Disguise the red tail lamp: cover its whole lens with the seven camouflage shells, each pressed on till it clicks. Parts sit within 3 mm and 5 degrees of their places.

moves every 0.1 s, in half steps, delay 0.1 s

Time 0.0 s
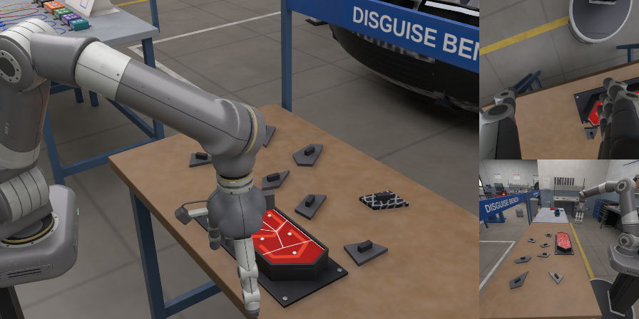C530 R490667442500600500479500598152t500408676i530590678m500590678r470590678e403578483

hold
B505500500
B516500500
B532500500
B545500500
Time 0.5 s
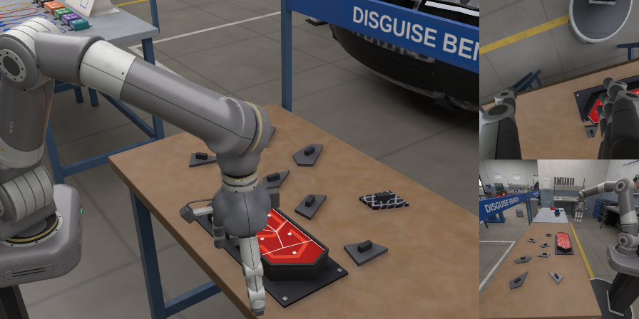C530 R497667443500600500479500598152t500408676i530590678m500590678r470590678e410578485

B553500500
B554500499
B551500499
B542500500
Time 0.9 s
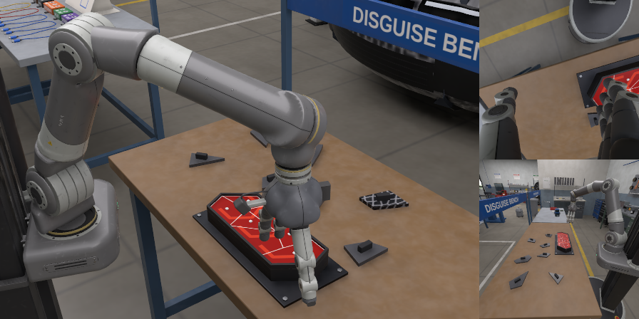C530 R517667447500600500479500598152t500408676i530590678m500590678r470590678e427578489

B530500500
B514500500
hold
hold
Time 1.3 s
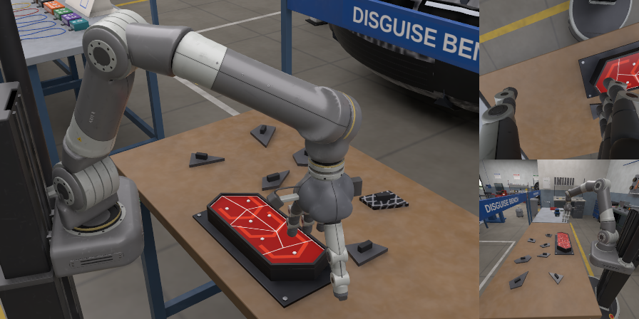C530 R527667450500600500479500598152t500408676i530590678m500590678r470590678e440578491

Ri500502499r500502499 B501500500
Ri500509496r500509496
Ri500517491r500517491
Ri500523488r500523488
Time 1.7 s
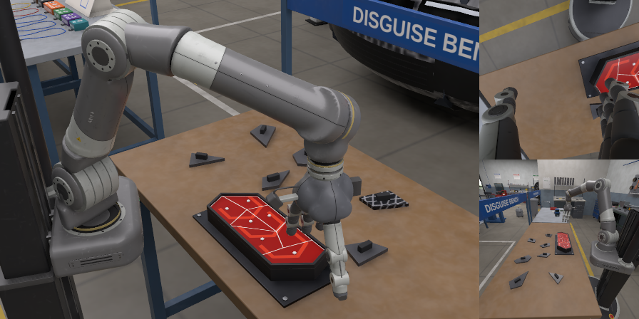C530 R528668450500600500479500598152t500408676i530595676m500590678r470595676e440578491

Ri500520488r500520488
Ri500516489r500516489
Ri500510491r500510491
Ri500509492r500509492
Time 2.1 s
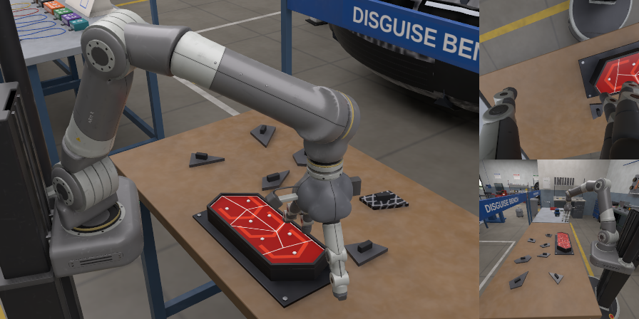C530 R528667450500600500479500598152t500407676i530618663m500590678r470618663e440578491

Ri500505496r500505496
R505502509t500507500i500505495m500494500r500505495
R516506529t500512500m500488500
R528514553t500511500i500502498m500489500r500502498
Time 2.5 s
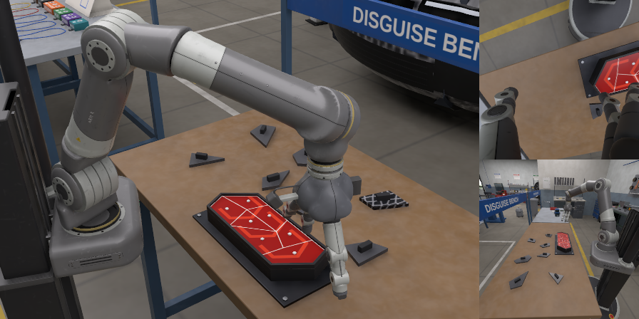C530 R529668452500600500479500598146t500414677i530623658m500583679r470623658e441578492

R542520578500502500500t500510499m500490499
R550524593t500508499m500490499
R554526602500502500500t500507500m500489500
R554526604500504500500t500506500m500488500
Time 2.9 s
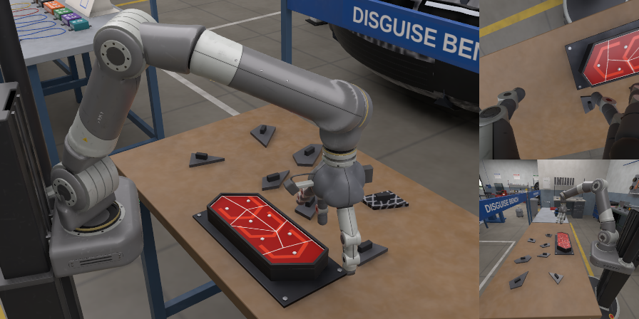C530 R538672469500600500480500598124t500424676i530625657m500571678r470625657e445579495

R556526602500504500500t500507500m500488500
R556526602500504500500t500507500m500488500
R554526602500504498500t500508500m500488500
R554526602t500508499m500488500
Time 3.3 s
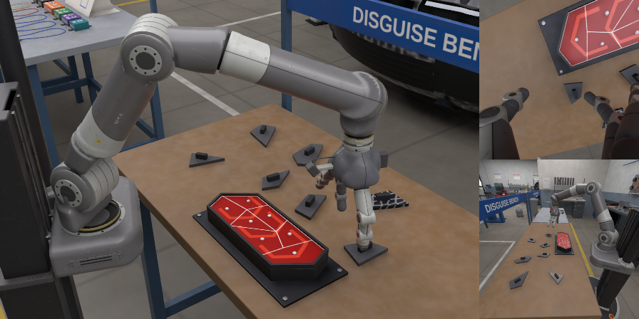C530 R552679494499600500484500599100t500432676i530625657m500555678r470625657e457584501

R554524602500502498500t500509500m500488500
R554526602500504500500t500509500m500488500
R556526604t500510500m500488500
R554526602500504498500t500510500m500488500
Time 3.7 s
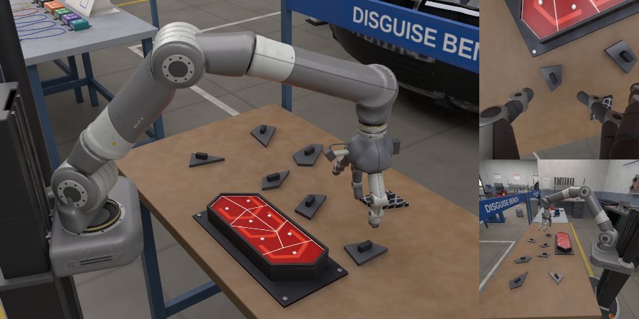C530 R562684514499600499487500599079t500440676i530625657m500543678r470625657e466590506

R554526602t500510500m500488500
R554526602502504498500t500511500m500495500
R556528602t500511500m500495500
R553530598500502498500t500512500m500497500
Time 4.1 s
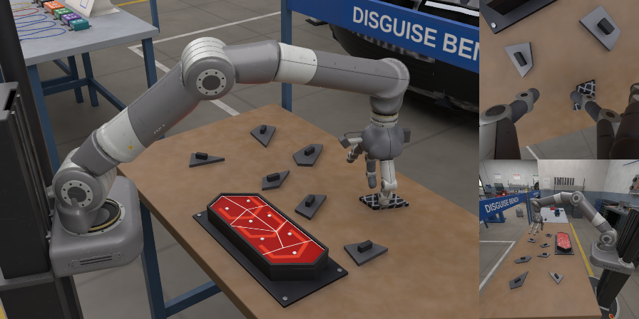C530 R576690540499600500490500599055t500453676i530625657m500531678r470625657e481605519

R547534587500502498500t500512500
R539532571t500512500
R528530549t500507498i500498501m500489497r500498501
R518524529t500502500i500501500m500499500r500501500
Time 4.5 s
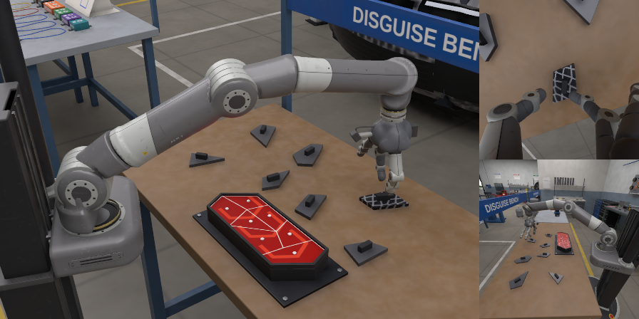C530 R584697555499600500491500600040t500465676i530625657m500529678r470625657e488617528

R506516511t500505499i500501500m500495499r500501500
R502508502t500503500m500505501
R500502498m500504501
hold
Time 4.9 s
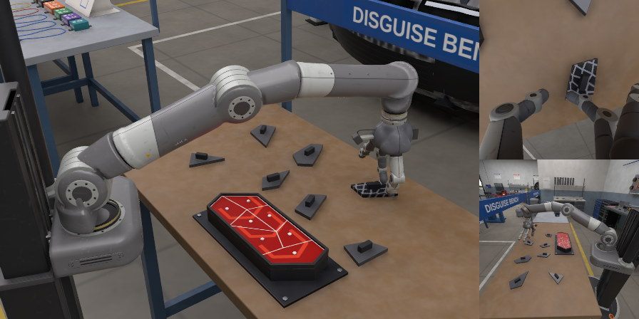C530 R585700557500600500491500600033t500469675i530625657m500525677r470625657e491622531

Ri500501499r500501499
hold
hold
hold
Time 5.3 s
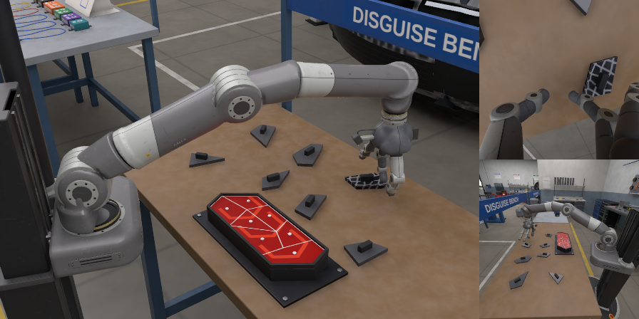C530 R585700557500600500491500600036t500469675i530623658m500528678r470623658e491622531

R493500517500504500500
R486500534500510500500
R481498552500516500500
R478498557498518500500
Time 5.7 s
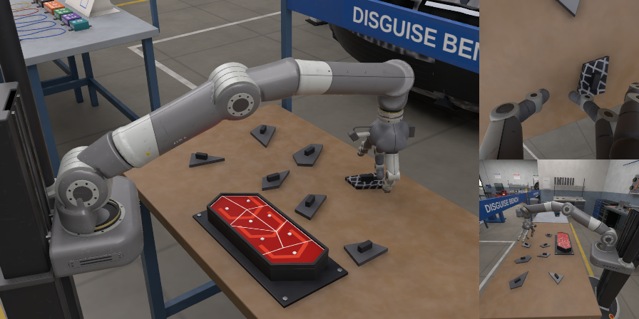C530 R583700562500600500496500600036t500469675i530623658m500528678r470623658e490621532

R481498554498512500500
R485500540
R491500521
hold
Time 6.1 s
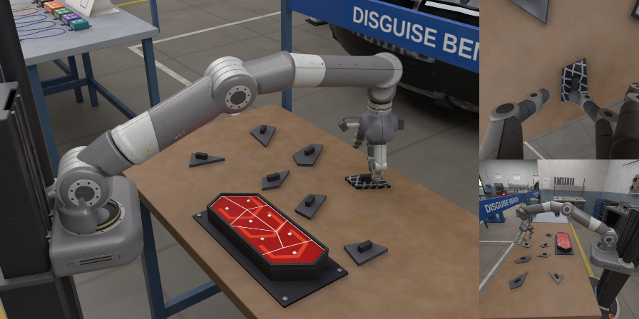C530 R580700572500600499503501600036t500469675i530623658m500528678r470623658e488620538

hold
hold
hold
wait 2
R497500516
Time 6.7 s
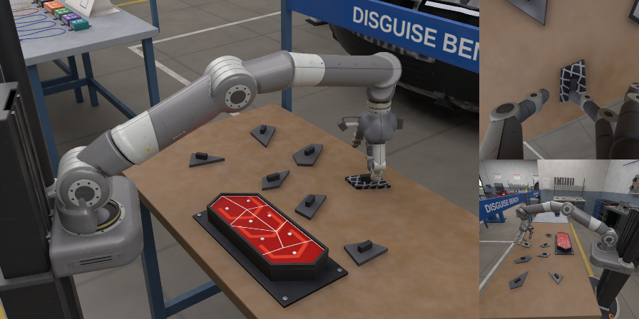C530 R580700573500600499503501600036t500469675i530623658m500528678r470623658e488619538

R493500531502498500500
R492500539
R493498533
R497498520
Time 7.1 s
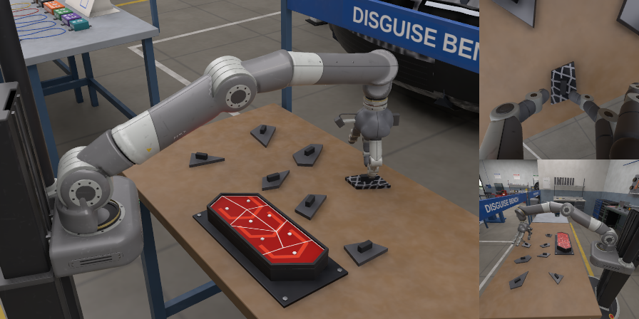C530 R578700579500600500502500600036t500469675i530623658m500528678r470623658e488620541

R499500508
hold
hold
hold
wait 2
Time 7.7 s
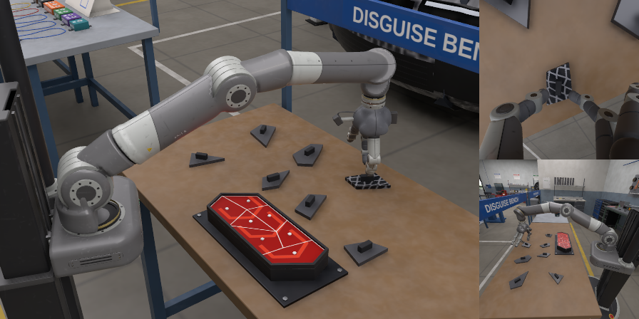C530 R578700581500600500502500600036t500469675i530623658m500528678r470623658e487621542

R500512498t500504500m500495500
R500526498500498498500
R500534500m500495500
R498530500t500504501m500495500
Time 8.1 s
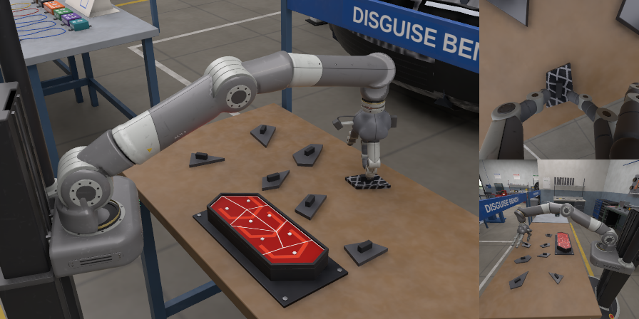C530 R578704581500600500501500600028t500473675i530623658m500524678r470623658e488621542

R500520500t500504501m500495500
R500512500t500504500m500495500
R500506500t500505500m500495500
Rt500506500m500495500
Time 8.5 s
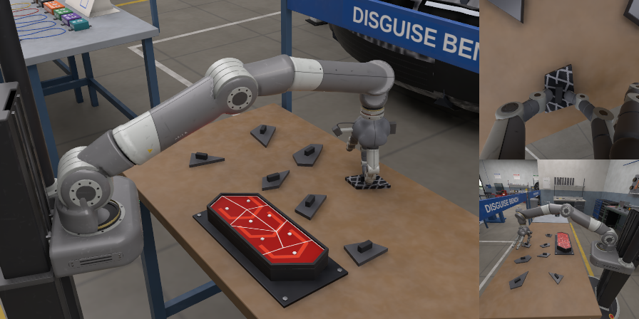C530 R578708581500600500501500600019t500476676i530623658m500519678r470623658e488622542

Rm500495500
Rt500505500m500495500
Rt500501500m500499500
Rt500514494i500499500m500478490r500499500
Rt500528485i500496503m500459474r500496503
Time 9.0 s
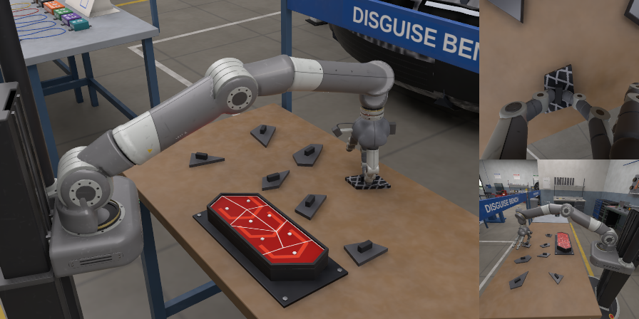C530 R578708581501600500501500600011t500481676i530623658m500515679r470623658e488622541

Rt500538477i500493506m500448460r500493506
R498496500t500536478i500493505m500449461r500493505
R494478497t500536479i500495504m500448462r500495504
R487454494500502500500i500495503r500495503
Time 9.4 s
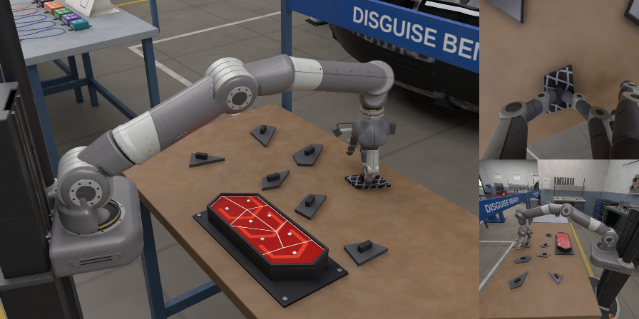C530 R577707581500600500501500600006t500483675i530613667m500513677r470613667e488622541

R460438481500508500500i500494504r500494504
R432438471500516500500
R415448462500524500500i500494504r500494504
R407466459500530502500
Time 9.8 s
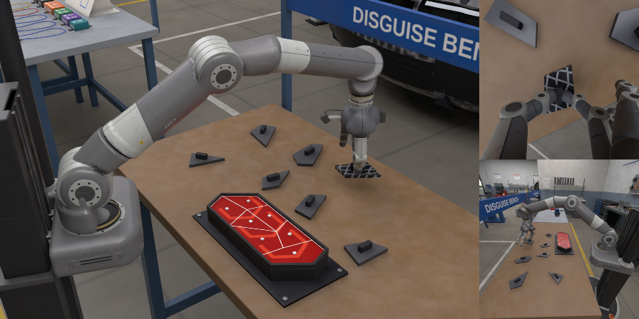C530 R567695576501600500510500599006t500483675i530607671m500513677r470607671e480607537

R402482458500536502500
R394488452500538502500
R390488452500538502500
R392490452499538504500
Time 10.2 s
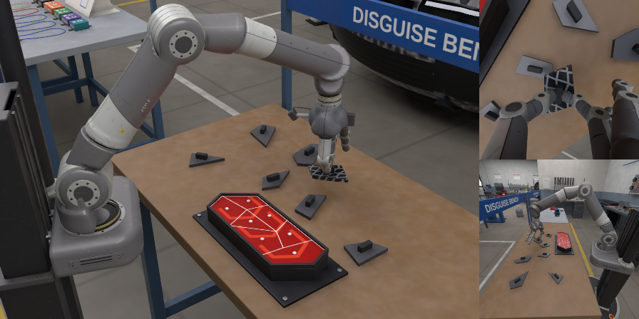C530 R545691566502600500536499593006t500483675i530603673m500513677r470603673e462587530

R392494452499538504500
R392494452500538502500
R390492452500538502500
R392492452500538502500
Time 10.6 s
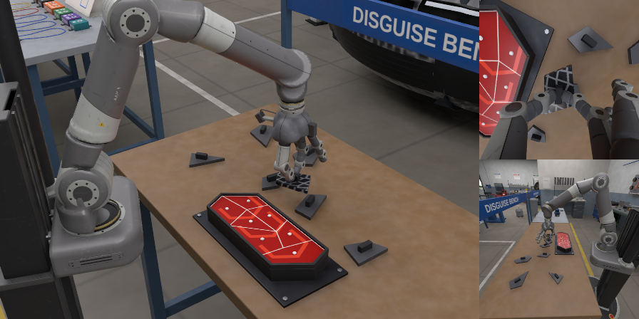C530 R521689556502600500562499579006t500483675i530603673m500513677r470603673e441575525

R394492454499538504500
R394494454499536504500
R400500455500528502500
R411504459500518502500
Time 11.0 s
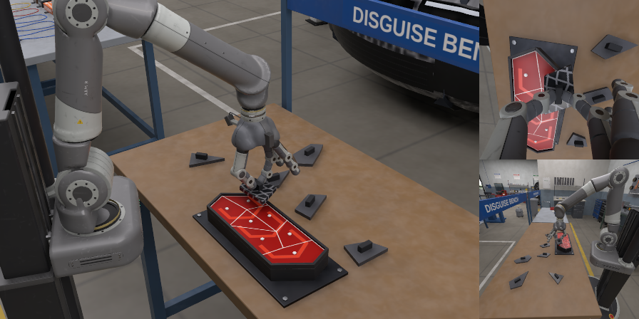C530 R498688545501600500581499559006t500483675i530603673m500513677r470603673e418568522

R432510471
R455516480499502504500
R477514490
R494510497
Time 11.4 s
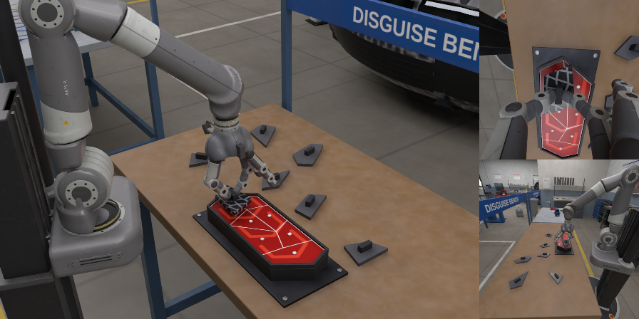C530 R484691539500600500584499554006t500483675i530603673m500513677r470603673e404567519

hold
hold
hold
hold
hold
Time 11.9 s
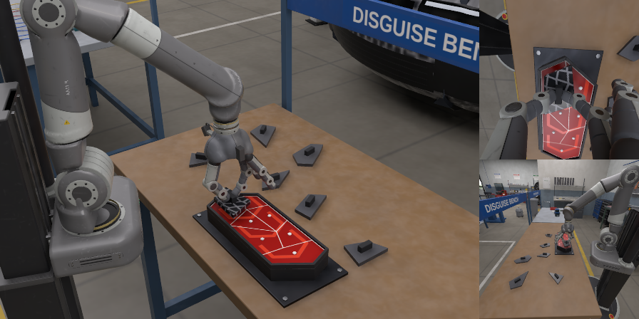C530 R484691539500600500584500554006t500483675i530603673m500513677r470603673e404567520

R496502499
R494504497
R496504499
R498504500
R500508500
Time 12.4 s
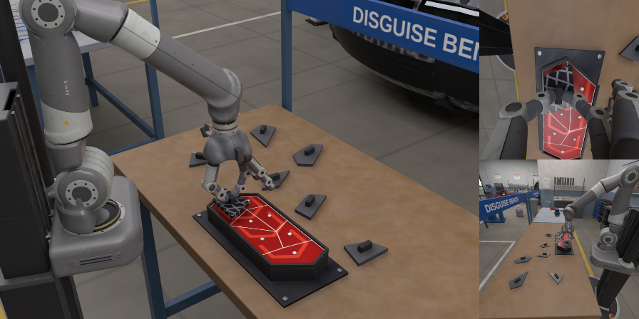C530 R483692539500600500584500554006t500483675i530603673m500513677r470603673e404567520

R500512500
R500514500
R500514500500500498500
hold
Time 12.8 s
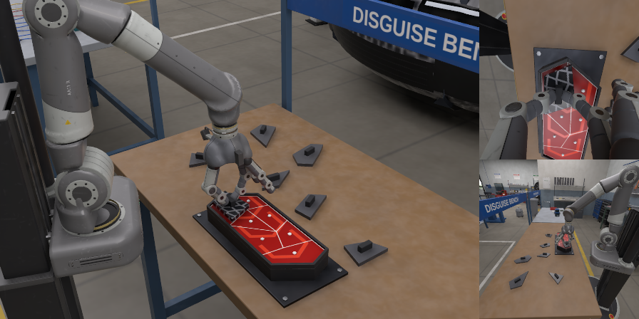C530 R483695539500600500584500554006t500483675i530603673m500513677r470603673e406567520

hold
hold
R500510500
R500518500
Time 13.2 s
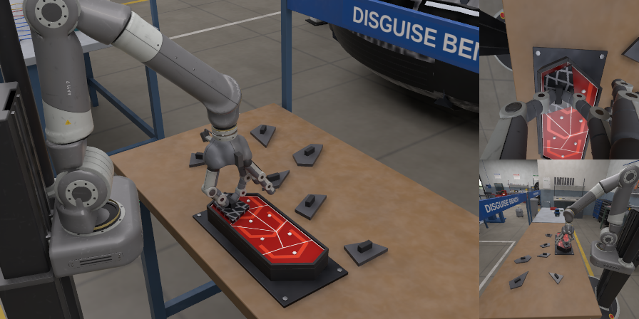C530 R483695539501600500584499554006t500483675i530603673m500513677r470603673e406567520

R500524502
R500530502
R500532502
hold
R500522502
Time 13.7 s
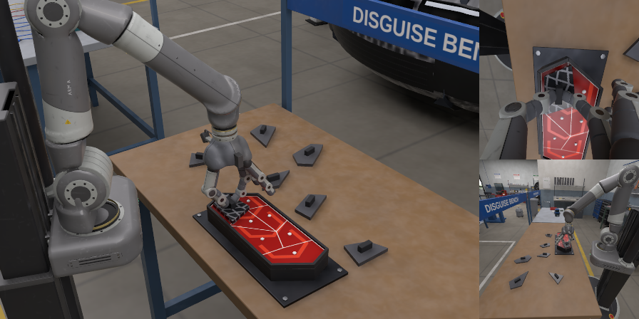C530 R483696539500600500584500554006t500484674i530603673m500513677r470603673e407567520

R500510502
R500502502
R500498500
R500496500
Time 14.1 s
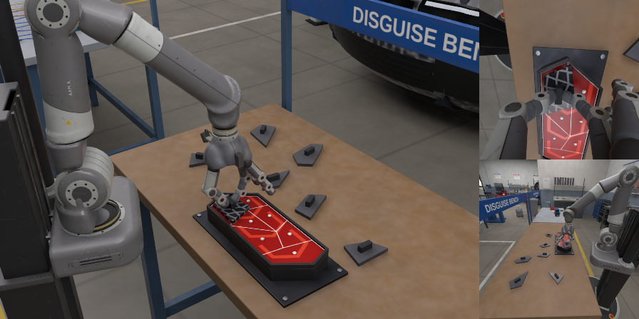C530 R483696539500600500584500554006t500483674i530603673m500513677r470603673e406567520

hold
hold
R500498500
hold
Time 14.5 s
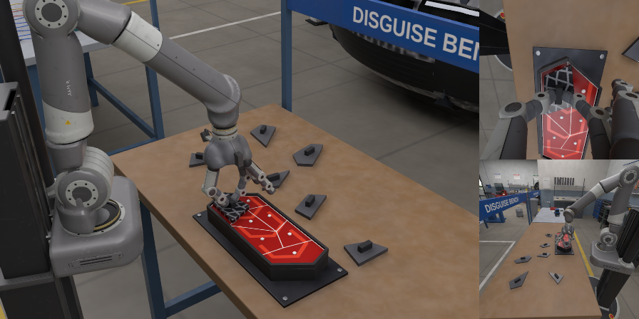C530 R483695539501600500584499554006t500483674i530603673m500513677r470603673e406567520

hold
R500496500
R500490500
R500486500
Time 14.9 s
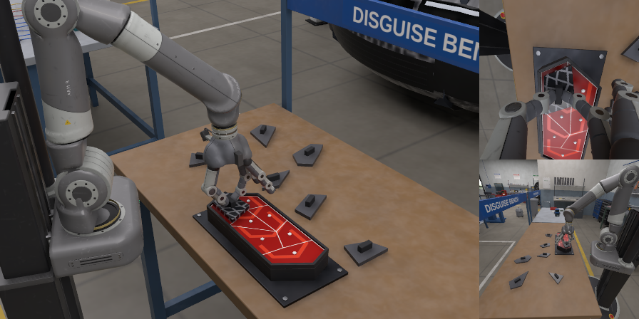C530 R483694539501600500584499554006t500483674i530603673m500513677r470603673e405567520

R500484500
R500488500
R500492500
hold
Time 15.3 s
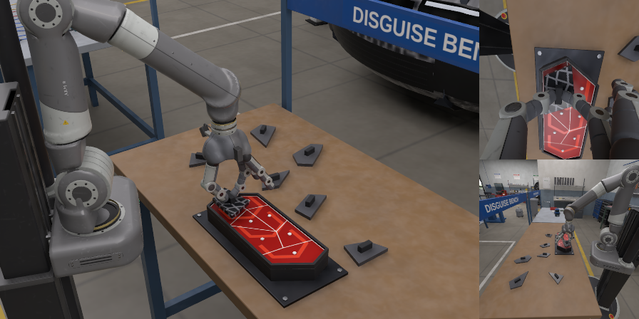C530 R483691539501600500584499554006t500483674i530603673m500513677r470603673e403567519

hold
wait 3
R500506498
R501512496500500498500
R500514498
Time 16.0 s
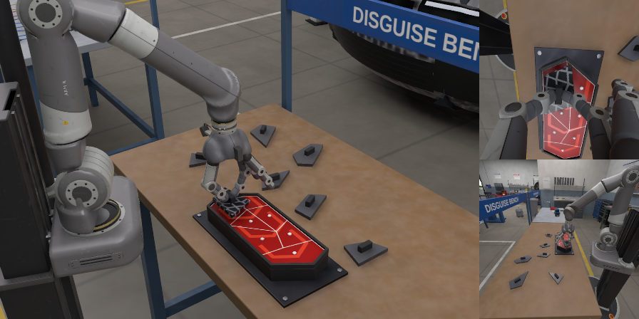C530 R483692539501600500584499554006t500483674i530603673m500513677r470603673e403567519

R498512500
R500512500
R500514500
hold
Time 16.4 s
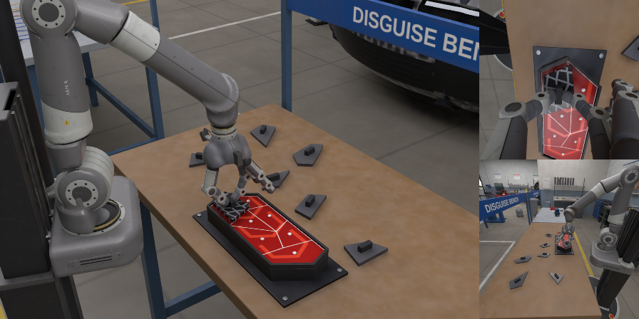C530 R483695539501600500584499554006t500483674i530603673m500513677r470603673e405567520

hold
hold
R500512500
R500520500
R500530500
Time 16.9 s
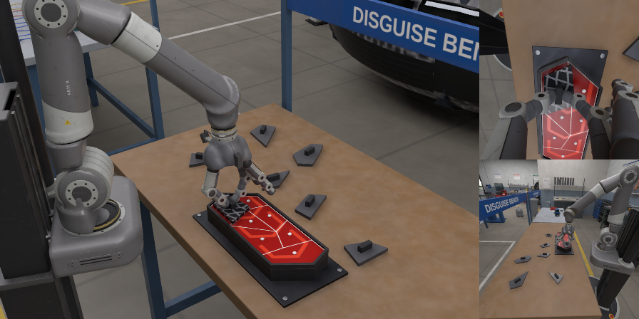C530 R483696539501600500584499554006t500484674i530603673m500513677r470603673e406567520

R500536500
R500540500
hold
R500528500
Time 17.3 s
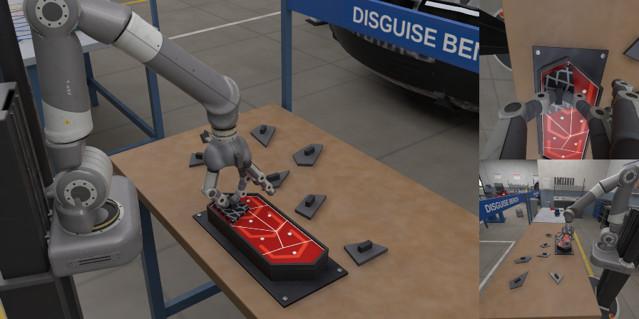C530 R483696539501600500584499554006t500484674i530603673m500513677r470603673e407567520

R500516500
R500506500
R498500500
R498500500
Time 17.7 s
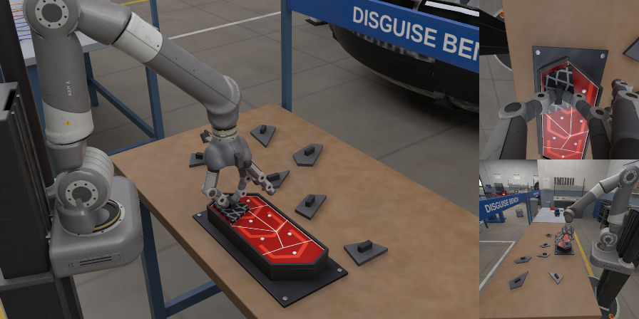C530 R483696539501600500584499554006t500483674i530603673m500513677r470603673e406567520

R500498500
hold
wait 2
R500494500
R500490500
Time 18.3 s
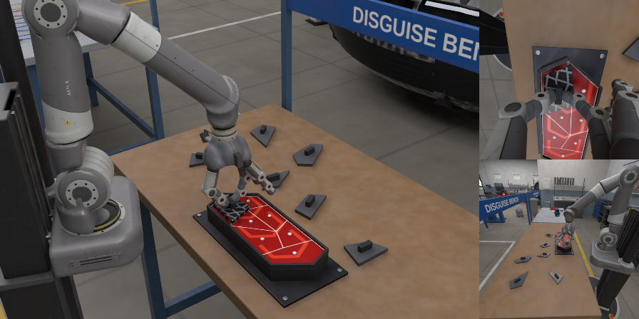C530 R483695539501600500584499554006t500483674i530603673m500513677r470603673e405567520

R500486498
R500484498
R500488500
R500492500
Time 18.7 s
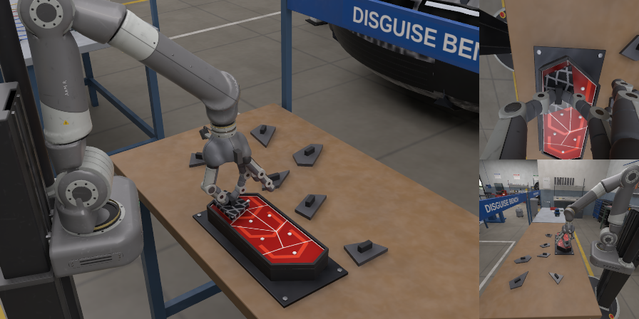C530 R483692538502600500584498554006t500483674i530603673m500513677r470603673e403567519

hold
hold
hold
hold
hold
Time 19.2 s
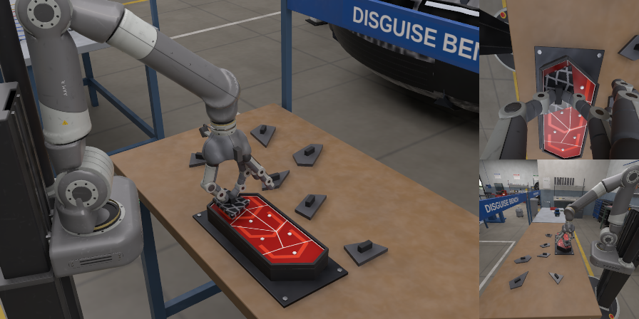C530 R483691538502600500584499554006t500483674i530603673m500513677r470603673e402567519

R500504500
R500510500500498498500
R500514500
R500514500
R500514500
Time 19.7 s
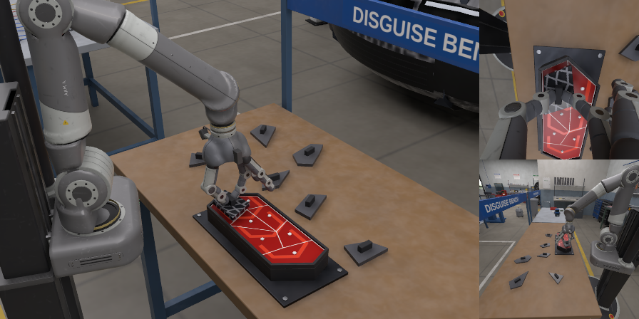C530 R483693539502600501584498554006t500483674i530603673m500513677r470603673e403567519

R500514500
hold
hold
hold
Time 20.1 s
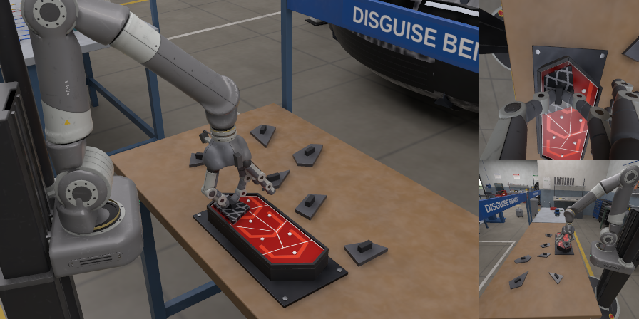C530 R483696539502600501584498554006t500483674i530603673m500513677r470603673e405567520

R500514500
R500524500
R500534500
R500542500
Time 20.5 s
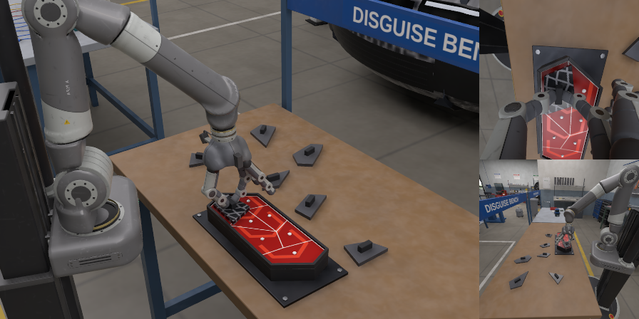C530 R483696538502600500584498554006t500484674i530603673m500513677r470603673e406567520

R500544500
hold
R500532500
R500518500
R500508500502500498500
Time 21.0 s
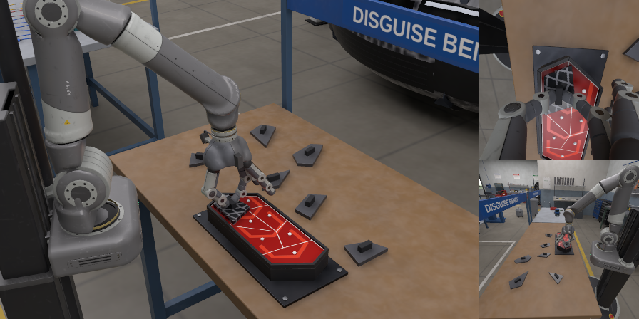C530 R483696539501600500584499554006t500483673i530603673m500513677r470603673e406567520

R500502500
R498500500
hold
R500500500
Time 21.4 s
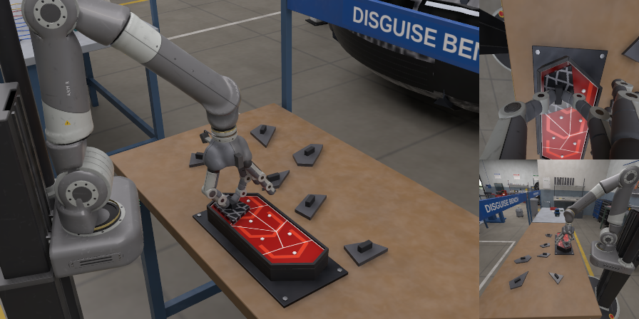C530 R483696539502600501584498554006t500483674i530603673m500513677r470603673e405567520

hold
hold
hold
R500494500
R500488500
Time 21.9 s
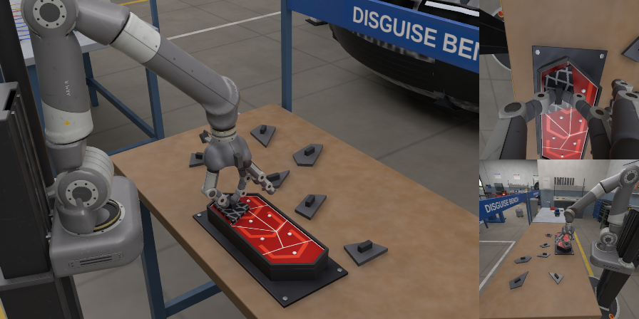C530 R483695539502600501584498554006t500483674i530603673m500513677r470603673e405567519

R500484500
R500484500
R500488500
R500494500
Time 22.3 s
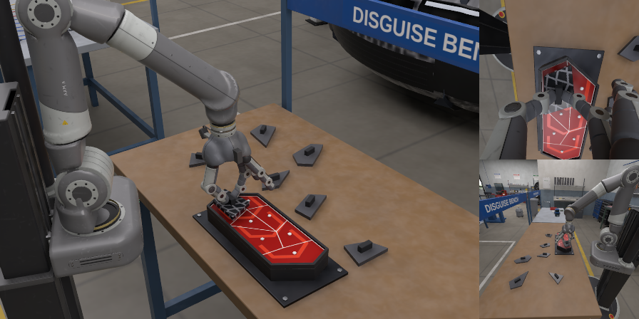C530 R483692539502600501584497554006t500483674i530603673m500513677r470603673e403567519

hold
R500498500
hold
hold
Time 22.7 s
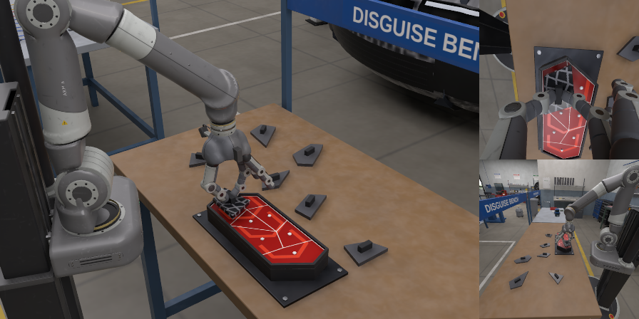C530 R483691539502600501584497554006t500483674i530603673m500513677r470603673e402567519

hold
R496502499
R494504499
R492502501
R492502501
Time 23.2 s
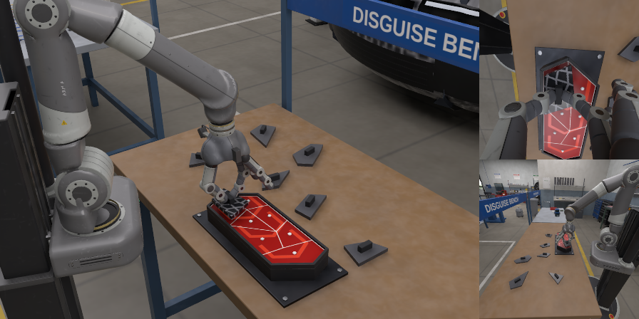C530 R482692539502600501584497554006t500483674i530603673m500513677r470603673e401567519

R494502501
R498504500
R500506500500500502500
R500510500
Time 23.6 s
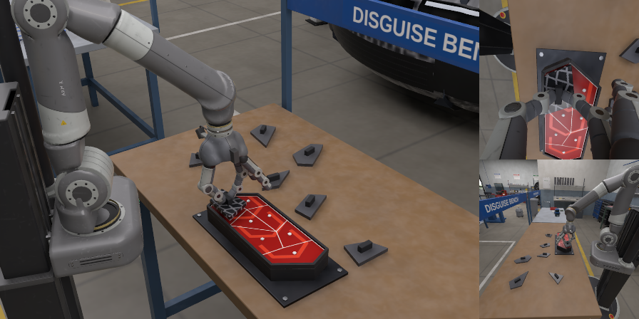C530 R481693539502600501584498554006t500483674i530603673m500513677r470603673e401567519

R500514500
R498514500
R500508500
hold
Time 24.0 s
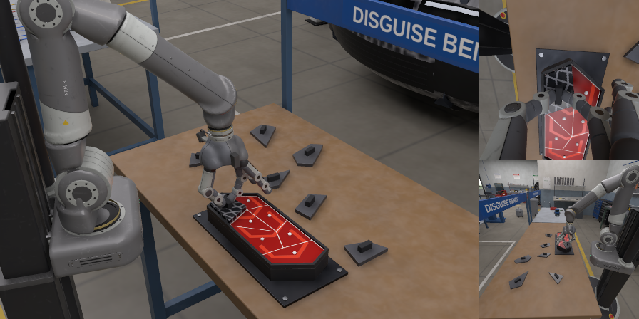C530 R481695539501600501584498554006t500483674i530603673m500513677r470603673e403567519

R500502500
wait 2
R500510500
R500518500
R500524500
R500530500500500500500
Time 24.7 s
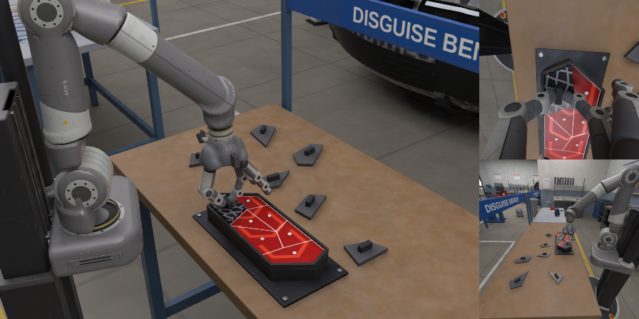C530 R481696539501600501584498554006t500483674i530603673m500513677r470603673e404567519

R502532500
hold
R502522500
R500510500
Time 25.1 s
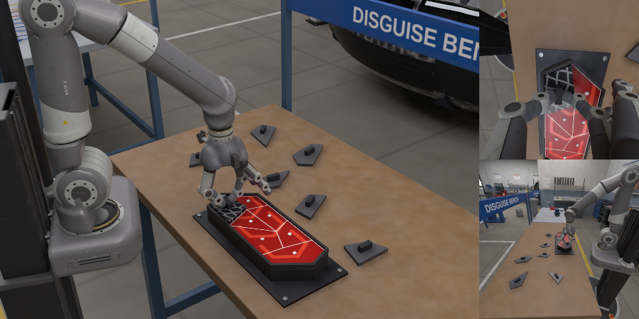C530 R481696539501600501584499554006t500483674i530603673m500513677r470603673e404567519

R500502500500500498500
R500498500
R500496500
hold
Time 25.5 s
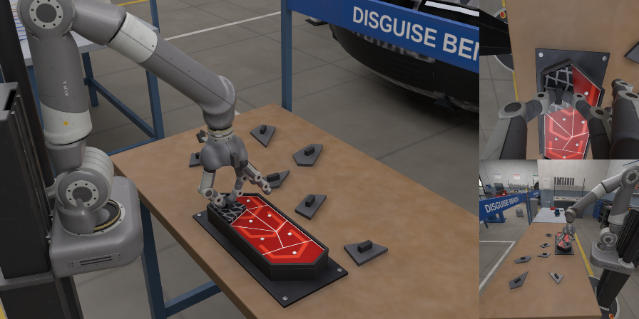C530 R481695539502600501584498554006t500483674i530603673m500513677r470603673e403567519

hold
Rt500519492m500470485
R500500500t500500499m500499500
Rt500499500m500501500
Rt500498500m500502500
Rt500497500m500503500
Rt500492500i500506496m500510500r500506496
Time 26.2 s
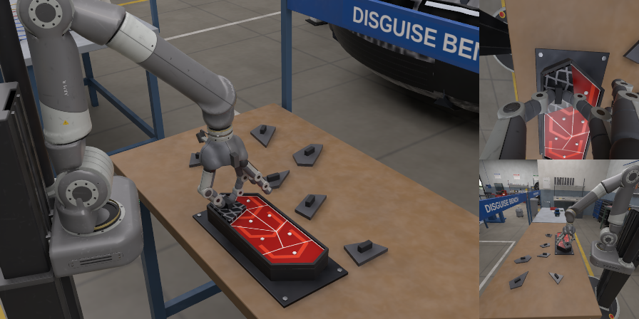C530 R481695539502600501584498554012t500480675i530603673m500515678r470603673e403567519

Rt500489501i500511492m500511500r500511492
Rt500488501i500515489m500508500r500515489
Rt500489501i500513491r500513491
Rt500491501i500511491r500511491
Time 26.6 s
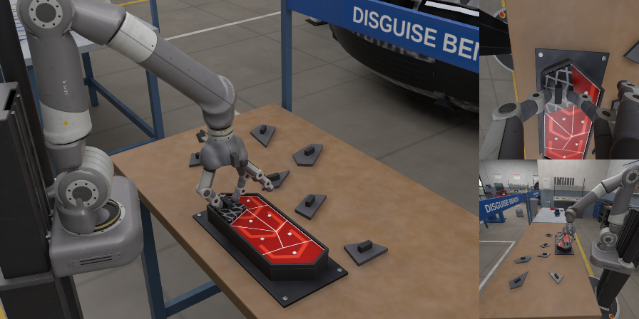C530 R481695539502600501584498554031t500471675i530615665m500526678r470615665e403567519

R500502498t500498501
Rt500504500i500504496r500504496
Rt500506500
Ri500505496r500505496
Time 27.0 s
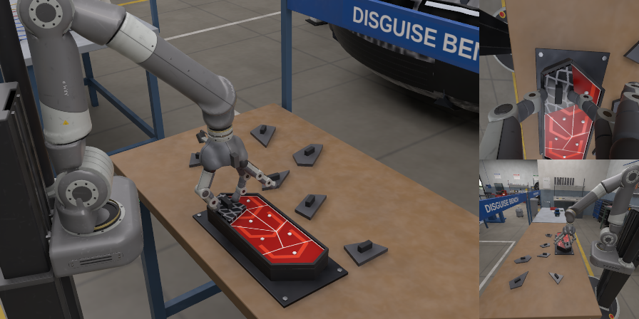C530 R481695539502600501584498554035t500468676i530620661m500526678r470620661e403567519

R503490505t500501500i500505496m500503500r500505496
R508472513t500499500i500505496m500504500r500505496
R523462532500506500500i500502498m500503500r500502498
R545466560500514500500m500501500
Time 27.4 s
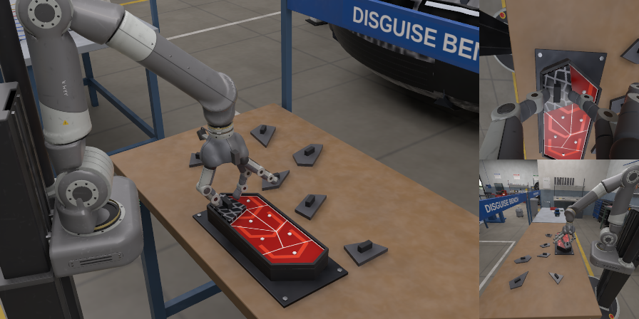C530 R482693540502600501584498554034t500470676i530624658m500528678r470624658e402567519

R562480581500528502500
R566494590500542502500
R568502592502550500500
R568508592502552498500
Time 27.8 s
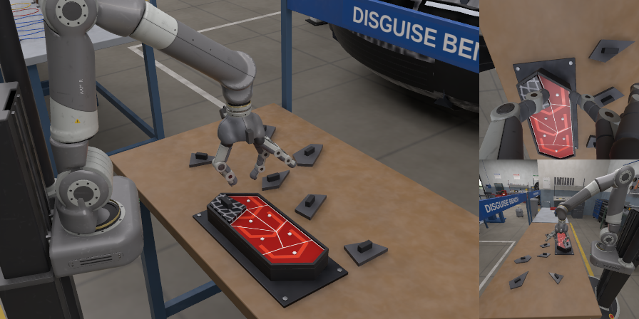C530 R496688558501600500595499531036t500470676i530625657m500529678r470625657e420569524

R568510592502552498500
R568510592502554498500
R568510592502554498500e583534538
R568510592502552498500
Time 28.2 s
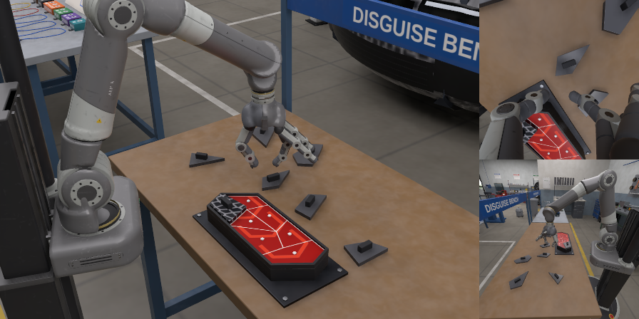C530 R509689576501600500600499496036t500470676i530625657m500529678r470625657e435573530

R570510591502552498500
R568510592502552500500
R568512592502552500500
R568514590500552498500
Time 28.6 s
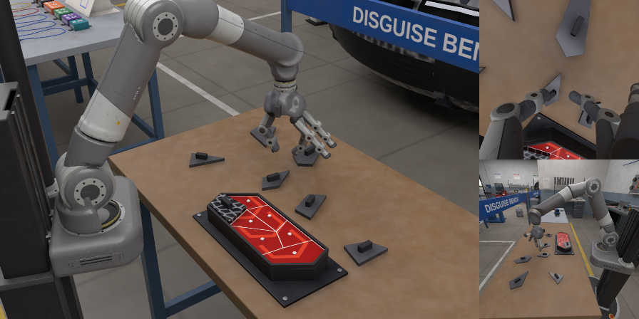C530 R526692599500600500588500452036t500470676i530625657m500529678r470625657e456586545

R563516585500542498500
R556518576502528498500
R547520560502516498500
R534522540
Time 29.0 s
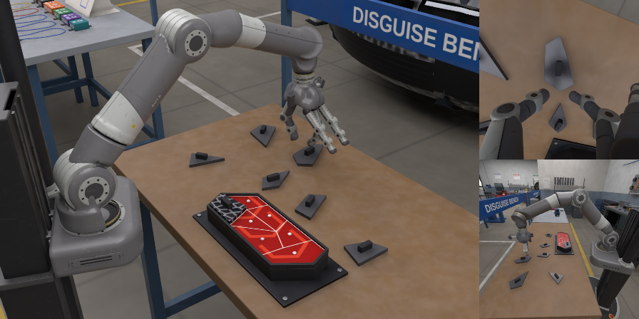C530 R538695615499600499572500431036t500470676i530625657m500529678r470625657e464598556

R518518523
R507512507
R502504500
hold
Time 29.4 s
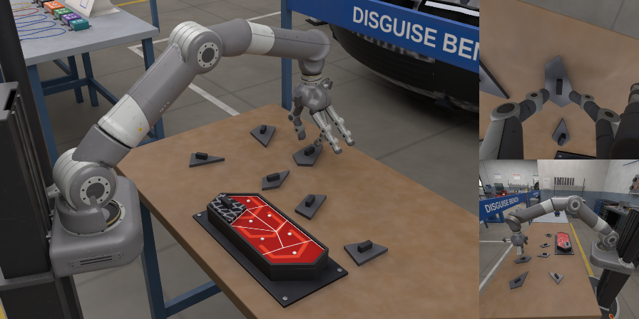C530 R542699621500600500570500429036t500470676i530625657m500529678r470625657e468605561

hold
hold
hold
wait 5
R502514498t500505500m500496500
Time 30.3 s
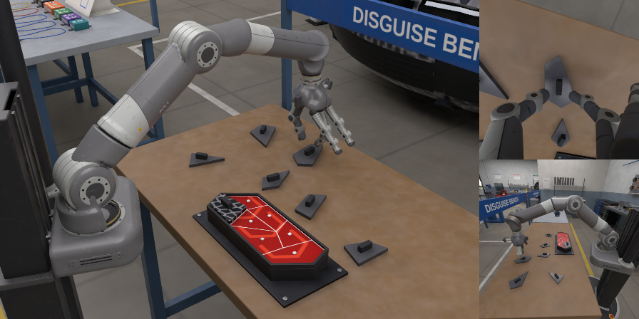C530 R542699621500600500570500429036t500470676i530625657m500529678r470625657e468605561

R503528496
R503534496m500496500
R500528498t500505500m500496500
R500520498t500505500m500496500
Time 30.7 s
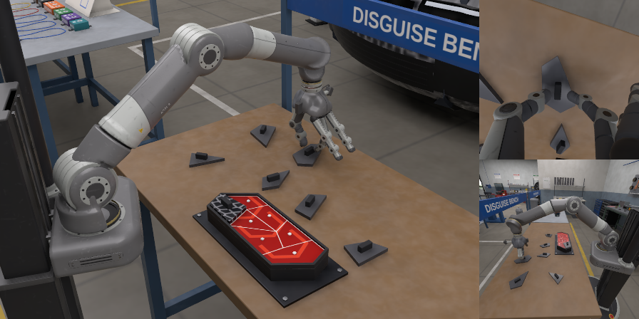C530 R543705621500600500570500429028t500474676i530625657m500525678r470625657e469606561

R500512498t500505500m500496500
R500506500t500505500m500496500
R500504500t500505500m500496500
Rt500505500m500496500
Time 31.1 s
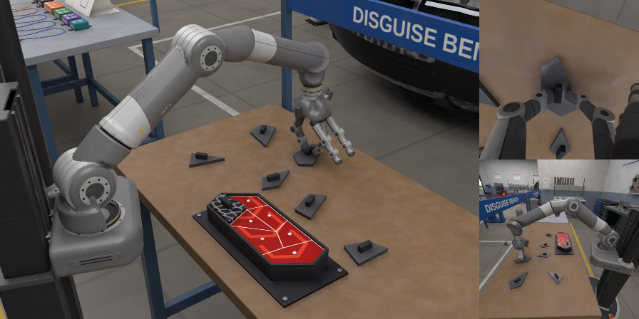C530 R543707621500600500570500429017t500479676i530625657m500520678r470625657e470607561

Rt500505500m500496500
Rt500505500m500496500
Rt500506498i500499501m500491497r500499501
Rt500519490i500495505m500469484r500495505
Rt500532481i500493506m500452468r500493506
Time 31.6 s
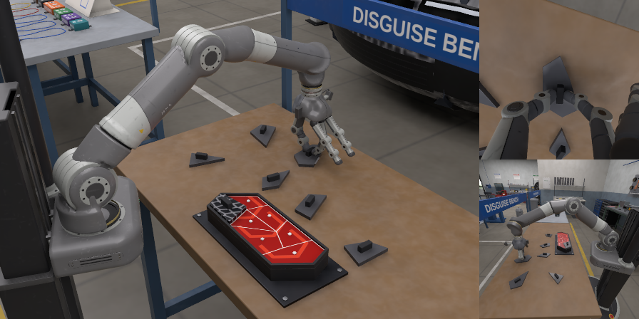C530 R543708621500600500570500429009t500484676i530625657m500517678r470625657e470607561

R500494500t500535478i500492506m500448462r500492506
R499476494t500535479i500491507m500448463r500491507
R497454483t500534479i500494504r500494505
R491440456500490500500i500497502r500497502
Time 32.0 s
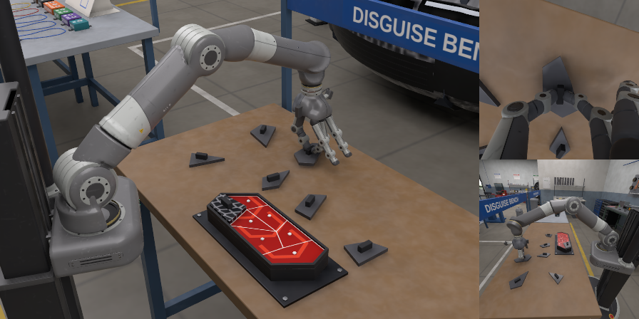C530 R543706620500600500570500429006t500486674i530612667m500516677r470612667e469606561

R486438427500476500500i500499500r500499501
R483452406500458500500
R480468397498444502500i500503498r500497502
R481482396498438502500
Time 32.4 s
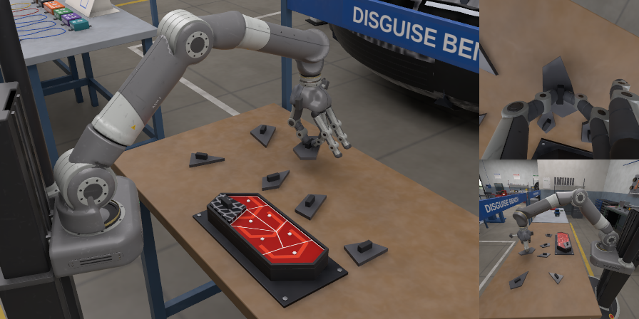C530 R540693603501600501585499447006t500486674i530603673m500516677r470609670e462591546

R480490397500438502500r500499501
R483492396500438502500
R483494396498438500500
R482494398498438500500e473472441
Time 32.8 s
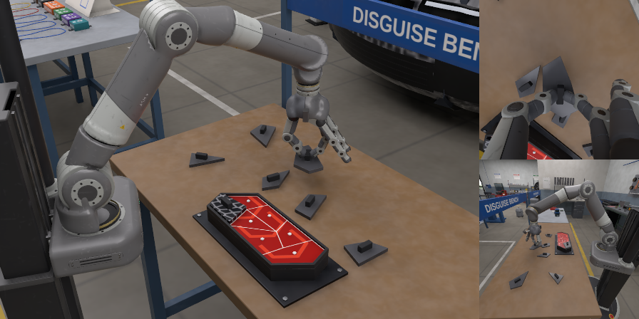C530 R536691580501600501600499493006t500486674i530605672m500516677r470607671e455583533

R480494397498436502500
R483494396498436502500
R482494398500438502500
R482492398500438502500
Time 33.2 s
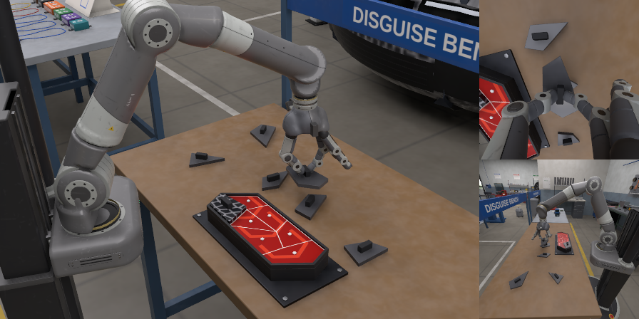C530 R532690560501600500594499535006t500486674i530605672m500516677r470606671e450579523

R480494397498438502500
R480494397498438500500
R482494398498436500500
R483494396498436502500
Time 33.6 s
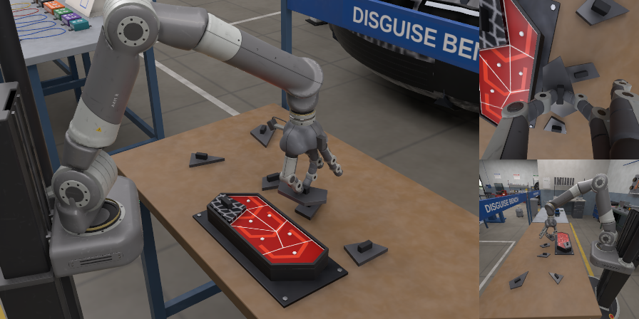C530 R528688538501600500568499574006t500486674i530605672m500516677r470606671e442575515

R482496398498438502500
R481496396500440500500
R481496394500444500500
R483502396498458502500
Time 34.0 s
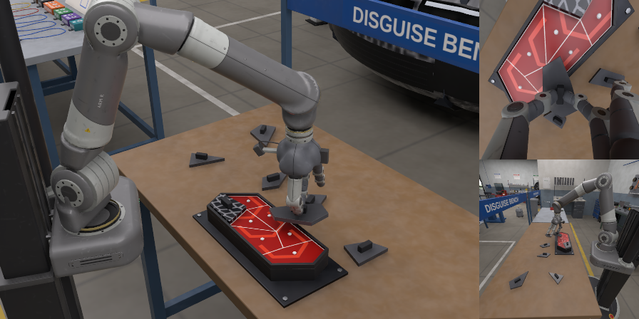C530 R524687515501600501526499596006t500486674i530605672m500516677r470606671e435573509

R485508408498474502500
R489512433
R491514456498498500500
R495514479
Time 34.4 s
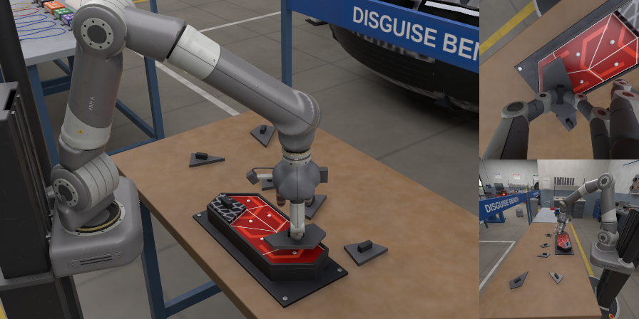C530 R520689494500600500504500600006t500486674i530605672m500516677r470606672e434573504

R499508494
R500504500
hold
hold
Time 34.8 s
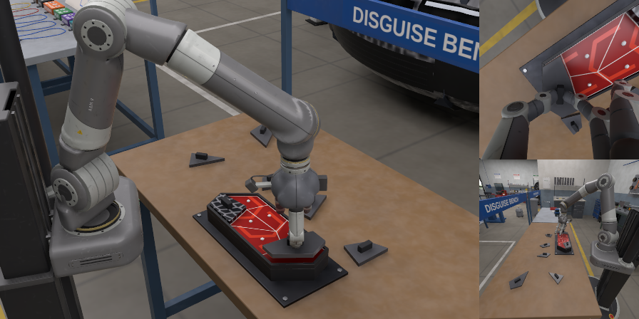C530 R520691493500600500504500600006t500486674i530605672m500516677r470606672e434573504

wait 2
R500504500502498500500
R500508500504496501500
R500512500504498501500
R500512500
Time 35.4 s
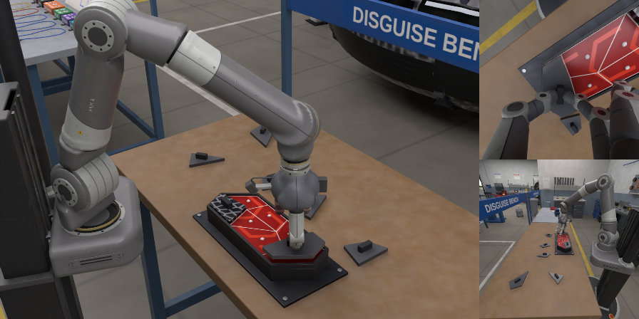C530 R520692493500600501503499600006t500486674i530605672m500516677r470606672e435573503

R498514502
R498514502
R500508500
hold
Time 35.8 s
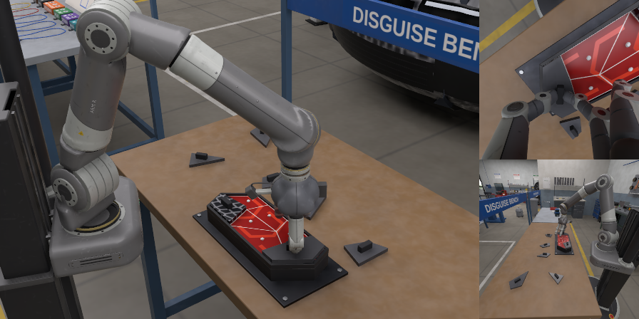C530 R519695493500600502503498600006t500486674i530605672m500516677r470606672e436574503

Rt500533480m500447462
hold
R500502500
R500508500
R500516500
R500522500
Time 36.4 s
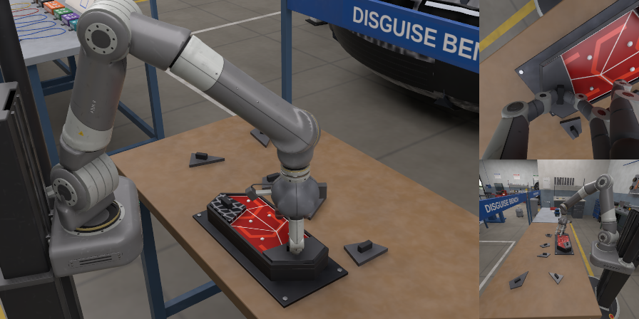C530 R519695493500600502503498600006t500486674i530605672m500516677r470606672e436574502

R500528500t500534479i500502498m500448463
R500530500
R500528500
R500518500
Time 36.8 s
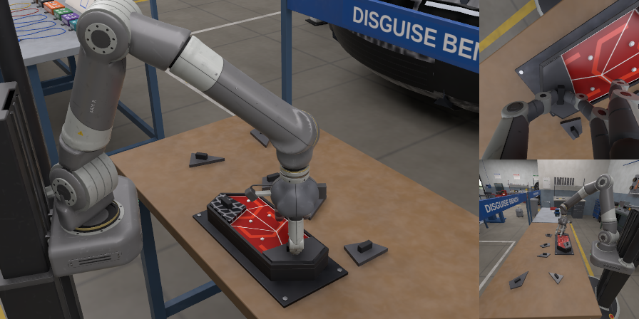C530 R519696493501600501503499600006t500487674i530602674m500517677r470606672e437574502

R500508500
R500500500
R500494500
R500492500
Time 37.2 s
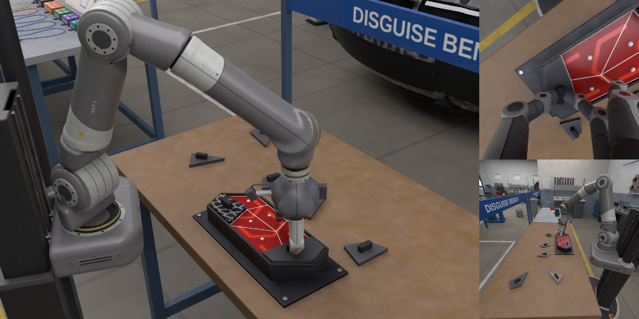C530 R519696493500600502503498600006t500487674i530601674m500516677r470606672e436574503

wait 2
R500494500t500518491i500503498m500470485
R500496500t500501500i500501500m500499500r500501500
R500498500t500499500m500501500
Rt500498500m500502500
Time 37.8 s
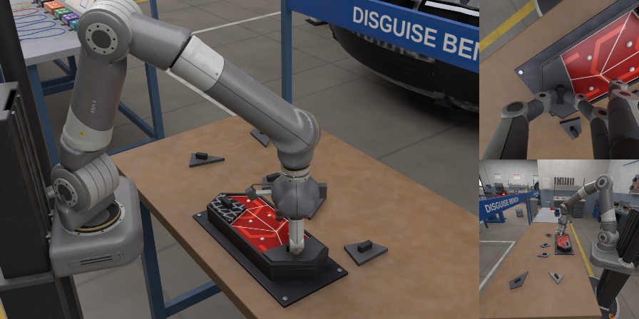C530 R519695493500600502503498600009t500485675i530601675m500518678r470606672e436574503

Rt500497499m500502499r500500501
R500500500t500490500i500507496m500507500r500505497
Rt500488500i500513491m500509500r500511492
R500500500t500494501i500511492m500503501r500512491
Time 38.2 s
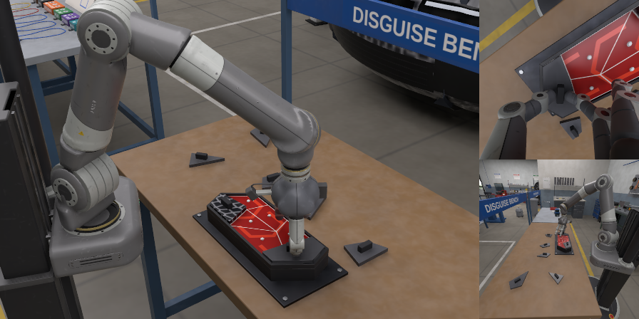C530 R520695493500600502503498600020t500479675i530605672m500523677r470607671e436574503

R501484508t500493501i500510493m500504501r500508494
R504464523500498500500t500495501i500512491r500505496
R513464555500482500500i500510492r500505496
R521478584500464500500r500505496
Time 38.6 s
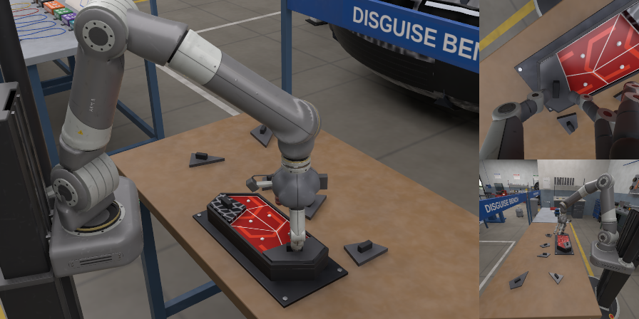C530 R520690496500600502501498600033t500471676i530620661m500527678r470617664e435573504

R526492602500448500500i500504496r500505496
R525502605500440500500r500505495
R526510603498436500500i500502498r500504496e534514502
R528514602498436498500i500504496r500504496
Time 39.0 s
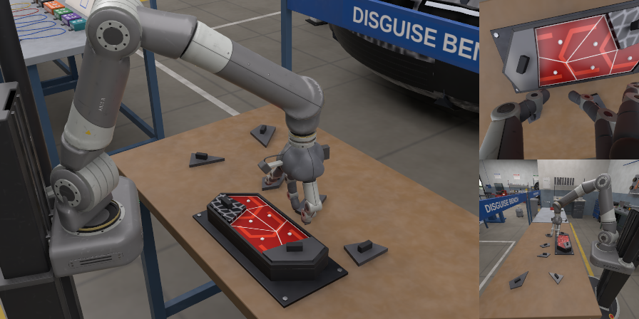C530 R526689518499600501461499592035t500470676i530621660m500528678r470621660e438574507

R526518603500436498500r500503497
R526518603500438498500
R524520599500444500500
R524524591500454500500r500503497
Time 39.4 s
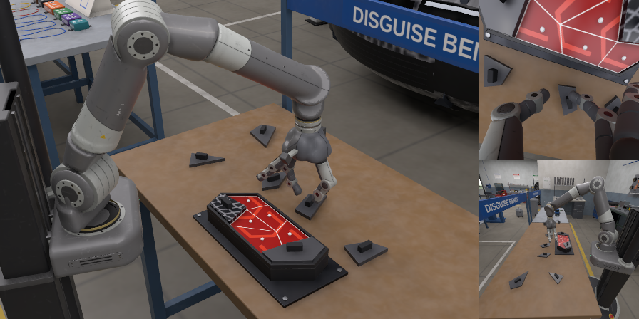C530 R532693541500600500423500563035t500470676i530622660m500528678r470619662e448578508

R519526570500472498500r500503497
R512526549r500503497
R504520525r500507494
R501510506502500500500
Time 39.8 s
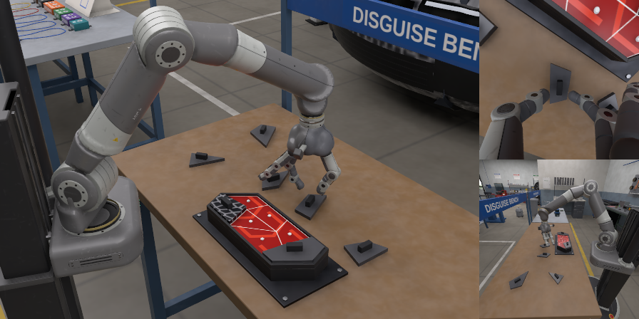C530 R535698555500600500413500549035t500470676i530622660m500528678r470617663e458584512

R500504498r500508493
Rr500503497
hold
hold
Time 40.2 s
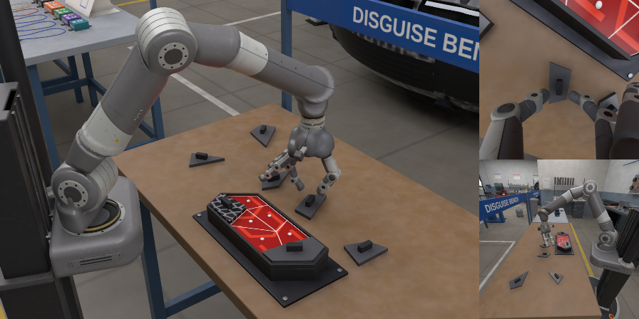C530 R535699555500600500413499549035t500470676i530622660m500528678r470624657e459584512

hold
R498514500t500505500i500503497m500494500
R498530500
R500534500498500500500t500505500m500494500
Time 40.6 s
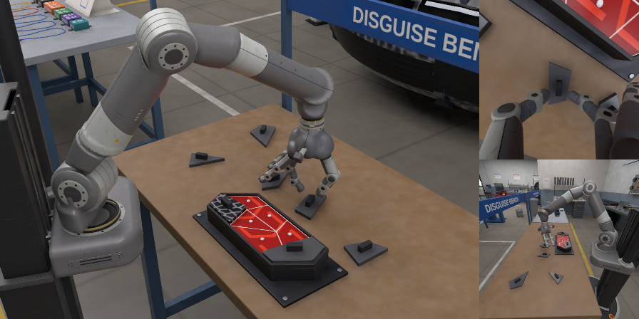C530 R535702555499600500413499549028t500473676i530621660m500524678r470625657e460585512

R500528498t500505500m500494500
R498520500t500505500m500494500
R500512500t500505500m500494500
R500506500t500505500m500494500
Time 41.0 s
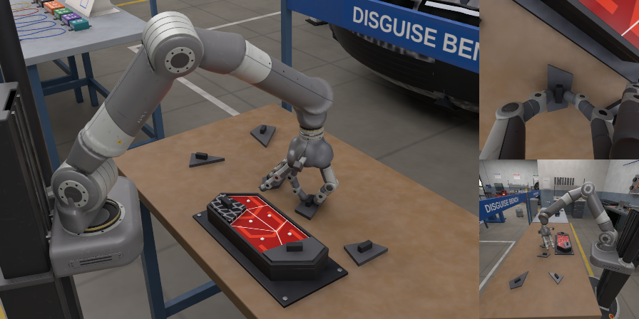C530 R535707555500600499413500549018t500477676i530621660m500518679r470625657e462587512

Rt500505500m500494500
Rt500505500m500494499
R500500500t500506498i500503497m500488495r500499501
Rt500521490i500499500m500467482r500494505
Rt500533481i500496503m500451465r500493506
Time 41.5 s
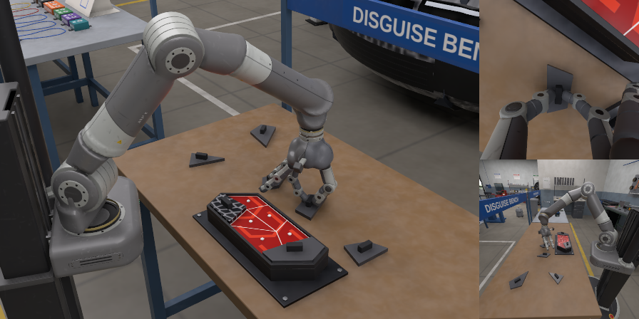C530 R535707555500600500413500549010t500481676i530621660m500514679r470624657e462587512

Rt500536478i500494505m500447460r500492506
Rt500536479i500495504m500447460r500492506
R500496500i500496503r500492506
R496476497500502500500r500492505
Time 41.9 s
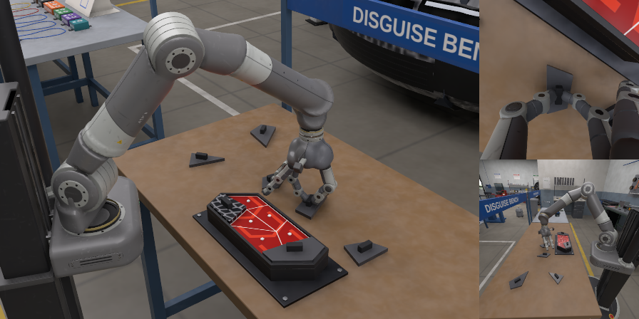C530 R535707555500600500413500549006t500484675i530612667m500513678r470614665e462587512

R495454495500508498500i500497502r500492505
R487446490500528498500r500492505
R483450483500550500500r500492505
R479458480500562502500i500499501r500492505
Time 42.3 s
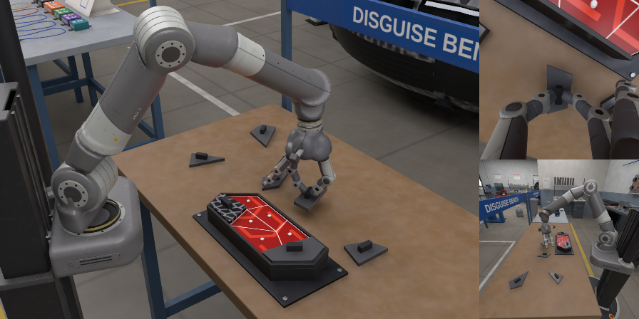C530 R534699554501600500418501557006t500484675i530609670m500513678r470606670e457583512

R477466480500566502500i500498501r500493504
R475474478500566500500i500499500
R474478475500564500500
R474480475500564500500
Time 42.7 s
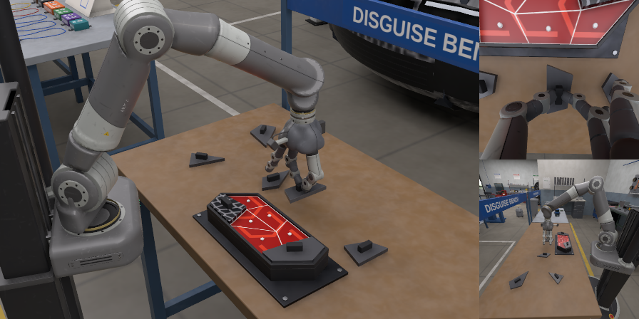C530 R528691549501600500460501592006t500484675i530603673m500513678r470597676e445576515

R472484473500564502500
R472486473500564502500
R472486473500564500500
R470488473500564500500
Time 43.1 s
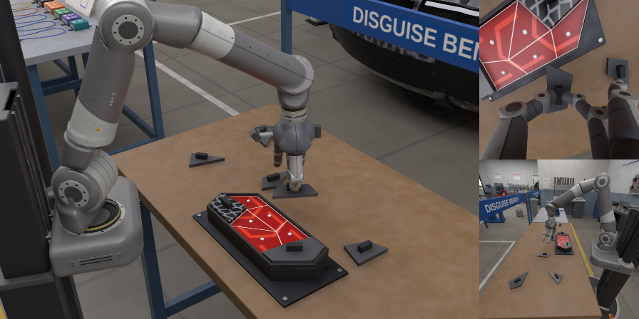C530 R522688543500600500509500600006t500484675i530602674m500513678r470597676e437573516

R470490473500564500500
R470492471500564502500
R468494471500564502500
R465498468500564500500
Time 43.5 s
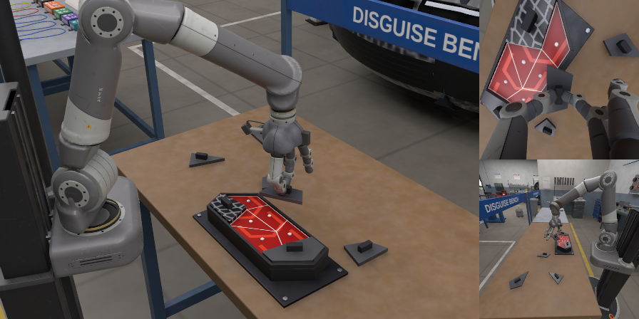C530 R516686537500600500550500587006t500484675i530602674m500513678r470597676e431571517

R463506466500558500500
R470518473500536500500
R481528481500514502500
R489524492500504502500
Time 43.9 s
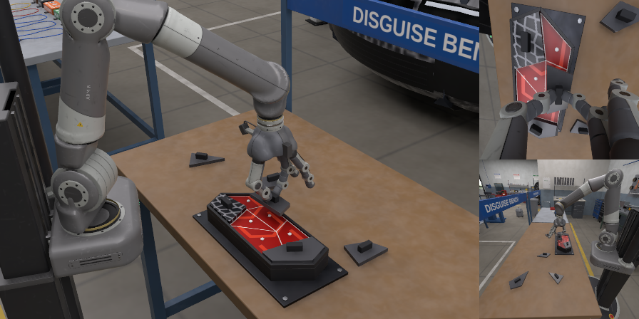C530 R508688530500600500580500559006t500484675i530602674m500513678r470597676e424569517

R498512498
R500504500
hold
hold
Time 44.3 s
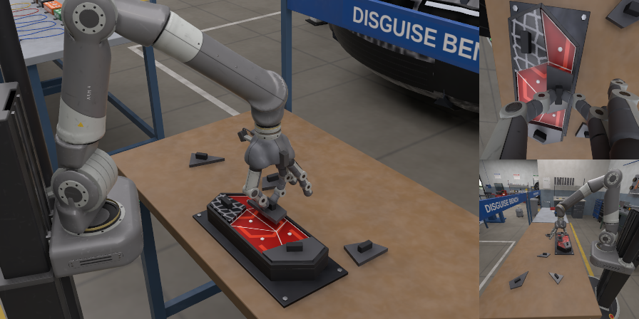C530 R507691530500600500581500559006t500484675i530602674m500513678r470597676e425569517

hold
hold
R498502500501500496500
R498504500503500494500
R498504500
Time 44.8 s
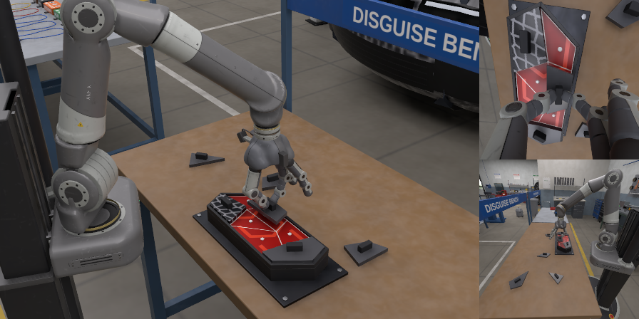C530 R507691530501600500581499559006t500484675i530602674m500513678r470597676e424569517

R500506500502500498500
R500510502
R500510500
R500512500
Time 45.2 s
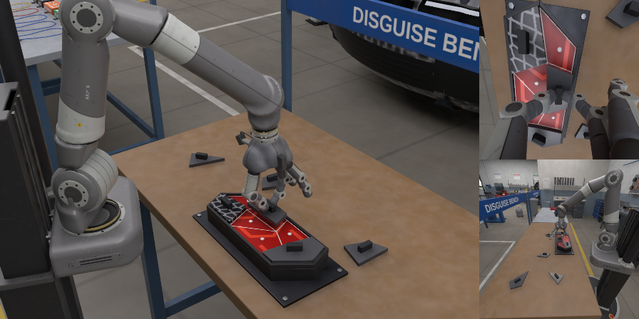C530 R507693530503600502581497559006t500484675i530602674m500513678r470597676e424569517

R500514500t500534480m500446459
hold
R500502500
hold
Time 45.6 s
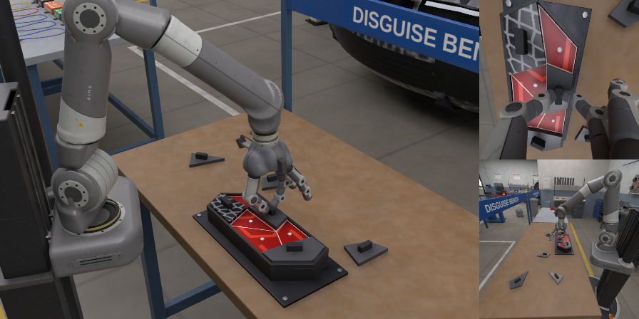C530 R507695530503600502581497559006t500484675i530602674m500513678r470597676e425569517

hold
R500508500
R500516500
R500524500
R500530500
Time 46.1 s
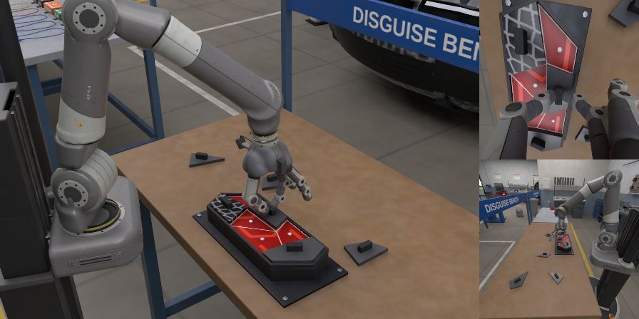C530 R507695530503600502581497559006t500484674i530602674m500513678r470597676e425569517

R500530500
Rt500535480m500447461
R502520500
R502508500
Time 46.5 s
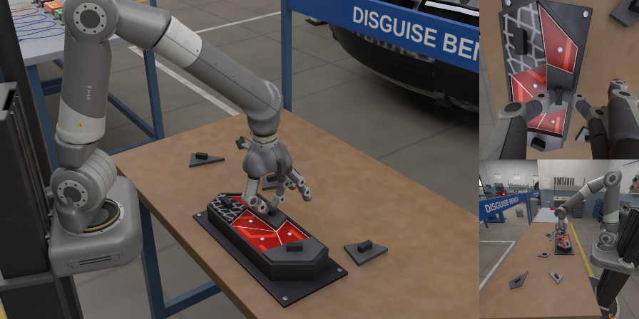C530 R507696530503600501581497559006t500484674i530602674m500513677r470597676e426570517

R500500500
R500494500
R500494500
R500494500
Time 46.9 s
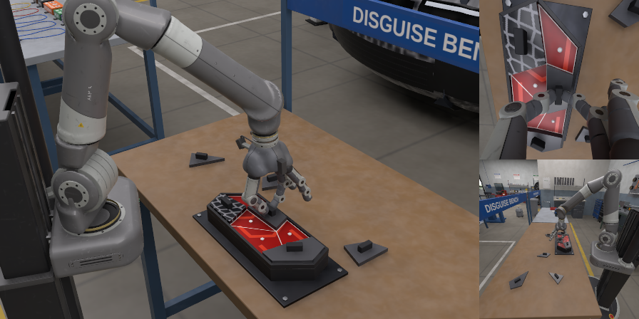C530 R507695530502600502581497559006t500483674i530602674m500513677r470597676e425570517

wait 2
R500496500t500519491i500503498m500470484
R500498500t500501500i500501500m500499500
Rt500499500m500501500
Rt500498500m500502500
Rt500497499m500503499
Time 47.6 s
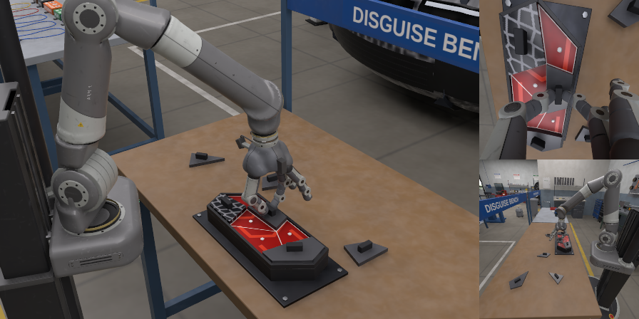C530 R507695530503600502581497559010t500481675i530601674m500515678r470597676e425569517

Rt500492500i500507496m500510500r500508496
Rt500489500i500513491m500511500r500516491
R500500500t500495501i500511492m500505500r500520487
R500482510t500494501i500510493m500506500r500516488
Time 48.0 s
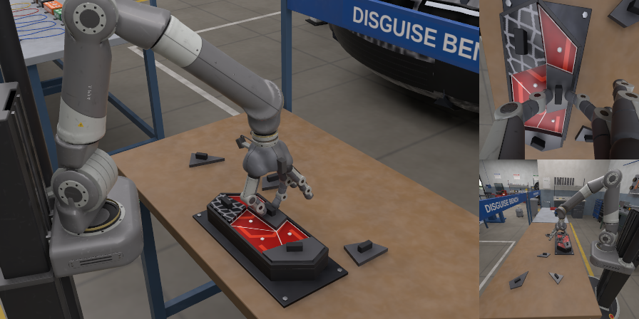C530 R507695530503600502581497559028t500473675i530610669m500524678r470608670e425569517

R500462526t500497501i500512491r500510492
R500460563500506500500i500510492r500508493
R500472599500512502500r500508493
R503486620500520502500i500503497r500505496
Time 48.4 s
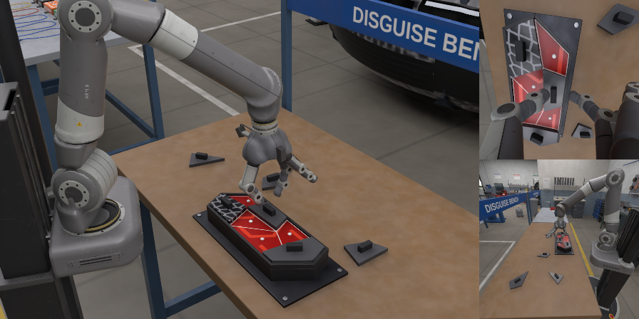C530 R507689537503600502582497557035t500470676i530621660m500528678r470618663e422569519

R502498626500526500500r500505496
R501506628502530500500i500502498r500505496
R501508628502530500500r500503497
R504510626502530500500i500504496
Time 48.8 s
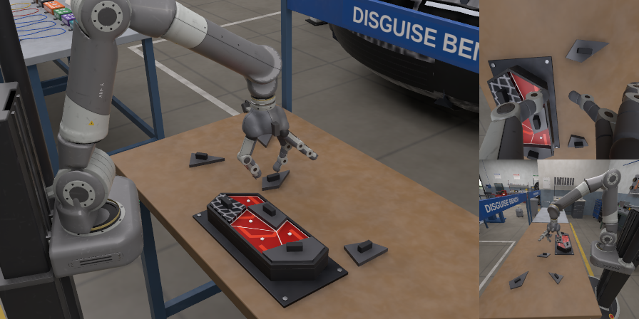C530 R508687564502600501591498541036t500470676i530622660m500529678r470623659e430571523

R501510628502532500500e559524536
R502508626502532500500
R502508626502530500500i500503497
R502510626502530500500i500503497
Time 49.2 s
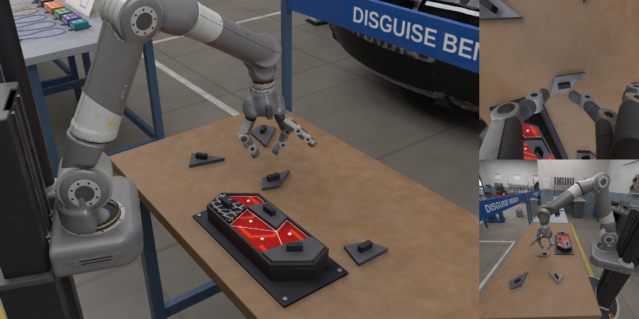C530 R508689592501600500598499518036t500470676i530622660m500529678r470624657e442576532

R502510626500530500500
R502508626500530500500
R502508626502532500500i500503497
R502510626502530498500
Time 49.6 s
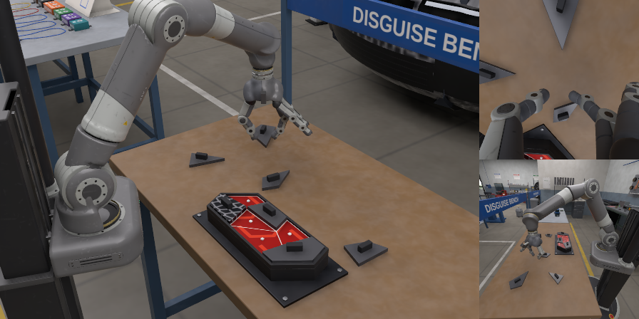C530 R509692623500600499600500492036t500470676i530621661m500529678r470625657e454588552

R502512624502528498500
R501516618502522500500i500503497
R503518606502514500500
R503522580502508498500i500503497
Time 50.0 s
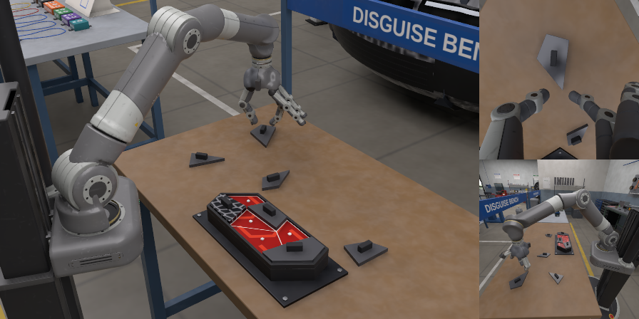C530 R509694647500600499596500474036t500470676i530620662m500529678r470625657e458600567

R501524553i500503497
R502518527i500506494
R503510509
hold
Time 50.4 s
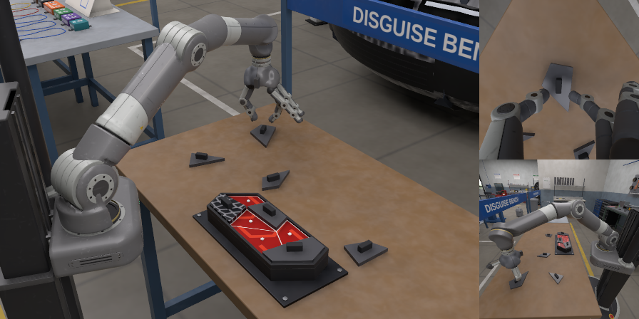C530 R509699660500600499595500470036t500470676i530618663m500529678r470625657e459610577

hold
hold
hold
hold
R498514498t500505500m500495500
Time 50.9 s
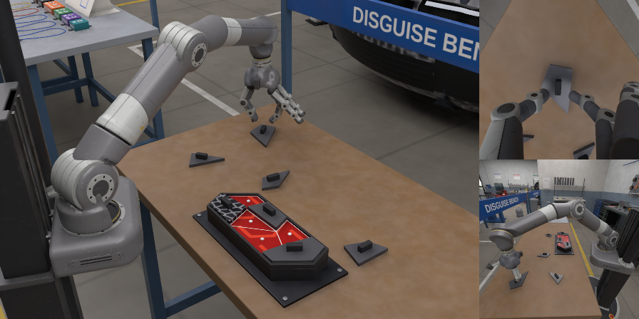C530 R509699660501600500596499470036t500470676i530619662m500529678r470625657e459610577

R498528498
R498534500500498502500t500505500m500495500
R500530500t500505500m500495500
R500520500500500500500t500505500m500495500
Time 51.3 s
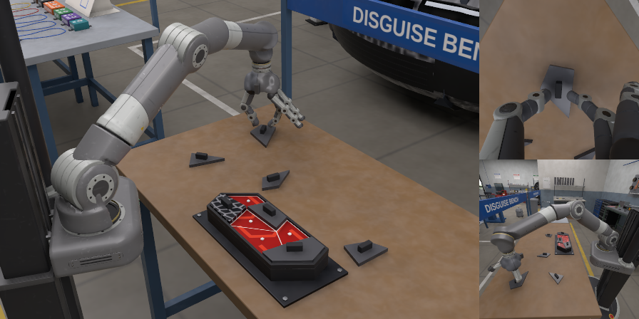C530 R509704660500600500596500471027t500474676i530619662m500524678r470625657e460611577

R500510498t500505500m500495500e507504497
R498504498t500505500m500495500e507502495
R500504500t500505500m500495500
Rt500505500m500495500
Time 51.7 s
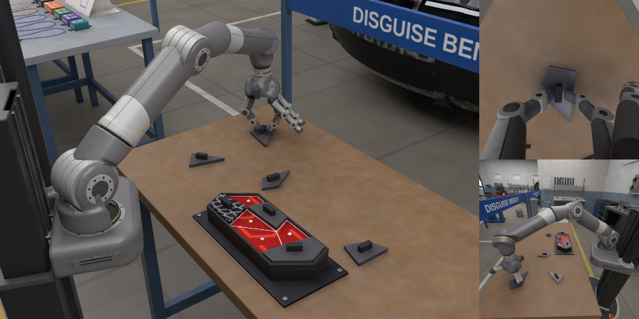C530 R509707660500600500596500471015t500480676i530619662m500518678r470625657e461613577

Rt500505500m500495500
Rt500507497i500505496m500489495r500499501
Rt500521490i500502498m500468483r500494505
Rt500533480i500498502m500451466r500493506
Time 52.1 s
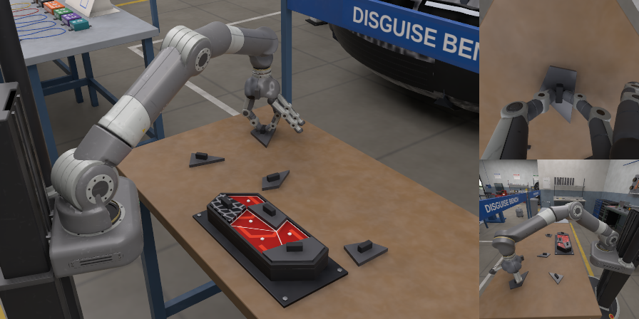C530 R509708660500600500596500471008t500483676i530620661m500515678r470623658e461613577

Rt500536478i500493505m500448461r500492506
R500494498t500536478i500493505m500447461r500492506
R499474494t500535479i500493505r500492506
R499452484500502500500i500492505r500492505
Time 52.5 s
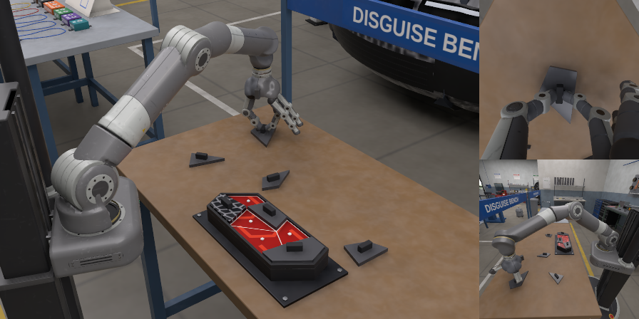C530 R509707660500600500596500471006t500485675i530613667m500514677r470614665e461613577

R498436453500508500500i500492505r500492505
R497436420500518500500i500493504r500492505
R496446398500532500500i500494504r500492505
R496464388500544500500i500495503r500492505
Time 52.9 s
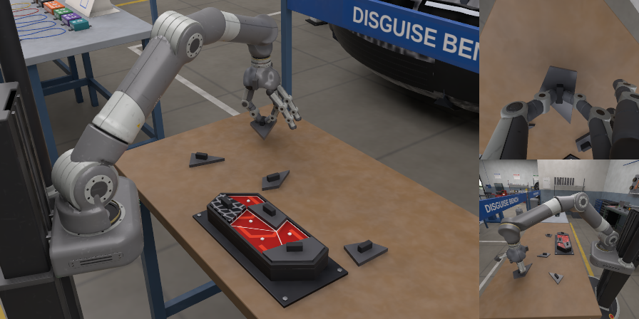C530 R508693644501600501591500458006t500485675i530603673m500514677r470604672e456597564

R495478384498552502500
R495484380498558502500i500499500r500496502
R495486380500560502500
R493488379500558502500i500499500
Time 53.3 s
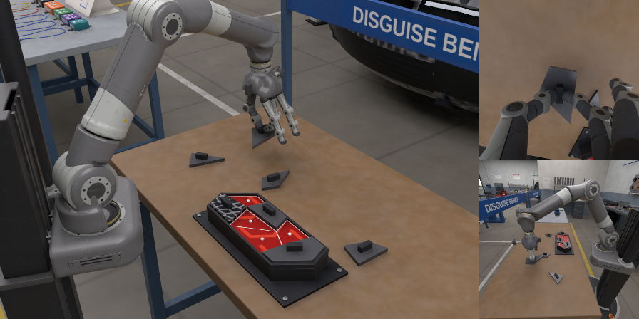C530 R507689618500600501565500424006t500485675i530600674m500514677r470597676e446583549

R495488382498558502500i500497501r500498500
R495488380498558500500
R495488382498558500500i500496501r500498501
R495488380498558502500
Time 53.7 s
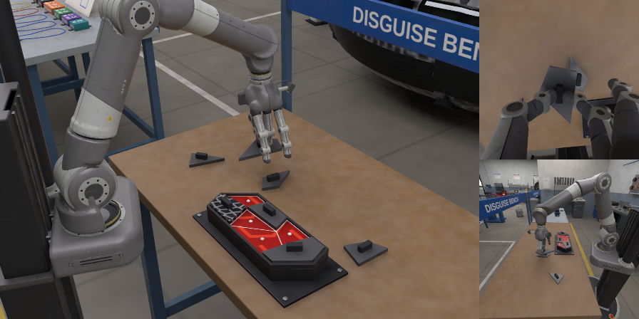C530 R506687595501600501531500405006t500485675i530597675m500514677r470595676e438576540

R495488382498558502500
R495488382498558502500
R495488382500558500500
R497488380500558500500
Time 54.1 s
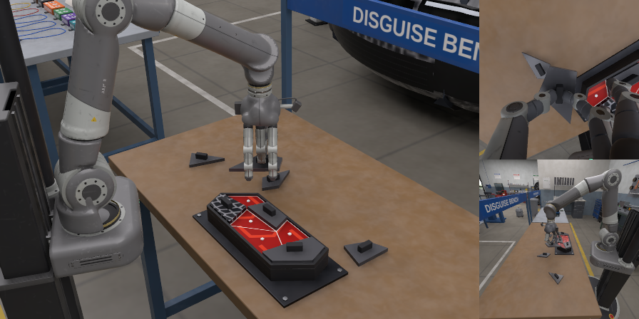C530 R505684566501600501481501402006t500485675i530595676m500514677r470595677e425570528

R495488382498558502500
R495488382498558502500
R495490382498556502500
R495490380498556502500
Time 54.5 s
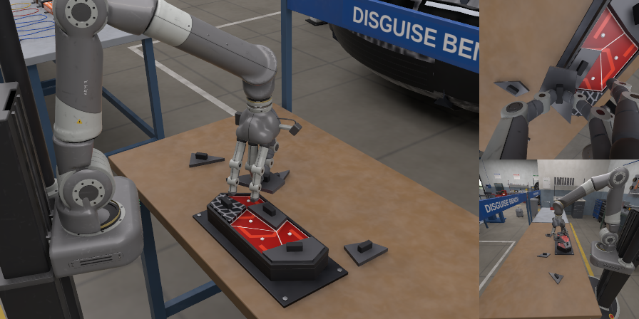C530 R504682543501600501445501417006t500485675i530595676m500514677r470595677e418568522

R497496380498552500500
R497504384498544500500
R496520398498530500500
R497534416498518500500
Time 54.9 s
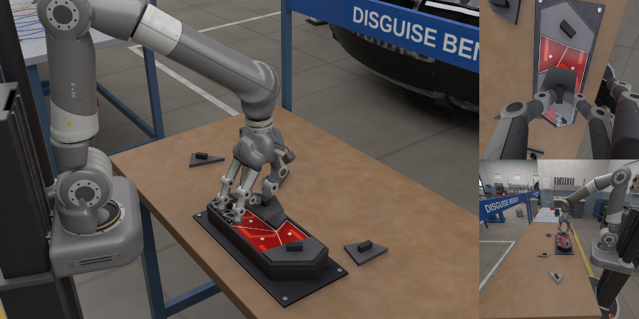C530 R503682517501600500419501442006t500485675i530595676m500514677r470595677e414568518

R497540447
R498536473
R501524492500500500500
R500512500
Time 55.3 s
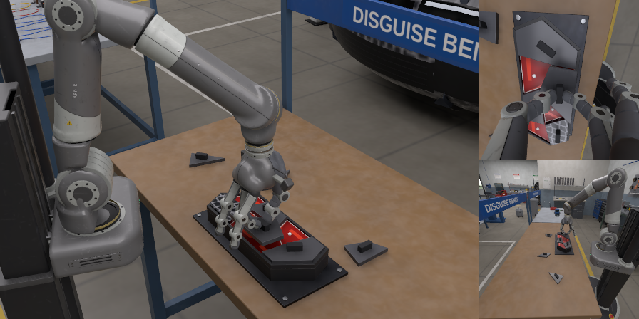C530 R502690507501600500416501446006t500485675i530595676m500514677r470595677e418568518

R500504500
R500500500498500500500
hold
hold
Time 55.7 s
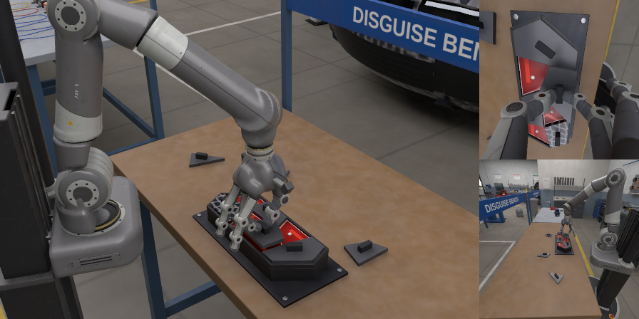C530 R502691507500600500415500447006t500485675i530595676m500514677r470595677e419568518

hold
R498500502
R497504504500498502500
R497506504
R500506502
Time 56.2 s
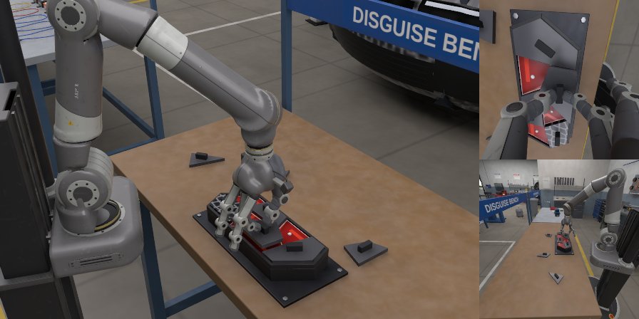C530 R502691507500600500416500446006t500485675i530595676m500514677r470595677e420568518

R500508500
R500510500
R500514500
R500514500
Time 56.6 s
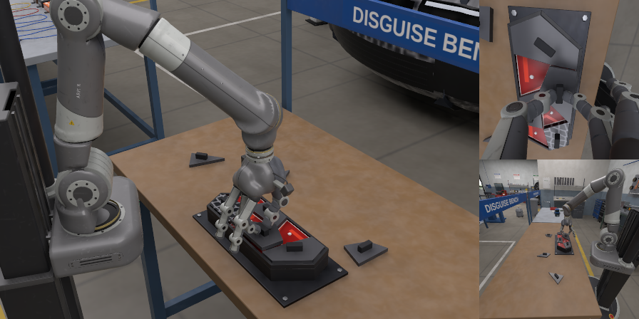C530 R502693507500600500416499446006t500485675i530595676m500514677r470595677e421569518

R500508500
hold
hold
R500508500
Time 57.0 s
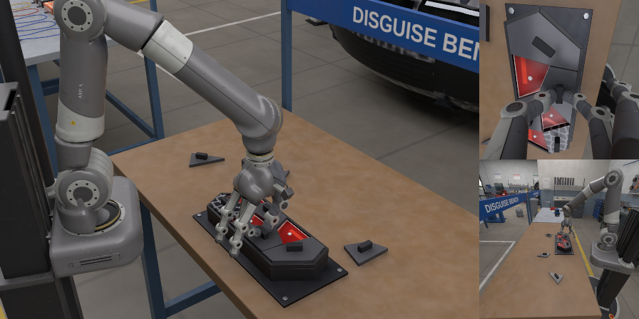C530 R502695507499600500416499446006t500485675i530595676m500514677r470595677e422569518

R500516500
R498522500
R498528500
R500528500
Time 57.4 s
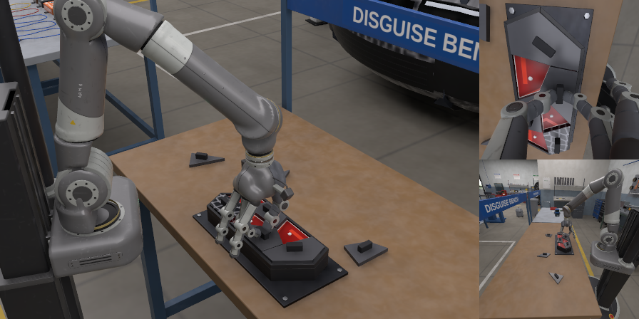C530 R502696508500600500416500446006t500485674i530595676m500515677r470595677e423569518

hold
R500518500
R498506500
R498500500
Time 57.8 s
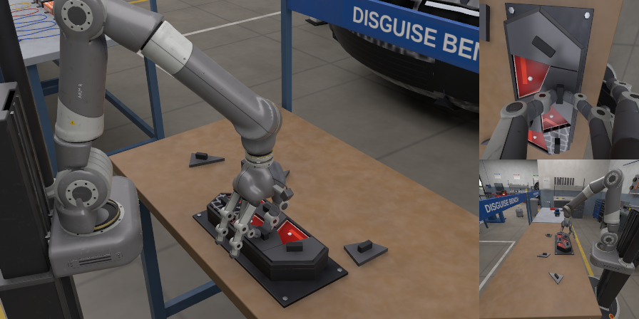C530 R502696508500600500416500446006t500485674i530595676m500515677r470595677e422569518

R500494500
R500492500
R500492500
hold
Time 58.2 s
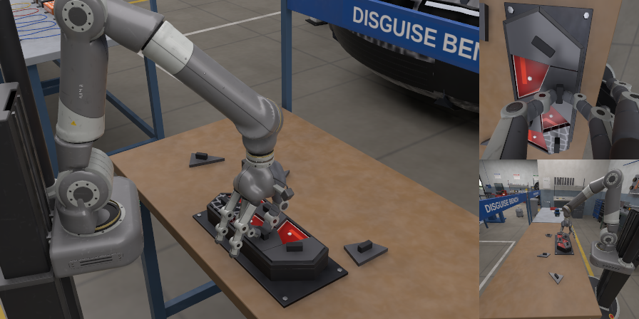C530 R502695507499600499416499446006t500485675i530595676m500514677r470595677e422569518

hold
R500494500t500519491m500470485
R500496500t500499500m500499500
Rt500498500m500501500
R500498500t500498500m500502500
Rt500497499m500502499
Rt500492500i500509496m500507499r500509496
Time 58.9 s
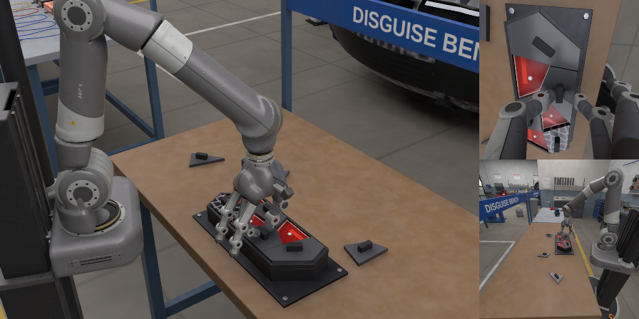C530 R502695507500600500416499446013t500482675i530595676m500518678r470595677e422569518

Rt500491501i500516492m500509500r500517491
R500500500t500496501i500521488m500504501r500521487
R508486499t500493501i500518488m500506501r500518488
R518466499500498500500i500514490
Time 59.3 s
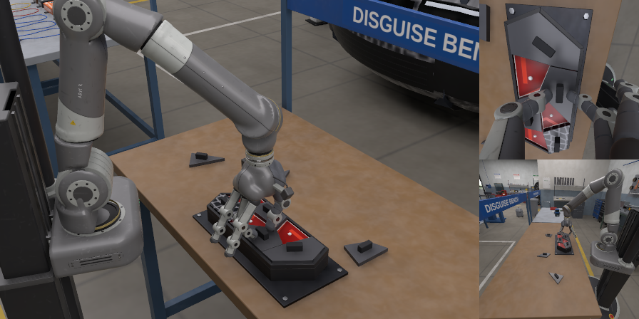C530 R502695507500600500416499446026t500475676i530609669m500525678r470609669e422569518

R543464499500482500500t500495500i500508493r500509493
R567476499500462500500i500505496
R577492498500448500500r500504497
R571500499500442500500
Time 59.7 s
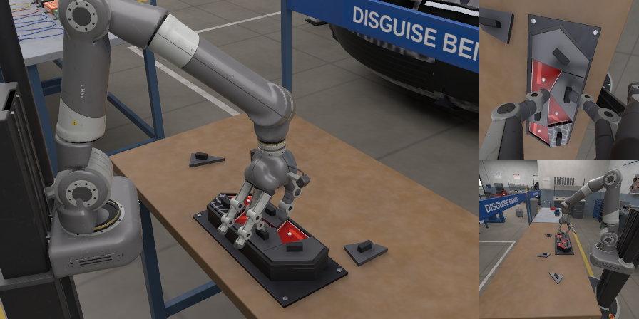C530 R511688507500600500425499434035t500470676i530623658m500528678r470623659e426570519

R565504498500438500500
R567506499500438500500e556518491
R567508499500438498500
R565510498500438498500
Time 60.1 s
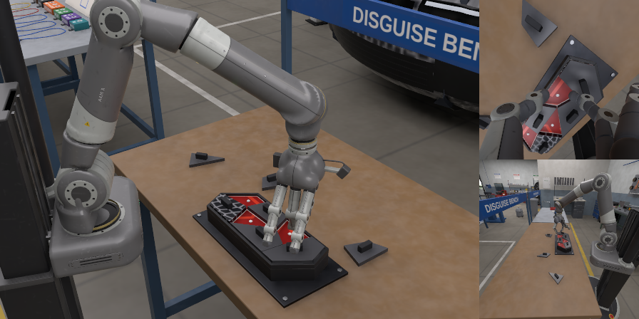C530 R526689507499600499462499408036t500469676i530624657m500529678r470624657e440574519

R565510500500438498500
R565512500500440498500
R565512497500440498500
R565514498502438500500
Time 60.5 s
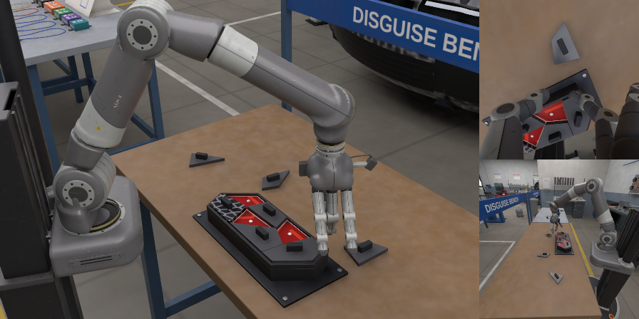C530 R541691507500600499508499400036t500469676i530624657m500529678r470624657e452580516

R567518499502444500500
R569522497500450498500
R559522498500468498500
R542524501500488498500
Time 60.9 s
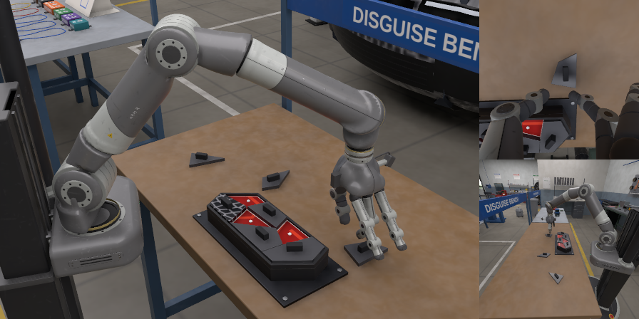C530 R556695506499600500549500413036t500469676i530624657m500529678r470624657e465589513

R522520502
R506510501
R500502498
hold
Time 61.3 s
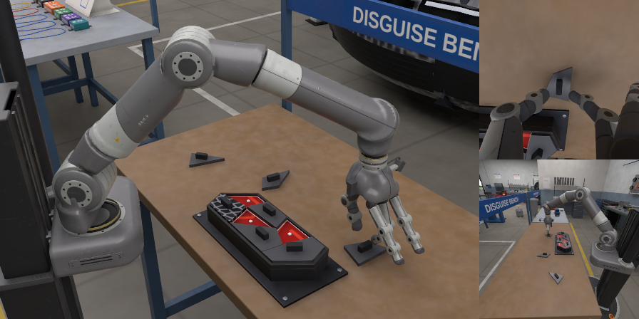C530 R562699507500600500554500416036t500469676i530624657m500529678r470624657e470593513

R500500500
hold
hold
hold
R500514500t500505500m500494500
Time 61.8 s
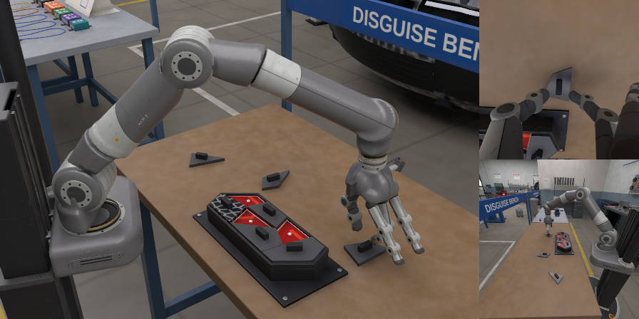C530 R562699506500600500554500416036t500469676i530624657m500529678r470624657e470593513

R500530500
R500534500t500505500m500494500
R500528500t500505500m500494500
R498520500t500505500m500494500
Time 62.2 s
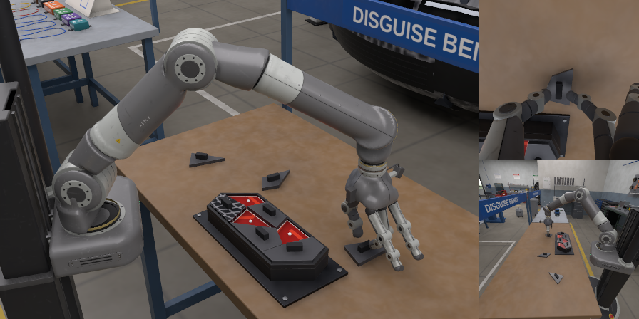C530 R562704506500600500554500416026t500474676i530624657m500523678r470624657e472595512

R500514500t500505500m500494500
R500506500t500505500m500494499
R500502500t500505500m500494499
Rt500505500m500494500
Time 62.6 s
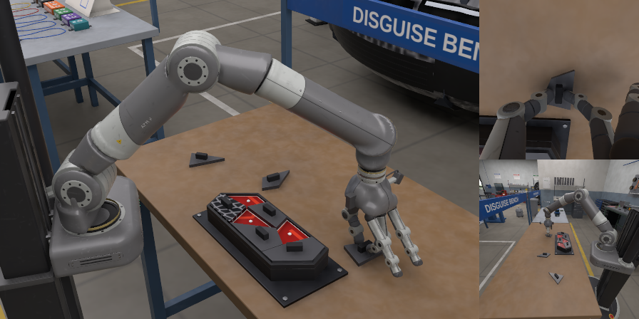C530 R562707506500600500554500416013t500480676i530624657m500516678r470624657e473596512

Rt500506498m500491497
Rt500520491i500497503m500469484r500494505
Rt500532482i500493506m500453467r500493506
Rt500536478i500491508m500448460r500492506
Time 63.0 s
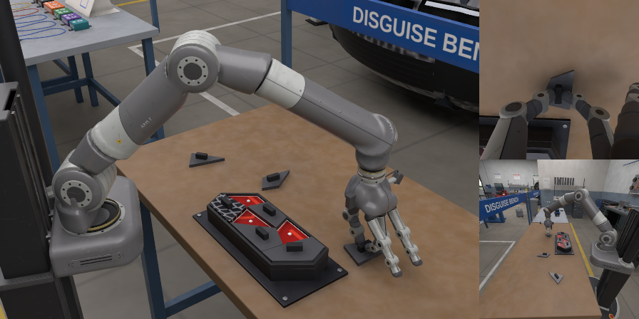C530 R562707506500600500554500416008t500482675i530623659m500513678r470622659e473596512

Rt500536479i500492506m500448461r500492506
R500496500i500491506r500492506
R498478500i500494504r500492505
R492458501500496500500i500498501r500492505
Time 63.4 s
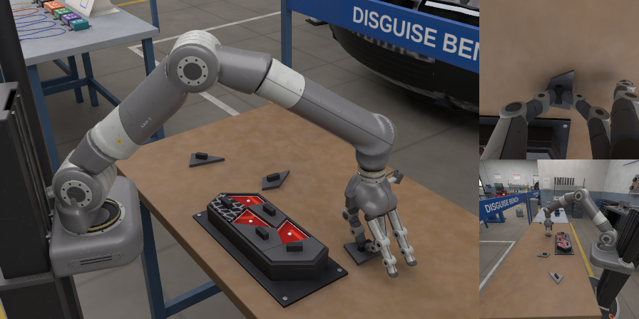C530 R562706506500600500554500416006t500484674i530606671m500513677r470611668e472595512

R479444503500478500500r500492505
R467442503500458500500r500492505
R457450503500446502500r500492505
R453462504500440502500
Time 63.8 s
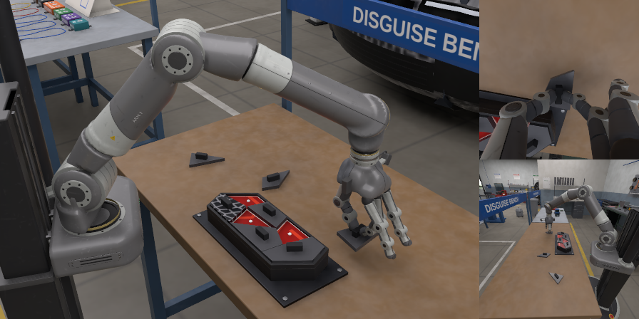C530 R556695507500600500571500430006t500484674i530603673m500513677r470602673e466590512

R453472504500438502500
R451476504500440500500
R446480505500440500500
R444484505500440502500
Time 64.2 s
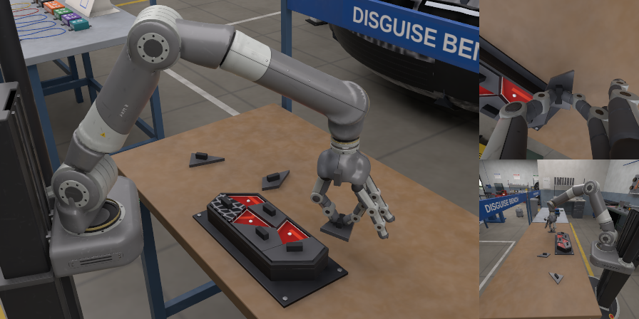C530 R544688508501600500597499475006t500484674i530603674m500513677r470598675e453580510

R446486505500440502500
R446488505500438502500
R444490505500440502500
R444492505500440502500
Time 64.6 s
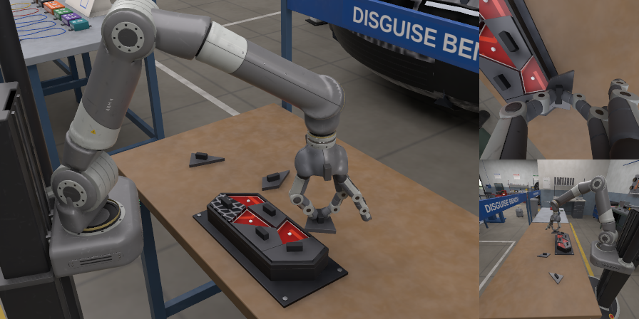C530 R533686509500600500599500516006t500484674i530603674m500513677r470598675e445576510

R441500504500444502500
R439508504500452502500
R453518504500472502500
R473526504500490500500
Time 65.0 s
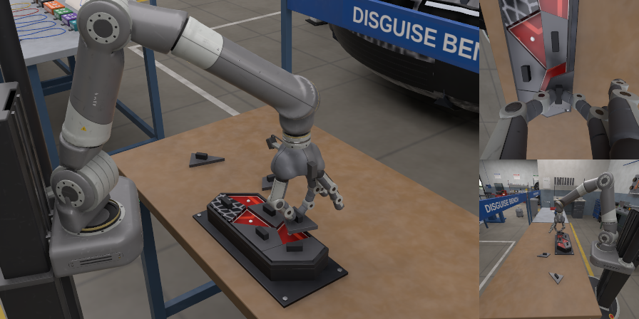C530 R520687510500600499585500553006t500484674i530603674m500513677r470598675e433572511

R489524502
R496512499
hold
hold
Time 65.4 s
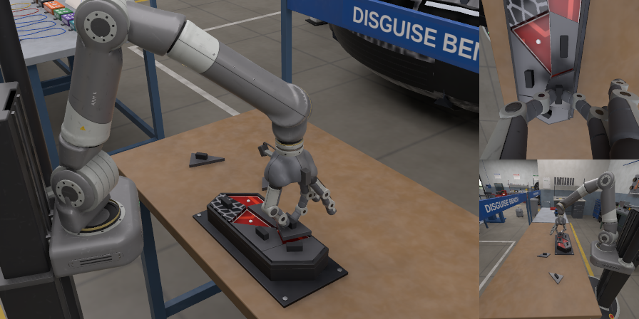C530 R518691510500600500584500554006t500484674i530603674m500513677r470598675e433572511

Ri500505497m500447460
hold
hold
R500502502502500498500
R500504502505500495500
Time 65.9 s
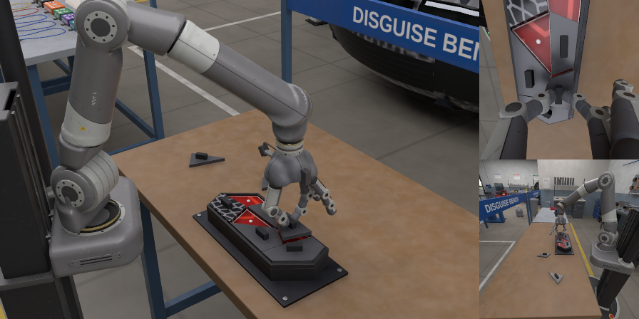C530 R518691511500600500584500554006t500483674i530607671m500513677r470598675e433572511

R500504500505500495500
R500506500
R500510500
R500512500
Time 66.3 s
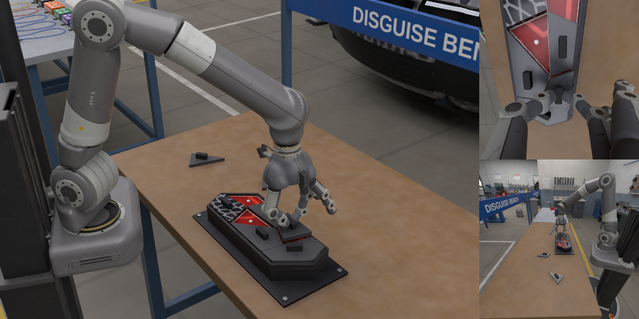C530 R518692511503600502584496554006t500483674i530607671m500513677r470598675e432571511

R500512500
R500512500
R500508500
hold
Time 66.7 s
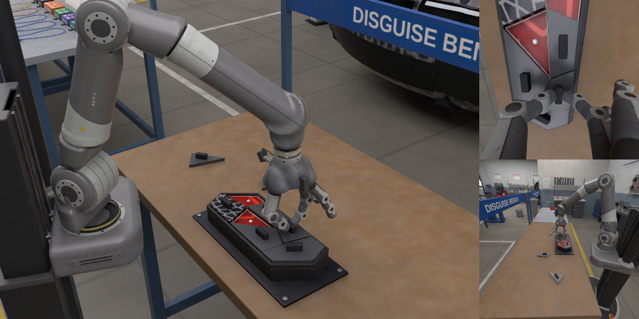C530 R518695511503600502584496554006t500483674i530607671m500513677r470598675e433572511

hold
R500510500
R500516500
R500524500
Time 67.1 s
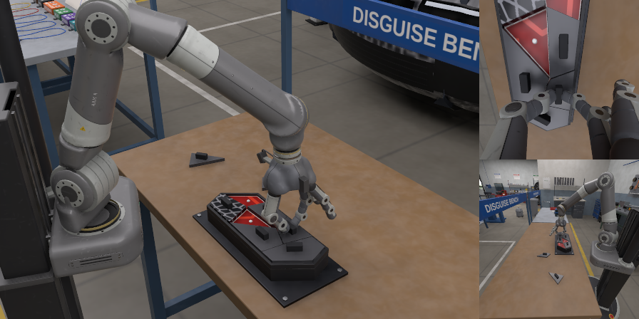C530 R518695511503600502584496554006t500484674i530607671m500513677r470598675e434572510

R500530500
R502530500
hold
R502520502
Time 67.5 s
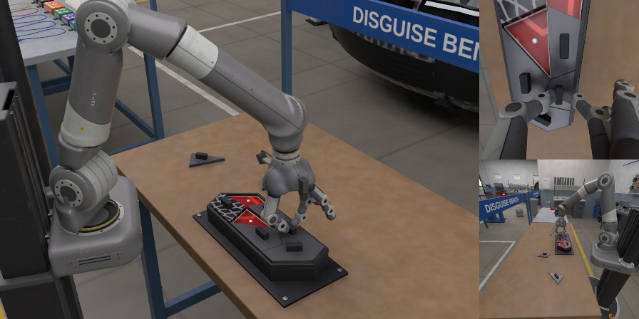C530 R518695511503600502584496554006t500484674i530607671m500513677r470598675e434572510

R502508502m500448461
R502500502
R502496500
R502494500
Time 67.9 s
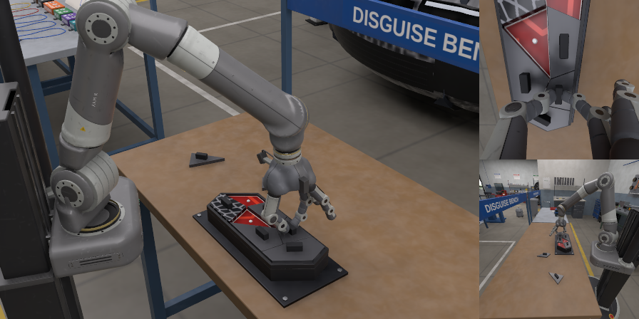C530 R518695511503600502584496554006t500483674i530607671m500513677r470598675e434572511

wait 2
Rt500519491m500470484
R502498500t500501500m500499500
Rt500499500m500501500
Rt500498500m500502500
R500500500t500497499m500503499
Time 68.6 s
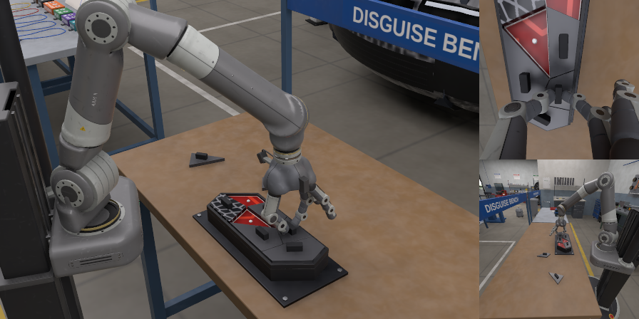C530 R518695511503600503584496554010t500481675i530607671m500515678r470598675e433572511

Rt500492500i500505497m500510500r500508496
Rt500490500i500511492m500510500r500515491
Rt500495501m500505501r500519487
R499482506t500494500i500507495m500506500r500515489
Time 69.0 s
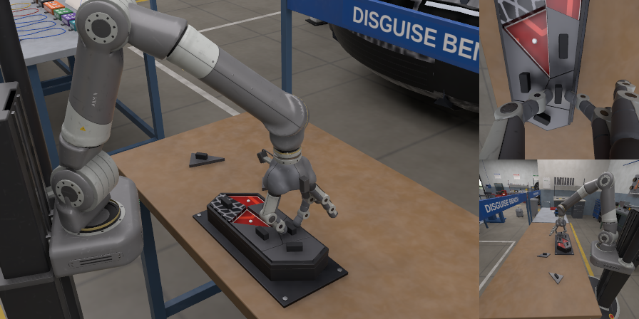C530 R518695511503600502584496554024t500474675i530610669m500522678r470605672e433572511

R498460512t500497500i500505495r500511491
R496454538500514500500i500506495m500504500r500508494
R495460570500534500500i500507494
R494476584500548502500r500503497
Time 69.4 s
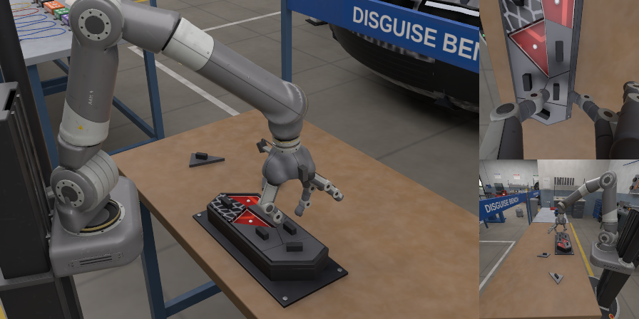C530 R518688515503600503587496550035t500470675i530619662m500528678r470621660e430570513

R495492582502556502500i500502498
R495504578502560500500r500501499
R495508578502562500500i500502498
R493510578502562502500i500503497
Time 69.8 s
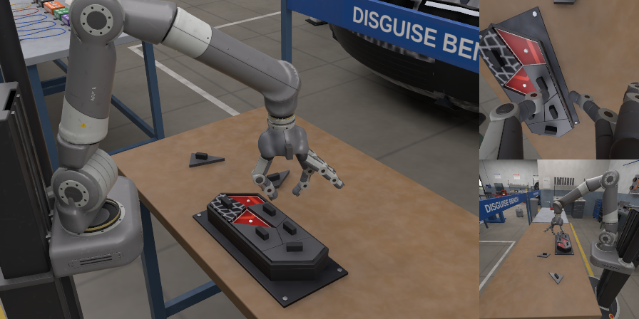C530 R517686535503600501600497505035t500469675i530622659m500528678r470625657e429570518

R493512578502562502500
R496514576502560500500e521506509
R495514578502560500500i500504496
R494514576502562502500
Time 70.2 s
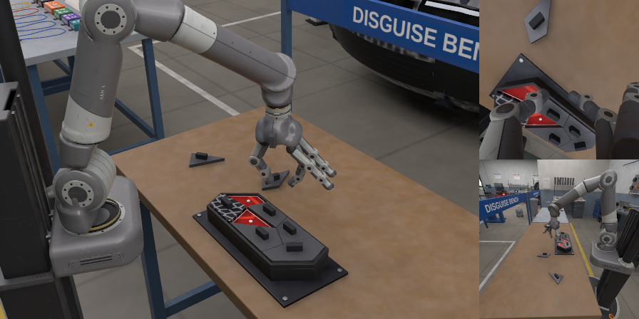C530 R515688550503600500594498465035t500469675i530622659m500528678r470625657e432571520

R493514578502562502500
R495514578502560502500
R496516576502560502500
R495520578502554502500
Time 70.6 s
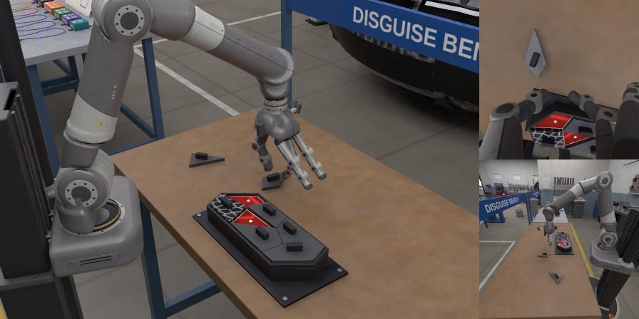C530 R514691567501600500568499426035t500469675i530622659m500528678r470625657e438573525

R493524580500542500500
R493526566500524500500
R497526544502510500500
R499520520
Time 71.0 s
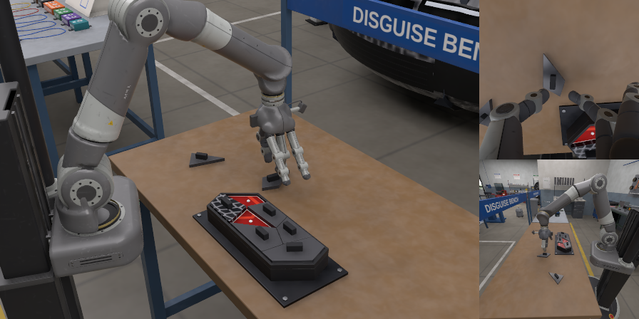C530 R513696583500600499541500409035t500469675i530622659m500528678r470625657e445577533

R501510506
R500504502
hold
hold
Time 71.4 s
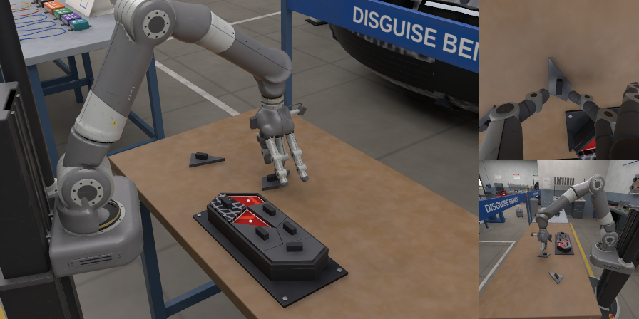C530 R513699586499600500540500408035t500469675i530622659m500528678r470625657e447578534

hold
hold
R498514498t500504500i500503498m500495500
R499530496
R500534498m500495500
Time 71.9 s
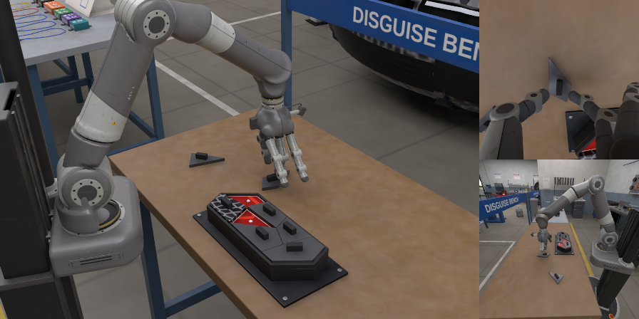C530 R513701586500600500540501408032t500471675i530623658m500526678r470625657e448579535

R500528498498500498500t500504501m500495500
R500520498t500504501m500495500
R500512500t500504500m500495500
R500506500t500505500m500495500
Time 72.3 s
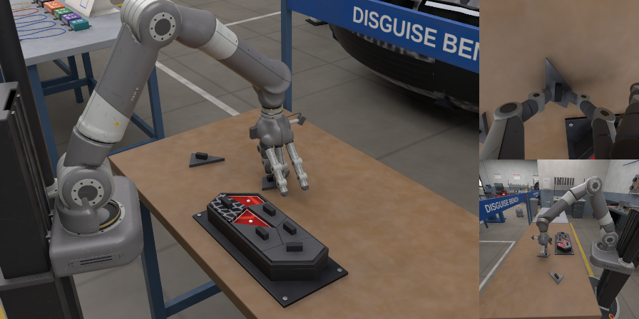C530 R513707586500600500540499408023t500475676i530624657m500521678r470625657e450580536

Rt500505500m500495500
Rt500505500m500495500
R500500500t500505500m500495500
Rt500501500m500499500
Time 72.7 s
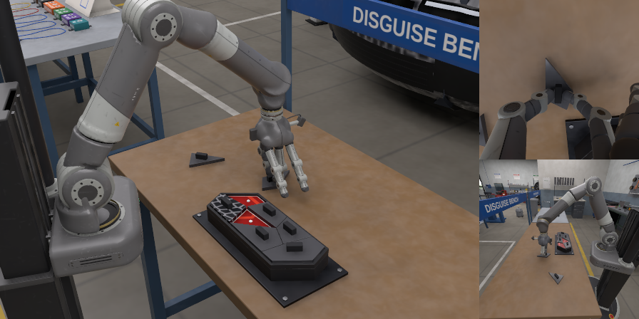C530 R513707586500600500540499408012t500480676i530625657m500515678r470625657e450580536

Rt500514494i500497503m500479490r500497503
Rt500527486i500493506m500459475r500493506
Rt500537477i500493506m500448460r500493506
R500496500t500536479i500492506r500492506
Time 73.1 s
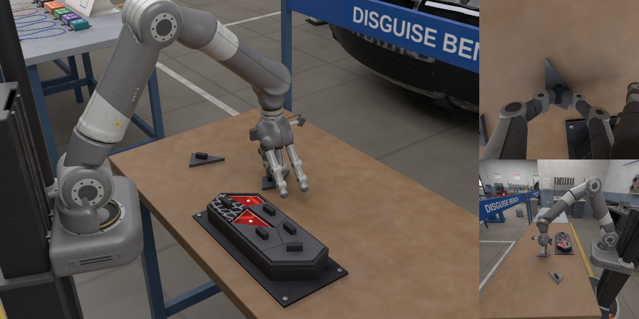C530 R513707586500600500540499408007t500482675i530620661m500513677r470621661e450580536

R498478498i500492506m500448461r500492506
R497456493500494500500i500492506r500492506
R491446482500474500500i500492505r500492505
R488448472500452500500i500492505r500492505
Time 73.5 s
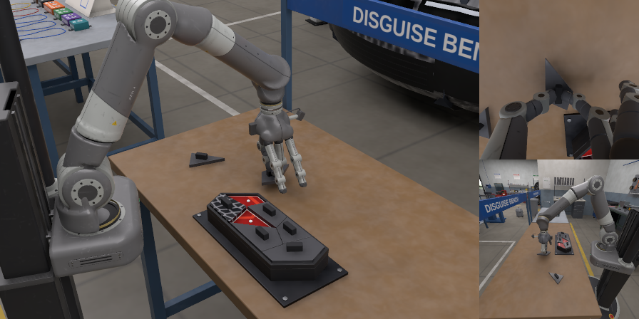C530 R512701585501600500544499410006t500483674i530611668m500513677r470611667e447579535

R485460465500440502500i500492505r500492505
R483472465500438502500i500492505r500492505
R485478465500438502500
R484482463500436502500
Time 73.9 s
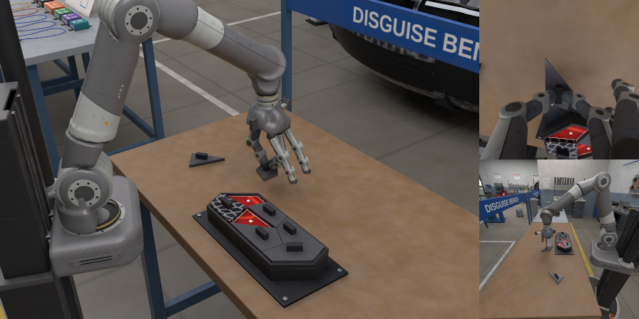C530 R509693577501600500579500438006t500483674i530602674m500513677r470602673e440574529

R482484463500436500500
R482488461498436500500
R482490461498436500500
R482492459500438502500
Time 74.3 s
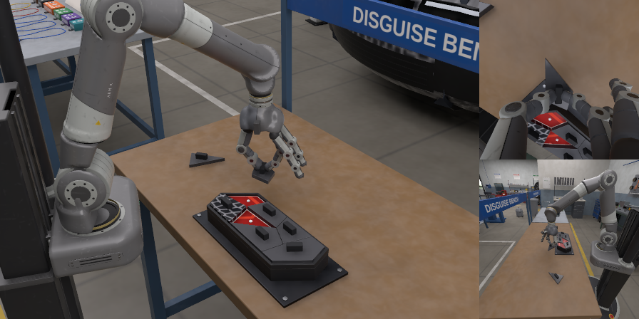C530 R505690568501600500599499489006t500483674i530600675m500513677r470600675e431571524

R482492459500438502500
R482492461500436500500
R480494460498436500500
R480496458498438502500
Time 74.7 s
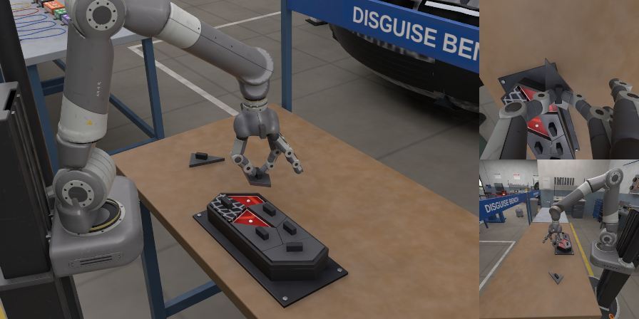C530 R501688560501600500595499531006t500483674i530600675m500513677r470600675e425569522

R481498452500440502500
R478500448500444500500
R479506454500464500500
R483514465
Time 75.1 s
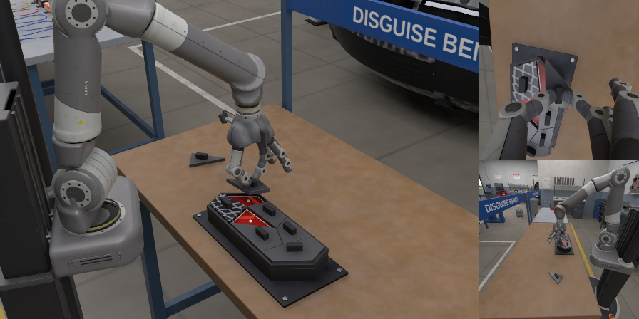C530 R497688550501600500574499567006t500483674i530600675m500513677r470600675e418568521

R493516481498498502500
R497510493
hold
hold
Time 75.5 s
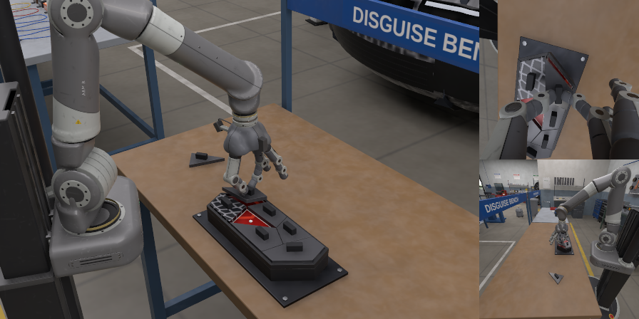C530 R495691546500600500572500569006t500483674i530600675m500513677r470600675e416568521

hold
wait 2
R500504500503500496500
R500508500505500493500
R498510500
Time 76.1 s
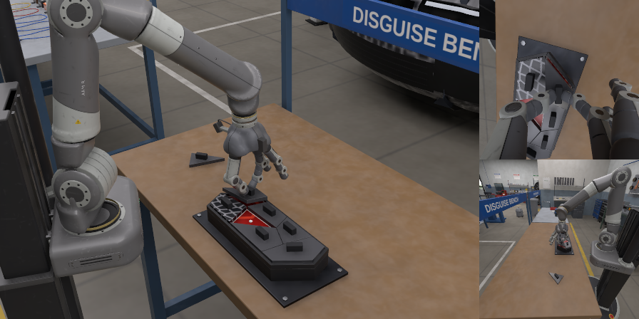C530 R495692546502600502572497569006t500483674i530600675m500513677r470600675e415568521

R498512500
R502514500502500500500
R500514500
hold
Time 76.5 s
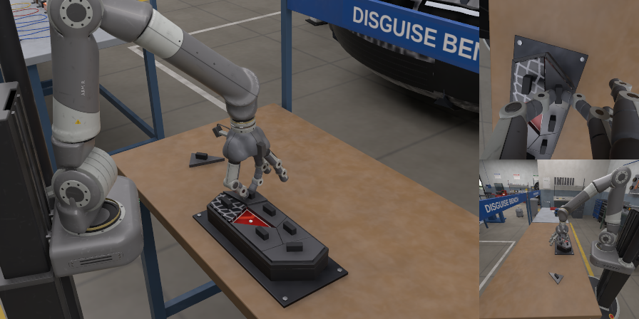C530 R495694546503600503572496569006t500483674i530600675m500513677r470600675e416568521

R500502500
hold
hold
R500508500
R500516500
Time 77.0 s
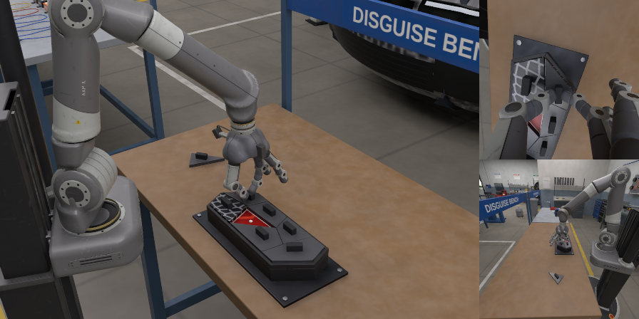C530 R495695546503600503572496569006t500483674i530600675m500513677r470600675e417568520

R500524500
R500530500
R500530500
hold
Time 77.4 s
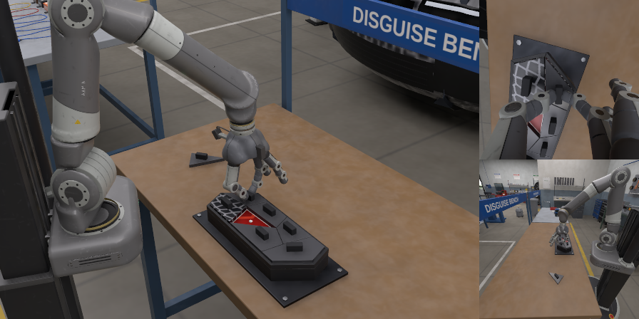C530 R495696546503600503572496569006t500484674i530600675m500513677r470600675e417568520

R502520500
R502508500
R500500500
R500494500
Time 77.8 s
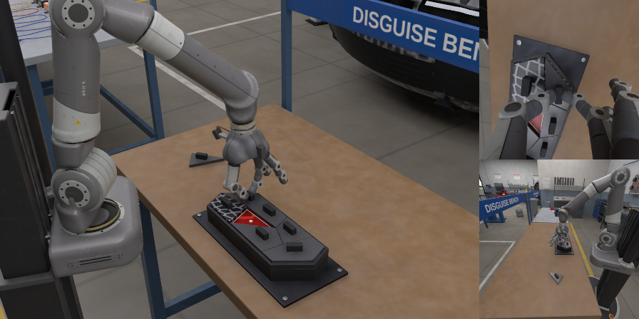C530 R495695546503600502572496569006t500483674i530600675m500513677r470600675e417568520

R500494500
R500494500
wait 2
R500496500t500519492m500470485
R500498500t500501500m500499500
Rt500499500m500501500
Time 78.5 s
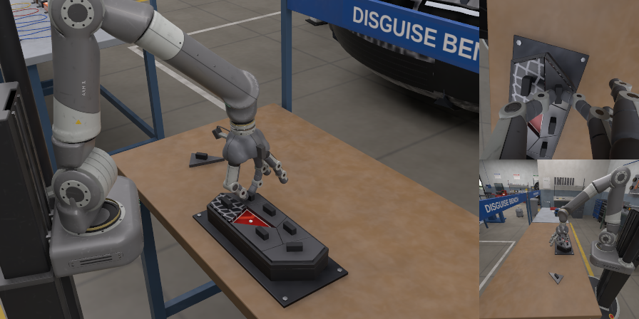C530 R495695546503600503572496569007t500483674i530600675m500513677r470600675e417568520

Rt500498499m500502499
Rt500497499m500502499
Rt500492500i500507496m500510500r500507496
Rt500489501i500514491m500511501r500514491
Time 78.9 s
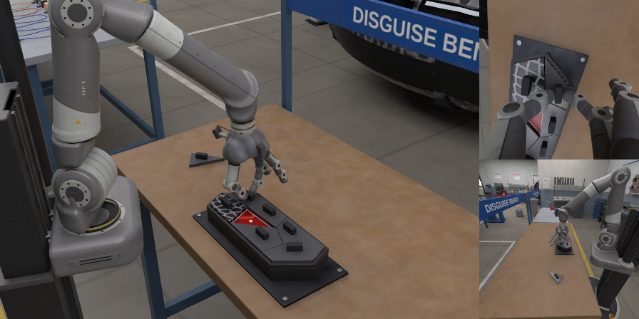C530 R495695546503600503572496569014t500479675i530600675m500516677r470600675e417568520

Rt500496501i500515490m500505501r500515490
R497486508t500494501i500514490m500506500r500514490
R491466517t500497500i500513490m500504500r500512490
R478462545500496500500t500497500r500509493
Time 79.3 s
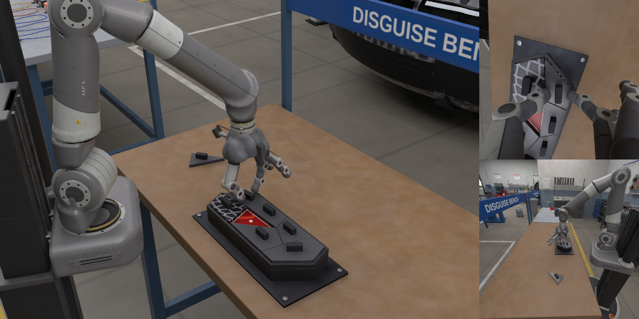C530 R495694547503600503572496569029t500472676i530614665m500525678r470615665e416568521

R463472579498490500500i500506495r500506495
R455488602498484502500
R450500607500480502500r500501499
R450508607500478502500
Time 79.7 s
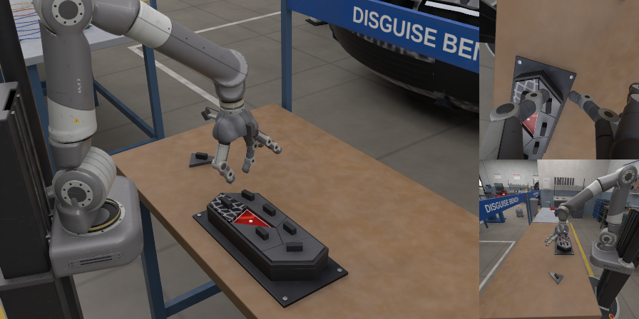C530 R486688565502600502566497575036t500469676i530624658m500528678r470624658e411567523

R450512609500478502500
R450514609500478502500
R450514607500478502500e554510517
R450514607500478500500
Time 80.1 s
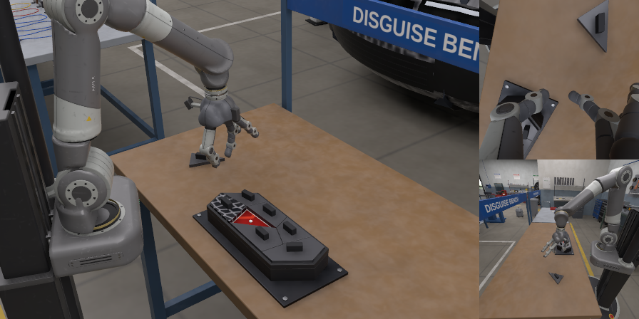C530 R476690586501600500554499584036t500469676i530624657m500528678r470624657e417568526

R452516608500478500500
R453520602502482502500
R457522590502486502500
R467524568
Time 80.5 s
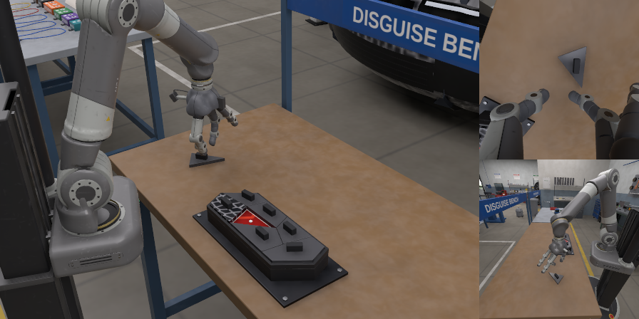C530 R466694609501600499540500592036t500469676i530624657m500528678r470624657e431572533

R478524547
R490520525
R499512508
hold
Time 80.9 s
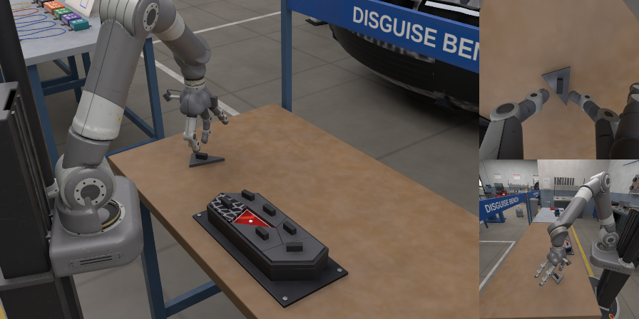C530 R460699621500600500537500593036t500469676i530624657m500528678r470624657e439576540

R500500498
hold
hold
hold
R500514498500498500500t500504500m500495500
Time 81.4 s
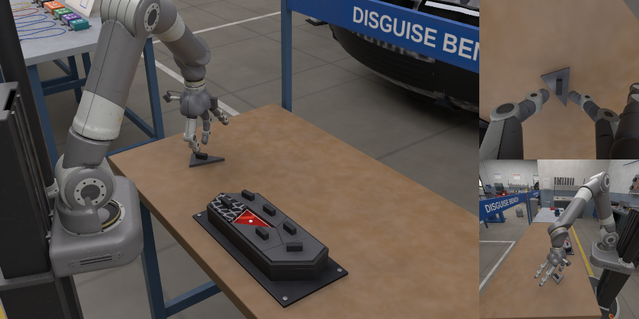C530 R460699621500600500537500593036t500469676i530624657m500528678r470624657e439576540

R500530500
R500534500t500504500m500495500
R498528500t500504500m500495500
R498520498t500504500m500495500
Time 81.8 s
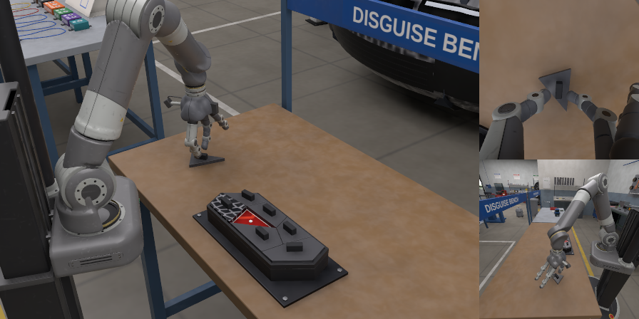C530 R460705621500600500536500593027t500473676i530624657m500523678r470624657e442578543

R500512500t500504500m500495500
R500506500t500504500m500495500
Rt500504500m500495500
Rt500504500m500495500
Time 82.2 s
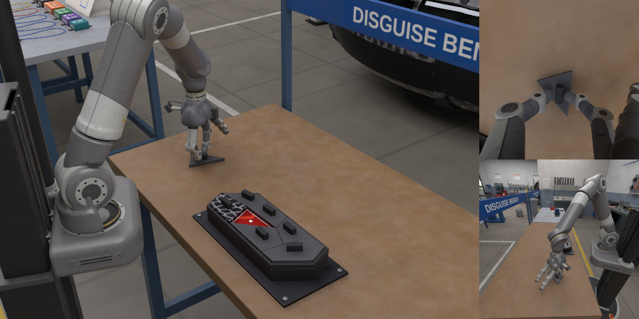C530 R460708621500600500536500593017t500477675i530624657m500518678r470624657e443579544

Rt500504500m500495500
Rt500504500m500495500
Rt500506498i500499501m500489496r500499501
Rt500520491i500496504m500468482r500494505
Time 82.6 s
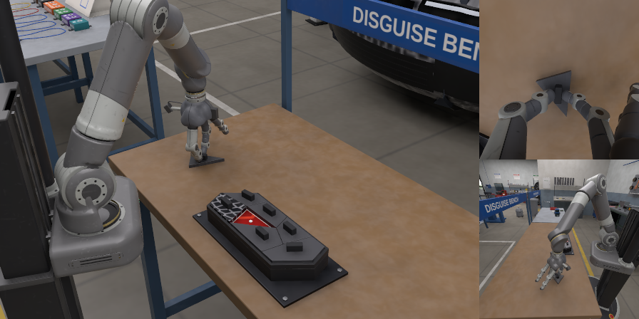C530 R460707621500600500536500593011t500480676i530624657m500514679r470624657e443579544

Rt500533481i500493506m500452465r500493506
R500496498t500536479i500491507m500449461r500492506
R503476494t500536479i500491507m500448461r500492506
R507452485t500535480i500494504r500492506
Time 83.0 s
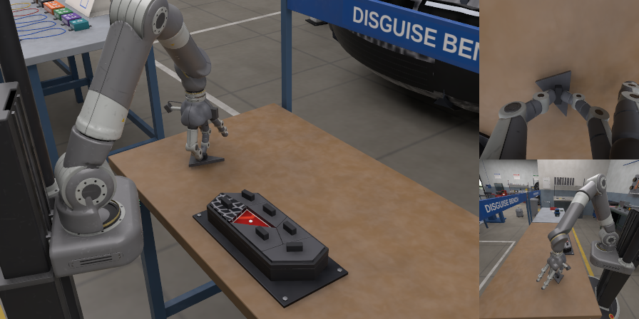C530 R460707620500600500536500593006t500483674i530614666m500512677r470617664e442579543

R515436458500504500500i500497502r500492505
R526432429500510500500r500492505
R536444407500516500500i500502499r500492505
R540460393498520502500r500492505
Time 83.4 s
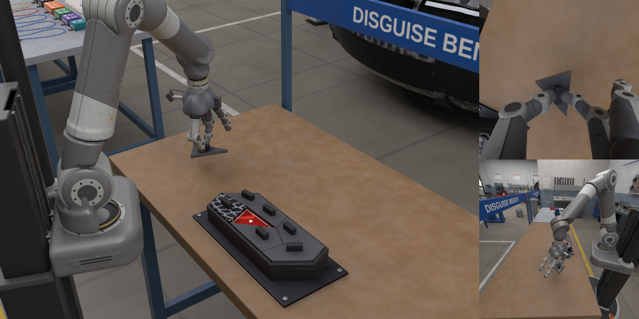C530 R466692606501600501543499590006t500483674i530606672m500512677r470606671e427571531

R543472387498522502500r500492505
R543480385498522502500
R543482385498522502500
R543482385498522500500
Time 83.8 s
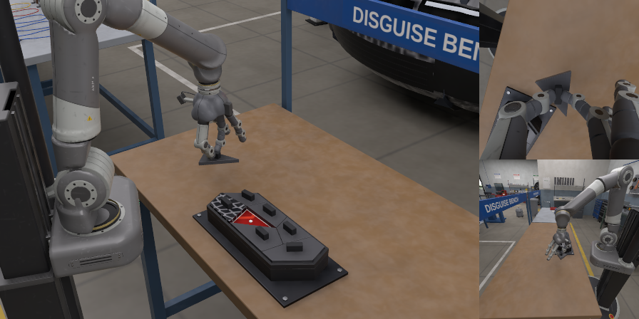C530 R474687585500600501555500583006t500483674i530608670m500512677r470599675e415568526

R543484385498522500500
R543484383498522500500
R545484386498522500500
R543484385498522502500
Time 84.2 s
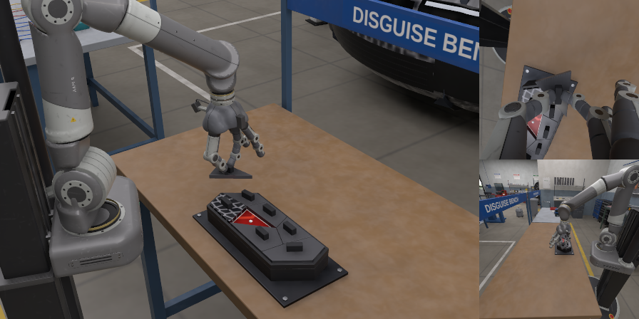C530 R484683557500600501570499572006t500483674i530608670m500512677r470598676e404567523

R543488385498522502500
R545498388498520500500
R539514397498514500500
R533528412496510499500
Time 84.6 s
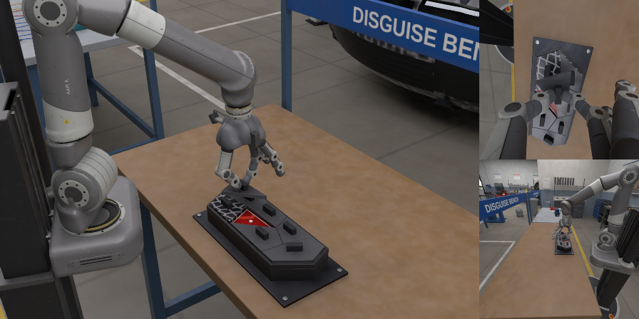C530 R492682535500600501579499562006t500483674i530608670m500512677r470598676e405567522

R521538445
R510540475
R503528492
R502512498
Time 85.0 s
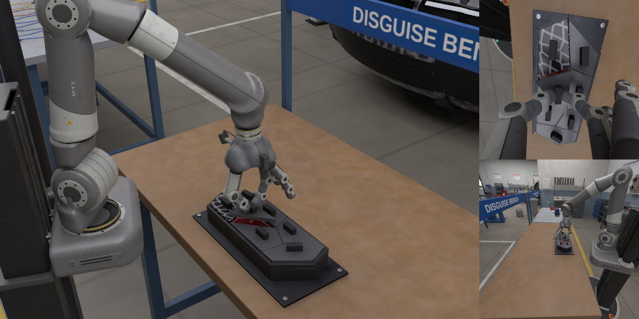C530 R496690525499600500581500559006t500483674i530608670m500512677r470598676e413567519

R500502500
hold
hold
hold
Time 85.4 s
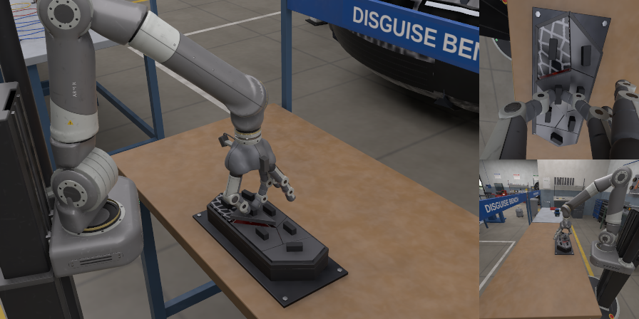C530 R496691524500600499581500559006t500483674i530608670m500512677r470598676e414567519

hold
R500502500503500496500
R498504502505500495500
R496506499505500495500
R498508500
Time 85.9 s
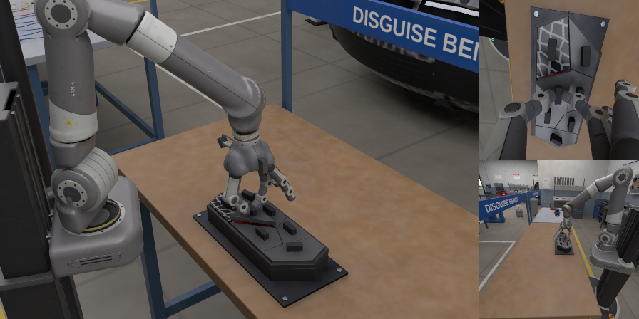C530 R496691525503600502581496559006t500483674i530608670m500512677r470598676e412567519

R500510500
R500512500
R500514500
R500512500
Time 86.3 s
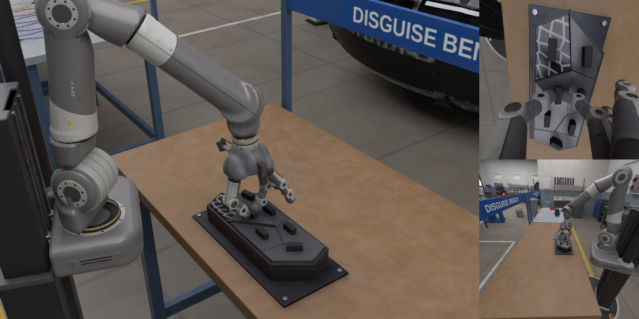C530 R496694525503600502581496559006t500483674i530608670m500512677r470598676e413567519

R500508500
hold
hold
R500510500
R500518500
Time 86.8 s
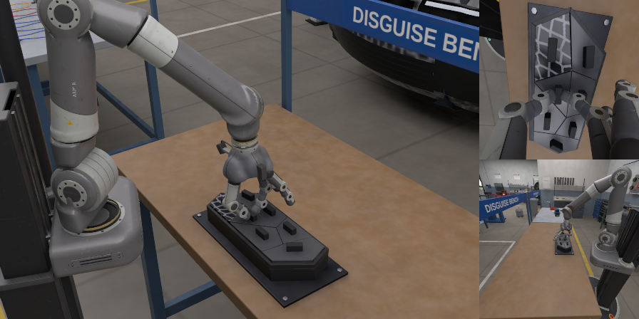C530 R496695525503600502581496559006t500483674i530608670m500512677r470598676e414567519

R502524500
R502530500
R502530500
hold
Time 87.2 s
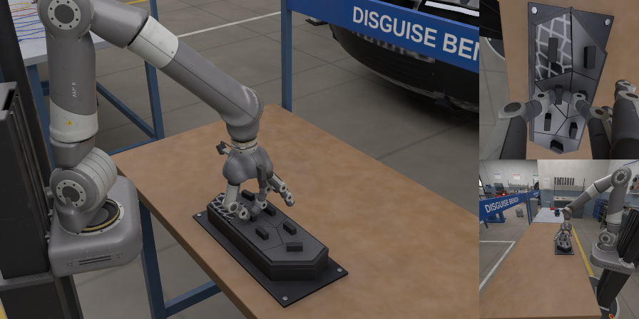C530 R496696525503600502581496559006t500483674i530608670m500513677r470598676e415567518

R502520500
R502510500
R502502500
R502496500
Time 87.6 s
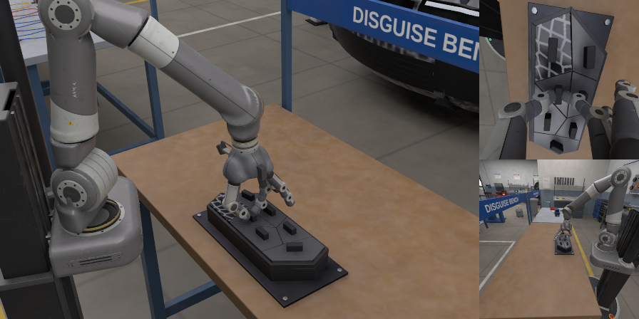C530 R496695525503600502581496559006t500483674i530608670m500512677r470598676e414568518

R502494500
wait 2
R502496500t500519491m500470484
R502498500t500501500m500499500
Rt500499500m500501500
R500500500t500498500m500502500
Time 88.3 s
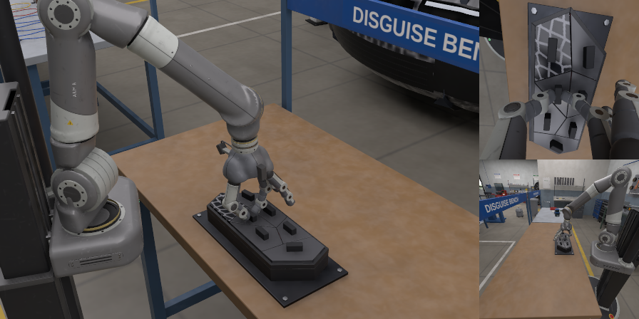C530 R496695525503600502581496559008t500481675i530608670m500513678r470598676e414567519

Rt500497499m500503499
Rt500492500i500505497m500511500r500508496
Rt500489500i500508494m500512500r500515491
R500500500t500495501m500506500r500514491
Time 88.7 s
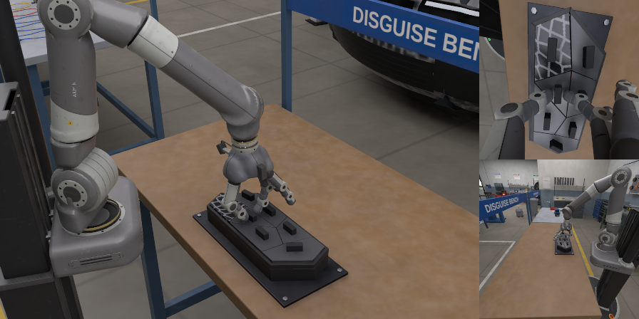C530 R496695525503600502581496559021t500476675i530610669m500520678r470603673e414567519

R500486500t500489501m500510500r500516488
R500468500t500487501i500512490m500515501r500513490
R500446500t500491501m500512501r500510492
R500428500t500496500m500505500r500505495
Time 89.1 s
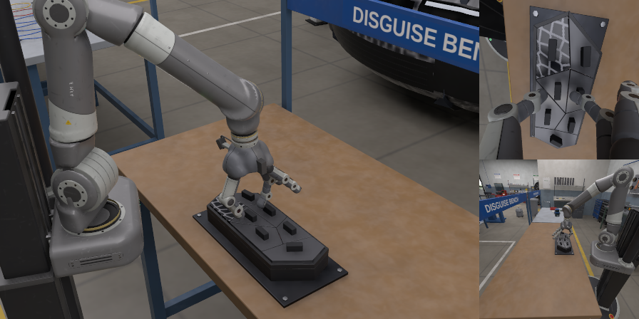C530 R496688525503600502581496559049t500462676i530619662m500535678r470622659e410567520

R500420500i500505496
R500418500i500505496r500502498
R500424500i500503497r500503497e471500514
R500436498r500503497e482502513
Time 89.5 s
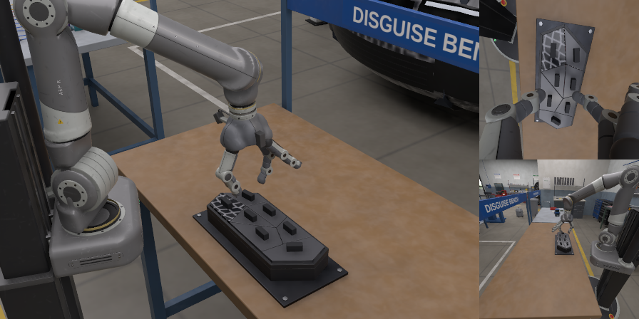C530 R496671525504600502580495559050t500462676i530624658m500535678r470621660e401567522

R502452498i500502498r500505496
R502466500r500503497
R500482500
R500494500r500505496
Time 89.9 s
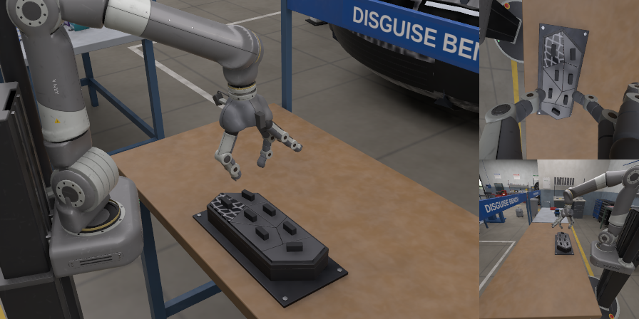C530 R496663525504600502580496559050t500462676i530623659m500535678r470621661e399567523

Rr500503497
hold
Rr500505496
Rr500503497
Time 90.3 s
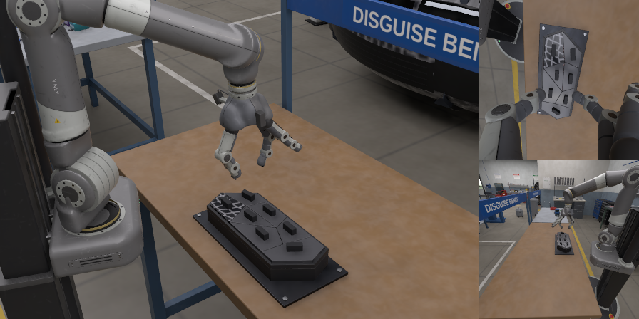C530 R496663525503600502581496559050t500462676i530623659m500535678r470619662e399567523

hold
Rr500505496
Rr500503497
hold
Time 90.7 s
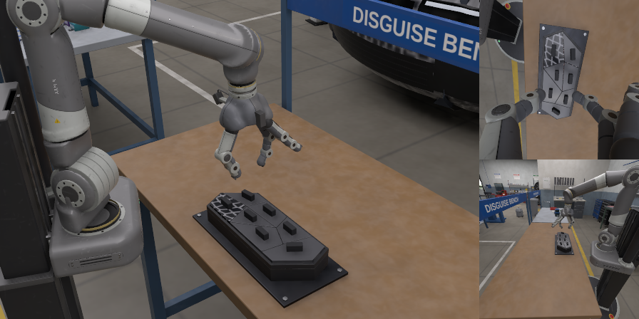C530 R496663525503600502581496559050t500462676i530623659m500535678r470621661e399567523

Rr500505496
Rr500503497
hold
Rr500505496
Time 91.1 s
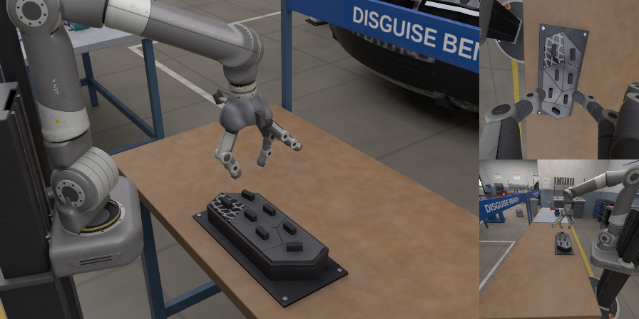C530 R496663525503600502581496559050t500462676i530623659m500535678r470620661e399567523

Rr500505496
hold
Rr500504496
Rr500502498
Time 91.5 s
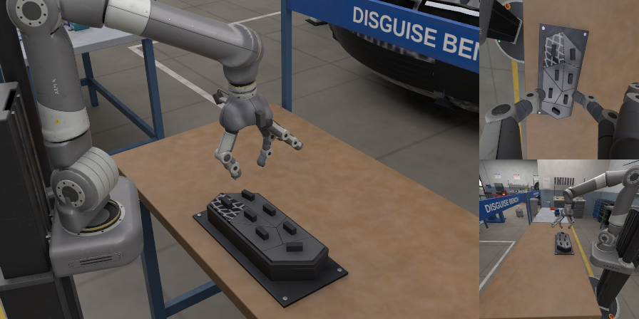C530 R496663525503600502581496559050t500462676i530623659m500535678r470623658e399567523

hold
hold
hold
hold
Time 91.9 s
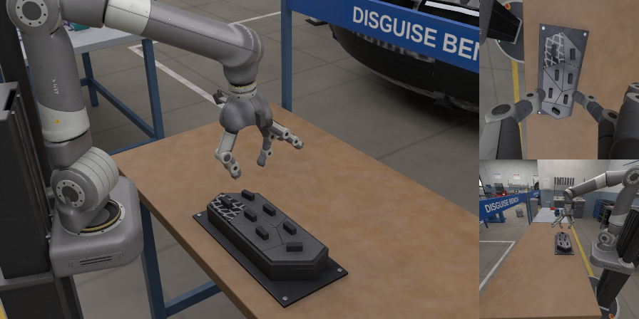C530 R496663525503600502581496559050t500462676i530623659m500535678r470625657e399567523

done
